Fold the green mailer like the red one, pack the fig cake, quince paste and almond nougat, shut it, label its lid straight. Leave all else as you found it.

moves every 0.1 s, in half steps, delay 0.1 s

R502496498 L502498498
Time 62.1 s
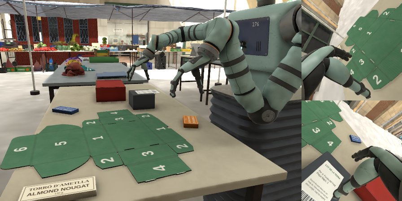C513 R487541531500600500405500467081t513490603i518589604m503590605e550484600 L529533419500600500595500533081t513510603i518411604m503411605e592549426

L502496500
hold
hold
L504498498
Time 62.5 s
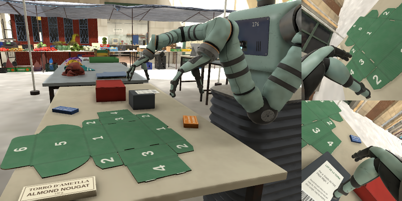C513 R487541531500600500405500467081t513490603i518589604m503590605e550484600 L529533419500600500595500533081t513510603i518411604m503411605e592549426

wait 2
E501500
E514492
E539476
E563461
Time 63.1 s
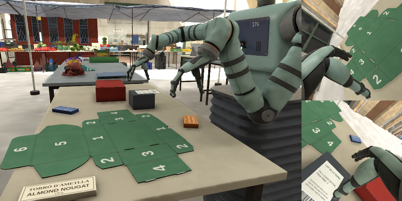C513 R487541531500600500405500467081t513490603i518589604m503590605e550484600 L529533419500600500595500533081t513510603i518411604m503411605e592549426

E573455
E560464
hold
hold
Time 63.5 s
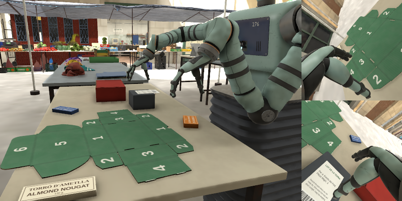C513 R487541531500600500405500467081t513490603i518589604m503590605e550484600 L529533419500600500595500533081t513510603i518411604m503411605e592549426

hold
hold
hold
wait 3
Le495504483
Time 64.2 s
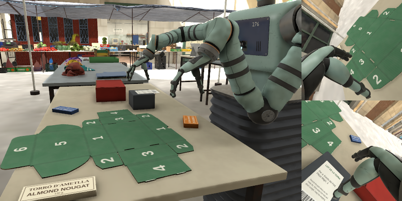C513 R487541531500600500405500467081t513490603i518589604m503590605e550484600 L529533419500600500595500533081t513510603i518411604m503411605e592549426

Le494504475
hold
hold
hold
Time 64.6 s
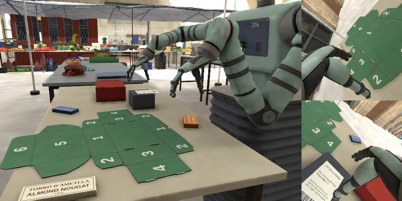C513 R487541531500600500405500467081t513490603i518589604m503590605e550484600 L529533419500600500595500533081t513510603i518411604m503411605e592549423

hold
B503492505
B509480513
B514470518
R492506510 B515470518
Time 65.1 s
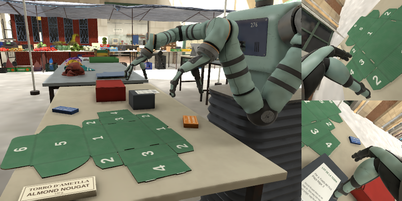C513 R482540531500600501406500465081t513490603i518589604m503590605e545484602 L528532420500600500594500535081t513510603i518411604m503411605e590549426

B510479513
hold
hold
hold
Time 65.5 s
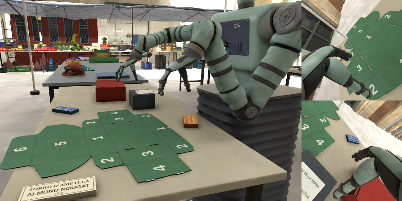C513 R473542535501600500408501462081t513490603i518589604m503590605e533484606 L521533426501600499593499538081t513510603i518411604m503411605e585549432

hold
hold
hold
hold
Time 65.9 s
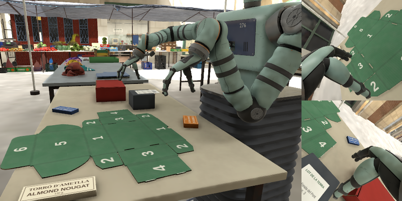C513 R474541534500600500407500462081t513490603i518589604m503590605e533484606 L523533424500600500593500538081t513510603i518411604m503411605e585549432

hold
hold
hold
L500498500500502500500
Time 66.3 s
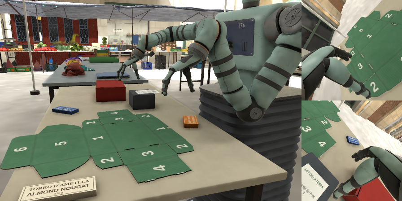C513 R474541534500600500407500462081t513490603i518589604m503590605e533484606 L523533424500600500593500538081t513510603i518411604m503411605e585549432

L495498507498510499500
L489500515496524500500
L486504524491544501500
L486510533489564500500
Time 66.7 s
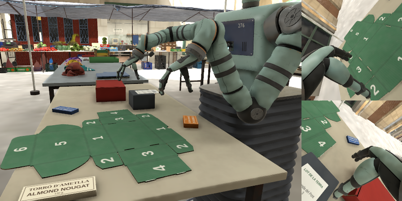C513 R474541534500600500407500462081t513490603i518589604m503590605e533484606 L521533427500600497597501525081t513510603i518411604m503410605e585549429

L490518541489580495500e501486408
L500528541489592491500e501474392
L514538534490600487500e505462377
L528542520497600486500e513446369
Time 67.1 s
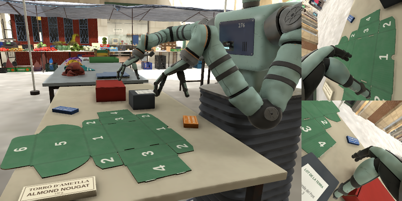C513 R474541534500600500407500462081t513490603i518589604m503590605e533484606 L519539436500599486593495463081t513510603i518411604m503410605e585546409

L542538502507592483500e520428368
L549530481516578483500e526414372
L545516464523562486500e534402384
L534500449530542491500e540394397
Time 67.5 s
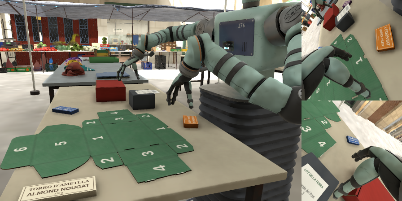C513 R474541534500600500407500462081t513490603i518589604m503590605e533484606 L528547435504599491550490414081t513510603i518411604m503410605e589531381

L519484439531522498500e546392415
L505474431528506505500e547398433
L493466428523494512500e547408450
L485466431517486516500e542422465
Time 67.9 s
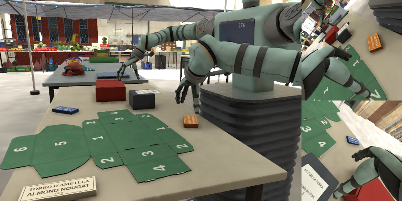C513 R474541534500600500407500462081t513490603i518589604m503590605e533484606 L531544422502599511537509408081t513510603i518411604m503410605e599508362

L484468439511484515500e533438479
L489476454506488511500e522458488
L495486476504494506500e511478494
L497494492501496503500
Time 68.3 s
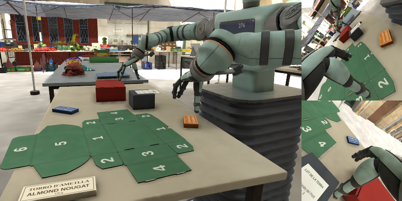C513 R474541534500600500407500462081t513490603i518589604m503590605e533484606 L527538410491598519544520413081t513510603i518411604m503410605e606494356

hold
hold
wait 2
L504496502
L504494502
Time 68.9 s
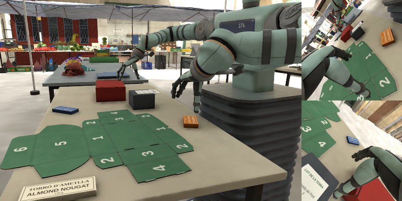C513 R474541534500600500407500462081t513490603i518589604m503590605e533484606 L527538410490598518545521413081t513510603i518411604m503410605e607492356

hold
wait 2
R502496501 L503496499
R502494501e498498499 L504494500e499504497
Re496494498 Le498510495
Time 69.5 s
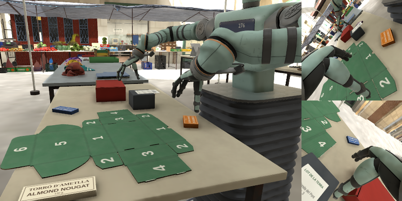C513 R474541534500600500407500462081t513490603i518589604m503590605e533484606 L527537410490598518545521413081t513510603i518411604m503410605e607492356

Re496488498 L502496501e494514493
Re497482497 L500496500e495514491
Re498476495 Le495514491
R502496501e499470491 L502496501e496514494
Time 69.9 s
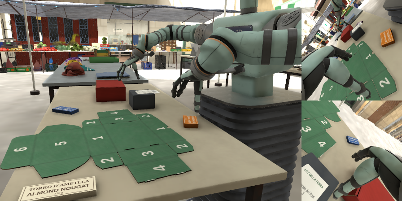C513 R474541534500600500407500462081t513490603i518589604m503590605e533481606 L527537410491598518546521413081t513510603i518411604m503410605e607495354

R504496502e498468488 L504498502e497512497
R506498502e499478491 Le496508498
Re500496496
hold
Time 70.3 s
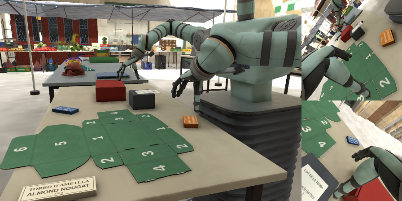C513 R474541533500600500407500462081t513490603i518589604m503590605e533474603 L527537410490598518545521413081t513510603i518411604m503410605e607497353

R501496503
hold
hold
hold
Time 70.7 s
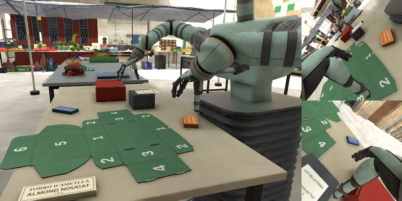C513 R474541533500600500407500462081t513490603i518589604m503590605e533474603 L527537410490598518545521413081t513510603i518411604m503410605e607497353

Li499500500m500511500
Li497500500m500533492
Li496500500m501548473
Li496500500m502540461
Lm502521466
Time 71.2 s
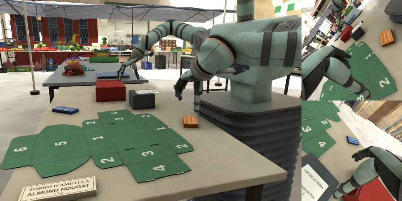C513 R474541533500600500407500462081t513490603i518589604m503590605e533474603 L527537410490598518545521413067t513510603i515411604m504451590e607497353

Lm501506481
hold
hold
Lm500500499
Ri499500500m500489500
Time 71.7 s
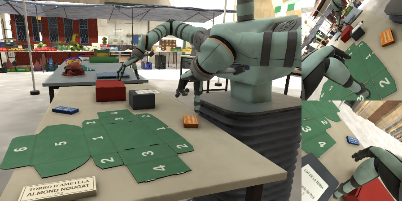C513 R474541533500600500407500462081t513490603i518589604m503590605e533474603 L527537410490598518545521413060t513511603i513412604m505463563e607497353

Ri497500500m500467492
Ri496500500m501452473
Ri496500500m502460461
Rm502479465
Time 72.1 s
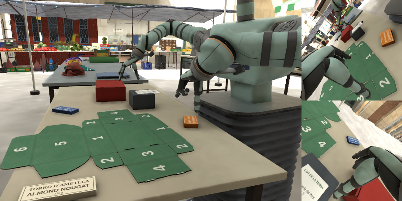C513 R474541533500600500407500462067t513490603i515589604m504549590e533474603 L527537410490598518545521413060t513511603i513412604m505463563e607497353

Rm501494481
hold
hold
R512498481497478501500t500504501i500495501m500500499 L498540499500502500500t500496501i500505501
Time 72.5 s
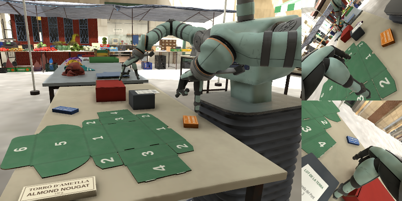C513 R474541533500600500407500462060t513490603i513588604m505537563e533474603 L527537410490598518545521413060t513511603i513412604m505463563e607497353

R523498460494456504500t500508500i500490497 L494584498t500492500i500510497
R525498454492450503500t500511496i500488492 L494596498t500489496i500512492
R523498453492450503500t500513490i500491489 L500596500t500487490i500509489
R523498453492450503500t500513487i500492488 L502596501t500487487i500508488
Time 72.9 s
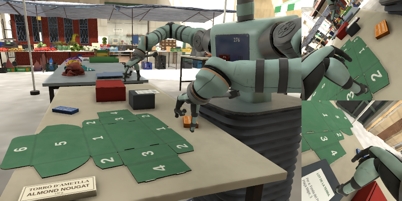C513 R478541526499600497421497439047t513497604i513576603m505537563e532478604 L526552410491598519545521413047t513503604i513424603m505463563e605506354

R523500453492450503500t500507491i500497494 L502590501t500492491i500503494
R523500453492450503500t500504494i500497496 L504554502t500496494i500503496
R523500453492450503500t500501500i500498499 Lt500499500i500502499
R523498453492450503500t500508500i501491498m500500498 Lt500493500i501509498m500500498
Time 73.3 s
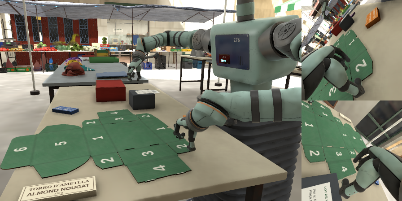C513 R483542514499599490454491412031t513509591i513569592m505537562e528490604 L526571410491598519545521413031t513490591i513431592m505463563e605517357

R523500453492450503500t500502499i500498499m500499500 Lt500498499i500502499m500500499
R522502451492450503500t500500499i500502500m500500501 Lt500500499i500499500m500501500
R522504451492450503500t500497499m500500501 Lm500500501
R522514453492450503500
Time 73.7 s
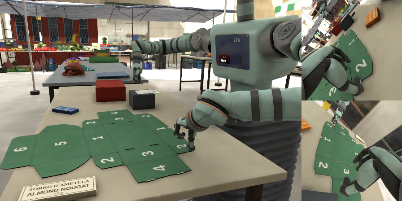C513 R488543503502599484491484402027t513512591i513567591m505536562e522504598 L526571410491598519545521413027t513488591i513434591m505464562e605517357

R521528455494452504500 Li500499500
R518556462494458504500
R514586471495468502500
R509604484497484501500 L502498501
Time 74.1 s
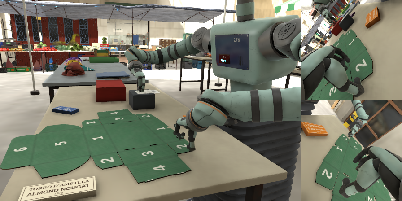C513 R492553493506598480525480405029t513511591i513568591m505537563e515518588 L526571410491598519545521413029t513489591i513432591m505463562e605517357

R504604495499496502500
R504562502
R503518503
hold
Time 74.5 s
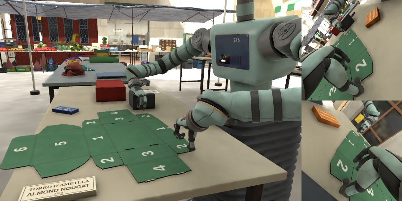C513 R492571492507598480529479407029t513511591i513568591m505537563e519530583 L526571410491598519545521413029t513489591i513432591m505463562e605517357

hold
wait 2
R502494501
R501492503
hold
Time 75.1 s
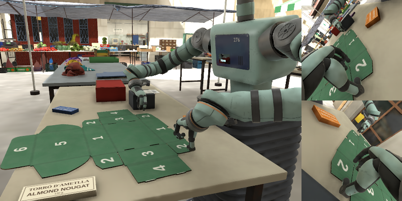C513 R492571492506598480529479407029t513511591i513568591m505537563e519530583 L526571410491598519545521413029t513489591i513432591m505463562e605517357

hold
hold
Re494492500
Re481468503
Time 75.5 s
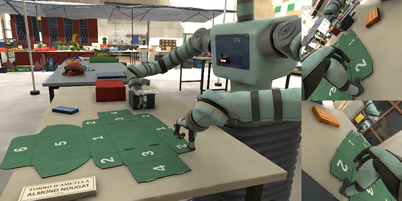C513 R492570492506598480529479407029t513511591i513568591m505537563e519530583 L526571410491598519545521413029t513489591i513432591m505463562e605517357

Re474450506
Re472446504
Re474448500
hold
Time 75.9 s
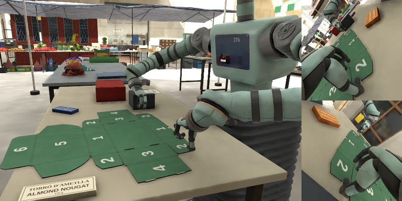C513 R492570492506598480529479407029t513511591i513568591m505537563e514520585 L526571410491598519545521413029t513489591i513432591m505463562e605517357

hold
hold
R501512498 L500506500
R498524495 L501518498
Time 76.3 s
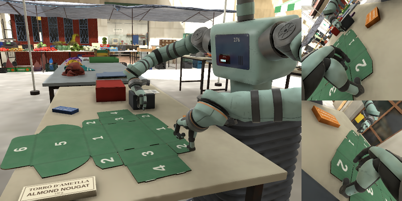C513 R492571492506598480529479407029t513511591i513568591m505537563e512516585 L526571410491598519545521413029t513489591i513432591m505463562e605517357

R500522496 L501520498
R500516500 L500514500
R502508501 L504506502e496500500
L504500502
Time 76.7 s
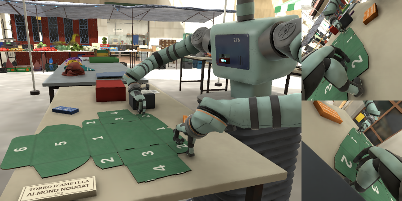C513 R492575491506598480529479407029t513511591i513568591m505537563e513520583 L526575410491598519545521413029t513489591i513432591m505463562e605520358

Lt499500500
Lt499501500
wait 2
R502498501 L499498502t500501500
R504498495 L498498506
R507498488e493498491 L497496512
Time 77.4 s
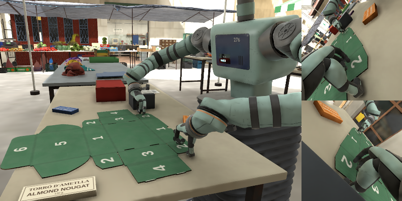C513 R492575491506598480529479407029t513511591i513568591m505537563e513520583 L526575410491598518545521413029t513490591i513432591m505463562e604519358

R508496486 L496496516
R507494488 L496494516
R507490492 L498490510t500499500
R507488494 L499488508t500497499
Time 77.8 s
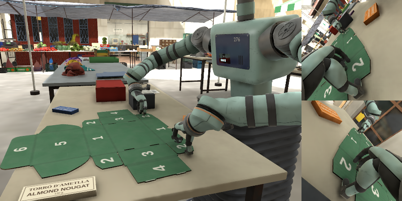C513 R493575489506598480529480407031t513509591i513568591m505537563e512519582 L525575412491598518545520413032t513492591i513432591m505463562e603519358

R505482493t500504499 L500482506t500496498
R505476493t500505498 L499476508t500495498
R506468492 L499470513t500494498
R508464486t500506497 L498464516
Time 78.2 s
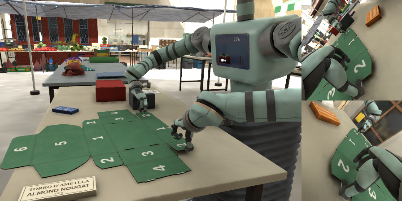C513 R493572488506598481529480406033t513507592i513568591m505537563e511518582 L524572412491598518545520413033t513493592i513432591m505463562e603517358

R510464480 L493464521t500493497
R512464475t499507497 L491466527t500493497
R515470469 L489472532502500501500t500493497
R517478464498498499500t500506498 L487478536t500494498
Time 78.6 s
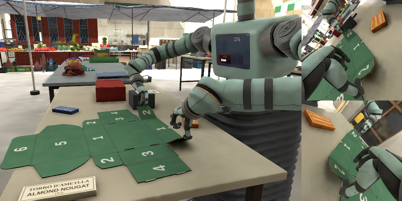C513 R494564486505598481529480406031t513509591i513568591m505537563e509514582 L523564415491598517545520413030t513490591i513432591m505463562e601513357

R516486461t500504498 L485486537
R516494461 L482492538
R517498459t501499500 L484498539t501501500
R516502461t501497501 L485502537504500502500t501504501
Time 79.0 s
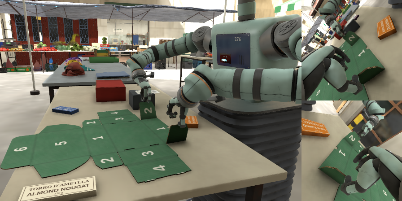C513 R498558479505598481530480407023t512517588i513568591m505537563e505513577 L521558423490598517545520413023t512483588i513432591m505463562e595513358

R515504463491500496500t501495502 L486504535509500504500t501505501
R514506467483500493500t501493502 L486506533515500506500t501507502
R513510469481500492500t500492502 L487510531518500509500t501508502
R514514471481500494500t500490502 L490512529518500509500t501509502
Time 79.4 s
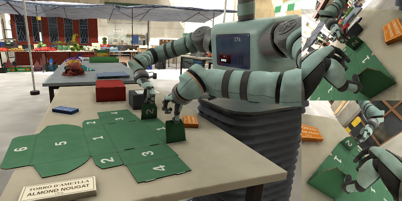C513 R501558470508597475529474408022t513518589i513568591m505537563e504516572 L517557431488597523544526414022t513483589i513432591m505463562e591516360

R515510474479500493500t500494500 L490510529520500510500t500506500
R514510477479500493500t500496500 L493512527518500509500
R513516479481500494500 L495516524518498509500
R512520481483502495500t500499500 L495520522518500509500
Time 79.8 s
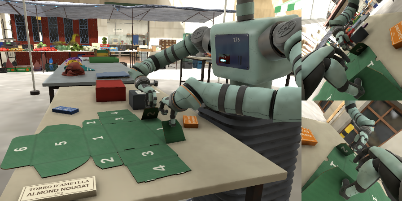C513 R503561464513591462528460413032t513508591i513568591m505537563e507526570 L514561437482592536542540419031t514492591i513432591m505463562e592525363

R509522484483500495500t500501499 L495522517516500509500t500500499
R507524488484500496500 L497522514514500508500
R506522492490500498500t500502499 L498522510508500506500t500499499
R505518493494500500500 L501520507
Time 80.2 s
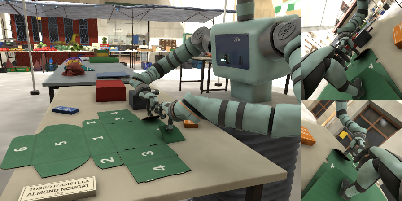C513 R505566460516585450526448419032t513508591i513568591m505537563e513536568 L513566441476585547539553424031t513492591i513432591m505463562e594536369

R503514497t500501499 L500514504502498501500t500499499
R504508500t500501499 L501508503
R503502499 L501502503
hold
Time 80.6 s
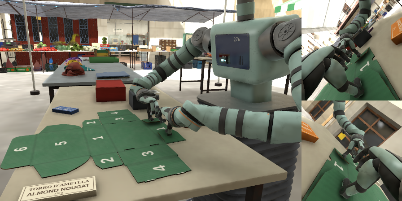C513 R506569459516584448526445420030t513510591i513568591m505537563e515539567 L512569442475584548539554426029t513490591i513432591m505463562e595539371

hold
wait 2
R502500501
hold
hold
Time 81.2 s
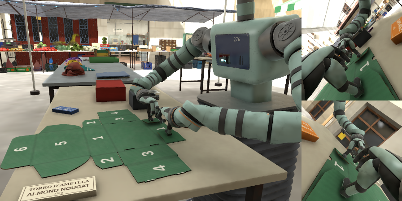C513 R505570459516584448526446420029t513511590i513568591m505537563e515539567 L512569442475584548539554426029t513490591i513432591m505463562e595539371

Rt501499500
Lt499500500
hold
R499472508508500501500 L506470492493500497500
R492424525521500507500 L511422474480502490500e475410444
R474400541529502510500e438380529 L512402451473500487500
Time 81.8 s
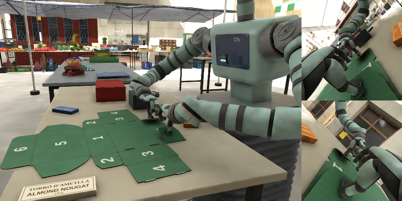C513 R505565460515587452526450417030t513510591i513568591m505537563e513537568 L513565441477587544540550423029t512490591i513432591m505463562e595536369

R453410556531502508500 L506412427472498484500t501500500
R427438550527504507500 L483440415476496486500
R400476524517510505500t499500500 L447476413484490491500
R381498505510512502500 L422498412492486494500
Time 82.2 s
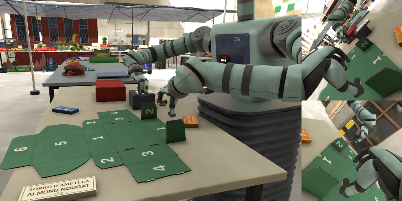C513 R491550471508595471526470408030t514510591i513568591m505537563e503514573 L511549424485595526546530417029t513490591i513432591m505463562e591513359

R377508499506514500500 L410508413495486496500
R378510497506514502500 L409510415494486498500
R380510496505514504500 L413510417493486497500
R384516498507514505500 L417516418493486497500
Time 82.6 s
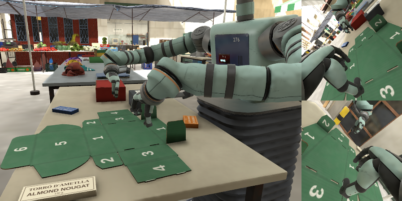C513 R463552471505597476517475405030t513510591i513568591m505537563e499513564 L491552404486597521556525421029t513490591i513432591m505463562e582513362

R386526499507514503500 L420528422494486500500
R413554497506512502500 L438554440494488500500
R458594498 L469592470
R489588500 L492588493
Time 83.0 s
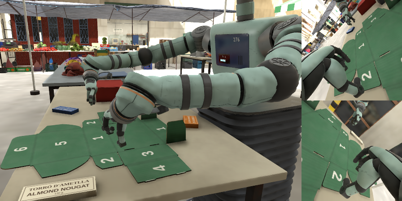C513 R442562470503598479508479403030t513510591i513568591m505537563e495514546 L475561389487598517563521425029t513490591i513432591m505463562e567514371

R504544502 L503544503
L505508504
hold
hold
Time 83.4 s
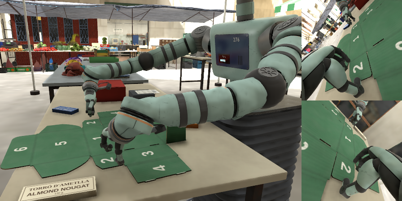C513 R441571471502598479508479403030t513510591i513568591m505537563e496520541 L475570388486598516563521425029t513490591i513432591m505463562e564520376

R504510502499502502500 L504514502
R504520502 L505526504e492506510
R504520502500502500500e500504489 L505522504e492506510
R504512502e500500489 L504512502
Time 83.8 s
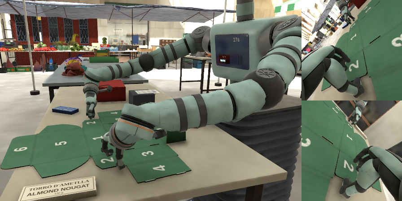C513 R441574471501598479507479403030t513510591i513568591m505537563e497521541 L475574389486598516563521425029t513490591i513432591m505463562e564521377

R506502496e501502487 L501504507
R511498489e502502486 L498500514
R510496487 L495498517
R508494486 L496496516
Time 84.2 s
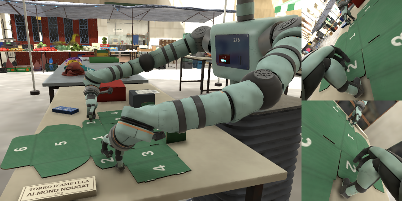C513 R442575469501598479507479402030t512510591i513568591m505537563e497521540 L475575390486598515563520425030t513490591i513432591m505463562e563521378

R506492490 L498492514t500499500
R506488492t502503499 L499488513
R506480492t502504499 L500480511t502496499
R507472492t503505498 L499472513t502495498
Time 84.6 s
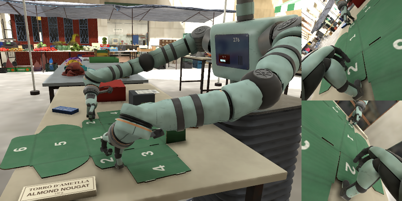C513 R442574468501598480507480402033t511507592i513568591m505537563e497521540 L474574391487598515563520425033t511493592i513432591m505463562e563521378

R511466489t503506498 L498468514t503494498
R511464485 L496464520t503494497
R514464477t504507497 L494462526t504493497
R516466472 L490464530
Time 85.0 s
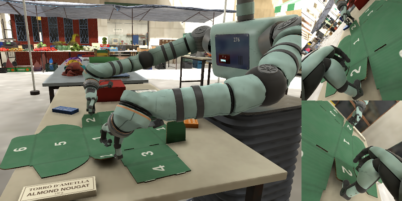C513 R443567467501598480507480402032t511508592i513568591m505537563e496518542 L474567392487598515563520425032t511492591i513432591m505463562e564518376

R516472467 L487472536
R515480463 L486480540t505495498
R517488459t504502499 L485488541
R517494459t504500499 L483494543t505500499
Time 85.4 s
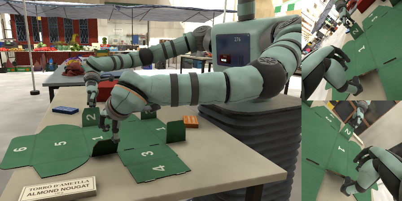C513 R446560461501598480507480402025t512515589i513568591m505537563e494515541 L472560398487598515563520425024t512485589i513432591m505463562e562515375

R518500462t504498500 L483500543t504503500
R517504464t503496501 L486504540502498501500t503505501
R517504464492500499500t503494502 L489506539507498505500t502506502
R516504467483500499500t502494502e506518492 L488498534513500512500t501506501
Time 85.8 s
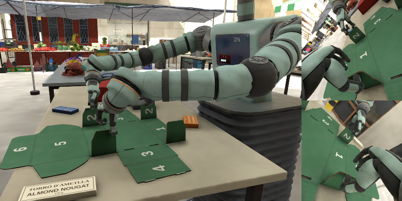C513 R449559453501598479507479402025t515515589i513568591m505537563e494514537 L468559407486598516564521426025t516486589i513432591m505463562e559514378

R518496471478500500500t500495501 L493496534515500515500t499505501
R520500473478500500500t499497500 L495500533515500515500
R517506475479500498500t498498500 L494506530514500512500t498502500e496524520
R514512476481502499500 L493512527514500512500e495524524
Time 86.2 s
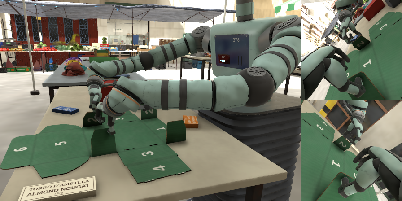C513 R452560445502594465507465407031t515509591i513568591m505537563e496519536 L465560414477594526561535429031t515491591i513432591m505463562e560520380

R511518479481500499500t498500500 L493518523514500512500t498500499
R510522480481500499500 L493520521514500512500
R511522485481500499500 L497522518514500512500
R509520489483500499500t499501499 L498522514513500512500t499500499
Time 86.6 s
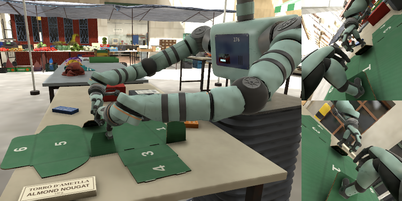C513 R454564440503587452506452413031t513509591i513568591m505537563e499526533 L463564419469588537557548433030t513491591i513432591m505463562e560526385

R507522494489500500500 L500520511508500507500t500500499
R506518496 L501518507t500499499
R506512496 L502514505
R503508499 L503508503
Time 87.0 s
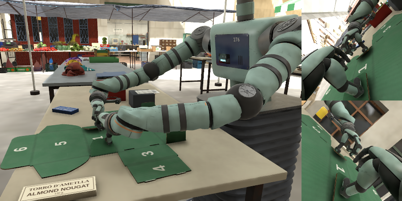C513 R455569438504584446506446416029t512511590i513568591m505537563e503531529 L462569421465584541554554436029t513489590i513432591m505463562e560531389

hold
R504498502 L502498501t500501500
hold
hold
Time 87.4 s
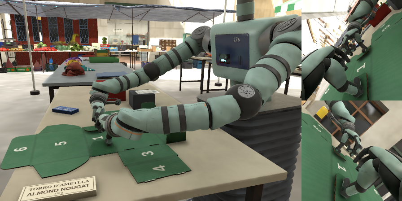C513 R455570438504584446506446416029t512511590i513568591m505537562e503531528 L462570421465584541554554436029t513489590i513432591m505463562e559531390

R496450516513500501500t500499500 L508452486490500492500
R491406533525500502500 L517408470481500483500
R491404555529500503500e457418558 L531402452477500482500
R491422574529498503500 L547420439477502482500e518424436
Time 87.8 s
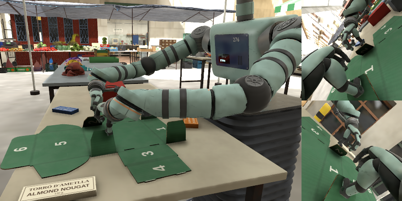C513 R453558443503590457507457410030t512510591i513568591m505537563e499525535 L464558416472590532558543431029t512490591i513432591m505463562e561525383

R499450592523490501500 L565452436483510484500e532446444
R511478604517484501500t501500500 L582480437489518489500e545474454
R522498609510480502500 L590498438492520493500e556490458
R528504611508476501500 L596504440493522495500
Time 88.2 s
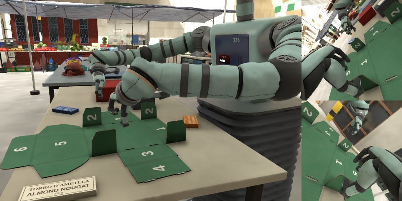C513 R454550464503596472515472405030t513510591i513568591m505537562e495513551 L480550402483596522556528422029t512490591i513432591m505463562e569513369

R528508611509476499500 L597508443495524496500
R527512608506478500500 L595512442495524496500
R521528602506480500500 L588528443495522496500
R515548590506482500500 L574548446495518496500
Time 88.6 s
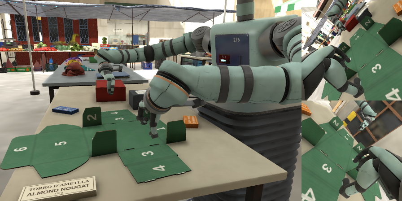C513 R460553489506597478531478407030t513510591i513568591m505537562e500511567 L501553389489597520543523412029t512490591i513432591m505463562e584512361

R502576568 L550574451
R493588544501496498500 L526588463
R493558521 L510558480
R499518508 L505518493
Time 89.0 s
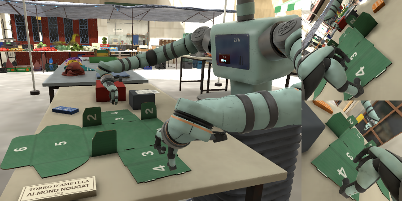C513 R460569502508598480537479409030t513510591i513568591m505537563e504518571 L510569379492598519538521410029t512490591i513432591m505463562e590518360

hold
hold
hold
hold
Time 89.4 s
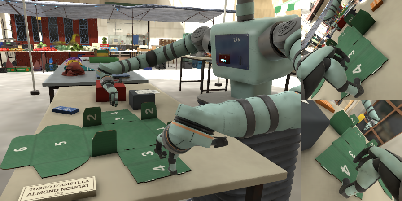C513 R460570502508598481537479409030t513510591i513568591m505537562e504519571 L510570379492598519538521410029t512490591i513432591m505463562e590519361

L499498502
hold
L502496501
hold
hold
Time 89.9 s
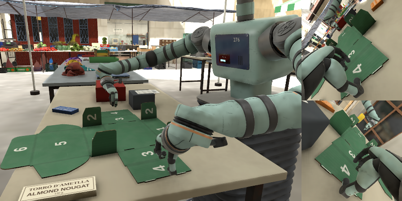C513 R459570502508598481537479409030t513510591i513568591m505537563e504519571 L510570379492598519538521410029t512490591i513432591m505463562e590519361

hold
R498512499 L500512500500502500500
R496528498 L499526497e481510509
R499526497 L498526499
R503514497 L498516504500500500500
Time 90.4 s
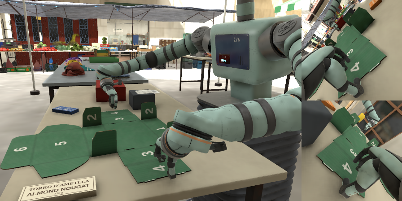C513 R459572502508598481537479409030t513510591i513568591m505537563e504520569 L510572379492598519537521409029t512490591i513432591m505463562e589520362

R507504492 L498504510
R510500487 L498500516
R509500484 L495500517
R506500485 L496500516t501500500
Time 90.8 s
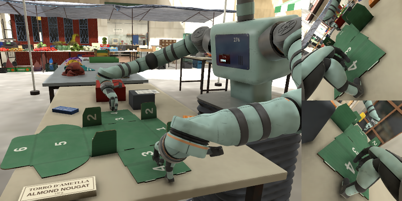C513 R460575500507598481537479409030t513510591i513568591m505537563e504522568 L509575380492598519537521409029t512490591i513432591m505463562e588521363

R505500487t499502500 L497500514
R506498490 L497498512t501497500
R506496492498498499500t499505499 L498496510t501496499
R506492492t499506499e494494493 L499492508t501494499
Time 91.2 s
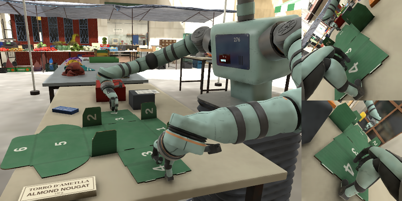C513 R460575499507598482537480409033t514507592i513568591m505537563e504522568 L508575381492598518537520409033t513493591i513432591m505463562e587521363

R505488493t498507498 L499488508
R505484493 L499484508t499493498
R505480493t498508497 L500480511t498492497
R506476492t498508497 L500476511t498491496
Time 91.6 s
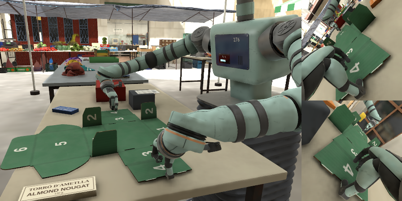C513 R460574499507598482537480409033t514507592i513568591m505537563e503520568 L508574381493598519537520409033t515493592i513432591m505463562e588520362

R509474489t498509496 L497474512
R510474487 L495472517t498491496
R509474482t498509496 L493474521t497492496
R511476479t499508496 L491476522t497492496
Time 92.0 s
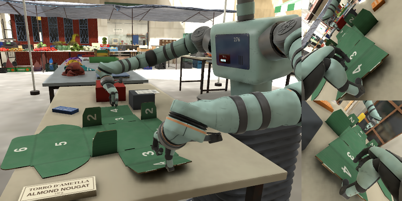C513 R460568498507598482537480409031t513509592i513568591m505537563e503518570 L508568382492598518537520409031t514491592i513432591m505463562e588518361

R512480477t499508496 L490480524t497492496
R510484476 L490484524
R510488476 L489488526
R509494478t500502498 L489494521
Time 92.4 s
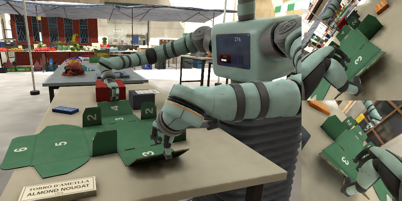C513 R462562496506598482537481409026t512514589i513568591m505537563e502515570 L507562385492598518538520409026t513486589i513432591m505463562e588515360

R501510498 L497510501t498499499
R492528520t501498500 L506526481t498501500
R489538528t501496501 L511536474t497503500
R489540526t501496501 L510540476t497503500
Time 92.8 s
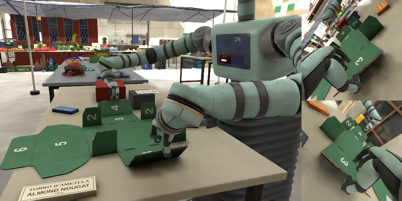C513 R461563497507598481537480409023t512517588i513568591m505537562e502516570 L507563384492598518537520409024t513484589i513432591m505463562e588516361

R494536519t500496500 L509538482t498503500
R498532514t500497500 L509532489t499504500
R501526507t500497501 L508524497t502503501
R504518502 L504518502
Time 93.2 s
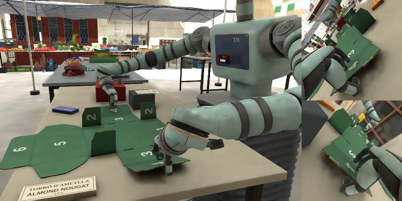C513 R459572501508598481537479410027t513513590i513568591m505537563e503520569 L509572379492598519537521410027t511487590i513432591m505463562e588520362

R502510501 L502510501
Lt501501500
hold
hold
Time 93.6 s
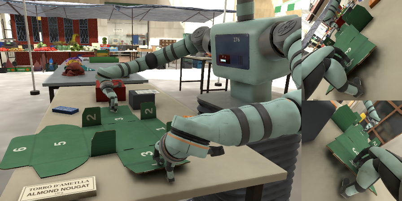C513 R459575501508598481537479410030t513510591i513569591m505537562e504521568 L509575379492598519537521409029t512489590i513432591m505463562e588521363

hold
R506496492 L496498509e488496502
R508496481 L493498517
R510496476 L491496522
R512492477 L490494524
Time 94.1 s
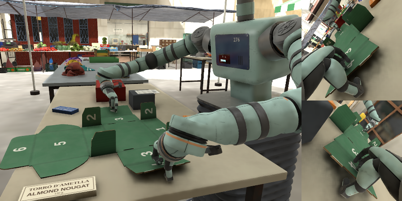C513 R460575499508598481537479410030t513510591i513569591m505537562e504522568 L508575381492598519537521409029t513489590i513432591m505463562e587521363

R510484480 L493486521
R507478488e493486497 L498476516
R507464488 L497464514
R508454481 L493454517
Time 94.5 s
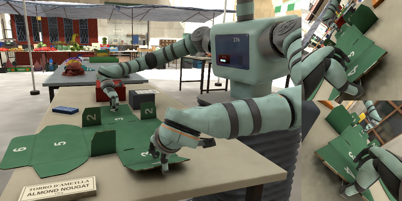C513 R461572495507598481537480410030t513510591i513569591m505537562e503520567 L506572385492598519537521409029t513490591i513432591m505463562e586520363

R508450481 L492448519
R508450480 L492448520
R513444473t500501500 L489444528
R516438467t500501499 L487440536
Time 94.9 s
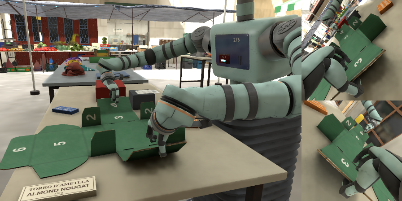C513 R463562490507598481537480410030t513510591i513569591m505537562e501515568 L504562389492598519537521409029t513490591i513432591m505463562e586516361

R519438458 L486438544
R523442449 L483442551
R525450445497500497500 L479450556502500501500
R525458443495500496500t499501500 L478458558506500502500e468486510
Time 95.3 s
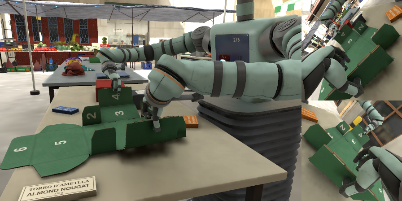C513 R466549481507598481537480409029t513511591i513569591m505537562e498510565 L500549398492598519537520409029t513490591i513432591m505463562e582511361

R525466445493500497500 L479466556509500504500
R525472445488500497500 L479472556513500505500
R525482450484500496500 L481482553513500505500
R522484457489500495500e495506476 L485484546509500504500t500499500
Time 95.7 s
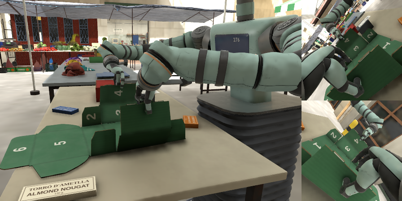C513 R471542468510596476537474411029t513511591i513569591m505537562e496510559 L495542411490596525537527411029t513490591i513432591m505463562e577509363

R513474479506500502500t500500499 L495474524494500500500
R506460502520500508500 L506460502481500494500
R502454512515502506500t500499500 L509456493485500494500
R499460513506502502500t500499500 L508460490
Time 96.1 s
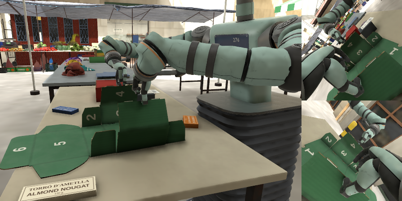C513 R474538463510597476537474411029t513511590i513569591m505537562e494505556 L493538417490597524536526410029t513489591i513432591m505463562e573506364

R499476508 L504474495
L503490499t500501500
hold
hold
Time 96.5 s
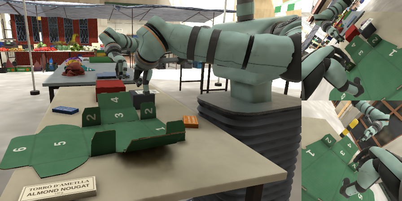C513 R474531465508598481536480409029t513511590i513569591m505537562e494502557 L494531415492598520537521410029t513489591i513432591m505463562e573502364

hold
hold
R504496502
L504498502
hold
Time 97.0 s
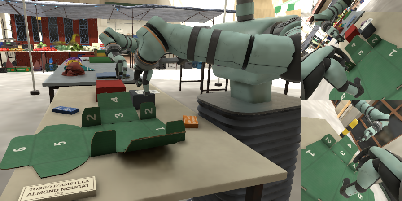C513 R474531465508598481537479409029t513511590i513569591m505537562e494502557 L494532415492598520537521410029t513490591i513432591m505463562e573502364

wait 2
Lt501501503i500497504m500500503
L502496501t503506509i501491511m499499517
Lt500513512i502483512m498482535
Lt499518509i503485508m498454538
Lt499514505i504489503m499454526
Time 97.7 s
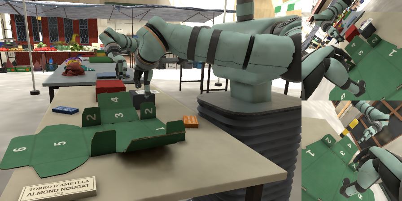C513 R474531465508598481537479409029t513511590i513569591m505537562e494502557 L494531415492598520537521410048t514498601i514418603m504457589e573502364

Lt500509501m500465509
Lt500503500m500482500
Lt499501500
hold
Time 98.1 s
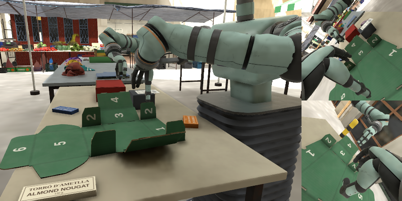C513 R474531465508598481537479409029t513511590i513569591m505537562e494502557 L494531415492598520537521410081t514510603i517411604m503413606e573502364

hold
Rt501499503i500502504m500500503
Rt502494509i500508510m499503517
Rt500487512i502515512m498521535
Rt500482510i503517508m498541538
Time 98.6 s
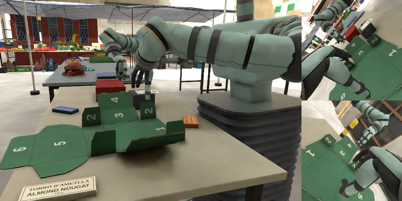C513 R474531465508598481537479409036t514507596i513574599m505537573e494502557 L494532415492598520537521410081t513510603i518411604m503410605e573502364

Rt499485505i505510504m499549526
Rt500492501i503503501m500532509
Rt499497499i502501500m500518500
Rm500507499
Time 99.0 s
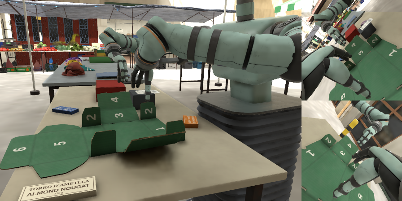C513 R474531465508598481537479409081t513491604i517588605m503584606e494502557 L494532415492598520537521410081t513510603i518411604m503410605e573502364

R505498498 L506498502497500501500t500497501i500505501m500503500
R520516473506498502500t500499500 L533508509490500503500t500491501i500511501m500508500
R538536444511498505500 L566518518481498503500t500487501i500514501m500513500
R549542429514500508500 L581524523477498503500t500488500i500512500m500512500
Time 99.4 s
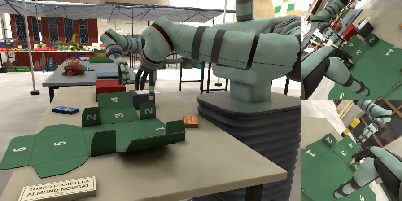C513 R476535461507598484538482409081t513489603i518588605m503589605e493502555 L499533417491599514537517409075t513505605i517419605m503415605e575502362

R549544427514500508500 L583526523478500506500t500489500i500511500m500512500
R548546431512500507500 L578532526479500509500t500489500i500511500m500512500
R544548434512500507500 L572542525480498511500t500487500i500512500m500512500
R537562448511500505500 L560554522482498517500t500489500i500505500m500512500
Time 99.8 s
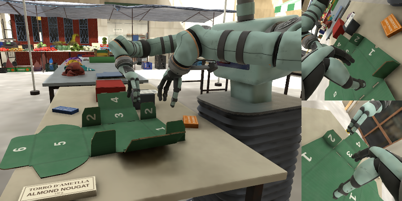C513 R486546445502600495538494408081t513490603i518588605m503589605e492504540 L516541421485599497538503407046t513491605i517433605m503431605e587499357

R525576465507500503500 L546562519485500520500t500497500i500505500m500505500
R514582482e513540473 L528540511491502516500t500497500m500504500
R505582498 L510512506m500501500
R501568503 Lt501487497i500509498m500505499
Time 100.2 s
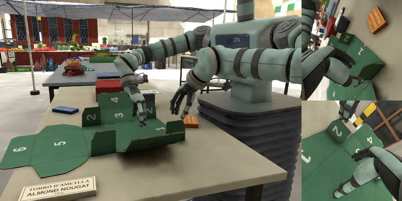C513 R491563438500600500538500408081t513490603i518588605m503589605e494511530 L524551424473596489538500407032t513484605i517439606m503439605e594504356

R500550504 Lt500499500i500501500m500501500
R501536503 Lt499500500
R502526501 Lt499504501
R501520503
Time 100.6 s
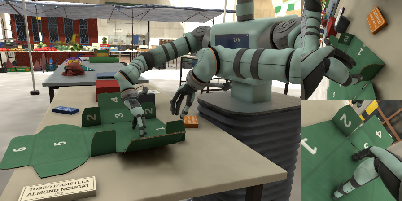C513 R491573438500600499538498408081t513490603i518588605m503588604e496518529 L524551424473596488538499407026t513480604i517442605m503441605e595504356

R501518503504500502500m500502501
hold
Rm501502502
Rm500503502
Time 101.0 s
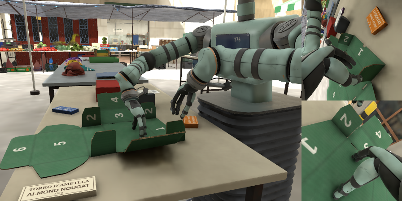C513 R491573438500600497538497408081t512489603i518588605m503588604e497519529 L524551424473596488538499407028t513481605i517441605m503440605e594505356

hold
L499498497
Rm500504502 L497498497
hold
hold
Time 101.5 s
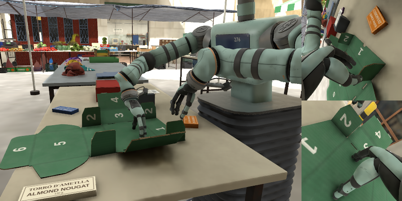C513 R491573438500600497538497408081t513489603i518588605m504588605e497519529 L524551424473596488538499407028t513481605i517441605m503440605e594505356

L502524501498500510500t500497500i500503500m500502500
Rt501501500m500505501 L506548502493498521500t500494500i500506500m500505500
L506544502492498519500
Rm499505501 L504530502495500511500t500495500i500506500m500505500
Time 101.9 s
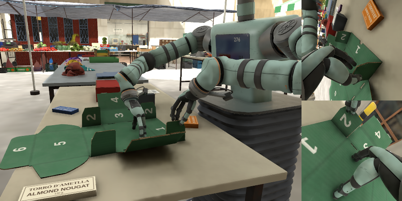C513 R491573438500600496538496408081t513489603i518588605m504589605e497520529 L524558424464592485538500408021t513478605i517445606m503443605e597510356

L500516500t500496500i500506500m500505500
L499504497t500496500i500506500m500505500
Lt500495500i500506500m500505500
Rm499505501 Lt500495500i500506500m500505500
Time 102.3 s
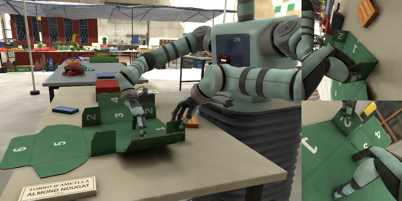C513 R491573438500600496538496408081t513489603i518588605m504589606e497520529 L524561424461591484538500408010t513473605i517451606m503449605e599514357

Rm499506500 Lt500495500i500506500m500505500
Lt500495500m500505500
Lt500498500m500505500
Rt501501500 Lt501493498i500507498m500501499
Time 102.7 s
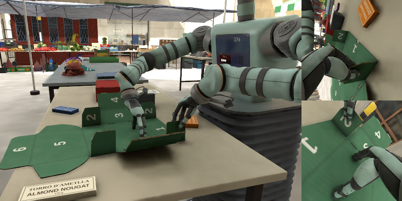C513 R491573438500600496538496408081t513490603i518588605m504589606e497520530 L524561424461591484538500408001t513469605i518456606m503455605e599514357

Rm499506500 Lt502480492i499515494m501504497
Lt504470484i498521489m501508495
Rt501502500 L497496497502500494500t504468482i498522488m501509495
Rt501503500 L492492494505500489500t505468482i500523487m500509495
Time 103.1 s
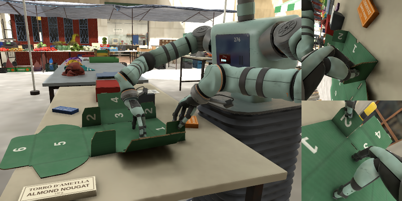C513 R491573438500600496538497408081t513490603i518588605m504589605e497519529 L524561424462591484538500408000t513467604i516457606m504456604e599514357

Rt501504501m499506500 L484488491508500481500i498524487
Rt501505501 L479484487510500476500
L474484485512500470500
L467484484514500465500
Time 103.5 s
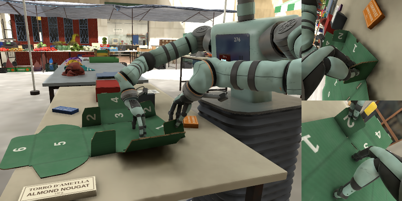C513 R491573438500600497538497408081t513490602i518588605m503590605e496519529 L521559423477597490538500408000t513466604i518457606m502457604e594509357

L463486485515500463500
L461488484516500461500
Rm500504500 L457492483517500459500
Rt502503501m500503500 L456498482517500459500
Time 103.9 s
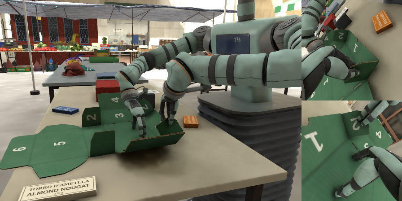C513 R491573438500600497538498408081t513491603i518588605m503591605e496519529 L515557420506600502538500408000t514467604i518457606m502456604e583506360

L458502481517500459500
L460506481516500461500
Rm501502501 L463510485514498465500
L469512487512498470500
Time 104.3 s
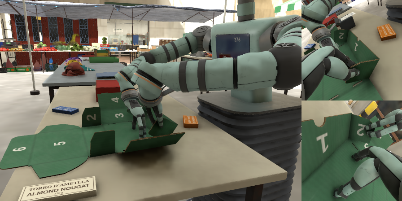C513 R491573438500600498538498408081t513491603i518588605m503591605e496519529 L507558417536592515538500408000t514466604i518457606m502456604e569507368

L482508491507500483500
Rm501501501
L499500497
hold
Lt502468482
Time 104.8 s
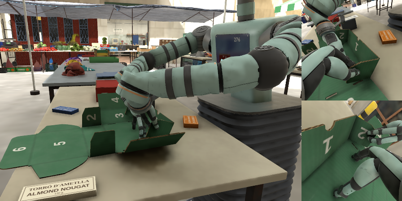C513 R491573438500600497538498408081t513491603i518588605m503591605e496519529 L505559416546587519538501408000t514466604i518457606m502456604e561509374

Rm501500501
hold
Rm502500501 L501500498500500500500
hold
Rm502499501 L498500499
hold
L499500497t501478490i498516493m501506497
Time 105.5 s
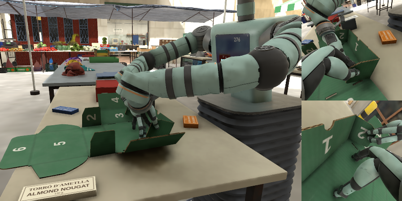C513 R490573438500600497538498407081t513491603i518588605m503591605e496519529 L505559416546587520538501408000t513466604i518457606m502456604e562509374

Lt500495498i499504498m500502499
Rm502498502 Lt500501500i500499500m500499500
Lt500501500m500498500
Lt500500499i501497501m500497500
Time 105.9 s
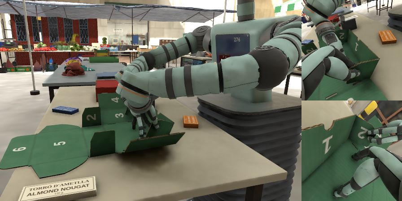C513 R490573438500600498538498407081t513491603i518588605m503591605e496519529 L505559416546587520538501408000t514469605i518458605m502456605e562509374

Lt499501499i501493501m500497500
Rm502497502 Lt499505499i500489500m500493500
Lt499512499i500484498m500488500
Lt499511500i499487499m501488501
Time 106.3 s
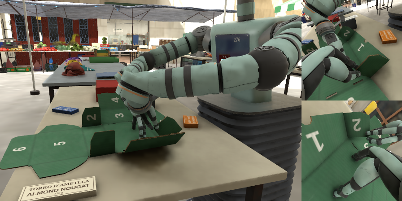C513 R490573438500600497538498407081t514491603i518588605m504591605e496519529 L505559416546587519538500408006t514471604i518453607m502452604e562509374

Rm501497502 Lt500507500i500491499
hold
Rm501496502 Lm501499500
L494494498498500506500
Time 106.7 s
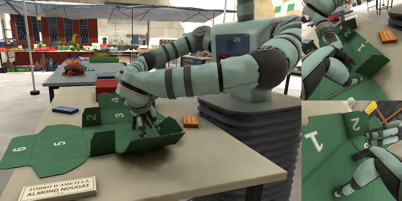C513 R490573438500600497538498407081t513491603i518588605m504591605e496519529 L505559416545587519538500408028t513481604i518440605m503441605e562509374

Rt500504501 L480482492489500526500e509502493
L465472486483500543500e519500484
L460470481479500550500
L455470479479500550500
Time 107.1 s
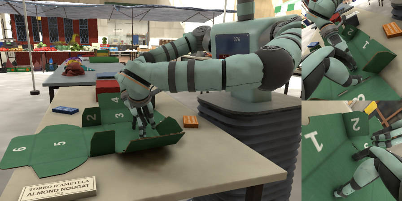C513 R491573438500600497538497408081t513491603i518588605m503591605e496519529 L500556414529595512538500408028t513481604i518440605m504441605e564508371

Rm502496502 L441476476480500548500
L430486471482500544500
Rm502495502 L423494466485500537500
L419502465486500533500
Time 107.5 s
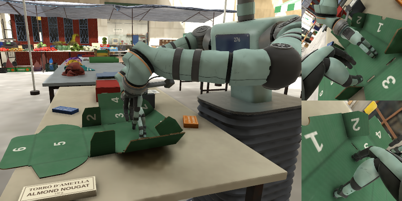C513 R491573438500600497538497407081t513491603i518588605m503590605e496519529 L486551408493600497538500408028t513481604i518440605m504441605e565508370

Rt501504500 L419504467487500531500
Rt500504500 L430502469489498528500
Rt500503500 L462502482
L491502496498500506500
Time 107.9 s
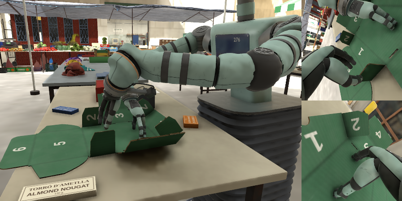C513 R490573438500600497538497407081t513491603i518588605m504591605e496519529 L468551400470595488538500408028t513481604i518440605m504441605e559510376

Rm501494502
hold
hold
hold
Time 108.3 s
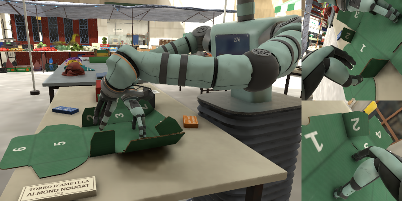C513 R491573438500600497538497407081t513491602i518588605m503591605e496519529 L466551400468594487538500408028t513481604i518440605m504441605e559510377

Rm502494502
Rm502493502 L501500498
hold
hold
L502500501
hold
hold
hold
Rt499504500m501492502
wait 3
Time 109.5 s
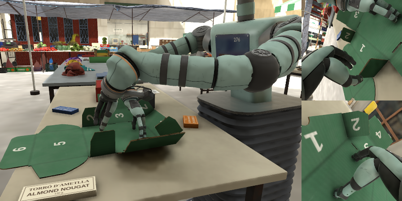C513 R491573438500600497538497407081t513491602i518588605m503590605e496519529 L466552400468594487538500408028t513481604i518440605m504441605e559511377

L498520499498502499500t500497500i500503500m500504500
Rt500503501 L499540497t500496500i500504500m500505500
L500540500501502498500t500496500i500504500m500505500
Rm502492503 L500528500t500497500i500504500m500505500
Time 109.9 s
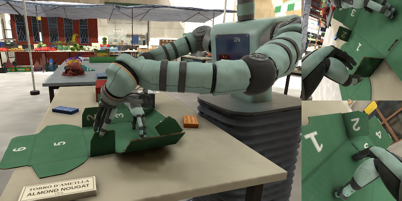C513 R491573438500600497538497407081t513491602i518588605m503590605e496519529 L466557399469594487537500407023t513479604i518443605m504444605e559513378

R502518505 L500514500500500500500t499497500i500504500m500505500
Lt499497500i500504500m500505500
Lt500497500i500504500m500505500
Lt500497500i500504500m500505500
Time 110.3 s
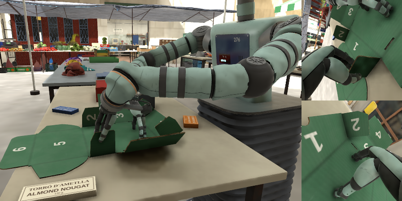C513 R491573438500600497538497407081t513492602i518588605m503590605e496519529 L466560399469594487537500407014t513475604i518447605m504450605e558515379

Lt500497500i500504500m500505500
Rm502492502 Lt500496500i500505500m500505500
L501498503t500496500i500505500m500505500
Lt500496500i500505500
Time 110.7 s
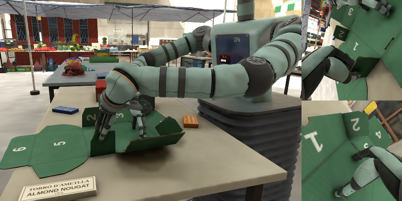C513 R491573438500600497538497407081t513492603i518588605m503590605e496519529 L466560399469594487537500407005t513472604i518452605m504456606e558515379

Lt500496500i500505500
Lt501494498i499504498m500503498
L502496501499500502500t502483493i499510495m500507496
L506494502t504472485i498516490m501511493
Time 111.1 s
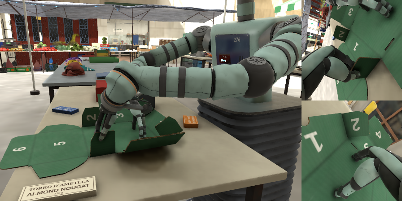C513 R491573438500600497538497407081t513492603i518588605m503590605e496519529 L466560400469594487537500407000t513470604i518457605m503457606e558515379

L511490505498500504500t504471484i498517490m501511493
Rm502492502 L517488507498500506500t504471484i498518490m502512493e519496480
L525486508497500507500
L530486510496500509500
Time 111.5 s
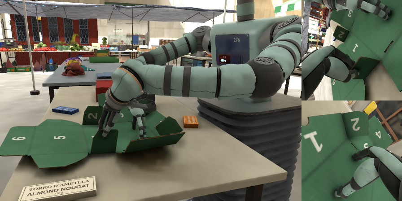C513 R491573438500600497538497407081t513492603i518588605m504590605e496519529 L469559401465592486537499407000t513468603i518458604m503458605e561514376

L533486514495500511500
L537488515495500511500
L541492517497500512500
L542498519497500512500
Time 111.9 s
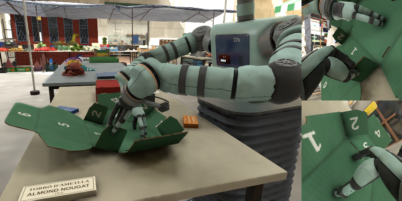C513 R491573437500600497538497408081t514492603i518588605m506590605e496519529 L475557403456588482537499407000t513468604i517458604m503458605e570515369

L542504519495500511500
Rm498491502 L543510517495500511500
L541518517496500509500
Rt499502500m498491502 L539524516496500509500
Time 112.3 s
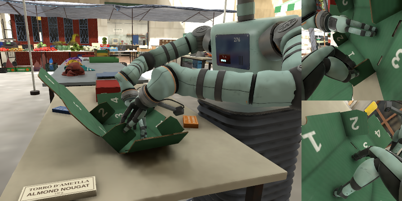C513 R491573437500600497538498408081t514492603i518588605m506590605e496519529 L484558407448582479537500407000t512468604i517458604m503458604e579517365

Rm497491502 L533526514496500509500
L528528511498500506500
Rm497491502 L521528507504500491500
L512526503511500474500
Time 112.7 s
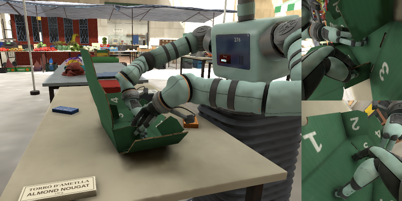C513 R491573438500600497539498408081t513492602i518588605m505590605e496519529 L490562409443579477537500407000t511468604i517458604m503458604e586522364

L502524501515500459500
L496524498519498449500
Rm498490502 L493526495519498447500
L492530494521500450500
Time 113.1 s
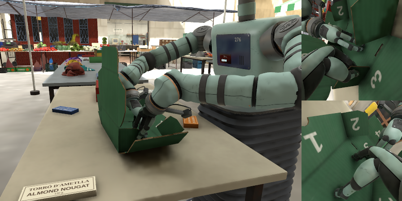C513 R491573438500600497539498408081t512492602i518588605m504590605e497519529 L492566410469594487537500407000t511468603i517459604m503458604e579517365

Rm498490502 L492534494519500454500
L493536495515500459500
Rt502502500 L497534497509500473500
hold
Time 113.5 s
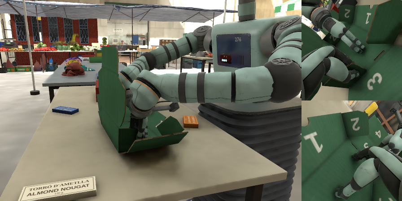C513 R492573438500600497539498408081t512492602i518588605m503590605e497519528 L491567410498600499537500407000t511469604i517460603m503459604e568515371

hold
Rt503502501
Rm498489503
hold
hold
hold
Rt504502500
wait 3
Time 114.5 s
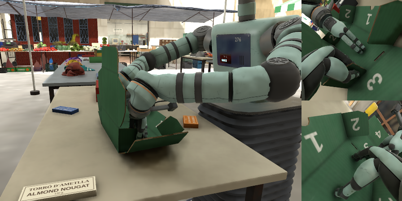C513 R492573438500600497539497408081t512492602i518588605m503590605e497520529 L491567410499600500537500407000t511469604i517460603m503460604e567515372

R495512502m498488502
R497476503t504501501
R499434502m499488502 Lt505471486i499515492m501509496
R507404499t499498501m501501500 L502526496
R520404504t497497501m502508499
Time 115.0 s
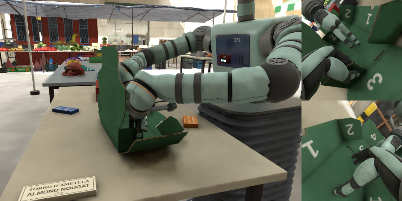C513 R492564438500600499538499408078t516493603i518588605m502579607e495515530 L491568410500600500537500407000t512469604i517460603m504460604e567515371

R546436519503504499500t497497500m501509498 Lt505472486i499514492
R573470532501510498500m501506498
R586488538501512498500
R590496539501512498500
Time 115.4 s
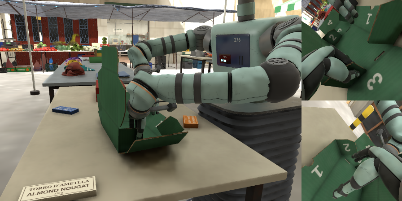C513 R504552443499600499534500406081t513490603i518588605m503588605e492506536 L491568410500600500537500407000t512469604i517460603m504460604e567515371

R591498537501512498500m500501500 Lt504473487
R589504536501512498500
R570532529501508498500
R548562520501506498500
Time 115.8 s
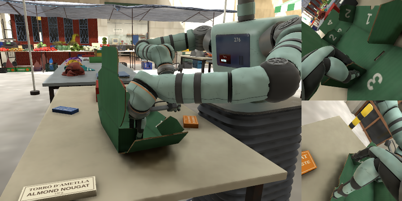C513 R523553452499600499525500403081t513490603i518588605m503590605e492505542 L491568410500600500537500407000t512469604i517460603m504460604e567515371

R526584511
R506584502
R481534492
R466480484
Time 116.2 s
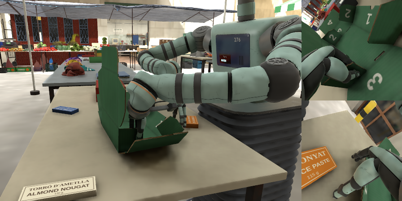C513 R528569454500600500523500403081t513490603i518588605m503590605e495517544 L491568410500600500537500407000t512469604i517460603m504460604e567515371

R462462482
R462462482 L503526497500500500500
R456468480 L510526497495498507500
R452476480 L515526500491496516500
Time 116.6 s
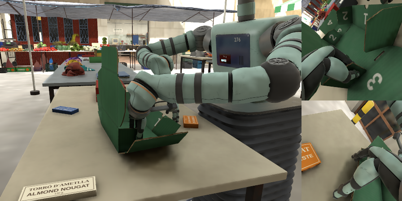C513 R520561450500600500523500403081t513490603i518588605m505589605e493511542 L491568410498600499537500407000t511469604i517460603m504460604e567515371

R450484479 L517528501490496524500
R453492478m497501500 L515528500489498528500
R469498485 L515528500488500530500
Rm496501500 L514528502485502531500
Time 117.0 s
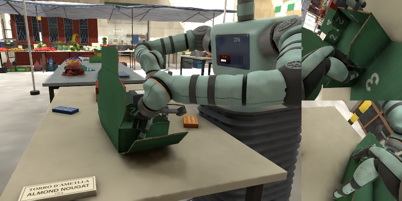C513 R510558446500600499524499403081t513490603i518588605m506590605e492507540 L492568410478597490540500408000t509469603i517460603m504459605e575516367

Rm496500500 L513528501485502531500
Rm495500500 L511528500487500531500
L511532500489500528500
L509534499489502521500
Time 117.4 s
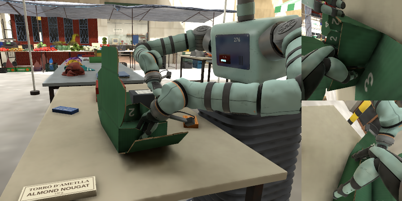C513 R510558446500600499524499403081t513490603i518588605m503590605e492507540 L493570411454587480540500408000t507468603i517459603m504459605e583520364

L505528498493502512500
hold
L503524497
Rm499500500
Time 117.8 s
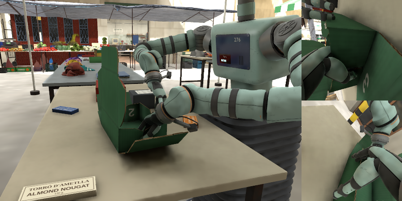C513 R510558446500600499524499403081t513490603i518588605m502590605e492507540 L493570411447581478539500408000t506468603i517460603m504459605e587524364

hold
Rm499499501
R498500499
Lt510476489i499513494m500509495
Rm499499500 Lt509477490i499511494
Lt509479492i499511495m500508496
Rm499499500 Li499510495
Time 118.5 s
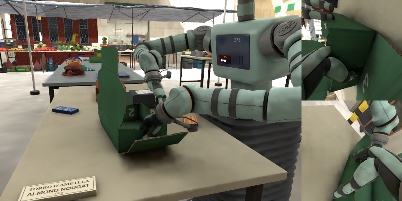C513 R510558446500600499524499403081t513490603i518588605m503590606e492507540 L493570411447581478539500408000t506468603i518459604m506459605e587524364

Lt509480492
Rm499499500 Li497509495m498507496
Lt509480493i497508496
Lt509481493
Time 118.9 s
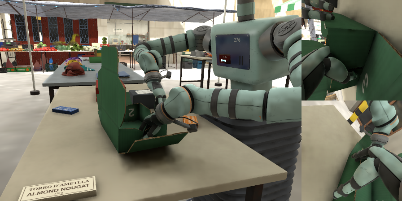C513 R509558446500600499523499403081t513490603i518588605m503590605e492507540 L493571411447582478539500408000t505469603i518459604m505459605e587524364

Li499509496m499507497
hold
hold
hold
Rm500499500
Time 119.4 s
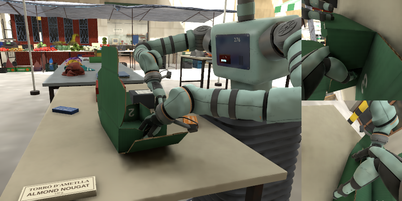C513 R509558446500600499523499403081t513490603i518588605m503590605e492507540 L493571411447582478539500408000t505469603i515459604m503458605e587524364

hold
hold
hold
hold
hold
Rm499499501
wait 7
Rm498499500
hold
hold
hold
hold
Rm499499500
hold
Rm499500499
hold
hold
Rm499500500
R502498505t500508502i500497501m500495501
R519488538494502498500t500510502i500491501m500490501
R528476574488502497500t500509501i500488501m500487501
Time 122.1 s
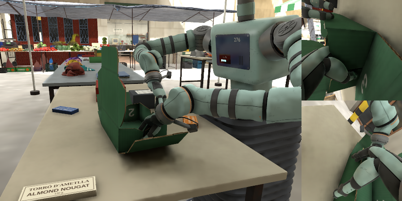C513 R510558447500600499523499403081t513493604i518587605m503587605e492507540 L493571411447582478539500408000t505469603i515459604m503458605e587524364

R502470596488502497500m500495500
R466472603493502497500t500503500i500498500m500495500
R450474605496502498500t499500500i500502500m500500499
R446474605496504498500t500508501i500497500m500496500
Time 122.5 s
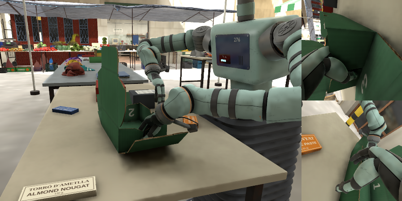C513 R508552468501600491521491403065t513500605i518577606m503578605e496503563 L493571411447582478539500408000t505469603i515459604m503459605e587524364

R446472605497504497500t500502500i500500499m500498500
R446472605496504498500t500504500i500499500
R442474604496504498500t500515499i500492500m500494499
R434476598496504498500t500501500i500498500m500499500
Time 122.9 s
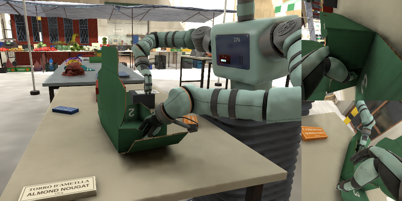C513 R496546492501599488518487402059t513504605i518576606m503575605e508493586 L493571411447582478539500408000t505469603i515459604m503459605e587524364

R415482575494506498500t500496499i500501499m500501500
R397490555492506499500
R387494542492506499500
R389502534494508500500i500501500
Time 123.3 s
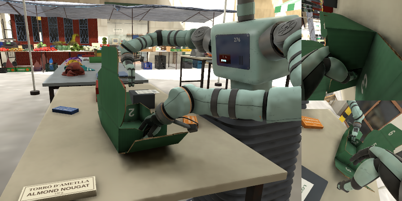C513 R476543508502598482514482403059t513504604i518575605m503575605e515490593 L493571411447582478539500408000t505469603i515459604m503459605e587524364

R403528525494506500500
R427560515496504500500
R461592501497504501500
R490602492
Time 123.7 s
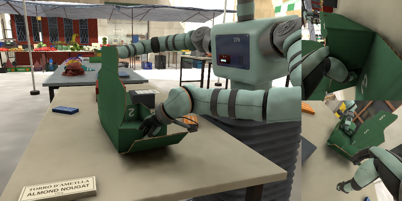C513 R457553513503597477510477403060t513503604i518576605m503575605e509500587 L493571411447582478539500408000t505469603i515459604m503459605e587524364

R501566492
R502522494
hold
hold
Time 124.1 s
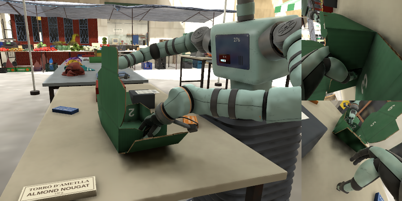C513 R457565512502597477510477403060t513503604i518576605m503575605e509509584 L493571411447582478539500408000t505469603i515459604m503459605e587524364

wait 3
R500498496
R498498495
hold
R501498498
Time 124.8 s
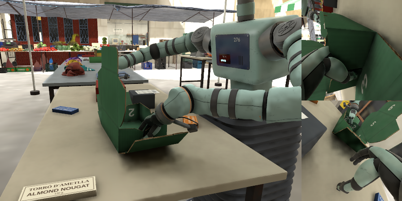C513 R457565512502597477509477403060t513503604i518576605m503575605e508509583 L493571411447582478539500408000t505469603i515459604m503459605e587524364

hold
R504492491498498499500
R511482474496496500500
R516474461492494499500
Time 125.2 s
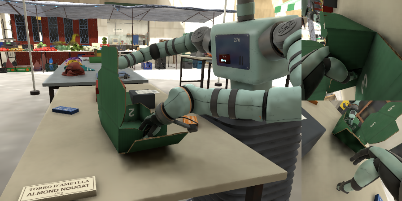C513 R457564510503597476510476404060t513503604i518576605m503575605e508509583 L493571411447582478539500408000t505469603i515459604m503459605e587524364

R519470458490494498500
R519470458490494498500
R517470457490492498500e496516488
R519464449492490499500e493518480
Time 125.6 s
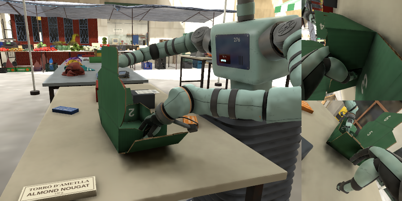C513 R461558501505595469515469406060t513503604i518576605m503575605e507509582 L493571411447582478539500408000t505469603i515459604m503459605e587524364

R523452434496486500500e480502470
R529448419498482499500e470492457
R533462410500480500500
R531480409500482500500m501501500
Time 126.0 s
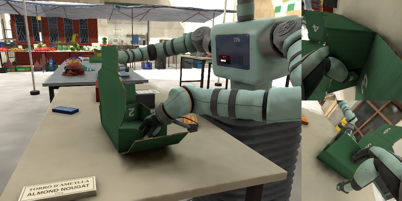C513 R467548486509594467526466409060t513503604i518576605m503575605e503510575 L493571411447582478539500408000t505469603i515459604m503459605e587524364

R531500413500484500500m501502500
R526514426500486500500m500501500
R521526444500490500500
R515534463i500503500
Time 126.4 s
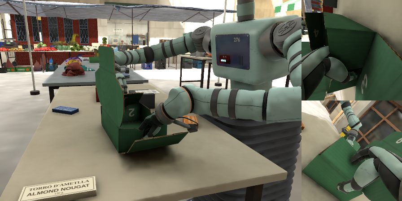C513 R473549469513594469536466413059t513503604i518573605m504575605e498513562 L493571411447582478539500408000t505469603i515459604m503459605e587524364

R508536480i500504500
R504528491500500500500i500501500
R501516498m500503501
Ri500499500
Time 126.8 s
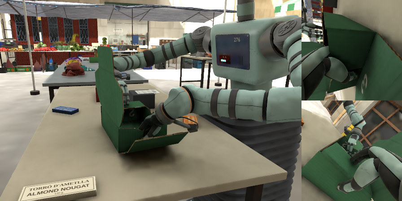C513 R475555464514594468537466414061t513503604i518577605m503575605e498517557 L493571411447582478539500408000t505469603i515459604m503459605e587524364

hold
R500502500
R498508499504500502500t500507500i500494500m500495500
R497520497506500502500t500513500i500489500m500489500
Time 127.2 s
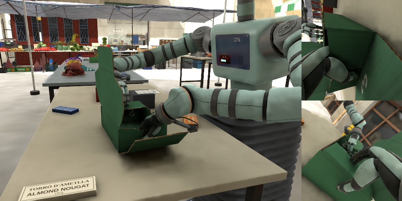C513 R475556464513594469537466414061t513503604i518576605m504577605e498518557 L493571411447582478539500408000t505469603i515459604m503459605e587524364

R497528497509500504500t500513500i500487500m500488500e496496488
R497528501513500505500t500501500i500499500m499500500
R497526503513502505500t500503500i500499500m500502500
R497526503513502505500
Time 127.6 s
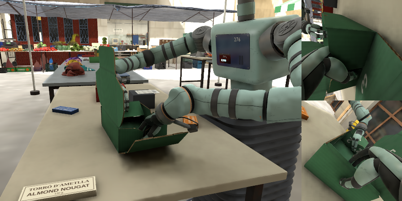C513 R475561464511596475539473412045t513512604i518569605m503570605e497517555 L493571411447582478539500408000t505469603i515459604m503459605e587524364

R499526502515500506500t500507500i500493500m500496500
R500524500517500507500
R500518500517500507500
R500516500514500508500t500504499i500494499m500497499
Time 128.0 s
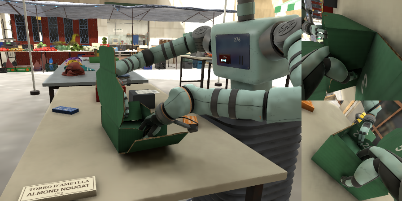C513 R474567465506599486539485409037t513518604i518566605m503568605e496516553 L493571411447582478539500408000t505469603i515459604m503459605e587524364

R500512500510500506500t500504499i500494499m500497499
Rt500504499m500497499
Rt500505499i499495500m500497500
Rt500506499i499494500m500497500
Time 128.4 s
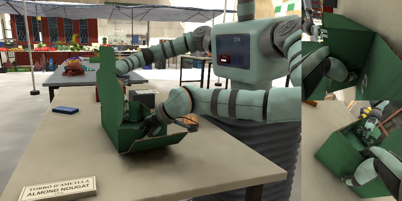C513 R474569465503600492539491409032t513520604i518563605m503565604e496515551 L493571411447582478539500408000t505469603i515459604m503459605e587524364

Rt501507499i499493499m500497500
Rt501508499i500492499m500497500
Rt501510498i500491499m500497500
Rt501511498i500490499m500496500
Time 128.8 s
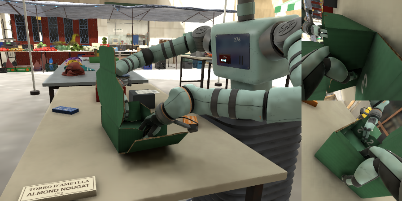C513 R474569465503600492540491409029t513521604i518562605m503563605e496515551 L493571411447582478539500408000t505469603i515459604m503459605e587524364

R500502500502500501500t501513497i500489498m500496499 L502518496t510472487i501515492m501510494
R500502500506500502500t501514497i500489498m500495499 L502516494500498500500t511470485i500516491m501511494
R499500502506500502500t501515496i499488497m500495499 L502514494t511469485i500517491m501512494
R499500502t501516496i499487497m500495499
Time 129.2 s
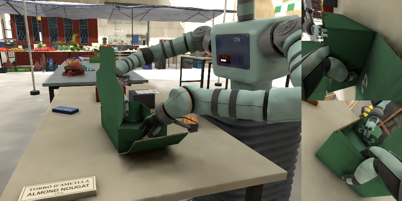C513 R474569465502600494540494408025t513523604i518560605m503561605e495514551 L493571411447582478540501408000t506468603i517460604m504459605e587524364

R499500502t501516495i499486496m500494498 L502516496t511470484m501512493
R498500504 Li498517490
R498500504t502517494i500484496m500493498 L502512496499500497500
R498498506 L502508496500500496500
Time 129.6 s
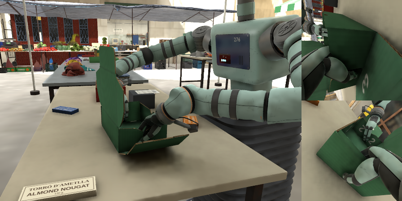C513 R474569466501600495540495408021t513526603i518560605m503560605e495514551 L493571411447582478540501408000t506468603i518460604m503459605e588524364

Rt502517494i499483495m501492498 L502504496500500494500
R498496504t502517494i499482495 L502498496500500494500
Rt502518493i499481494m500491497 L502498496
R501496503500500500500t502518493i499480494m500490497
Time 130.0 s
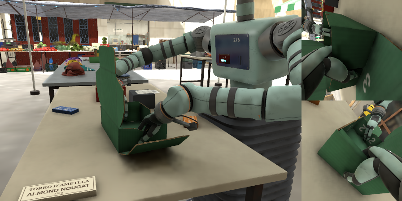C513 R473570467502600495540495408016t513529603i518558605m504559605e495514552 L493570410450584478540500408000t507468603i518459604m503459605e587523364

Rt502519493i499480493
hold
R501496503t503521491i499479492m500490496
R501496503496500498500
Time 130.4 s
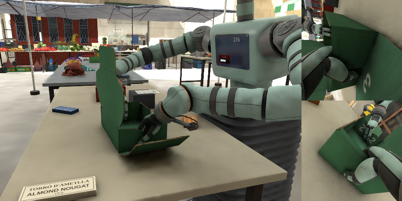C513 R473569467502600495540495408013t513531603i519556605m503557605e495514552 L493570410450584478540500408000t507468603i518459604m503459605e587523364

R501498503t502521490i497478491m500489496
R501498503494500498500t502523490i497477491m501489496
R501498503494500498500
R501498503496500498500 Lt508470484
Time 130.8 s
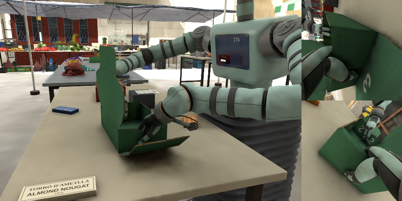C513 R473570467503600492539492408009t514533602i523554605m504555604e496515552 L493570410450584478540500408000t507468603i518459604m503459605e587523364

R502498501496500498500
R501500503494500498500
R503500503t500523488i490480490
R504500502
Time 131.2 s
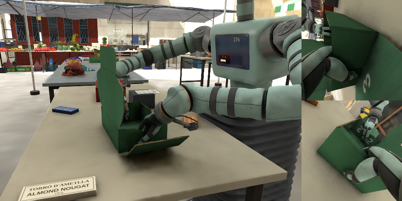C513 R473570467504599489538489408007t516533603i526552605m504553604e496516553 L493571410450584478540500408000t506468603i518459604m503459605e587523364

R502506501
R502510501t503521490
R502516501
R501522498
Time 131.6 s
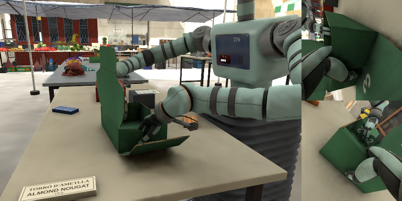C513 R473570467504599489539488409005t513535602i518552605m504553604e497517553 L493571410450584478540500408000t506468603i518460604m503459605e587523364

R501524498501498498500
Rt504521489i499484493m500495498
hold
hold
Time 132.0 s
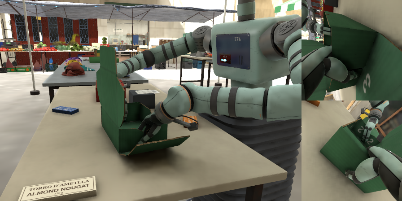C513 R473571467505599489539488409003t513535601i518550604m504551603e497517552 L494571410450584478540500408000t506468603i518460604m503459605e586523364

R501518498496500498500t503519490
R500516500491500496500t503517492i499486495m500496499
R500514500t503515493i499487495m500497499
R501514498t503514494i499488495 L500498500
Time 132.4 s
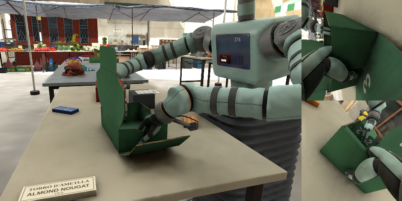C513 R473571467506599484539483409003t513535601i518551604m504552603e498519553 L494571410450584478540500408000t506468603i518460604m503459605e586523364

Rt502513494i499488495m500498499
Rt502512495i499489496
R501516498
Ri499490496
Rt502511496m500498500
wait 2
R503520499t501506498i500495498m500499499
R503524499t500501500i500500501m500500499
R501528498t500499500i500501500m500501500
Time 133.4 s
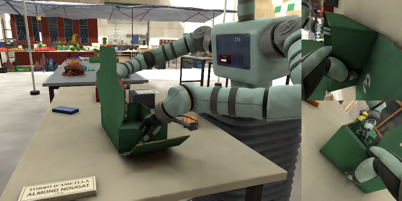C513 R473571467506599484539483409005t513534601i518551604m504552603e498519553 L494570410450584478540500408000t506468603i518460604m503459605e586523364

R502534501i500501500
R502538501501500498500
R501540503
R501540503t500503499m500499500
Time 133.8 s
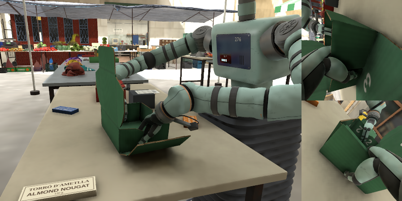C513 R473572467506598483539482410009t513531602i518552604m504553603e498520553 L494570410450584478540500408000t506468603i518460604m503459605e586523364

Rt500504499
R500532504
R500524504t501505498
R501514503
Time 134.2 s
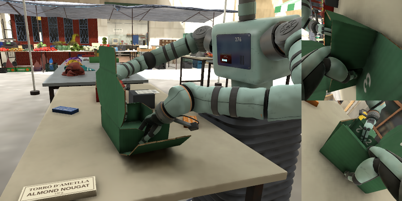C513 R473572467506598484539482410008t512532602i518552604m504552603e498520552 L494570410450584478540500408000t506468603i518460604m503459605e586523364

R501508503t501505498
R502506501
R502506501t501505498
hold
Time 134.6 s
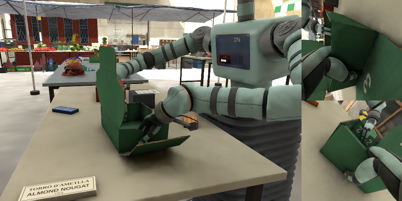C513 R473572467506599484539483409007t513532601i518552604m504552603e498520553 L494570410450584478540500408000t507469603i518460604m503459605e586523364

Rt501506498
R502506501504500502500t500495503i500501501m500501502 Lt505477490i498513493m501509495
R503506497520500508500t500493503i500499501m500499502e487474479 L501498498501500498500t502492497i499504498m501503498
R503504493533498514500i500498501m500498502 L501496498502500496500t500501500i500499500m500499500
R503506493526498511500t500498501i500499500m500501500 L501496498502500494500t500501500
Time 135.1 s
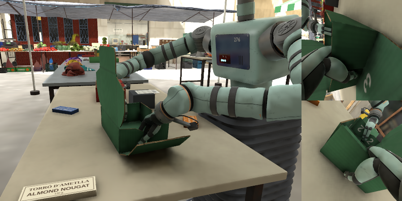C513 R473571467504599491539490409011t512529603i518553605m504553605e497517552 L494570410451584478540500408000t507469603i518459604m505459605e587522364

Rt501504499i500498499m500499499 L501494498502500494500t500501500i500498500m499498500
Rt501510498i500496499m500498499 L500484500505500487500t500501500i500497500m499498500
Rt501512497i500494498m500496499 L499472502509500478500t501505500i500493500m499492500
L498454499511500472500t504510501i500487501m499486500
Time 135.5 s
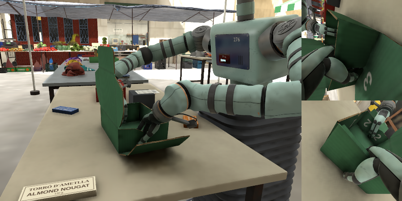C513 R473573466499600502540502408009t513529604i518551605m504552605e495513549 L493569409456588481540500408002t506472604i518457604m503456606e585520363

L498438499512500470500t505514500i500483501m500482499
Ri499495498 L499428497515500469500t505517501i500480501m500481500
Rm500498499 L503422493517498470500t503518500i500480500m501484500
Rt501508497 L518414483521494476500i500485500m501486500
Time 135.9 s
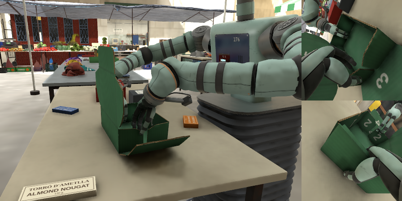C513 R473573466499600502540502408006t513531604i518549604m504550605e495513549 L493557409477597490540500408033t511484604i518440605m503438605e578509363

L534412471525490482500t501507500i500491500
L547418454525488486500m500495500
L556432438523486492500
L556466421515486495500
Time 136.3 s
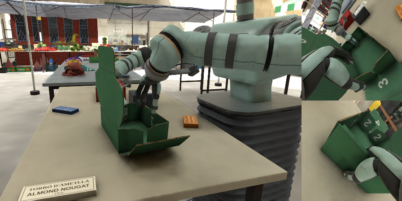C513 R473573466499600502540502409006t513531604i517549604m504550605e495513549 L500538403491599506547509412059t512497605i518425605m504425605e583500359

L553498407507486499500e571488479
L552514400504488500500e563488485
L550518399502488501500
L548522403502486501500
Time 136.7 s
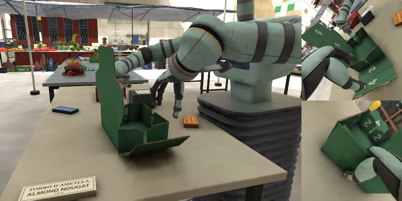C513 R473573466499600502540502408006t513531603i517549604m504550605e495513549 L512536383491599513556516418060t513497605i518425605m503425605e599496354

L546534413502486501500
L529564451503490503500
L508592490503492503500
R501498503 L497606514503494503500
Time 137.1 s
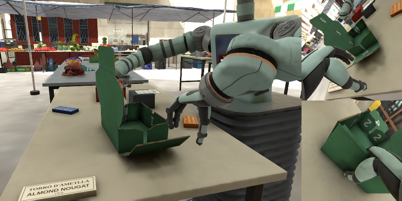C513 R473572466499600502540502408006t513531603i517549604m504550605e495513549 L521545366488598515563519424060t513497605i518425605m503425605e609498353

L495598524503496503500
L497558518
hold
hold
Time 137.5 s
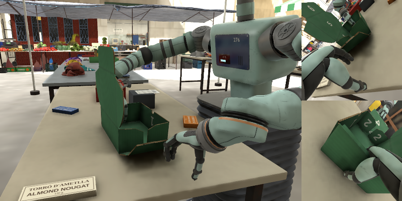C513 R473573466499600502540502409006t513531603i517549604m504550605e495513549 L519565368486598517565522427060t513497605i518425605m503425605e608509355

hold
hold
L501498503
R503496503 L502496505e494496500
R502496505
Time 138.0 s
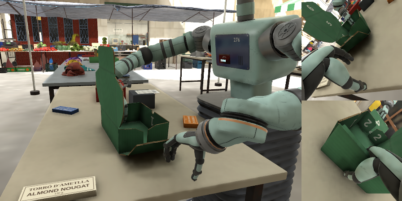C513 R473573466499600502540502409006t513531603i517549604m504550605e495513549 L519565369486598516565522427060t513497605i518425605m503425605e608510355

hold
hold
Rt500508498
hold
L495490511503502503500
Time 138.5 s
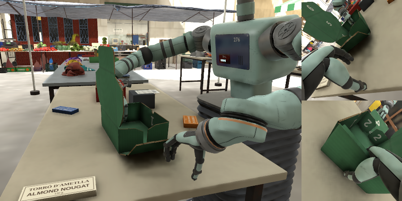C513 R473573467499600502540502408006t513531604i517549604m504550605e495513549 L520565369486598516565522427060t513497605i518425605m503425605e608509355

L488478530507504505500
L483472541508506506500
L481470542508508507500
L481470542508508507500
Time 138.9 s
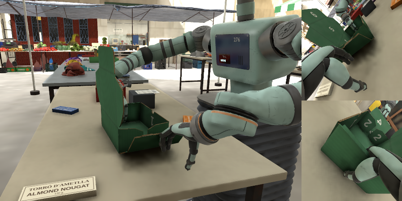C513 R473573467499600502540502408006t513531604i517549604m504550605e495513549 L516561375483596522561528426060t513497605i518425605m503425605e607509355

L481470542508506507500
L475462550506510507500
L469448565503516503500e453490504
L463448575502518501500
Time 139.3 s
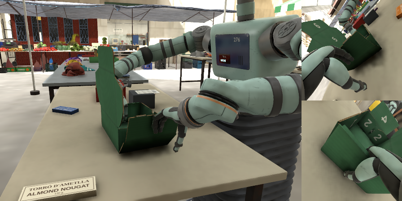C513 R473573467499600502540502408006t513531604i517549604m504550605e495513549 L511553386480594528554534423060t513497605i518425605m503425605e603510355

L459460585500518500500
L458480587500518500500
L460500581500518500500
L467516569500514500500
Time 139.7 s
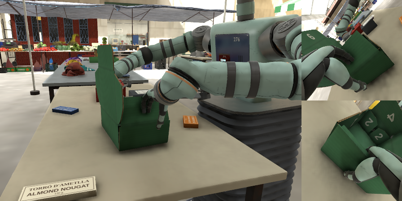C513 R473573467499600502540502408006t513531604i517549604m504550605e495513549 L501547404485594531543534416059t513497605i518426605m503425605e589510358

L477526551499508502500i500498500
Rt500509497m500497499 L488530534i500497500
L495532517m500498500e484516513
L499524508500500500500
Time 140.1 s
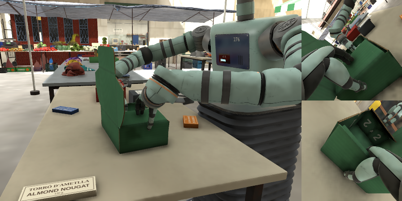C513 R473573467499600502540502409006t512531604i517549604m503550605e495513549 L497553414486594531538534414059t513497605i518424605m503426605e580515363

L501510503i500501500
L502502501i500501500m500498501
hold
hold
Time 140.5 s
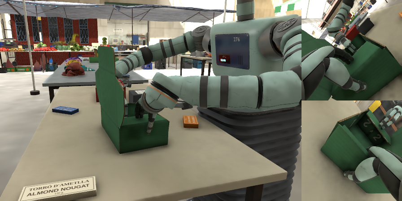C513 R473573467499600502540502408006t512531604i517549604m503550605e495513549 L496556414486594532538535414061t513497605i518424605m503423605e580516364

L499510502496500498500t500495500i500505500m500506500
L497524503493500497500t500490500i500511500m500512500
L499526502489500495500t500489500i500512500m500512500
L500524500487500495500t500489500i500498500m500497500
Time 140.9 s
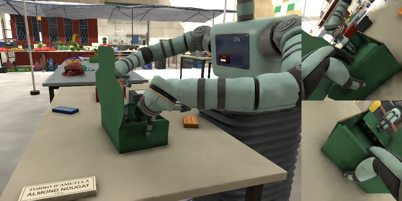C513 R473573467499600502540502408006t512531604i517549604m503550605e495513549 L496559415487595528538531413049t513491605i518430605m503429606e579517365

L501522498487500495500t500501500i500499500m500498500
L503522499487500495500t500499500i500501500m500499500
L504520502485500494500
L504518502483500493500t500496499i500507499m500505499
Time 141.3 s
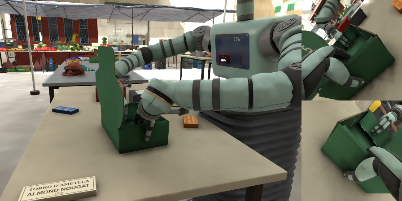C513 R473573467499600502540502409006t512531604i517549604m503550605e495513549 L496564414491597520539522411045t513487605i518430605m503429606e576516366

L502516501483500493500t500495499i500507499m500505499
L501512498487500495500t500495499i500507499m500505499
L501506498493500497500t500496500m500504500
L502500501t500496500i500505500m500504500
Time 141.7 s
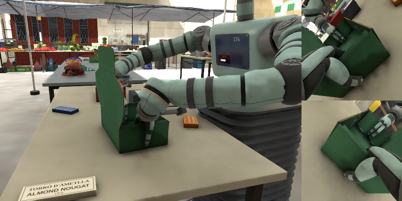C513 R473573467499600502540502408005t512531604i517549604m503550605e495513549 L496569413496600509540510409034t513482604i518437605m503435605e574514367

Lt500495499i499505500m500504500
Lt500494499i499507500m500504500
Lt501492498i500507499m500504499
Lt501493499i500506499
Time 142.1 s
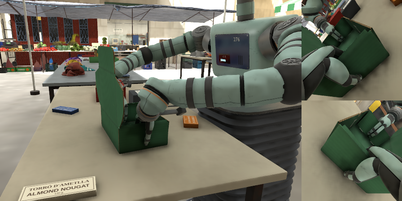C513 R473573467499600502540502408005t512531604i517549604m503550605e495513549 L496569413496600508540509409026t513479604i517441605m504440605e573514367

Rt501510496i501496499m500498499 L504496502t500496500i500504500m500502500
Lt500498500i500502500
Lt500499500i500501500m500500501
Lt500501500
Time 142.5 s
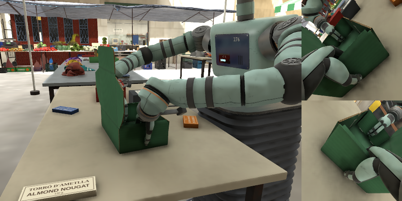C513 R473573467499600502540502408005t512532604i518550605m503550605e495513549 L496569413496600508540509409025t513479604i518442605m504441605e573514367

hold
Lt500501500i500501500
hold
L503498499498500499500t501492498i500504499m500502499
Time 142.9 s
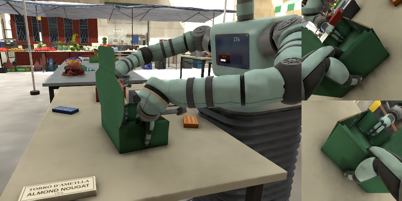C513 R473573467499600502540502408005t513532604i518550605m503550605e495513549 L496569413496600508540509409027t513480604i518441605m504441605e573514367

L503498499494500498500t502482495i499512496m500506498
L503498499494500498500t502479494i499515496m500507498
L503496499t502480494i499515496m500508498
L503494499t502481494i500515496m500507498
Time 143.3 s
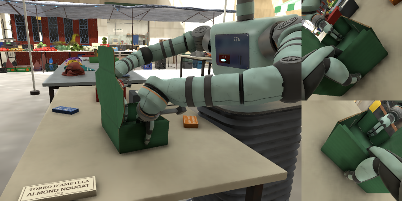C513 R473573467499600502540502408005t513532604i518550605m503550605e495513549 L497569413498600505540506408018t513475603i517445605m503444604e573513367

L503496497t502480493i500515495m500508498
Rt501509497i499495499m500497499 L503496497t502478492i500517494m500508497
L503496497t502478491i499518493m501509497
L503496497t502478491i499518493m501509497
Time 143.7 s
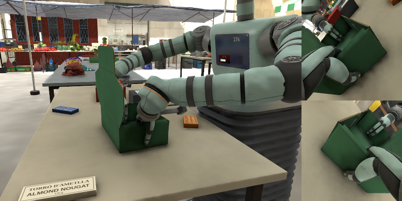C513 R473573467499600502540502408005t513532604i518550605m503550605e495513549 L497569412498600505540506408013t513472603i518447605m503446604e573513367

Lt502477490i498519492m501510496
L503496499
Lt503477490i499520492m500511496
Lt504476489i502521491
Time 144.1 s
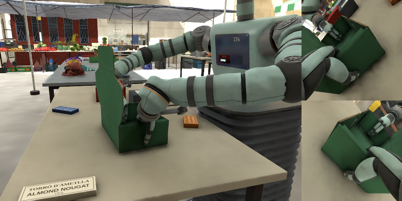C513 R473572467499600502540502409005t513532604i518550605m503550605e495513549 L497569411498600505540506408009t511469602i514448604m504447604e574513366

hold
hold
L502498501502500501500
L503498499504500502500
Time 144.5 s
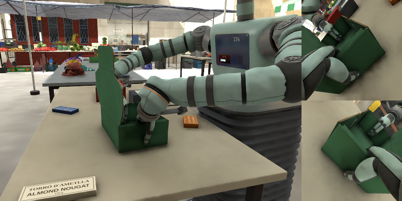C513 R473573467499600502540502409005t513532604i517550605m503550605e495513549 L497569411498600505540506408007t511469602i515449604m504449605e574513366

L504498500505500504500
hold
L502498501504500502500
L502496501506500502500
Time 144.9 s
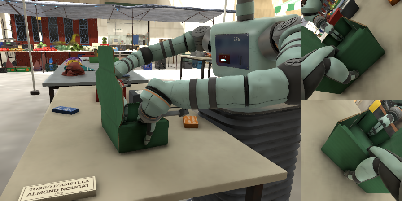C513 R473572467499600502540502409005t513532604i517550605m503550605e495513549 L497569411496600508540509409007t512468602i515449604m504448605e575514366

L502496501506500502500
L502498501m500510495
L502500501502500501500
L501504503
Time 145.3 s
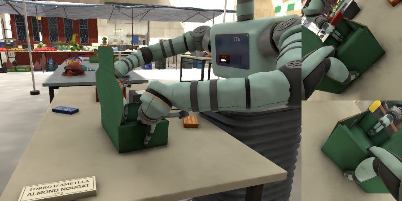C513 R473573467499600502540502408005t513532604i517550605m503550605e495513549 L497569411495599511539512409007t512468602i515449604m503448605e575515366

L503508503
L504512502
L502518501
L501520503t504480491i502519491
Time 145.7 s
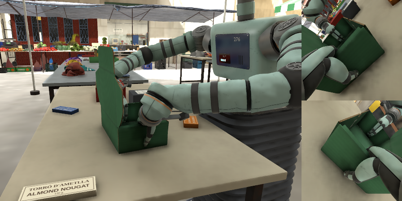C513 R473572467499600502540502408005t513532604i517549605m503550605e495513549 L497570411495599511540513409003t511466601i515451604m503450604e576516367

Lt505478489i502517492m501507497
hold
L503518503
hold
L501516503503500499500t504481491i503515494m500506498
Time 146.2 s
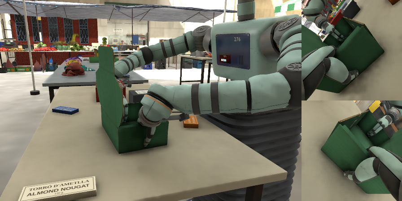C513 R473572467499600502540502408005t513531604i517549605m503550605e495513549 L497571411494599511540513409003t511467601i514451604m504450603e575517367

L502512501507500503500t504483492i503513494m500505498
L504512502509500504500t504484493i502512495
Lt503485494m500504498
Lt502486495i499511496
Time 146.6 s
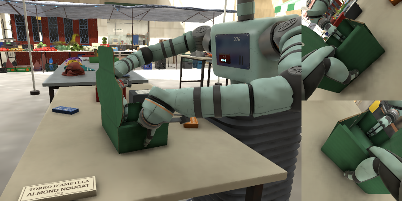C513 R473573467499600502540502408005t513531604i517549605m503550605e495513549 L497571411492598516540518410003t513466601i518451604m504450604e577518367

Lt502487495
Lm500504499
hold
L504514506t502488496
Li499510496
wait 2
Rt501505499i500497499m500499500 L503516503t501493498i499505498m500502499
Rt499500500i500499500m500499500 L503520503t500499500i501500500m500499500
Rt500499500i500501500m500501500 L505526504t500501500i500499500
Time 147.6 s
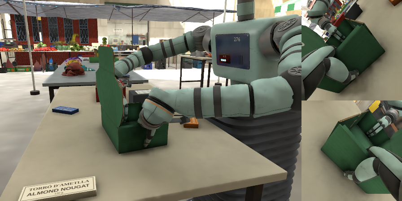C513 R473572467499600502540502408006t513531604i517549605m503550605e495513549 L497571411492598516540518410004t512467602i518451604m504450604e577519367

Rt500499500i500502500m500502500 L503530503t500501499i500498500m500498500e493510506
Rt500498500i500503500m500503500 L504534502t500500499i500498500m500498500e493512506
Rt500498500i500503500m500503500 L504536502
Rt500497500i500503500m500503500
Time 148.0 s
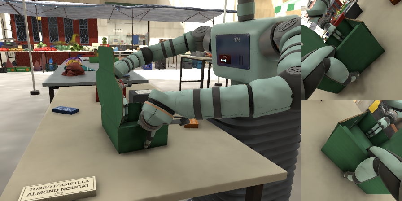C513 R473572467499600502540502408010t512529604i518552605m503552605e495513549 L497572411492598517540519410009t512471602i518449604m504448604e576519367

Rt500497500 L504534500
Rt500497500 L504526500t501498500
Rt500497500i500501500 L504518500
L504510502
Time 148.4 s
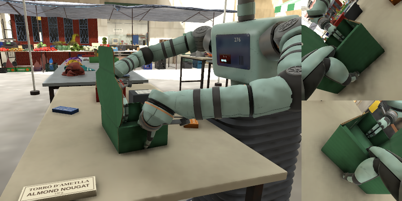C513 R473572467499600502540502408016t512526604i518554605m503554605e495514549 L497572411492598517540519410010t512471602i518448604m504447604e576519367

L504502502
L504502502t501498499
L504502502t501497499
Rt501500500
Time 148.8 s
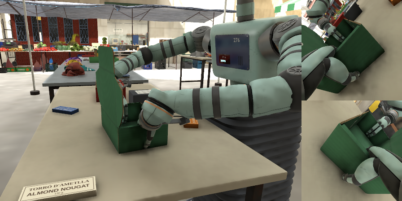C513 R473572467499600502540502409018t512524604i518555605m503555605e495513549 L497572411493598517540518410010t512470602i518448604m504447604e576518366

hold
hold
Re508524497
Re518548494
Re523558490
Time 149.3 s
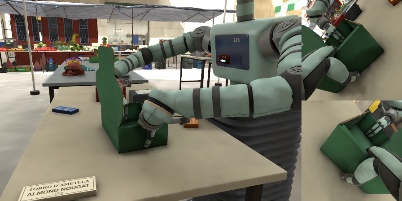C513 R473572467499600502540502409018t513524604i518555605m503555605e495515550 L497572411493598517540518410009t512470602i518448604m504447604e577518366

Re525558486
Re527558483
Re527556476
hold
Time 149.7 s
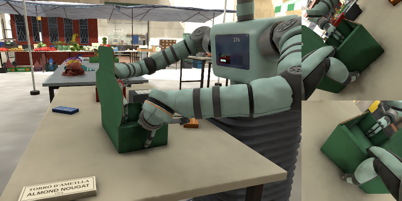C513 R473572467499600502540502409018t513524604i518555605m503555605e501528547 L497572411493598517540518410009t512470602i518448604m504447604e577518366

Re508512490
Lt501497499
hold
hold
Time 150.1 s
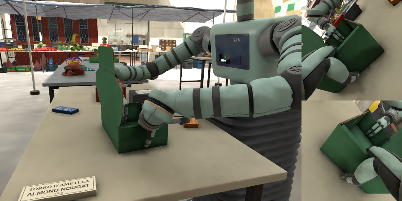C513 R473572467499600502540502408018t513524604i518555605m503555605e503532546 L497572411493598516540518410009t512470602i518448604m504447604e577518366

L502496501
hold
hold
hold
Rt500497500i500502500m500503500 Lt500500499i500498500m500498500
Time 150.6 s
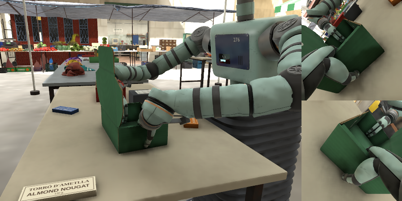C513 R473572467499600502540502408018t513524604i518555605m503555605e503532546 L497571411493598516540518410009t513469602i518448604m504447604e577518366

Rt500492500i500508500m500508500 Lt500510501i500491501m500491501
Rt500487500i500513500m500514500 Lt500520502i500484501m500485501
Rt500483500i500517500m500517500 Lt500526503i499481501m500483501
Rt500481500i500518500m500518500 Lt500524502i499480500m500481501
Rt500483500i500516500m500516500 Lt500518501i499483500m500483500
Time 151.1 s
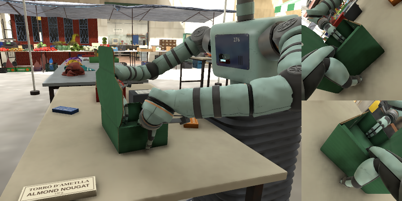C513 R473572467499600502540502408042t513512604i518567605m503567605e503532546 L497571411493598516539518410039t513486604i518434606m504434605e577518366

Rm501511500 Lt500511500
Rm501508500
Rm501505500
hold
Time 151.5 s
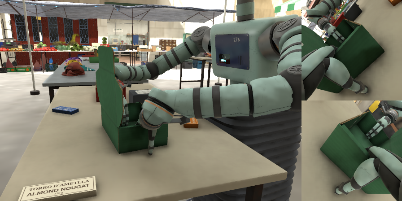C513 R473572467499600502540502408074t513496605i518583605m504583605e503532546 L497571411493598516540518410074t512504605i517417606m504418605e577518366

R502492501 L502494501
R504448502 L502452501
R503396503m499498500 L503400503500502500500
R503374514500504500500 L513376512499508502500
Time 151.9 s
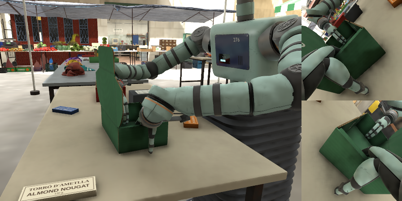C513 R473568467499600502540502408077t513495604i518583605m504586605e502530546 L497567411493598516540518410075t512504605i517417606m504417605e577516365

R508378529500508500500m500497500 L521380522500518504500
R510414565500516500500 L533416542503538508500
R511456604498526499500m500499500 L546456558504556512500e482492508
R511484626499532497500 L553482567505562515500
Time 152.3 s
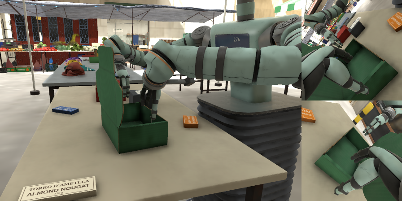C513 R474544474498600502534503406075t513495604i518583605m504583605e498518556 L501544416492598518524519405075t512504605i517417606m504417605e577505362

R513494631499534497500e560488622 L554494570505564515500
R516498630501534498500e572484618 L554498568503566514500
R516500630501534498500 L554498568503566514500
R514502629500534500500 L553500565505564515500
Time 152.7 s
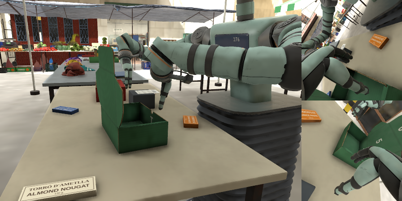C513 R477542502499600501509501400075t513495604i518583605m503583605e511514584 L513542431490597524475521405075t512504605i517417606m504417605e573507365

R513506631500534500500e597458590 L554504563505564515500
R514514629501534498500e601472574 L552512563503564514500
R515522627501534498500e603490560 L548520561503562514500
R516528625502534501500e601512544 L546530556505562515500
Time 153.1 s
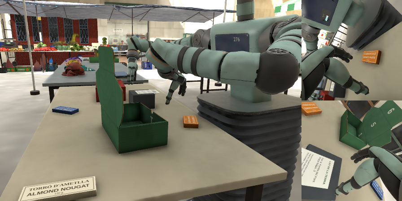C513 R480544530500600500483500401075t513495604i518583605m503583605e533506605 L524543445493595531431517430075t512504605i517417606m504417605e565510372

R514532625502534501500 L545538553505564515500
R513534626503534499500 L543542552503562514500
R515534627503534499500 L543546552503562514500
R517534628502536501500 L542550550502560516500
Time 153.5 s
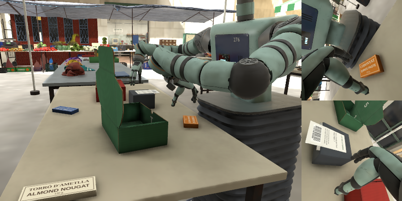C513 R483551558500600500458500409075t513495604i518583605m503583605e555511612 L534552458498593536405509471075t512504605i517417606m504417605e556516382

R517534628502536501500 L539550546503556514500
R515540621503534499500 L526532530503536510500
R515544612503530499500
R512528572502520501500
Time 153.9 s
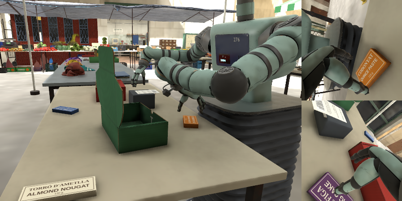C513 R486559585500600499436499423075t513495604i518583605m503583605e571516613 L542562468504593537401500511075t512504605i517417606m504417605e551522394

R506510526 L502498496
hold
hold
hold
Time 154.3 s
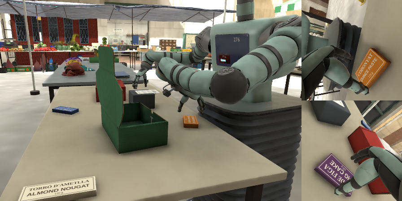C513 R487563594500600499430499429075t513495604i518583605m503583605e574518612 L542562468504593538401499511075t512504605i517417606m504417605e551522394

hold
R504496500
L502498496
R503496497
hold
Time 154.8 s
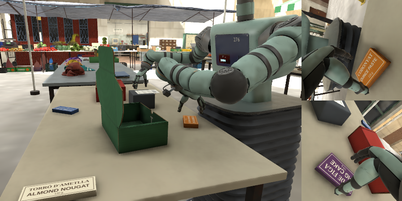C513 R487563594500600500430500429075t513495604i518583605m503583605e574518612 L542562468504593537401499511075t512504605i517417606m504417605e551522394

hold
hold
R499520497t500505500i500496500m500495500 L504520500t500495500i500504500m500505500
R498540495 L506544500499502497500
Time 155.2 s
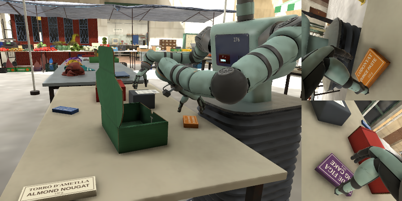C513 R487564594500600500430500429075t513496604i518583605m503583605e574518612 L542563468503593537401499511075t512504605i517417606m504417605e552522394

R500538496t500505500i500496500m500495500 L504542500i500504500m500505500
R501528498t500504500i500496500m500495500e496524490 L501528498t500496500i500503500m500505500
R502516501t500505500i500496500m500495500e495518491 L503516497t500496500i500504500m500505500
R504506500i500496500m500495500e495510496 L503508499t500496500m500505500
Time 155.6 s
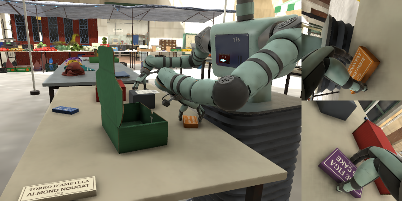C513 R486572593500600500430500429063t513502605i518577606m503576605e573523610 L542572468505593537401501512063t513498605i517422606m504424605e554528395

R504500500t500504500i500496500m500495500 L503502499t500496500i500503500m500505500
R503498499t500504500i500496500m500495500 Lt500496500i500504500m500505500
Rt500504500i500496500m500495500 Lt500496500m500502500
Rt500499500i500496500m500500499 Lt500501500i500504500m500499500
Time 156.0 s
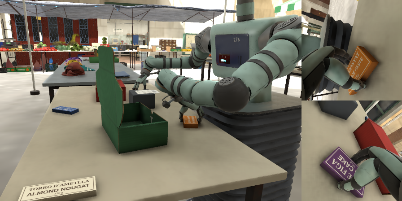C513 R486573593500600500430500429054t513505605i518572606m503571605e573525610 L542572468505593537401501512055t513495605i517427606m504429605e554529395

Ri500496500m500501500 Li500504500
Rt500504500i500499500m500498500 Li501500500
Rt500511500i500497500m500496500 Lt500494500i500502500m500502500
Rt501517499i500493499m500494499 Lt501488500i500504500m500504500
Lt501484499i500508499m500505499
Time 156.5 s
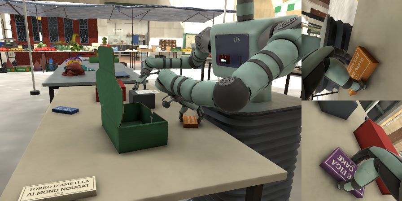C513 R486573593500600500430500429053t513505605i518571606m503571605e573525610 L542572468505593537401501512055t513496605i518429606m504428605e554529395

Ri500491499m500494499 Lt501487499m500505499
Rm500494499 Lt500487499i500510499m500506499
Rt500514499 Lt500487499
R503486499
R503442499
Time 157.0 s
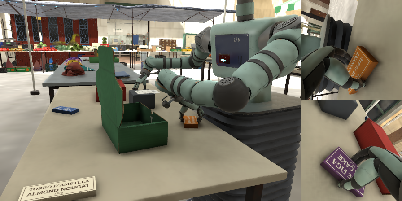C513 R486573593500600500430500429050t513508605i518570605m503570605e573525610 L542572468505593537401501512050t513492605i518430605m504429605e554529395

R501396492500498500500
R501392461501490498500
R499410428500482500500
R496444399500476500500
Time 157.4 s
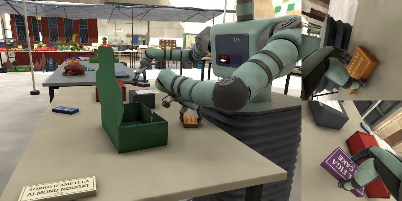C513 R486556590500600500432500426050t513508605i518570605m503570605e572514614 L542572468505593537401501512050t513492605i518430605m504429605e554529395

R495470381498472499500
R496482373498470499500
R496484373497470501500
R498482374497470501500e417482485
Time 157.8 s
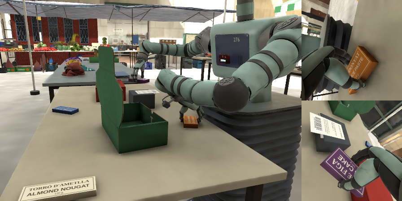C513 R485548565501600501449501414050t513508605i518570605m503570605e561508614 L542572468505593537401501512050t513492605i518430605m504429605e554529395

R497482371499470502500e406478476
R496484373499470502500e399474467
R495482375498470499500e396484457
R496482373498470499500e394512443
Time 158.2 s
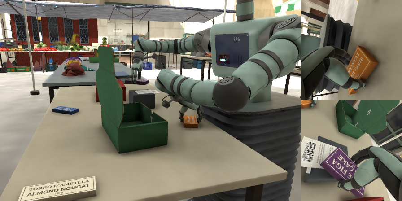C513 R483545537500600501469501405050t513508605i518570605m503570605e541502610 L542572468505593537401501512050t513492605i518430605m504429605e554528396

R496482373497470501500e396540427
R496484373497470501500
R497486369497468501500
R500492368497468501500
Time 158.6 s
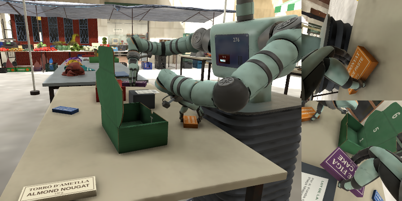C513 R482543510501600501492501400050t513508605i518570605m503570605e518507595 L542572468505593537401501512050t513492605i518430605m504429605e554529395

R500494368497470501500
R500494368497470501500
R500494368499468502500
R502496369499470502500
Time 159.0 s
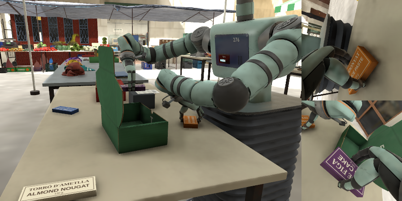C513 R481542481501600501515500401050t513508605i518570605m503570605e501515569 L542572468505593537401501512050t513492605i518430605m504429605e554529396

R502504373498470504500e476514365
R498534393497476503500
R494568420497482501500
R494596456499490502500
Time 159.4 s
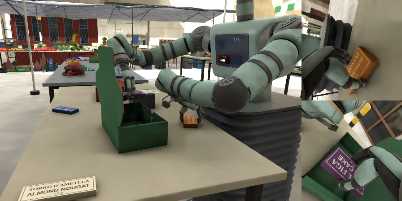C513 R480546455501600501536500407050t513508605i518570605m503570605e496518541 L542572467505593537401501512050t513492605i518430605m504429605e554529396

R498610484
R502590496
R503562499
R503532499
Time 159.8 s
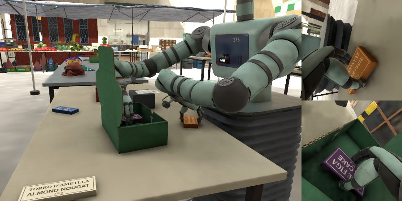C513 R479568449501600501540500408050t513508605i518570605m503570605e501528534 L542572467505593537401501512050t513492605i518430605m504429605e554529396

hold
hold
hold
R502498501t501510500i500494500m500496500 L494448493499488502500
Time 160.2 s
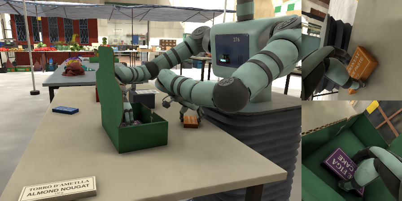C513 R479572449500600500540500408050t513508605i518570605m503570605e502530533 L542572467505593537401501512050t513492605i518430605m504429605e554529396

Rt500504500i500498500m500498500 L484404487499474502500
Rt500499500i500501500m500501500 L472410478500460500500
R504488500t500499500i500501500m500501500 L463436470501448498500
R506450500t500498500i500502500m500502500 L460450466502442501500
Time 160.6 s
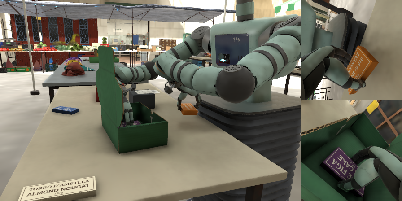C513 R479572449500600500540500408053t513506605i518571605m503571605e502531533 L537556464495593537401500488050t513492605i518430605m504429605e553520389

R507406503t500498500i500502500m500502500 L460454466500440500500
R508390507t500495500i500506500m500506500 L459456468500440500500
R508392516500504500500t500490500i500511500m500511500 L459460468500440500500
R508410544498512499500t500492500 L457468467500442500500
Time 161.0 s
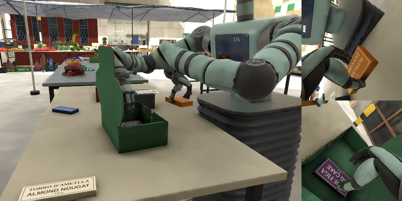C513 R480553450500600500539500408060t513502605i518575605m503575605e498523536 L527547456479593531417500444050t513492605i518430605m504429605e560516378

R504432575496518498500 L455474467500442500500
R501458598496524498500 L454480466499442502500
R501478608497528497500 L450486464499442502500
R502486611497528497500e535498610 L450492464500440500500
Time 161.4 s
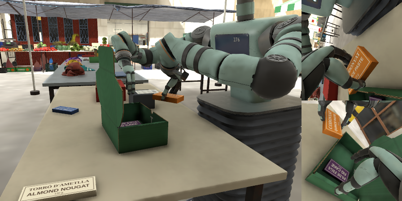C513 R481540467499600498524498403075t513496605i518583605m503583605e496516553 L515542448468593519450500413050t513492605i518430605m504429605e566513372

R502488611496528498500 L449496462500440500500e517504490
R500488610498528499500 L447498461499442502500
R500488610499528497500 L449498462499442502500
R499488612497530497500 L447500461499440502500
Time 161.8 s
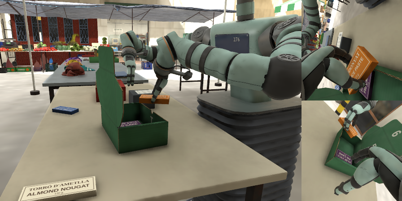C513 R481537492499600495503495400075t513496605i518583605m503583605e506513578 L503542438463593503494500400050t513492605i518430605m504429605e570512369

R501488604496528498500 L447506461499442502500
R502492564500516500500 L452534465499450502500
R502498522 L456566469497458501500
R499500502 L472596480498476499500
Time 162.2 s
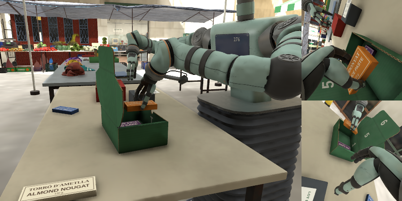C513 R481536509499600493487493401075t513496605i518583605m503583605e520505596 L491548430465593487534500406050t513492605i518430605m504429605e570513369

L489610491
L501592498499500502500
L506564502
L506534502
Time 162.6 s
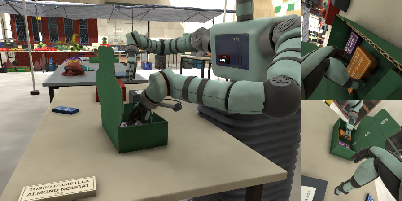C513 R480536509499600494487494401075t513496605i518583605m503583605e520505596 L488569428466593485541500409050t513492605i518430605m504429605e572524373

hold
hold
hold
Lt501493500i500504500m500503500
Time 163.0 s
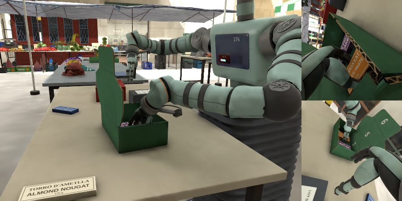C513 R480536509499600494487494401075t513496605i518583605m503583605e520505596 L488572428466593485540500409050t513492605i518430605m504429605e572527374

Lt499500500i500501500m500501500
Lt500501500i500499500m500499500
Lt500501500i500498500m500498500
Lt500501500i500497500m500497500
Lt500502500i500497500m500497500
Lt500509500i500492500m500492500
Lt500509500i500490500m500491500
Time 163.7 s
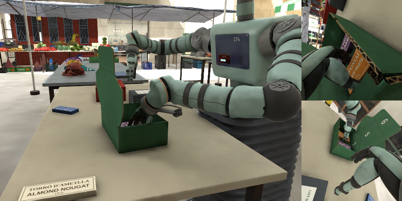C513 R480536509499600494487494401075t513496605i518583605m503583605e520505596 L488571428466593485540500408057t513496605i518426605m504426605e572527374

hold
Lm500496500
hold
hold
L504470502
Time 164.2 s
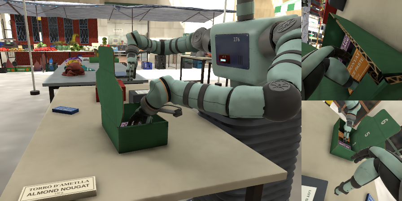C513 R480536509499600494487494401075t513496605i518583605m503583605e520505596 L488571428466593485540500408075t513504605i518416605m504417605e572527374

L506422502
L511392500
L514386493500498500500
L518402466500496500500
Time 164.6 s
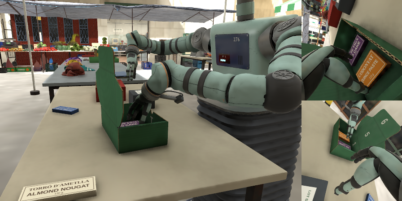C513 R480536509499600494487494401075t513496605i518583605m503583605e520505596 L489557428466593485540500409075t513504605i518416605m504417605e571519371

L526434431500494500500
L531464403500490500500
L534486391499490502500
L535496389499490502500
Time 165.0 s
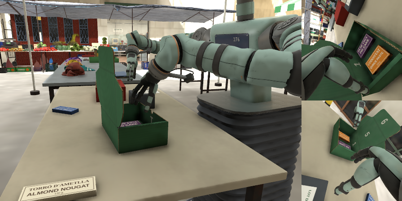C513 R480536509499600493487493401075t513496605i518583605m503583605e520505596 L494542414466593483545500411075t513504605i518416605m504417605e579508362

L534498391500488500500
L532498390498488499500
L532500390497490501500
L533506393499490502500
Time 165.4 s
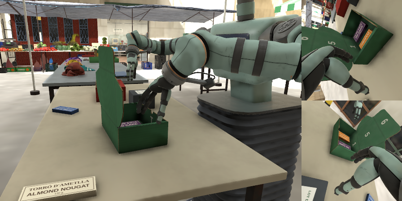C513 R480536509499600494487494401075t513496605i518583605m503583605e520505596 L501542389467592480552500415075t513504605i518416605m504417605e595504355

L536516392497488501500
L537522394497488501500
L536524396497488501500
L536526396497488501500
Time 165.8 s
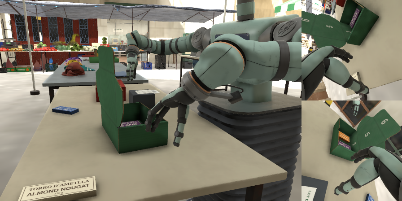C513 R480536509499600494487494401075t513496605i518583605m503583605e520505596 L509546365468592476559500419075t513504605i518416605m504417605e608503354

L536526396499488502500
L536526396499488502500
L536526396498490499500
L536526396498490499500
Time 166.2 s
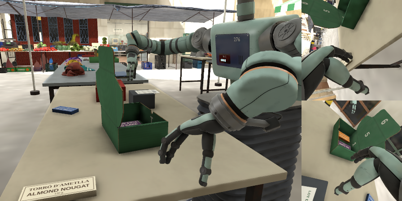C513 R480536509499600494487494401075t513496605i518583605m503583605e520505596 L517552341469591473566501425075t513504605i518416605m504417605e614505354

L534526397497488501500
L527520423497490501500
L514508467
hold
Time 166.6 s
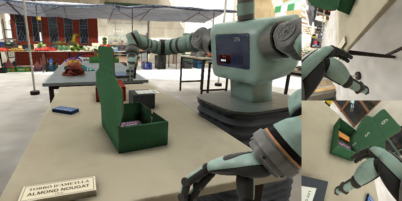C513 R480536509499600494487494401075t513496605i518583605m503583605e520505596 L524558319470591471571501430075t513504605i518416605m504417605e612509355

hold
hold
hold
L499496502
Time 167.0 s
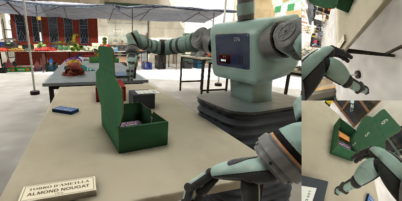C513 R481536509499600494487494401075t513496605i518583605m503583605e520505596 L524558319471591470572500430075t513504605i518416605m504417605e612509355

hold
hold
L501496503
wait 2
B500501497
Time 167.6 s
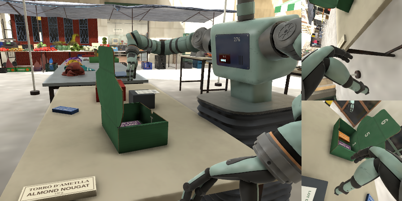C513 R480536509499600494487494401075t513496605i518583605m503583605e520505596 L524558319471591470572500430075t513504605i518416605m504417605e611509355

B500505486
B500510472
B500515459
B501519448
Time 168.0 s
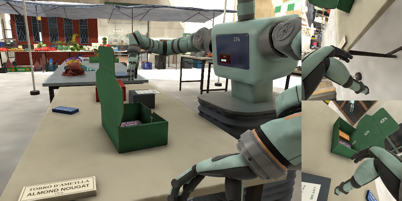C513 R482536513499600494482493402075t513496605i518583605m503583605e525505598 L517558321469591471569500427075t513504605i518416605m504417605e606509353

B501522438
B501524432
B501525429
B501525430
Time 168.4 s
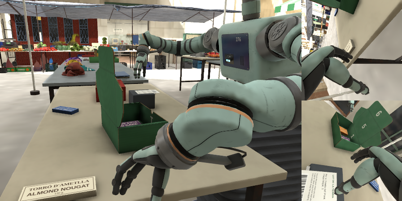C513 R491536526498600494465494407075t513496605i518583605m503583605e549505602 L490558331465591477554500416075t513504605i518416605m504417605e584509346

B501524433
B501522439
B501519449
B500514461
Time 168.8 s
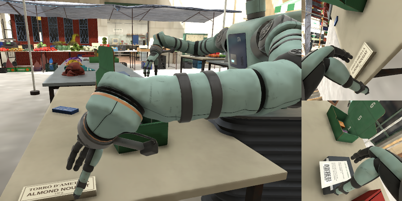C513 R504536539497600495446494416075t513496605i518583605m503583605e577505602 L463558348461591485536500407075t513504605i518416605m504417605e557509344

B500509473
B500504487
hold
hold
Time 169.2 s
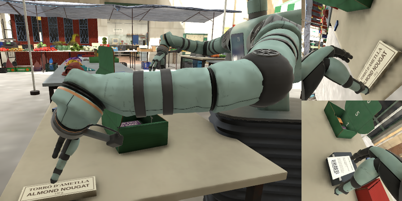C513 R510536544496600495439494421075t513496605i518583605m503583605e588505600 L453558357460591489527500404075t513504605i518416605m504417605e546509345

L502496502
hold
hold
L500516498503500490500t500496500i500505500m500505500
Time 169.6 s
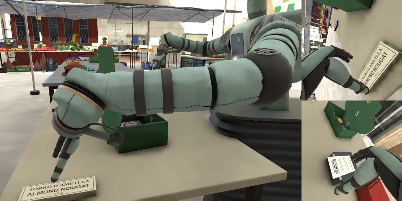C513 R510536544496600495439494421075t513496605i518583605m503583605e588505600 L453558358460591489527500404075t513504605i518416605m504417605e547509345

L498536498505500479500
L496544501507500477500t500496500i500505500m500505500
L498546502505500479500t500497500i500505500m500505500
L502536502502500488500t500497500i500505500m500505500
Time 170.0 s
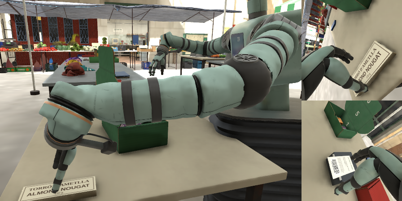C513 R510536544496600495439494421075t513496605i518583605m503583605e588505600 L453565357471595492527501404066t513501605i518422605m504422605e539513351

L504522501t500497500i500505500m500505500
L504512499t500497500i500505500m500505500
L504506499t500497500i500505500m500505500
Lt500497500i500505500m500505500
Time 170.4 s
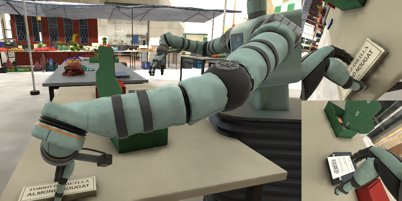C513 R510536544496600495439494421075t513496605i518583605m503583605e588505600 L453572357477597494527500404057t513497605i518427605m504427605e535515355

Lt500497500i500505500m500505500
Lt500497500i500505500m500505500
Lt500500499i500505500m500505500
Lt500497500i500502500m500501500
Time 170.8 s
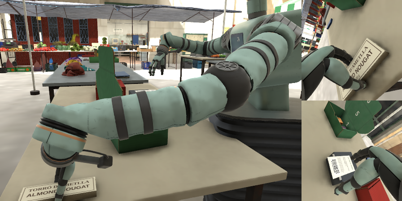C513 R510536544496600495439494421075t513496605i518583605m503583605e588505600 L453573358477597493527500404050t513495605i518432605m504432605e535515355

Lt500491500i500504500m500501500
Lt500484500i500506499m500502499
hold
Lt500485499i499509499m500506499
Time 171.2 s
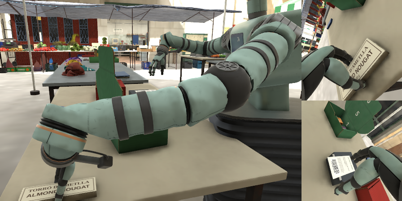C513 R510536544496600495439494421075t513496605i518583605m503583605e588505600 L453573357477597493527500404047t513493605i518434605m504433605e536515355

Li499510499
Lt501487499
hold
L502490502
L502456500
L502418500
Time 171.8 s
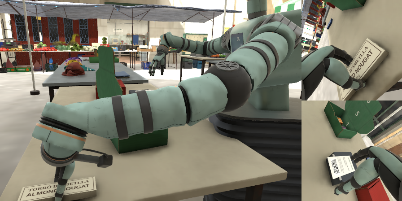C513 R510536544496600495439494421075t513496605i518583605m503583605e588505600 L453571358477597493527500404046t513493605i517434606m504434605e536515355

L504400501
L504398501
L502400502
L502408502e495452493
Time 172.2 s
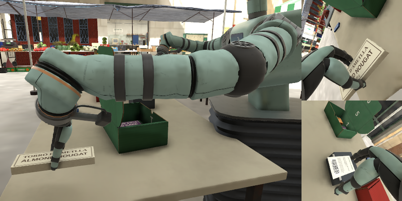C513 R511536544496600495439494421075t513496605i518583605m503583605e588505600 L453550357476597493527500404046t513493605i517434606m504434605e538507350

L502442500
hold
hold
hold
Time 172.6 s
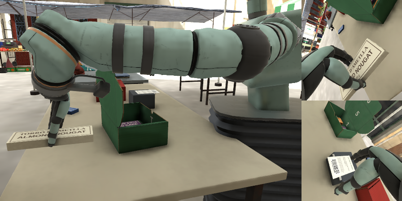C513 R510536544496600495439494421075t513496605i518583605m503583605e588505600 L453541357477597493527500404046t513493605i517434606m504434605e538500349

hold
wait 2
L504496503
hold
Lt500486499
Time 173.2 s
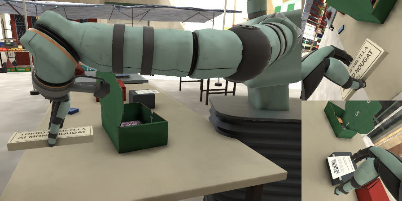C513 R510536544496600495439494421075t513496605i518583605m503583605e588505600 L453541358476597493527500404046t513493605i517434606m504434605e538500348

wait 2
B500499503
B500495513
B500490527
B500485540
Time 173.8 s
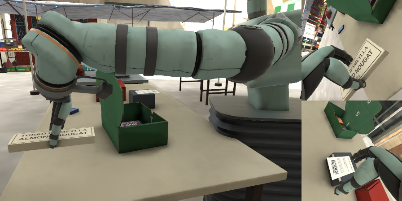C513 R509536543496600495440494420075t513496605i518583605m503583605e586505600 L455541355477597493529500404046t513493605i517434606m504434605e541500348

B500480552
B500477561
B501475567
B501474571
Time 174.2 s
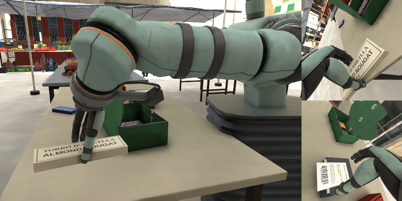C513 R499536535497600494454494412075t513496605i518583605m503583605e566505603 L474541341478597489543500410046t513493605i517434606m504434605e560500347

B501474572
L502496500 B501475569
B500476563
B500479555
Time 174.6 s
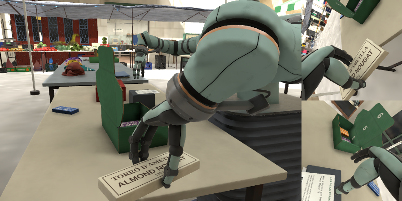C513 R487536520498600494474494404075t513496605i518583605m503583605e538505601 L505541326481597485562500421046t513493605i517434606m504434605e588500350

B500483545
B500488532
B500493519
hold
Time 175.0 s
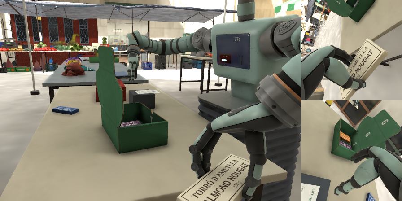C513 R481536510499600494488494401075t513496605i518583605m503583605e520505597 L527541320483597482572500431046t513493605i517434606m504434605e605500356

hold
hold
hold
Lt499486499i500509499
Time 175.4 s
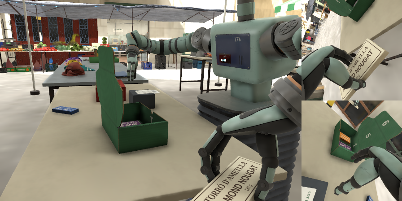C513 R481536508499600494489494401075t513496605i518583605m503583605e518505597 L529541319483597482573500432046t513493605i517434606m504434605e606500356

hold
hold
hold
R470488478493504501500 L496496555500486500500
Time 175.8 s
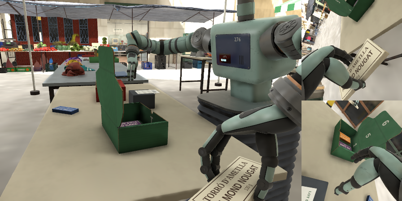C513 R481536509499600494489494401075t513496605i518583605m503583605e518505597 L528541319483597482573500432046t512493605i518435606m504434605e606500356

R439478456488510503500 L491498612500470500500
R431474448486512503500 L491498636500466500500
R434476452486512503500 L490498638502468501500
R458484471 L487500636502468501500
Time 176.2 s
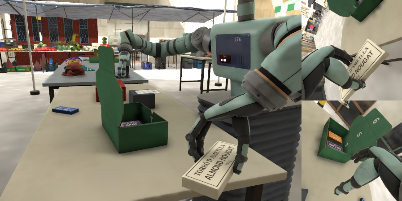C513 R470532500498599487483486402075t513496605i518583605m503583605e512509589 L527541338488597478584499446046t512493605i518435606m504434605e620495355

L485500635502466501500
L476498631502466501500t502486499
L462496627502468501500
L447496621502466501500
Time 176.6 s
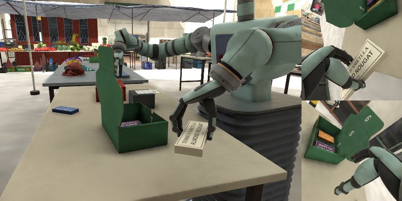C513 R465531496497599483481483403075t513496605i518583605m503583605e509510585 L523542367494597476595499470046t512493605i518435606m504434605e619492355

L441496616503466503500
L439494615503466503500
R502496501 L441494616502466501500
L441494616500466500500
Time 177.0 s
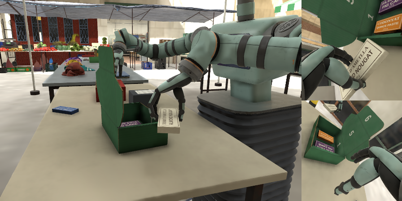C513 R465531496497599484481483403075t513496605i518583605m503583605e508510584 L510542393499597476600500495046t513493605i518435606m504434605e594503359

L441496616500466500500
L441496616500466500500
L441498614501466503500
L443512606501468503500
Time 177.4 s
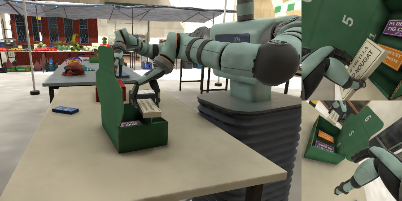C513 R465531496497599483481483403075t513496605i518583605m503583605e508510585 L496542419506597476598499521046t513493605i518435606m504434605e563505376

L447534592502472501500
L466572553502484501500
L486602511
L499594493
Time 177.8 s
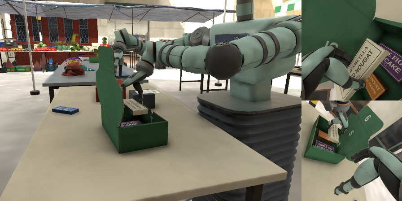C513 R464531497497599483481483403075t513496605i518583605m503583605e508510585 L485551438510597477592500540046t513493605i518434606m504434605e548508397

L503568493
L504536495
hold
hold
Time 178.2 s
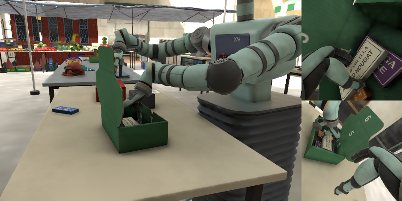C513 R465531496497599483481483403075t513496605i518583605m503583605e509510585 L484567438510597478592500540046t513493605i518434606m504434605e550517399

hold
hold
hold
L503496497
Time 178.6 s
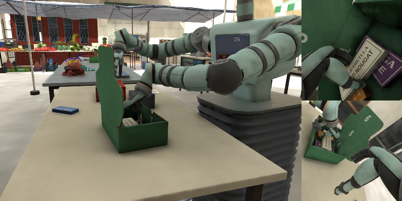C513 R465531496497599483481483403075t513496605i518583605m503583605e509510585 L484567438510597478592500540046t513493605i518434606m504434605e550517399

R503496497 L504496495
hold
hold
Lt500486499
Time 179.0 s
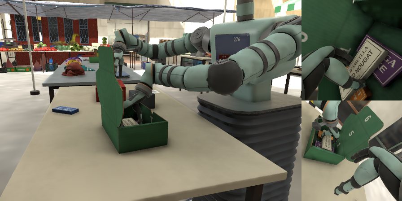C513 R465531496497599483481483403075t513496605i518583605m503583605e508510584 L484567437510597478592500540046t513493605i518434606m504434605e550517399

Lt500493500i500504500m500502500
Lt500501500i500499500m500499500
hold
Lt500502500i500499500m500498500
Lt500502500i500498500m500498500
Lt500503500i500497500m500497500
Lt500508500i500488500m500489500
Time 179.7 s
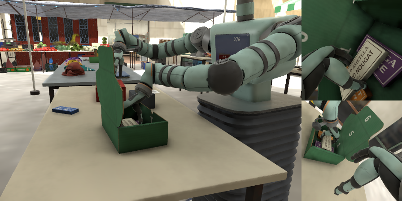C513 R465531496497599483481483403075t513496605i518583605m503583605e508510584 L484567437510597478592500540052t513496605i518432606m504431606e550517399

Lt500511499i500485499m500486499
Lt500507499
Lt500502500
Li500499500m500498500
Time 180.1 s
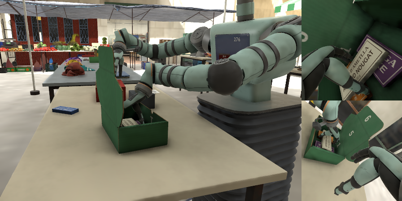C513 R465531496497599483481483403075t513496605i518583605m503583605e508510584 L484567437510597478592500540075t513505604i518417605m504418605e550517399

hold
hold
hold
L506468501
L508422501
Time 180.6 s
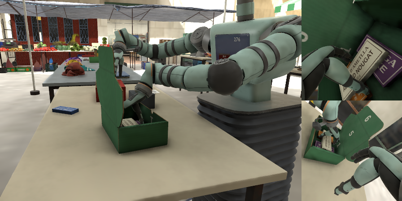C513 R465531496497599483481483403075t513496605i518583605m503583605e508510584 L484567437510597478592500540075t513505605i518417605m504417605e550517399

L515398496500508500500
L523400488504522500500
L529424478506536501500
L533454469509548500500
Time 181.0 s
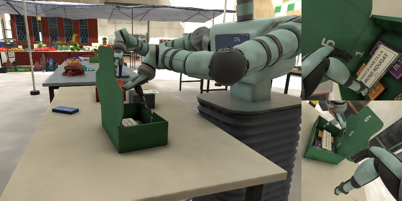C513 R465531496497599483481483403075t513496605i518583605m503583605e508510584 L487548436507597479595500532075t513505605i518417605m504417605e550509392

L534476462511554500500
L532488462511554500500
L532494462512554498500
L532498462512554498500
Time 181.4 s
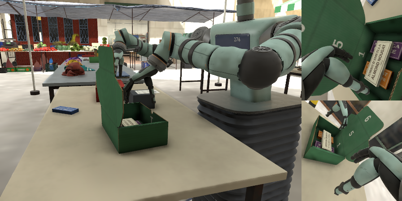C513 R465531496497599483481483403075t513496605i518583605m503583605e508510584 L493542429500599484600499494075t513505605i518417605m504417605e563509377

L532498462513554501500
L529498463513554501500
L529498463511556500500
L530498461511556500500
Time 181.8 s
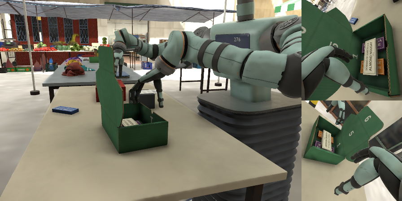C513 R465531496497599483481483403075t513496605i518583605m503583605e508510584 L500542421495600495588502453075t513505605i518417605m504417605e579511367

L530498461511554500500
L529498463511554500500
L522498475508542501500
L511498490
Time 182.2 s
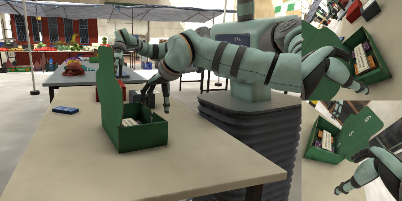C513 R465531496497599483481483403075t513496605i518583605m503583605e508510584 L506542413494600505562508422075t513505605i518417605m504417605e587512363

hold
hold
hold
hold
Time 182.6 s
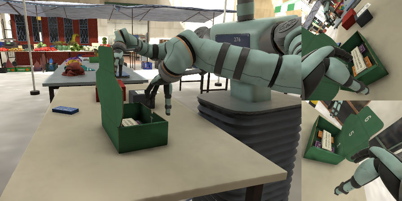C513 R465531496497599483481483403075t513496605i518583605m503583605e508510584 L507542412495600507555509417075t513505605i518417605m504417605e588512363

L502498501
L501498503
hold
hold
R504490495497504501500i500499500 L502506501t500501500i500501500m500501500
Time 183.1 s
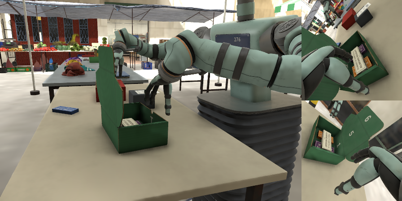C513 R465531496497599483481483403075t513496605i518583605m503583605e508510584 L507542412495600507555509417075t513505605i518417605m504417605e587512363

R514462463494520504500t500505500i500493500m500494500 L499546506t500495500i500506500m500506500
R522430429491536505500t500511500i500488500m500488500e471478468 L497588512499502497500t500489500i500512500m500512500
R527416414491542507500t500511500i500488500m500488500e459472449 L499606506
R527414409488542508500t500510500i500488500m500488500e453468432 L502604501t500492499i500505500m500505500
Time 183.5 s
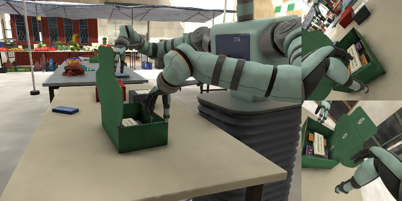C513 R467523488492598481467479408065t513500605i518577605m503578605e505507581 L506553413496600507555508417065t513500605i518423605m504423605e587518365

R528412410488542508500t500510500i500488500m500488500e452464416 L503580499t500501500i500501500
R529412412489544506500t500510500i500493500m500489500e452458400 L502552501t500496500i500505500m500503500
R528416412487544505500t500509500i500495500m500495500 L504526502t500501500i499500500m499500500
R521422407486544507500t500499500 Lt500494500i500503500m500501500
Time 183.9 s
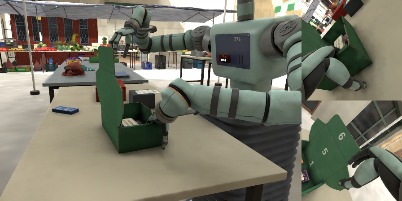C513 R472504468479595478441470425038t513512605i518563605m503563605e495498563 L506571413496600507555508417053t513495605i518429605m504428605e588528370

R504442397491544507500t500504499i500493499m500497499 Lt500490499i500505500m500503500
R486466387493542506500i500498500m500498500 Lt500486498i500509499m500505499
R471490387493538506500t500506499i500498500 Lt500502500i500498500m500499500
R462508396496532505500t500501500i500502500 Lm500498500
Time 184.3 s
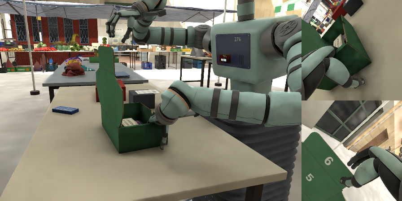C513 R473492448469593480423463448031t513516605i518558605m503560605e490487533 L506571414496600507555508417043t513487605i518433605m503431605e588528370

R474512439497518503500t500501500
R490506483i500501500 Li500497500
hold
hold
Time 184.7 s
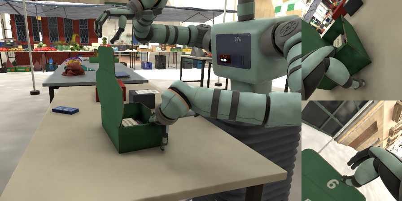C513 R467493430462591484416459464028t513519604i518559605m503560605e493486517 L506571413496600507555508417048t513491605i518430605m503430605e588528370

L502506501500500500500
hold
R499500502
R498500504
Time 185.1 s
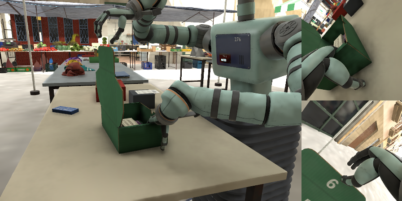C513 R467493431463591483416459464028t513519604i518559605m503560605e493486517 L506571414495600508555509417049t513491605i518430605m503430605e589528370

hold
R499498502
hold
hold
R501528503t500504500i500495500m500495500
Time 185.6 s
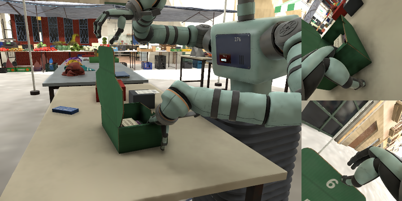C513 R466493431463591483416459464028t513519604i518559605m503560605e493486517 L506571414495600508555509417049t513491605i518430605m503430605e589528370

R502556501502500501500
R502562501t500504500i500495500m500495500
R502558501t500503500i500495500m500495500
R501542503t500503500i500495500m500495500
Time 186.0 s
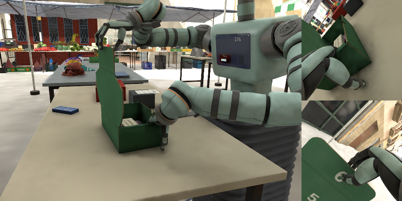C513 R466503431462591484416459464020t513523604i518555605m503555605e493492518 L506572414495600508555509417049t513491605i518430605m503430605e589528370

R503526503499500502500t500503500i500495500m500494500
R512512507495500511500t500503500i500495500m500494500
R522504510491500520500t500504500i500495500m500494500
R529502513489500526500i500500499m500494500
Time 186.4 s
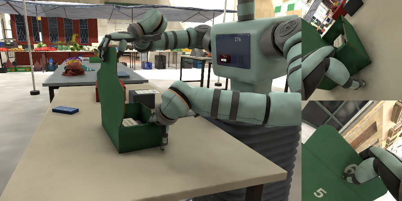C513 R467510431459589483418455464011t513526604i518549605m503549606e493497520 L506571414495600508555509417049t513491605i518430605m503430605e589528370

R535504515488500527500t499500500i500499500m500498500e500522515
R539508517486500531500t501511496i499492497m500497498e501526513
R540512518484500537500t502523490i499484493m501494495e504536511
R545518522482500540500t504530485i499479490m501491494e507546509
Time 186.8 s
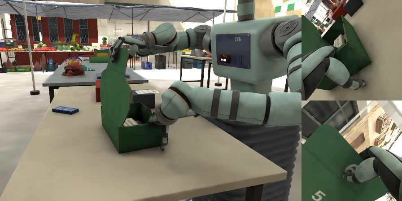C513 R474511434441577475430436470005t513528604i518547605m503544605e493503523 L506572414495600508555509417049t513491605i518430605m503430605e589528370

R549524523481500544500i499485492e512550507
R551530522478502549500m500492496e516552503
R551536522479502554500i499485492e518552499
R547542523478500556500m499491495e519552497
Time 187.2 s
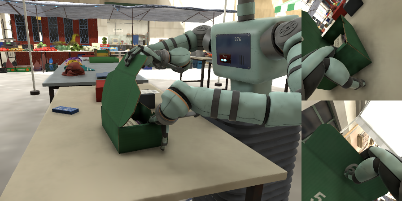C513 R484515439420548466455413481000t513532603i517542603m505542604e495514525 L506571414495600508555509417049t513491605i518430605m503430605e589528370

R538542519477500553500e519546495
R507520503481500544500
R470496489488500532500
R444484478492500523500
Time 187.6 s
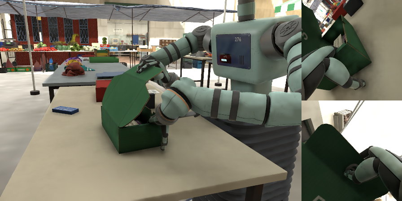C513 R492521442409509460491400497000t513532603i518542603m501542604e499522524 L506571414495600508555509417049t513491605i518430605m503430605e588528370

R431480472495502515500
R430486471497502507500e492468479
R435494474
R453502482
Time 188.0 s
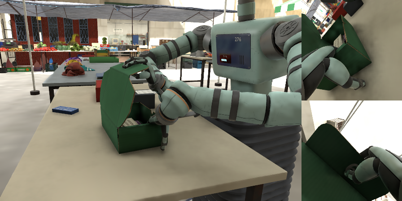C513 R479517436408496460503400502000t513533602i518543604m501543604e497516520 L506571414495600508555509417049t513491605i518430605m503430605e588529370

R472510490t504523488m503489494
R483514495
R490516498i498482491m503487493
R494514499
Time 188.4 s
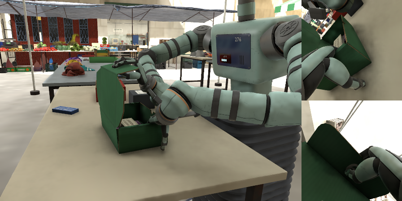C513 R473517434408495460504400502000t513535602i518544604m503544605e497515518 L506571414495600508555509417049t513491605i518430605m503430605e588529370

hold
hold
hold
hold
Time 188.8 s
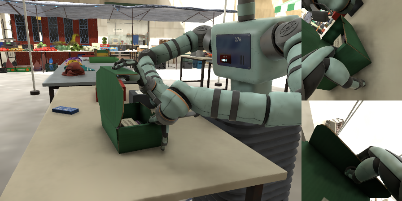C513 R473518434408495460504400502000t513534602i518544604m502544605e498516518 L506571414496600508555509417049t513491605i518430605m503430605e588529370

R499506502502500495500t501512495i499491496m502493497
R503508503505500489500t500501500i500500501m500499500
R505514504508502486500t500499500i500501500m500501500
R507518505509502484500t500498500i500501499m499501499
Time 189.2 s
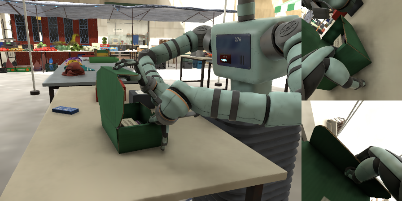C513 R474519434408499460501400501000t513534603i518545605m503545605e497516519 L506571414495600508555509417049t513491605i518430605m503430605e588529370

R508520506510502478500t500497500i500499498m500499498
R508522506511500474500t500496500i500498498m500498498e499498508
R505526504513500471500t500490501i500505499m500506498e497496507
R501530503514502469500t500483502i499510499m500510498e499500508
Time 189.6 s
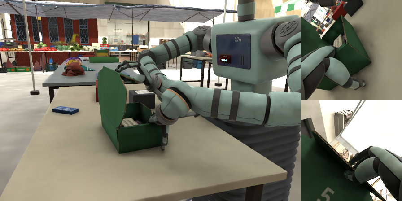C513 R477523435409514460487401494010t513531602i519553606m501555607e497516521 L506571414495600508555509417049t513491605i518430605m503430605e588529370

R496534500514502467500t500475501i499515497m501512496e499502508
R492534499514500467500t500477500i499514497m502510496e498500505
R487534499514500469500t500490500i499508497m503504496e498498505
R486530496512500473500t500499500i499502499m504497498e497494501
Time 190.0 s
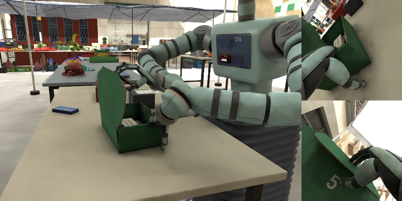C513 R477529435415537463466407485055t513509604i518574604m501578604e497516523 L506571414496600508555509417049t513491605i518430605m503430605e588529370

R490518498507502484500i499498501m504493500
R494508499503502493500i500496501m502492501
Ri500495501m501491501
Ri500494501m500491501
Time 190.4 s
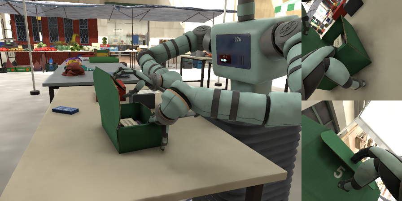C513 R476533435420549466455413481057t513507604i517577604m505577603e496516523 L506571414495600508555509417049t513491605i518430605m503430605e588529370

R497500501i500495501m500491501
Ri500496501m500492501
R502500505501500498500i501497501m500494501 L503496499
R534496528502498496500m499495501 L502452501
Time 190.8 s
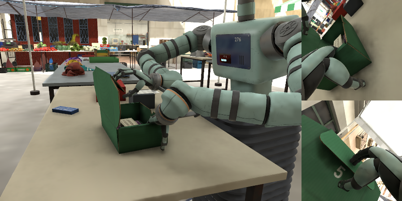C513 R476533435420549466455413481051t513508604i517571605m505570604e496515523 L506571414495600508555509417049t513491605i518430605m503430605e588529370

R558488556501496492500i501500500m499497501e500518546 L500404500499498502500
R522482584499488482500i500501500m499499501e482476586 L500382491506486507500
R468482599499482473500m499500501e471422627 L498388480511472514500
R439482604498480469500m499501501e481390644 L495416467516458518500
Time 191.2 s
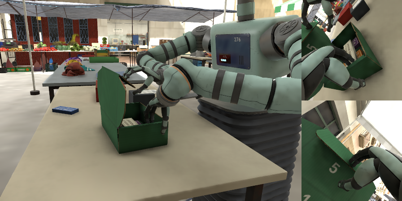C513 R483531446426555461450416478048t513508604i518570605m505567605e495516534 L506555412493599509558511420049t513491605i518430605m503430605e589520365

R430482605499478467500m498501501e505378648 L492444457521448522500
R427484601499478467500m498502500e530382642 L490460452524444526500
R425482596498482469500m499502500 L491466450523444527500e559526500
R416484577496490479500m500502499 L492470453521444527500e551538509
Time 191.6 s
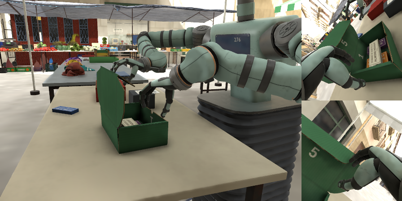C513 R470529468448569450436430469049t513508604i518571605m503568606e495491567 L503541404472595516579532449049t513491605i518430605m503430605e602518361

R405488552494502489500 L491470455521444527500e540552519
R401492518494512499500 L491470455523444527500e526574535
R411496489493518506500 L489472456523444527500
R447498486496514505500 L481472453521442527500
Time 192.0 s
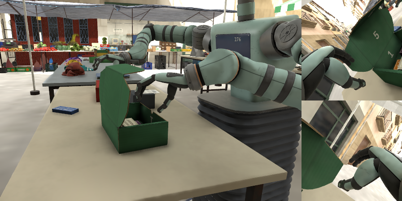C513 R450527479455572447430435471050t513508604i518571605m503570605e500483576 L501533393447584515584554491049t513491605i518430605m503430605e611529365

R485498494 L472472453521444527500
R502498501499502502500 L443476466515456520500
R504498502 L417486479510470513500
L440494492
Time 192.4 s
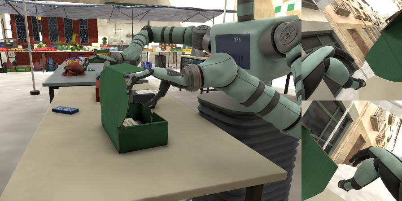C513 R442527477451570448430433477050t513508604i518571605m503570605e498486573 L492527383430572503569566530049t513491605i518430605m503430605e603547380

R501498498 L478498499
L500498500500498500500
hold
hold
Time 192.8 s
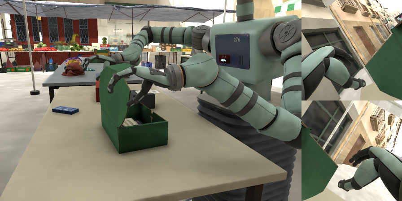C513 R442527477451570448429433477050t513508604i518571605m503570605e498486573 L484527382428570500565567536049t513492605i518430605m503430605e595548384

hold
hold
L500498500
hold
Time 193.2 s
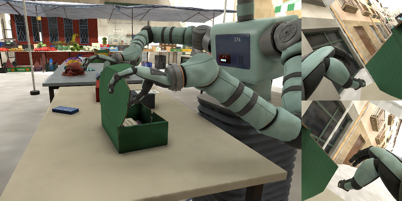C513 R442527477450570448429433477050t513508604i518571605m503570605e498486573 L484527382428570500565567536049t513492605i518430605m503430605e595549384

L502496501
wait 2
L502498501
R503498493 L497498507
R502496479 L486496518499500502500
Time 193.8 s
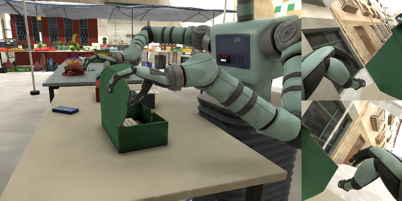C513 R442527477450570448429433477050t513508604i518571605m503570605e498486573 L484527382428570500565567536049t513492605i518430605m503430605e595548384

R504496476 L484494521
R506496481 L490496518
R514498489 L502498516
R522500499501498498500 L515500515501500498500
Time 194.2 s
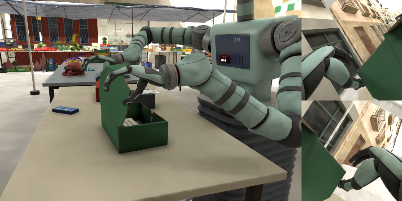C513 R443527473451570448429433477050t513508604i518571605m503570605e497487569 L480527386428569499565568536049t513492605i518430605m503430605e591549387

R529504504502498496500 L522504519502502496500
R533508505502498495500 L525508522502502495500t502501500
R533508504503498493500 L525510524504502491500
R531508498506498492500t504500501e499490497 L520508524505502489500t505502500
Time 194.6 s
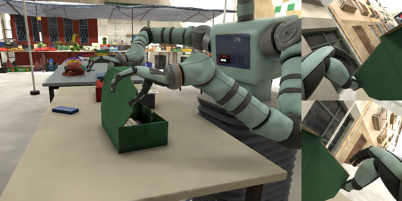C513 R448528473453571448428435475050t509508604i518571605m503570605e497487571 L485528389430571500567565536049t509491605i518430605m503430605e594551388

R536510492507496488500t506499501e497484492 L519508532504504486500t507502500
R546510485509496484500t508499501 L520510544505504485500t509502500
R548500475509486484500t510499501 L514500552505514485500t510501500
R543480462509468489500t509500500 L502482555502532486500t509500500
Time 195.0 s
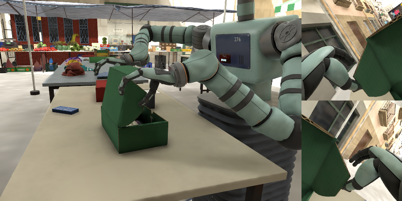C513 R456531472461578451424443470050t509508604i518571605m503570605e497484570 L489531396437578504574558535051t509493604i518430605m503430605e594552389

R537474455507458494500t507501500 L493474556498542488500
R533482453506458496500 L489482554499542493500t505499500
R528492460505464498500 L491492546498536495500
R519498476504474500500 L495498531498526495500t503498501
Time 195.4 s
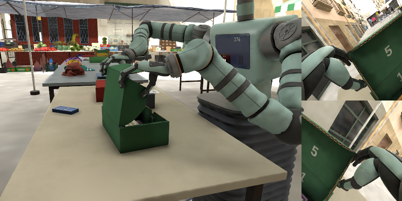C513 R465528463479583448433450446051t515507605i518571605m503570605e497479568 L488528409448583520585550512052t515494604i517429605m503430605e589545383

R511500490503484499500t503502500 L500500515499516497500t502497501
R506498496t502502500 Lt501497501
Rt501502500 Lt501496500
Rt501503500 L502498501t499498500i500501500
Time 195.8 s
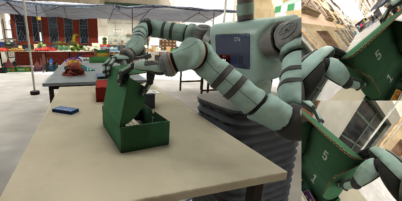C513 R467528459487584448441451436051t515507605i518571605m503570605e496477566 L487528413453585525587549500052t515494605i518429605m503430605e588541380

Rt501503500 Lt498493500i500505500m500502500
R510498507t501503500 L513500506t499488499i500508500m500504500
R527502518e506496516 L533504510t500487499i500508500
R540516524t500503500 L542516514t502490499m500504499
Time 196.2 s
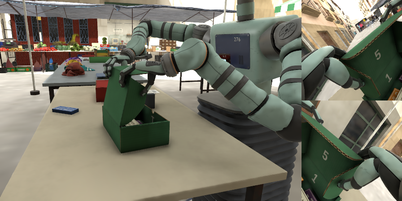C513 R469529460487584448440451436051t514507605i518571605m503570605e496478566 L489529414453585525587549500045t512489605i518431605m503432605e588542380

R541534520 L541534516t503495500i500507500m500504500
R535546515 L535546515t503498500i500506499
R526550511 L526552511t502500500i500504499m500501500
R516548507t501501500 L518550508t502501500
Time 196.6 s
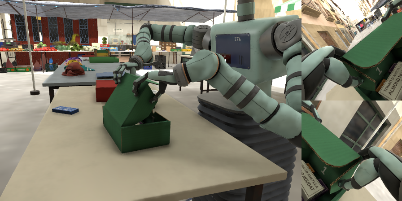C513 R477537464487584448440451436049t513509605i518571605m503570605e498483571 L497537417452584525587549500038t513485604i518433605m503436605e597547382

R512544503 L512548507t501501500i500502500m500499500
R508532501 L507536505
L502516501t501500500
R500500500 Lt500499500i500502500
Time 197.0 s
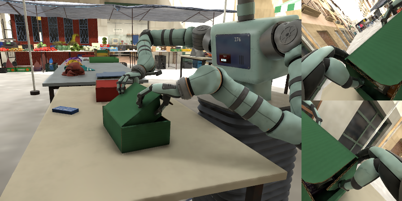C513 R479546465487584448440451436050t513508604i518571605m503570605e497491571 L500545418452584526587549500042t513488604i518433605m503434605e604552385

hold
Lt500499500
Li500501500
R494482515t501497500i500505500m500505500 L504488486t501500500
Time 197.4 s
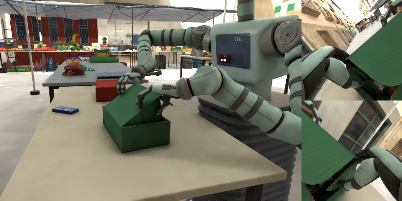C513 R479546465487584448440451436050t513508604i518571605m503570605e497491571 L500545418453584526587549500042t512489604i518433605m503434605e604552385

R476448544t501495500e521446537 L512462457t501500500i500501500
R473416556504500500500t501495500m500505500 L522436440499502497500t500501500i500499500m500499500
R488398538510500498500t500497500 L529420443t500502500m500498500e507440440
R505400498518502493500t499499500 L529426449493510495500t500503500i500497500m500496500e506434441
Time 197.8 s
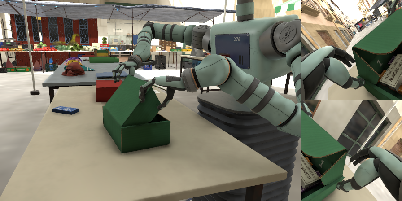C513 R474533474487586450440453435059t514504605i518575605m503575605e502480578 L503536408454585526588548499043t513489604i518433605m503434605e606545378

R520420450532504488500 L527456448483522488500t500508500i500492500m500491500e508422442
R528436416542504483500 L524482445477530483500t500507500e509422449
R533442403547506483500 L523500447476534481500t500505500e503434462
R533438403548508486500e545376327 L523506451476536481500
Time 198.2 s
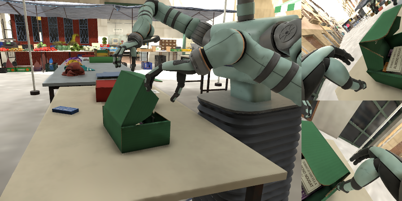C513 R478518463496596473435477428060t513503604i518576605m503576605e503453562 L509528397467592520590538477058t513496605i518425605m503426605e608529365

R534436401548508486500e539432347 L524508456474538480500
R539444410542506483500e524478371 L522506464476534481500
R529468449525502487500 L512502481486520487500
hold
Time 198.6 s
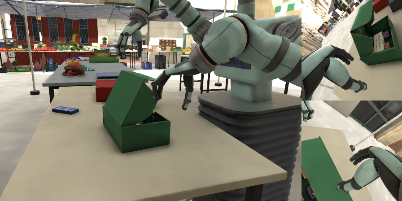C513 R486506443506600506431509428060t513503604i518576605m503576605e511435529 L514531386484598510584519449060t513497604i518425605m503425605e607518360

hold
hold
hold
hold
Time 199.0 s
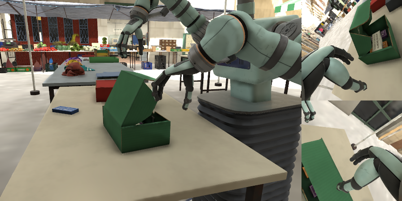C513 R486505443507599507431510429060t513503604i518576605m503576605e512435526 L514531387485598509584517448060t513497604i518425605m503425605e606517360

R504498502
R504498502 L501496503
hold
hold
hold
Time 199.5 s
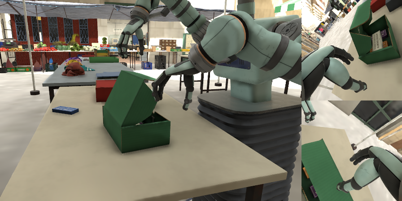C513 R486506443507599507431510429060t513503604i518576605m503576605e512435526 L514531386485598509584517449060t513497604i518425605m503425605e606517360

R503504503
R506544507496500505500
R509586510491500507500
R508588508
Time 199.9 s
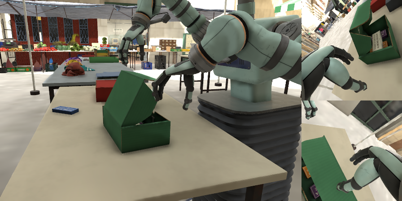C513 R487513443505600505430507429060t513503604i518576605m503576605e511436526 L514531386485598509584517449060t513497604i518425605m503425605e606517360

R507572505497500503500
R509558508492502509500
R517552512487502516500
R519550512485500515500
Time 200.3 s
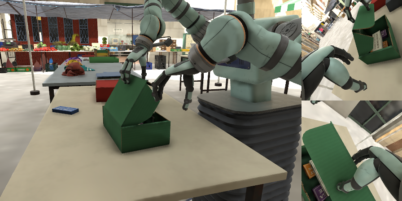C513 R488529444499600500430499429061t513503604i518576605m503576605e509440521 L514531386485598509584517449060t513497604i518425605m503425605e606517360

R514546508486498511500
R508544508487500510500
R508542508489500510500i500499500
R510538507489500510500t499503500
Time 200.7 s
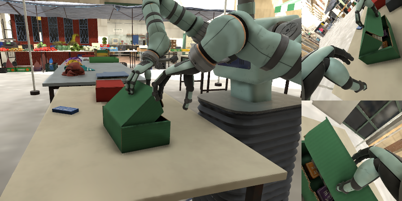C513 R491539446490599490431486429063t513501604i518577605m503576605e503449522 L514531387485598509584517449060t513497604i518425605m503425605e606517360

R511532505492500508500i500498500
R508528506t499504500i501497501e491524490
R508524506t499505500e494520489
R503514503e495512496
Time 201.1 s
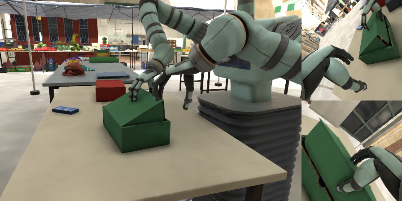C513 R494546446486598485432479430063t513501604i518576605m503576605e499457521 L514531387485598509584517449060t513497604i518425605m503425605e606517360

hold
R498502504503500499500t499505500
R497498501i500497500
Rt499506501
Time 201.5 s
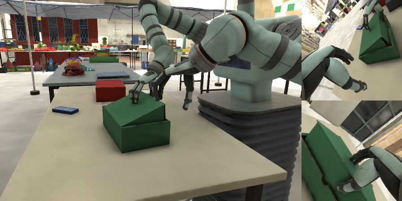C513 R494547447486598485432480430062t513502604i518576605m503576605e498458521 L514531387485598509584517449060t513497604i518424605m503425605e606517360

R499500502t498503501i500500501m500502500
R509504508503500497500i500501501m500503500
R522510514t498502501i501501501
R531516518t499501500
R538520519503500499500t501497500i501498500
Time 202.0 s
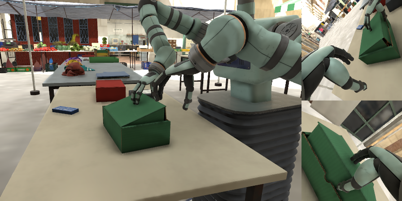C513 R497549448487598486431481430064t512504605i517580606m503580605e498459521 L514531386485598509584517449060t513497604i518424605m503425605e606517360

R536524518i500497500m501499500
R529526515i500497500
R516522509m501498501e496516489
R505516504i500498500m501497501
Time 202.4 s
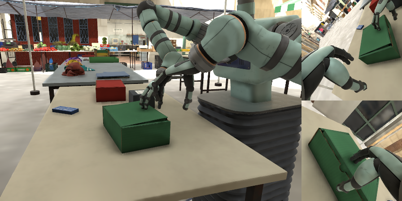C513 R504554451488598487431482430066t512501605i518579606m503581605e497464519 L514531386485598509584518449060t513497604i518424605m503425605e606517360

hold
Ri500501499m500496500
hold
Ri500502500m500495500
R499494506500500500500i500496500m500496500
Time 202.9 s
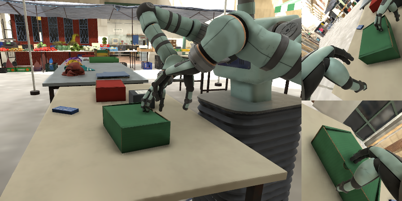C513 R504556451487598487431482430066t512501605i518578605m504581605e497465518 L514531386485598509584517449060t513497604i518424605m503425605e606517360

R494452513496502505500t500506499i500490500m500491500
R483410525488502512500t500509499i500487500m500488500e511442550
R459424554481502518500t500509499i500487500m500488500e492480599
R434462582477504523500t500511500i500488500m500488500e475536637 L503496503
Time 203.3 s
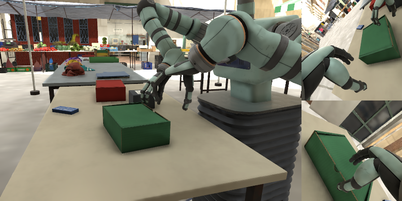C513 R502546454483597482432475431053t513506605i518570605m504572605e498458524 L514531386485598509584517449060t513497604i518424605m503425605e606517360

R419484596476504525500t500512500i500495500e484560657
R417494599475504526500i500496500m500495500
R416498597475504526500t500503500m500496500e523560647 Le494506499
R415492596477504527500t500503500
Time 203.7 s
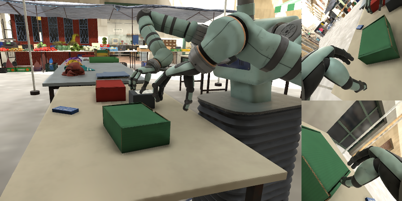C513 R486541472466588466437452439030t513518604i518560605m504561605e495469556 L514531387485598509584517449060t513497604i518424605m503425605e606518360

R417496599477504527500t501506499i499495499m500497499
R427498593479502524500t500501500i500499500m500499500
R456498557487502514500t500505499i500496499m500498499e528524547 Le495502502
R486498518t500498501i500502501m500501501
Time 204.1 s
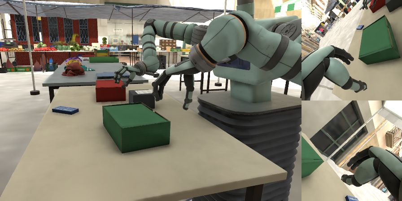C513 R467540492450573453446431451022t513522604i518556605m504558605e505477581 L514531387485598509584518449060t513497604i518424605m503425605e606518360

hold
hold
Rt500499500i500501500
hold
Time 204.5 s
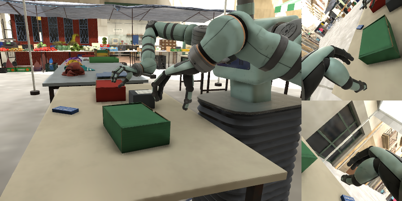C513 R465540494448571452447430452025t513520605i518558606m504558606e506478583 L514531387485598509584517449060t513497604i518424605m503425605e606518360

hold
R502496501
hold
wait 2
Re505516509
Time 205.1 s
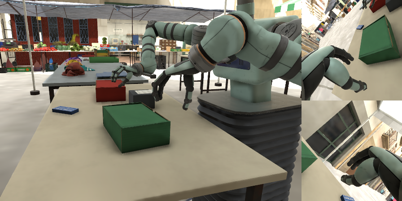C513 R465540494448571452448429452025t513520605i518558605m504558606e506478583 L514531387485598509584517449060t513497604i518424605m503425605e606518360

Re512532523
Re514538523
Re515540522
Re514538519
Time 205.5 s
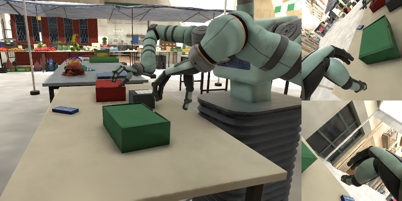C513 R465540494448571453447430452025t513520605i518558605m504558606e508483587 L514531387485598509584517449060t513497604i518424605m503425605e606518360

Re513536516
Re514540517
Re515542515
Re516544513
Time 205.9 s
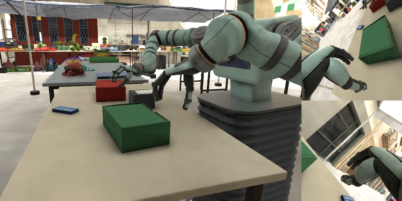C513 R465540494448571453447430452025t513520605i518558605m504558606e512492592 L514531387485598509584517449060t513497604i518424605m503425605e606518360

Re513536510
hold
hold
hold
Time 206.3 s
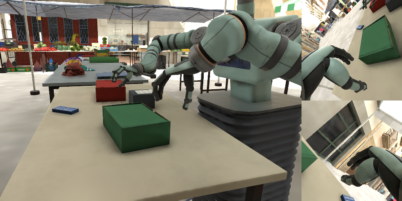C513 R465540495448571453447430452025t513520605i518558605m504558606e514498594 L514531387485598509584517449060t513497604i518424605m503425605e606518360

hold
B497503494
B491508481
B484515467
R509492499499500502500 B477521454
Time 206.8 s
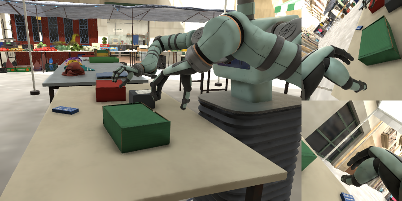C513 R466540498447571454446430454025t513520605i518558605m504558606e519498596 L512531389486599510583517446060t513497604i518424605m503425605e605518359

B472526443
B469530435
B467532431
B468532432
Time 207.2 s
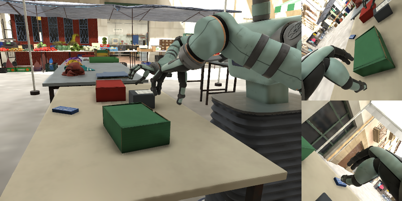C513 R485539516439570463440429464025t513520605i518558605m504558606e553498604 L512531400487598512572517433060t513497604i518424605m503425605e598518356

B469530435
B473526442
B477521452
B483516465
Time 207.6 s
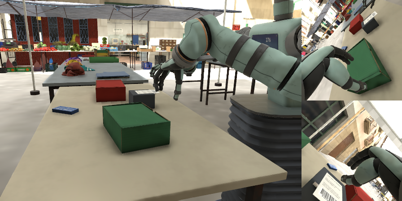C513 R510539532433570476434429476025t513520605i518558605m504558606e593498605 L513531413490598514558518420060t513497604i518424605m503425605e588518354

B490509480
hold
hold
hold
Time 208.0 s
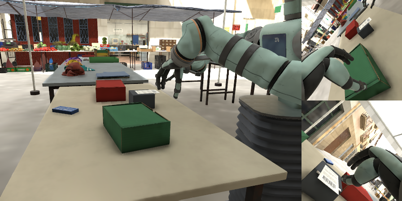C513 R519539536432571481432429481025t513520605i518558605m504558606e608498603 L514531418491598515552518416060t513497604i518424605m503425605e584518353

hold
hold
hold
hold
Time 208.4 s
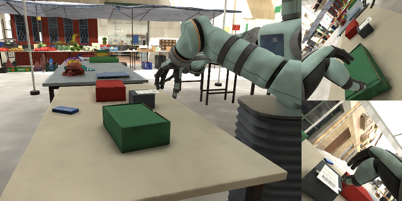C513 R519540537432571481432429481025t513520605i518558605m504558606e608498604 L514531418491598515552517416060t513497604i518424605m503425605e584518353

hold
hold
hold
R502530500
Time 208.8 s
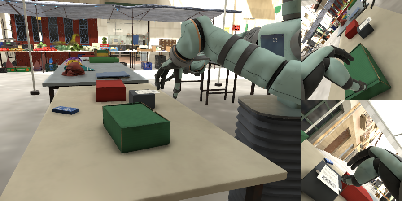C513 R519540537432571481432429481025t513520605i518558605m504558606e608498603 L514531418491598515552517416060t513497604i518424605m503425605e584518353

R500562500
R498572500
R498568500e493550488
R502540500
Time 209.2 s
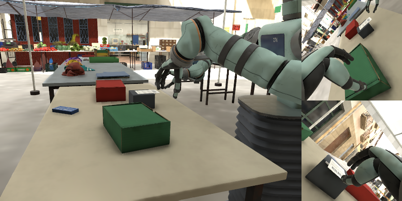C513 R518551537432571481432429481025t513520605i518558605m504558606e607507602 L514531418491598515552517416060t513497604i518424605m503425605e584518353

R502510500
hold
hold
R484496495t500503500i500497500m500496500
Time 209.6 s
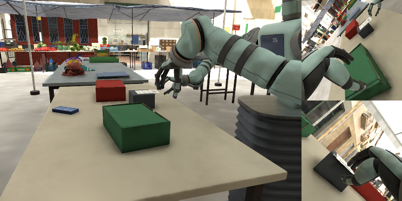C513 R518557537432571481432429481025t513520605i518558605m504558606e607511601 L514531418491598515552517416060t513497604i518424605m503425605e584518353

R465496490t500506500i500495500m500494500
R459498488i500495500
R461496488502500500500t500505500i500494500m500494500
R478494493t500505500i500494500m500494500
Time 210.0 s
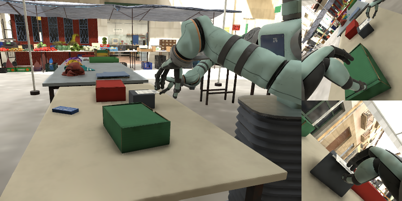C513 R511557535432571481432429481017t513525605i518554606m504554606e602513599 L514531418491598515552517416060t513497604i518424605m503425605e584518353

R496496498t500505500i500494500m500494500
Rt500505500i500494500m500494500
Rt499500500i500494500m500499499
Rt500503499i500497499m500496498
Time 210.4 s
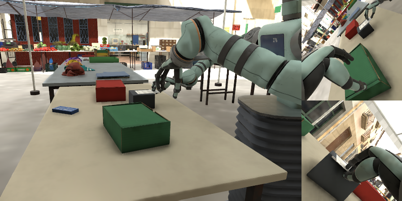C513 R508556534432571481432429481007t513529605i518548606m504549607e600514598 L514531418491598515552517416060t513497604i518424605m503425605e584518353

Rt500507498i500496498
Rt501511496i500495497m500496498
Rt501510497
Rt501507498i499495498m500495498
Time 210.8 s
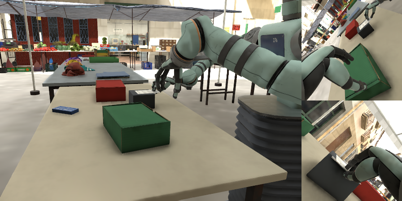C513 R508556534432571481432429481005t513530604i518547606m503548606e600514598 L514531418491598515552517416060t513497604i518424605m503425605e584518353

Ri499494498
Rt501504499m500494498
hold
Lt500497500i500504500m500503500
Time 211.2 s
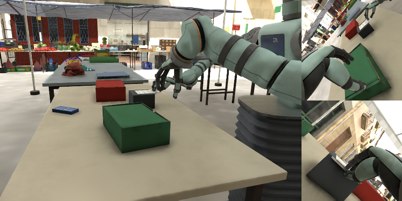C513 R508556534432570481432429480003t513532604i518547605m503548606e600514598 L514531418491598515552517416060t513497604i518424605m503425605e584518353

R502496502 Lt500491500i500509500m500508500
R502490502 Lt500488500i500513500m500512500
R502480500 Lt500488500i500512500m500512500
R502470500e492476502 Lt500489500i500505500m500510500
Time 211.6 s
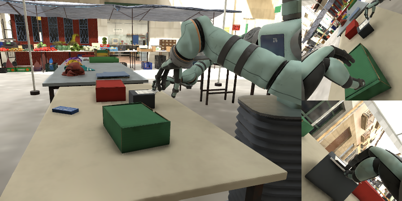C513 R508555534432571481432429481000t513533604i518545605m503546605e600513598 L514531418491598515552517416042t513488605i518435605m503434605e584518353

R504454500t500505498i500495498 Lt500497500i500505500m500505500
R504438500 Lt500497500m500503500
R502424500i500497499m500499500 Lt500499500i500501500m500501500
R500412500t500504499 Lt500494499i499503500m500502500
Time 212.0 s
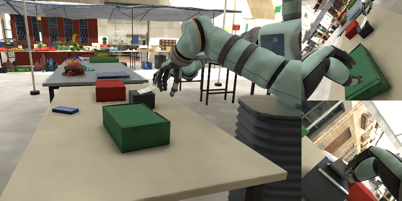C513 R508544534432571481432429481000t513534603i518543604m503544605e600506599 L514531418491598515552517416029t513482605i518441605m503441605e584518353

R502408500e500438506 Lt500499500i500501500m500500501
R500414492e494444500 Lt500495499i500504499m500502500
R489446453500498498500i499496499e463478486 Lt500501500i500501500m500499500
R479480411500496498500e426518462 Li500499500m500500499
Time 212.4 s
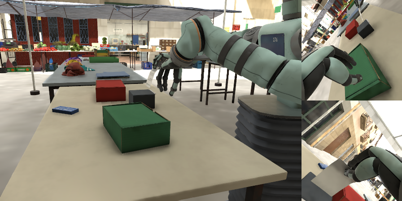C513 R508526532432571481432430481000t513534603i518544605m503544605e600493601 L514531418491598515552517416023t513478604i518443605m503442605e584518353

R474496393500494498500e413534447
R474496389502494498500e414532439 Li500499500
R478496389502496498500e416528431
R478494391500496498500e422524424
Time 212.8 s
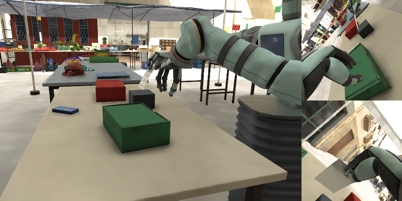C513 R502525508434573479431431477000t513534604i517543605m503544605e583498591 L514531418491598515552517416025t513480604i518442605m503442605e584518353

R478494391500494498500e429520420
R476494391500494498500e435514413
R476496393500494498500t500505498m500498499e443510409
R476496393502496498500e449508403 L496498498500498500500
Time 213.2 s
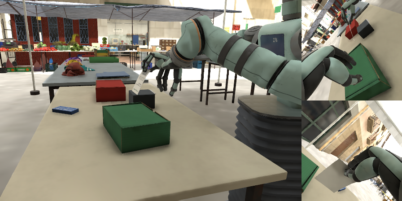C513 R496525484437574477430433474000t513534604i517543605m503544605e567502573 L514531418491598515552517416025t513480604i518442605m503442605e584518353

R476494393500496498500e457504402 L465506490496492496500
R476494393500494498500e464500400 L435516480492486494500
R474496395500494498500e472496397 L418520474490482493500
R474498397500496498500e480496395 L418524474490482493500
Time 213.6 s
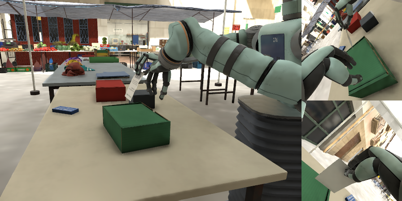C513 R490525459439576476430435471000t513534603i517543605m503544605e557503551 L504534415494599511558512420025t513480604i518442605m503442605e580517356

R479508405500496498500e488502398 L429532476488482495500
R484518419e497506412 L441536481488482495500
R491512454498498500500e501506446 L467524490492488498500
R497502490 L492506498
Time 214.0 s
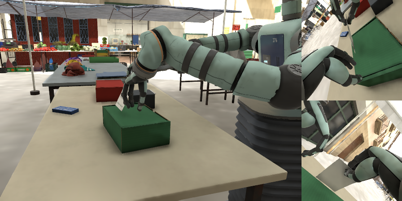C513 R485528439441577475430436469000t513534603i517543605m503544605e554503529 L489542409499600503569503427025t513480604i518442605m503442605e570517364

hold
hold
hold
hold
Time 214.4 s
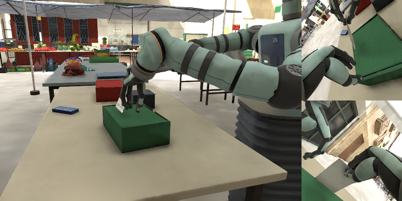C513 R485528439441577474430436469000t513534603i517543605m503544605e554503527 L488542409498600502569503428025t513480604i518442605m503442605e570517365

R500498502
R500498504
hold
hold
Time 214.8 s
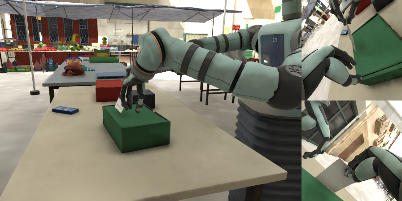C513 R485529439441577474430436469000t513534603i517543605m503544605e554503527 L488542409498600502569503428025t513480604i518442605m503442605e570517365

hold
R496510500
R492524500
R500524502t499505499i500495498m501499500
R510520505 L500496508
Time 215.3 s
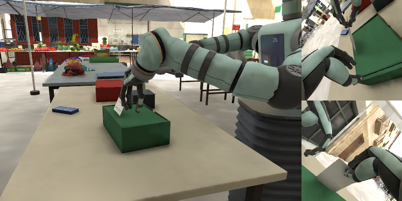C513 R484532438441577474430436469000t513534603i517543605m503544605e554505526 L488542409498600502569503428025t513480604i518442605m503442605e570517365

R525522513 L488498533500502498500
R535526518t500507497 L475502559500506498500
R533532518 L472502572498506500500
R527534515t500507498e507522514 L470502572498506500500
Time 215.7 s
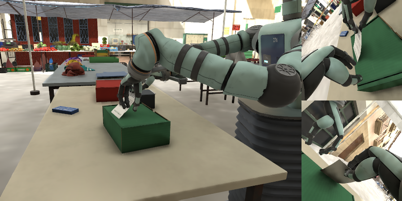C513 R488538440441577474430436469000t512533604i517543605m504545606e556510529 L485543416499600502568502426025t513480604i518442605m503442605e565517370

R523532511 L472504570500506500500
R518530507 L474508568498506500500
R512528503 L481524553498504500500
R508526504 L488544535500502500500
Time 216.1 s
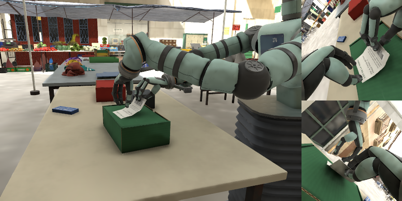C513 R493546443441577474430436469000t512534604i517543605m504545606e557516532 L478545431500600501564501423025t513480604i518442605m503442605e557516384

R506516504m500498499 L495542516498502500500
L500528506
L504510502502500502500
L506502498504500504500m500499501
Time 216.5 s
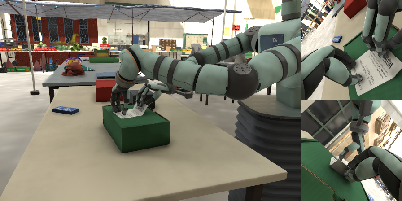C513 R493550443441577474430436469000t512534604i517543605m504545606e558518532 L476553436500600500563500422025t513480604i518442605m503442604e556518389

L504492498t500497500i500501500
L506482502498500498500t501492499i500505499m500502500
L529482512t501487497i500508498m500504499
L549492521t500503500i500499500m500501500
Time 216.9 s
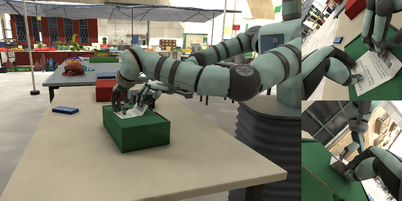C513 R493550443441577474430436469000t512534604i517543605m504545606e558518532 L477552436500600501563501422022t513477604i518443605m503442605e556519388

L537508516i500496501m500499500
L514518507m500498501
Rt502506497 L504512504t500504501
L502506502498500498500i500497501
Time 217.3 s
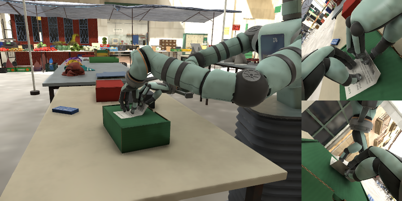C513 R494550443441577474430436469000t512533604i517542605m504545605e558518532 L483553439499600501563501422022t513478604i518444604m503443605e559522385

Lt500502501
Rt501508498 Lm500498501
R502496502 Li500497501
hold
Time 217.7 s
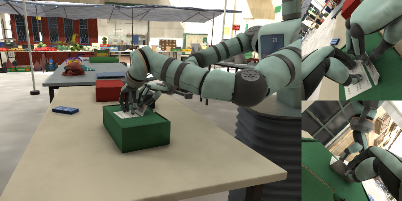C513 R493550443441577474430436469000t513533604i517542605m504544605e558518532 L483553439500600500563500422023t513479604i518443605m503443605e559522385

Lt500502501m500497501
Li500497501
L502506500t500503501
hold
Li501496500
L502506500
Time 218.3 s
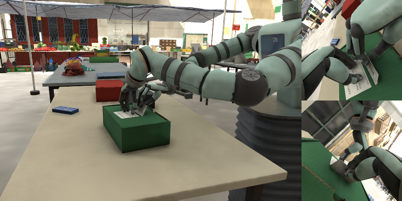C513 R493550443441577474430436469000t513534604i517543605m504545605e559519532 L483553439500600500563500422023t513478605i517443606m503442605e559522385

Lt499504500
Rt501503499i500498499m500499500
Rt500499500i500501500m500501500 Lm500497501
Lt499504500i500499500
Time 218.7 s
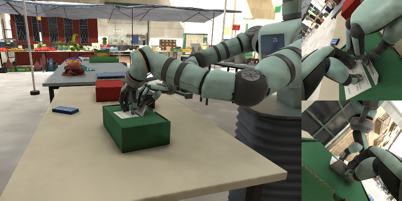C513 R493550443441577474430436469000t513534604i518543605m504545606e559519532 L483553439500600500563500422025t513479604i518440605m503442605e559522385

Rt500498500i500502500m500502500
Rt500498500i500503500m500503500 Li499500501m500497502
Rt500496500i500504500m500504500
Rt500490500i500510501m500509500
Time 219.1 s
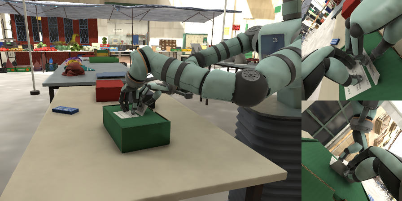C513 R493550443441577474430436469003t513531604i518545605m504547606e559518532 L483553439500600501563500422027t512481604i518440606m503442605e559522385

Rt500489500 Lt500499500
Rt500490500 Lt501498500i500501499
Rt501493499i500503500
hold
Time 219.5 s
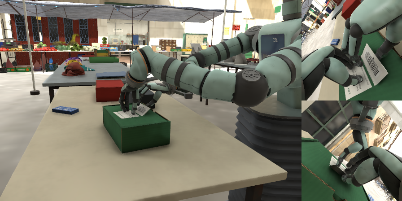C513 R493550443441577474430436469022t512520605i518554606m504555606e559518532 L483553439500600501563501422027t512481604i518441606m503442605e559522385

Rt501498500 Lt500498500
Rt501500500 Lm500496502
Rt501501500
Rt501502500 Lt500498500
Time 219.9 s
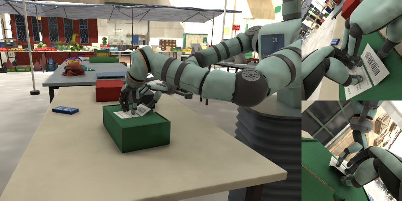C513 R493550443441577474430436469025t513518604i518555605m504555606e558519532 L483553439500600500563501422026t513481605i518442605m504442605e559522385

Rt501503500 Lt500498500
R502496502t500504501 Lt500498500
R504496502 Lt500498500
R506496504t499502500
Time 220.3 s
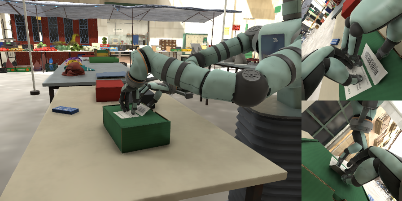C513 R494550443441577474430436469022t513521605i518555605m504555606e558518532 L483553439500600500563501422026t513480605i518442605m504442605e559522385

R508496506
R510496505
R510498505 Lt500498499
R510498505
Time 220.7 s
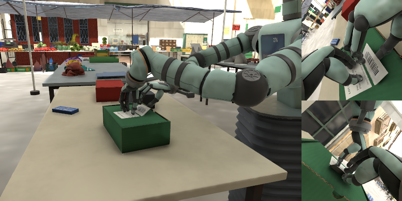C513 R495549444441577474430436469020t513523604i518555605m504555606e559519533 L483553439500600500563500422025t513480605i518442605m504442605e559522385

R512496505
R514496505 Lt500501500
R514498507
R517498509 Lm499496502
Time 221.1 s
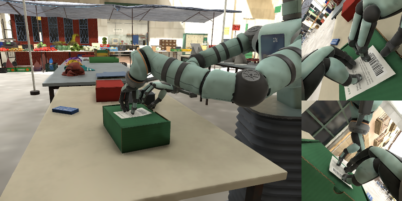C513 R498549445441577474430436469020t513523604i518555605m504555606e559520535 L483553439500600501563501422024t513478604i518442605m504442605e559522385

R517498509
R519498509 Lm499495502
R521498509 Lm500495502
R516498507e501498510
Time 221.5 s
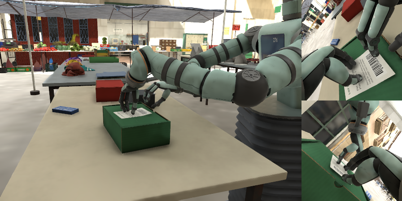C513 R502549447441577474430436469020t513523604i518555605m504555606e560522538 L483553439500600501563501422024t513479604i518442605m503442605e559522385

hold
hold
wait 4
R502498500
hold
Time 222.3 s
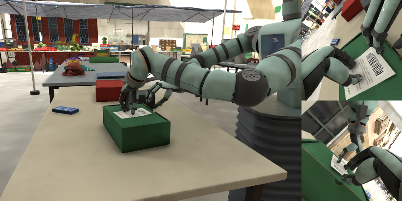C513 R503549447441577474430436469020t513523604i518555605m504555606e560521539 L483553439500600501563501422024t513479604i518442605m503442605e559522385

hold
R498494506498498498500 L502504500m500495502
R492470533492492496500 L502492500
R483448561486486495500 L504482502500500500500
R474446578486486495500e503448584 L525484513
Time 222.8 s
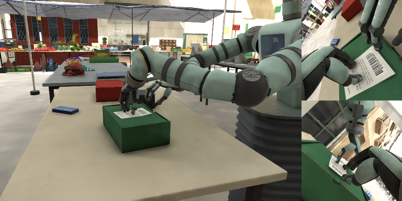C513 R503547450443577470430436469020t513523604i518555605m504555606e560520543 L483553439500600500563500422025t513479604i518442605m503440606e559522385

R469454584488490495500e508448580 L543492520m500503499
R469462584490490495500e514456571 L533506512498500498500
R467464584490490497500e520460565 L512518503m500504498
R463466584490492497500 L502514502502500500500m500502499
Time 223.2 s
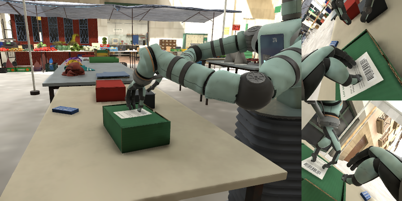C513 R496537467450576458430436469020t512523604i518555605m504555606e562509562 L489552441500600500563500422026t513479604i518442605m503440606e561523382

R464470578492492494500 L502502500504500504500
R481480547 L504490498502500502500
R495490514 L506482500498500498500
L523484509
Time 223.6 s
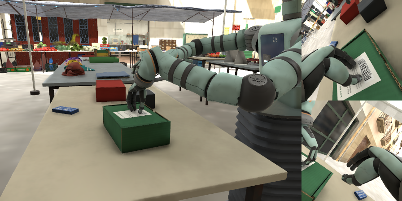C513 R489531483454574451430436468020t512523604i518555605m504555606e566502572 L489553442499600501563502422025t512479604i518442605m503442605e562524381

L541494518
L533508514498500498500
R504498500 L512518505
L502512500502500500500
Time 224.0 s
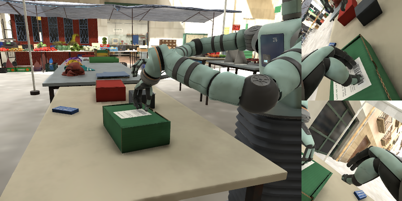C513 R489531483454574451430436468020t512523604i518555605m504555606e566502572 L495553444500600500563500422025t513479604i518442605m503442605e563524380

L502500498506500504500
L502490498502500502500
L502482500498500498500
L502482500
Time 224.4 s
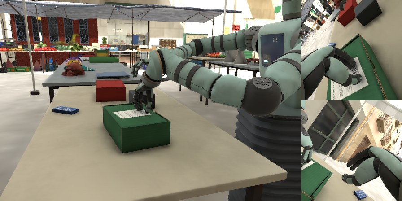C513 R489531483454574451430436468020t512523604i518555605m504555606e566502572 L495553444499600501563502422025t513479604i518442605m503442605e564525379

L502490500
hold
hold
Rt500497500i500503500m500503500 L507464486t500504500i500496500m500496500
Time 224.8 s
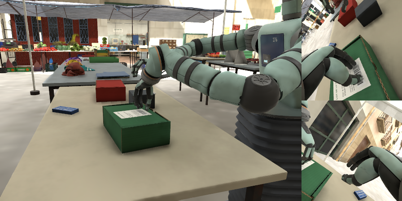C513 R489531483454574451430436468020t512523604i518555605m504555606e566502572 L495552444500600501563501422025t513479604i518442605m503442605e563524379

Rt500492500i500509500m500509500 L514434467500498502500t500510500i500491500m500491500
Rt500487500i500514500m500514500 L523438447502494504500t500515500i500486500m500486500
Rt500485500i500515500m500515500 L530454428504490504500
L534464420504490502500
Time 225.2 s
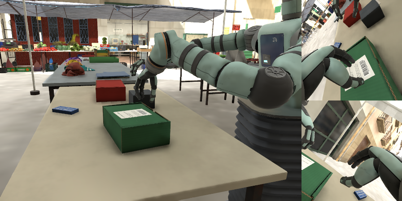C513 R489531483454574451430436468039t512514604i518565606m504566606e566502572 L498541435498600502566503425046t512490604i518431605m503431605e566519372

L532466418502490502500
L532466418502490502500e549484445
L534466418504490502500e553484447
L534466418504490502500e555478451
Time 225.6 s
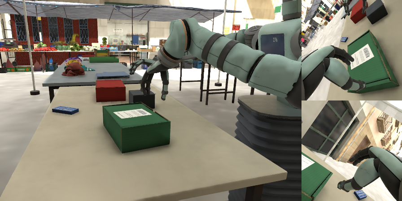C513 R489531482454574451430436468055t512506604i518573605m504573606e566502572 L505533417495600504571506430054t513494604i518427605m503427605e577515358

L530468426502490502500
L520478455
R502498502498500500500
hold
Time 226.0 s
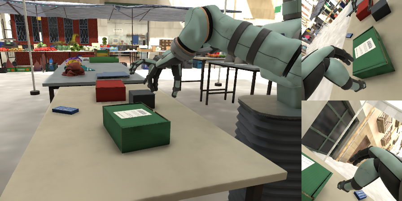C513 R489531482454574451430436468055t512505604i518573605m504573606e566502572 L510528404493600506575509434055t513495604i518427605m503427605e588510348

L500498502500500500500
hold
hold
hold
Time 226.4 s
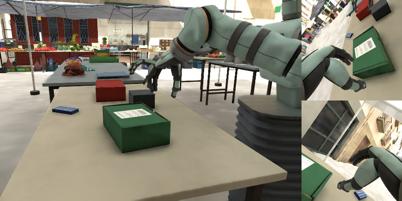C513 R489531482454574451430436469055t512505604i518573605m504573606e566502572 L510528404493600506575509434055t513495604i518427605m503427605e588510348

R504496502
R504496502 L502496502
hold
hold
L478510539500488498500
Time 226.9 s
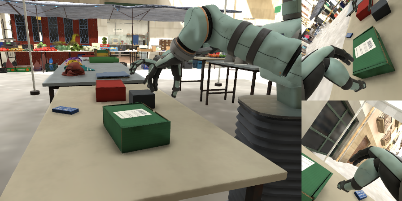C513 R489531482454574451430436469055t512505604i518573605m504573606e566502572 L510528404493600506575509434055t513495604i518427605m503427605e588510348

L450524577498474498500
L441528591498470498500
L441528593498472498500
L441528591498472500500e427530586
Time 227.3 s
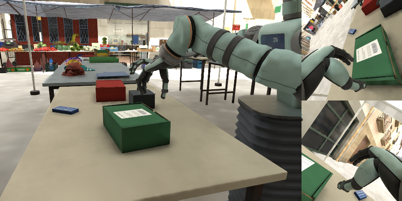C513 R489531482454574451430436469055t512505604i518573605m504573606e566502572 L501533417495600504584506446055t513495604i518427605m503427605e576513357

L445530587500472500500
L452542577500474500500
L463554560498480500500
L480554535498488502500
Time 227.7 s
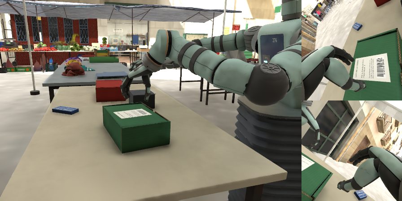C513 R489531483454574451430436469055t512505604i518573605m504573606e566502572 L488542435497600502593504465055t513495604i518427605m503427605e563518375

L497546512500496502500
L502536500
L502526498
L504514500
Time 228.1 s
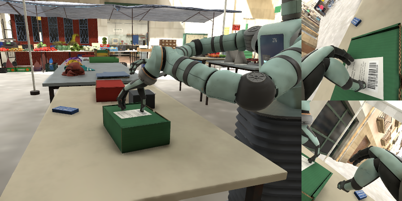C513 R489531483454574451430436469055t512505604i518573605m504573606e566502572 L486553439496600501595504469055t513495604i518427605m503427605e562523381

hold
L502504500500502500500
L500504500500506500500
L502504500500508502500t501501501
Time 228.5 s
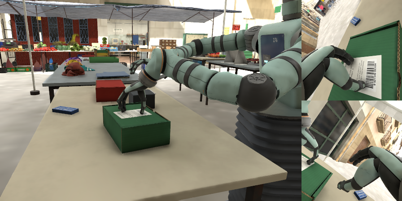C513 R489531483454574451430436469055t512505604i518573605m504573606e566502572 L486554440496600501595504469054t512494604i518427605m503427605e562524381

L502504500500508502500
L502504500500508500500
L502506498500506500500
L502506498500506502500
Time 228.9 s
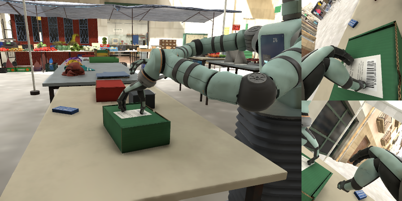C513 R489531483454574451430436469055t512505604i518573605m504573606e566502572 L486554440497600502593504463055t513495605i518427605m503427605e562523381

L502506498500508502500
hold
Lt499500500
Lt498500500
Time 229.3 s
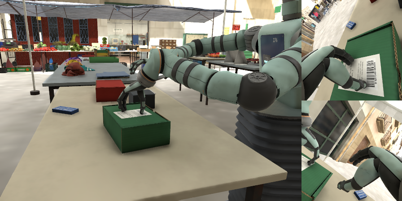C513 R489531483454574451430436469055t512505604i518573605m504573606e566502572 L486554440497600501591503459055t514495605i518427605m503427605e562523380

L502504496
L502498496
L502492498t497500500
L502482498
L504474500
L504480502t501500499
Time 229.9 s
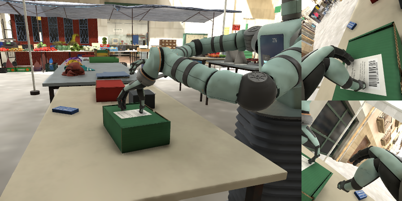C513 R489531482454574451430436469055t512505604i518573605m504573606e566502572 L485552439496600502591504459055t512495605i518427605m503427605e562522380

hold
L502496500t501500500
hold
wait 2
R472502469510500499500 L496496496500508500500t500494500i500507500m500506500
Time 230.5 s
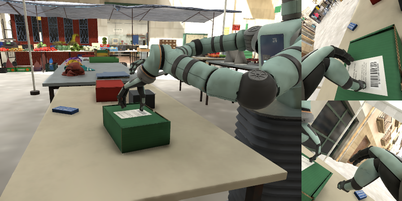C513 R489531483454574451430436469055t512505604i518573605m504573606e566502572 L486550440496600502591504459055t513495605i518427605m503427605e562521379

R440510437518502497500 L487496491500516498500t500488500i500512500m500511500
R430512424520502497500 L483500487500518498500i500513500m500512500
R432512424520500497500 L485500487498518498500t500489500i500505500m500507500
R434512426522502497500 L487498491498518498500t500497500i500504500m500505500
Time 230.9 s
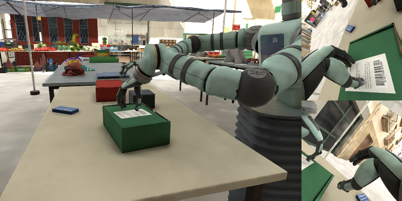C513 R478534472456579459429441463055t512505604i518573605m504573606e558497557 L483550438497600502587503451036t513486605i518437605m503436605e561520380

R436514429522502497500 L488496493500518498500t500497500m500503500
R447528443518502499500 L487494491500520500500m500501500
R460542458512502499500 L485496489498520500500t500493498i500504499m500502499
R481540477506502502500 L485498491498518498500t500499500i500501500m500501500
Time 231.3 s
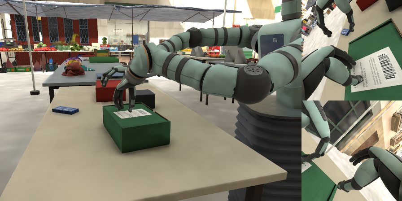C513 R465538459458586470427448456055t512505604i518573605m504573606e553491527 L480550436499600501580502440028t513482605i518441605m503441605e559519382

R497526490 L488498495498516498500t500494499i500503500m500502500
R504530502 L494504500498510500500t500502501i500499501m500500501
R506524506 L500510500
R508512504 L502514500500500500500
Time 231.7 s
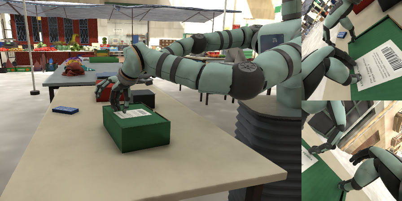C513 R460549454458587474427450454055t512505604i518573605m504573606e555498513 L476551434500600500571500429021t513477604i518443605m503442605e557517385

L502514500
R506506502 L502510502
hold
Rt502496501 L500510502
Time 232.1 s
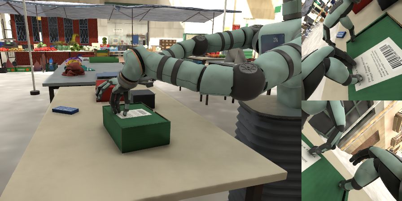C513 R461550454457587474427450454052t511509604i518573605m504573606e556499513 L476553434499600500571501429024t513479605i518442605m503442605e557518386

Rt502495501 L500510504500504498500
Rt502494501 Li500499500
Rt502493500 L500508504498504500500
Rt503492500 L498508504498504500500i500498500m500498501
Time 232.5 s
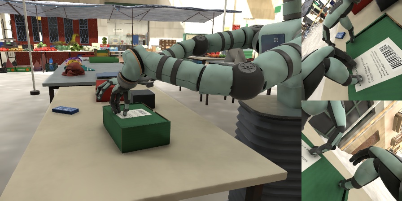C513 R461550454457587474427450454051t512509605i518573605m504573606e555499513 L476553434500600501570500428025t512480605i518443605m503443605e557518387

Rt503491499 L498508506500504500500t501498499
Rt503490499 L500508506500504500500m500497500
L500508504500504500500m501496501
Rt503489499 L500508506500504500500t501496500
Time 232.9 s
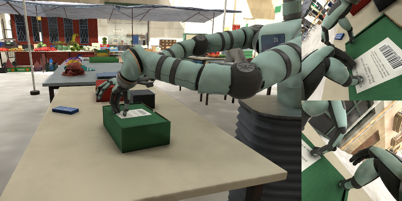C513 R461550454457587474427450454052t512509605i518573605m504573606e555499513 L476553435500600500567500426026t513482604i517443605m503444605e556518388

Rt503489499 L500508506500504500500t500497500m500498501
Rt503488499 L500508506500504498500t500493499i500502500m500501500
L498508506500504498500t501487498i500506499m500503500
Rt503488500 L498508506500504500500t501486497i500507499
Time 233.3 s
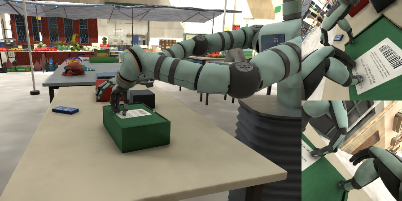C513 R461550454457587474427450454053t512508604i518573605m504573606e555499513 L476553435500600500565500424026t513481604i517443605m504443605e556517389

L500508506t500491498i500504499
L500508506500502500500t500494499i500499500
Rt503488499 Lt500495499m500499500
Lt500496500i500496501
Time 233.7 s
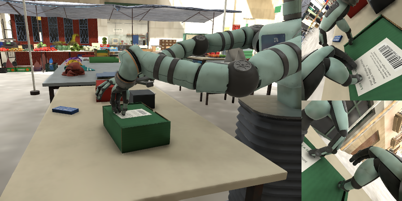C513 R461549454457587474427450454054t512507605i518573605m504573606e555499513 L476553436500600499563499422019t513479604i517449604m504446604e555517390

Lt500497500m500498501
Rt503487499 Lt501497500i500497501
Lt501497500m500498501
Lt501498500
Rt502487498
hold
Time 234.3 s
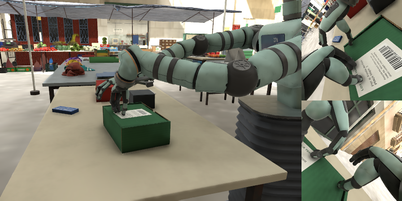C513 R461549454457587474427450454054t513507605i518573605m504573606e555499513 L475553436500600499563499422023t512481605i517445605m504445605e555517390

R502510500 L502510502
L502514502i500498501
R504512500t502488499 L500516502
Rt502489499 L500518502
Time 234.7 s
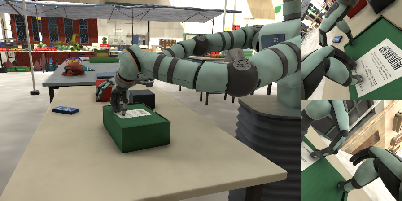C513 R461549454457587474427450454055t513506604i518573605m504573606e556499512 L475553436500600500563500422023t512481605i517445605m504445605e555517390

Rt502490499
Rt503490498 L500518504
L498518504500502500500
Rt503491498 L498518504
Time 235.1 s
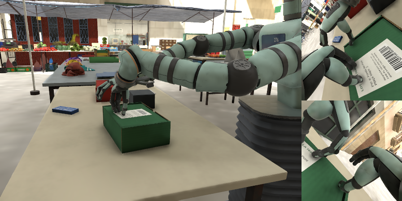C513 R461550454457587474427450454053t513507603i518573605m504573606e556500512 L475553436500600500563500422024t512482605i517446605m504445605e555517391

Rt503490499 L500518506t501497499
L500518506502502500500
L498518506
Rt504490500 L498518506t501496500
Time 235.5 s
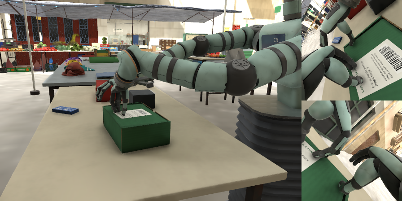C513 R461550454457587474427450454054t512507602i518573605m504573606e556500512 L475553437500600500562500421025t512484604i517447605m504445604e555517391

L500518506500502500500t501494500
Rt504489499 L500518506t501491499i500497500m500499500
L498518506
Rt504489499 L498518506
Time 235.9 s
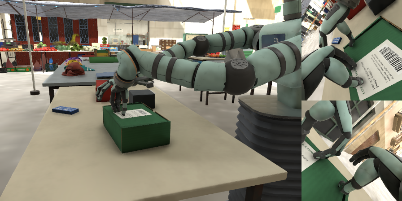C513 R461550454457587474427450454054t513506602i518573605m504573606e556500512 L475553438500600499561499421028t511486605i517447604m504445604e554516392

Rt503489499 Lt502486498i501500500
Lt502484498i500501500
Rt503489500 Lt502483498
Rt503489500 Lt502482497i500502499m499500500
Lt502481497i500503499m500501500
Rt502489499 Lt503480497i500503499
L498516504
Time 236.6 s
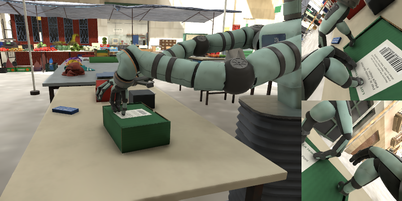C513 R461550454457587474427450454056t513505602i518573605m504573606e556500512 L475553438501600499561499421027t511486605i517448604m503445604e554516393

R500506500 L502512496502496502500t502487498i500496501m500496501
R500504500 L507506488502490502500t501499500i500485503m500487502
R500502500 L507500488504488502500t501510500i500479502m500484501
R502496502t501490499 L506490492504488500500t501515500i500480501m500486501
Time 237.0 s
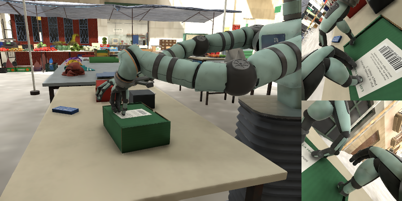C513 R461550454457587474426450454057t514504601i518573605m504573606e556499512 L475553436500600499563499423024t512481604i517446604m504443604e555517390

R504482502t500490499 L504476496t500511500i500482499m499485500
R506464504t499491499 L506460498i500493500m500493500
R510438507t498502502 L516434491500498502500i500499500m500497500
R521424515t498509504e492432540 L527416482i500502500m500501500
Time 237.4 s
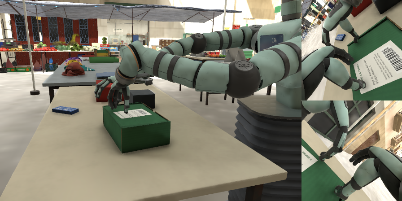C513 R460546454457587474426450454066t515494601i518573605m504573606e554496515 L475549434501600500567500426057t512494605i517424605m503426605e556516386

R540440538498498500500t499511503e491446585 L548434461502496502500
R555464559496498502500t499509502e497478620 L567462442502494504500i500501500
R560476569496496504500 L575474436504494504500
R562482571496496504500t500502500 L576478434504494502500
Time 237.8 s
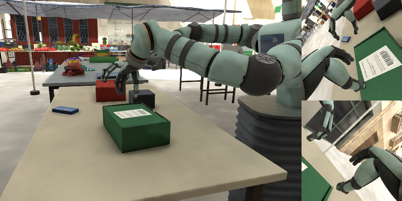C513 R467533461456586473427448455057t513504604i518573605m504573606e553484534 L485535426497600501570503428056t512495605i517426605m503426605e562512373

R562486571496498504500 L576480432504494500500
R562488571498498504500 L576478430504492502500
R562490571498496504500 L576478430504492502500
R558490565496496502500 L573480436504494502500
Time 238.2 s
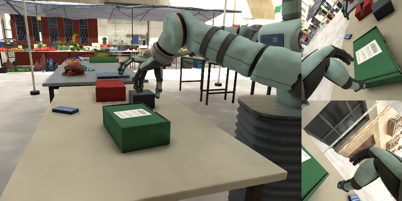C513 R480529476453583470431444455055t513506604i518573605m504573606e558485558 L501531411494600504574507433056t512495605i517427605m503426605e579510354

R536496540e522498543 L546488461
R513502515
hold
hold
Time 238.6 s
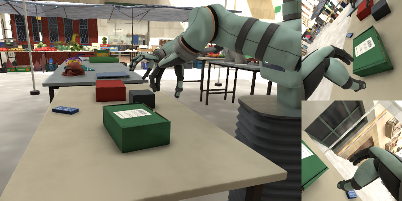C513 R489528485452582468432442454055t513506604i518573605m504573606e564485570 L512528402493600506575509435056t512495605i517427605m503426605e591506346

hold
hold
R506496504 L506496502
R504498504 L504496502
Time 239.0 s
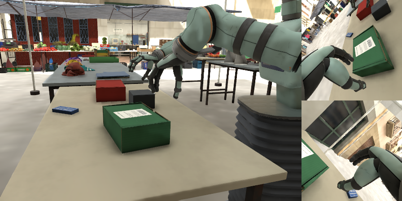C513 R488528485453582468432443454055t513506604i518573605m504573606e564485570 L511528402493600506575509435056t512495605i517427605m503426605e590506346

R502500502
hold
hold
hold
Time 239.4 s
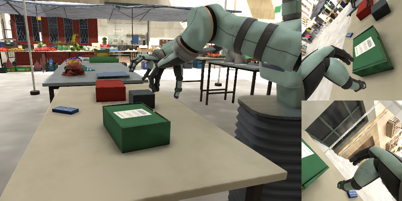C513 R488528485453582468432443454055t513506604i518573605m504573606e564485570 L511528402493600506575509435056t512495605i517427605m503426605e591506346

hold
hold
hold
hold
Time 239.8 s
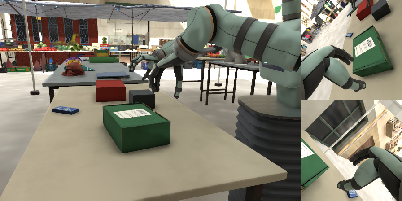C513 R488528485453582468432443454055t513506604i518573605m504573606e564485570 L511528402493600506575509435056t512495605i517427605m503426605e591506346

hold
hold
hold
hold
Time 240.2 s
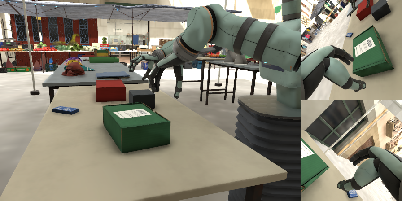C513 R488528485453582468432443454055t513506604i518573605m504573606e564485570 L511528402493600506575509435056t512495605i517427605m503426605e591506346

done
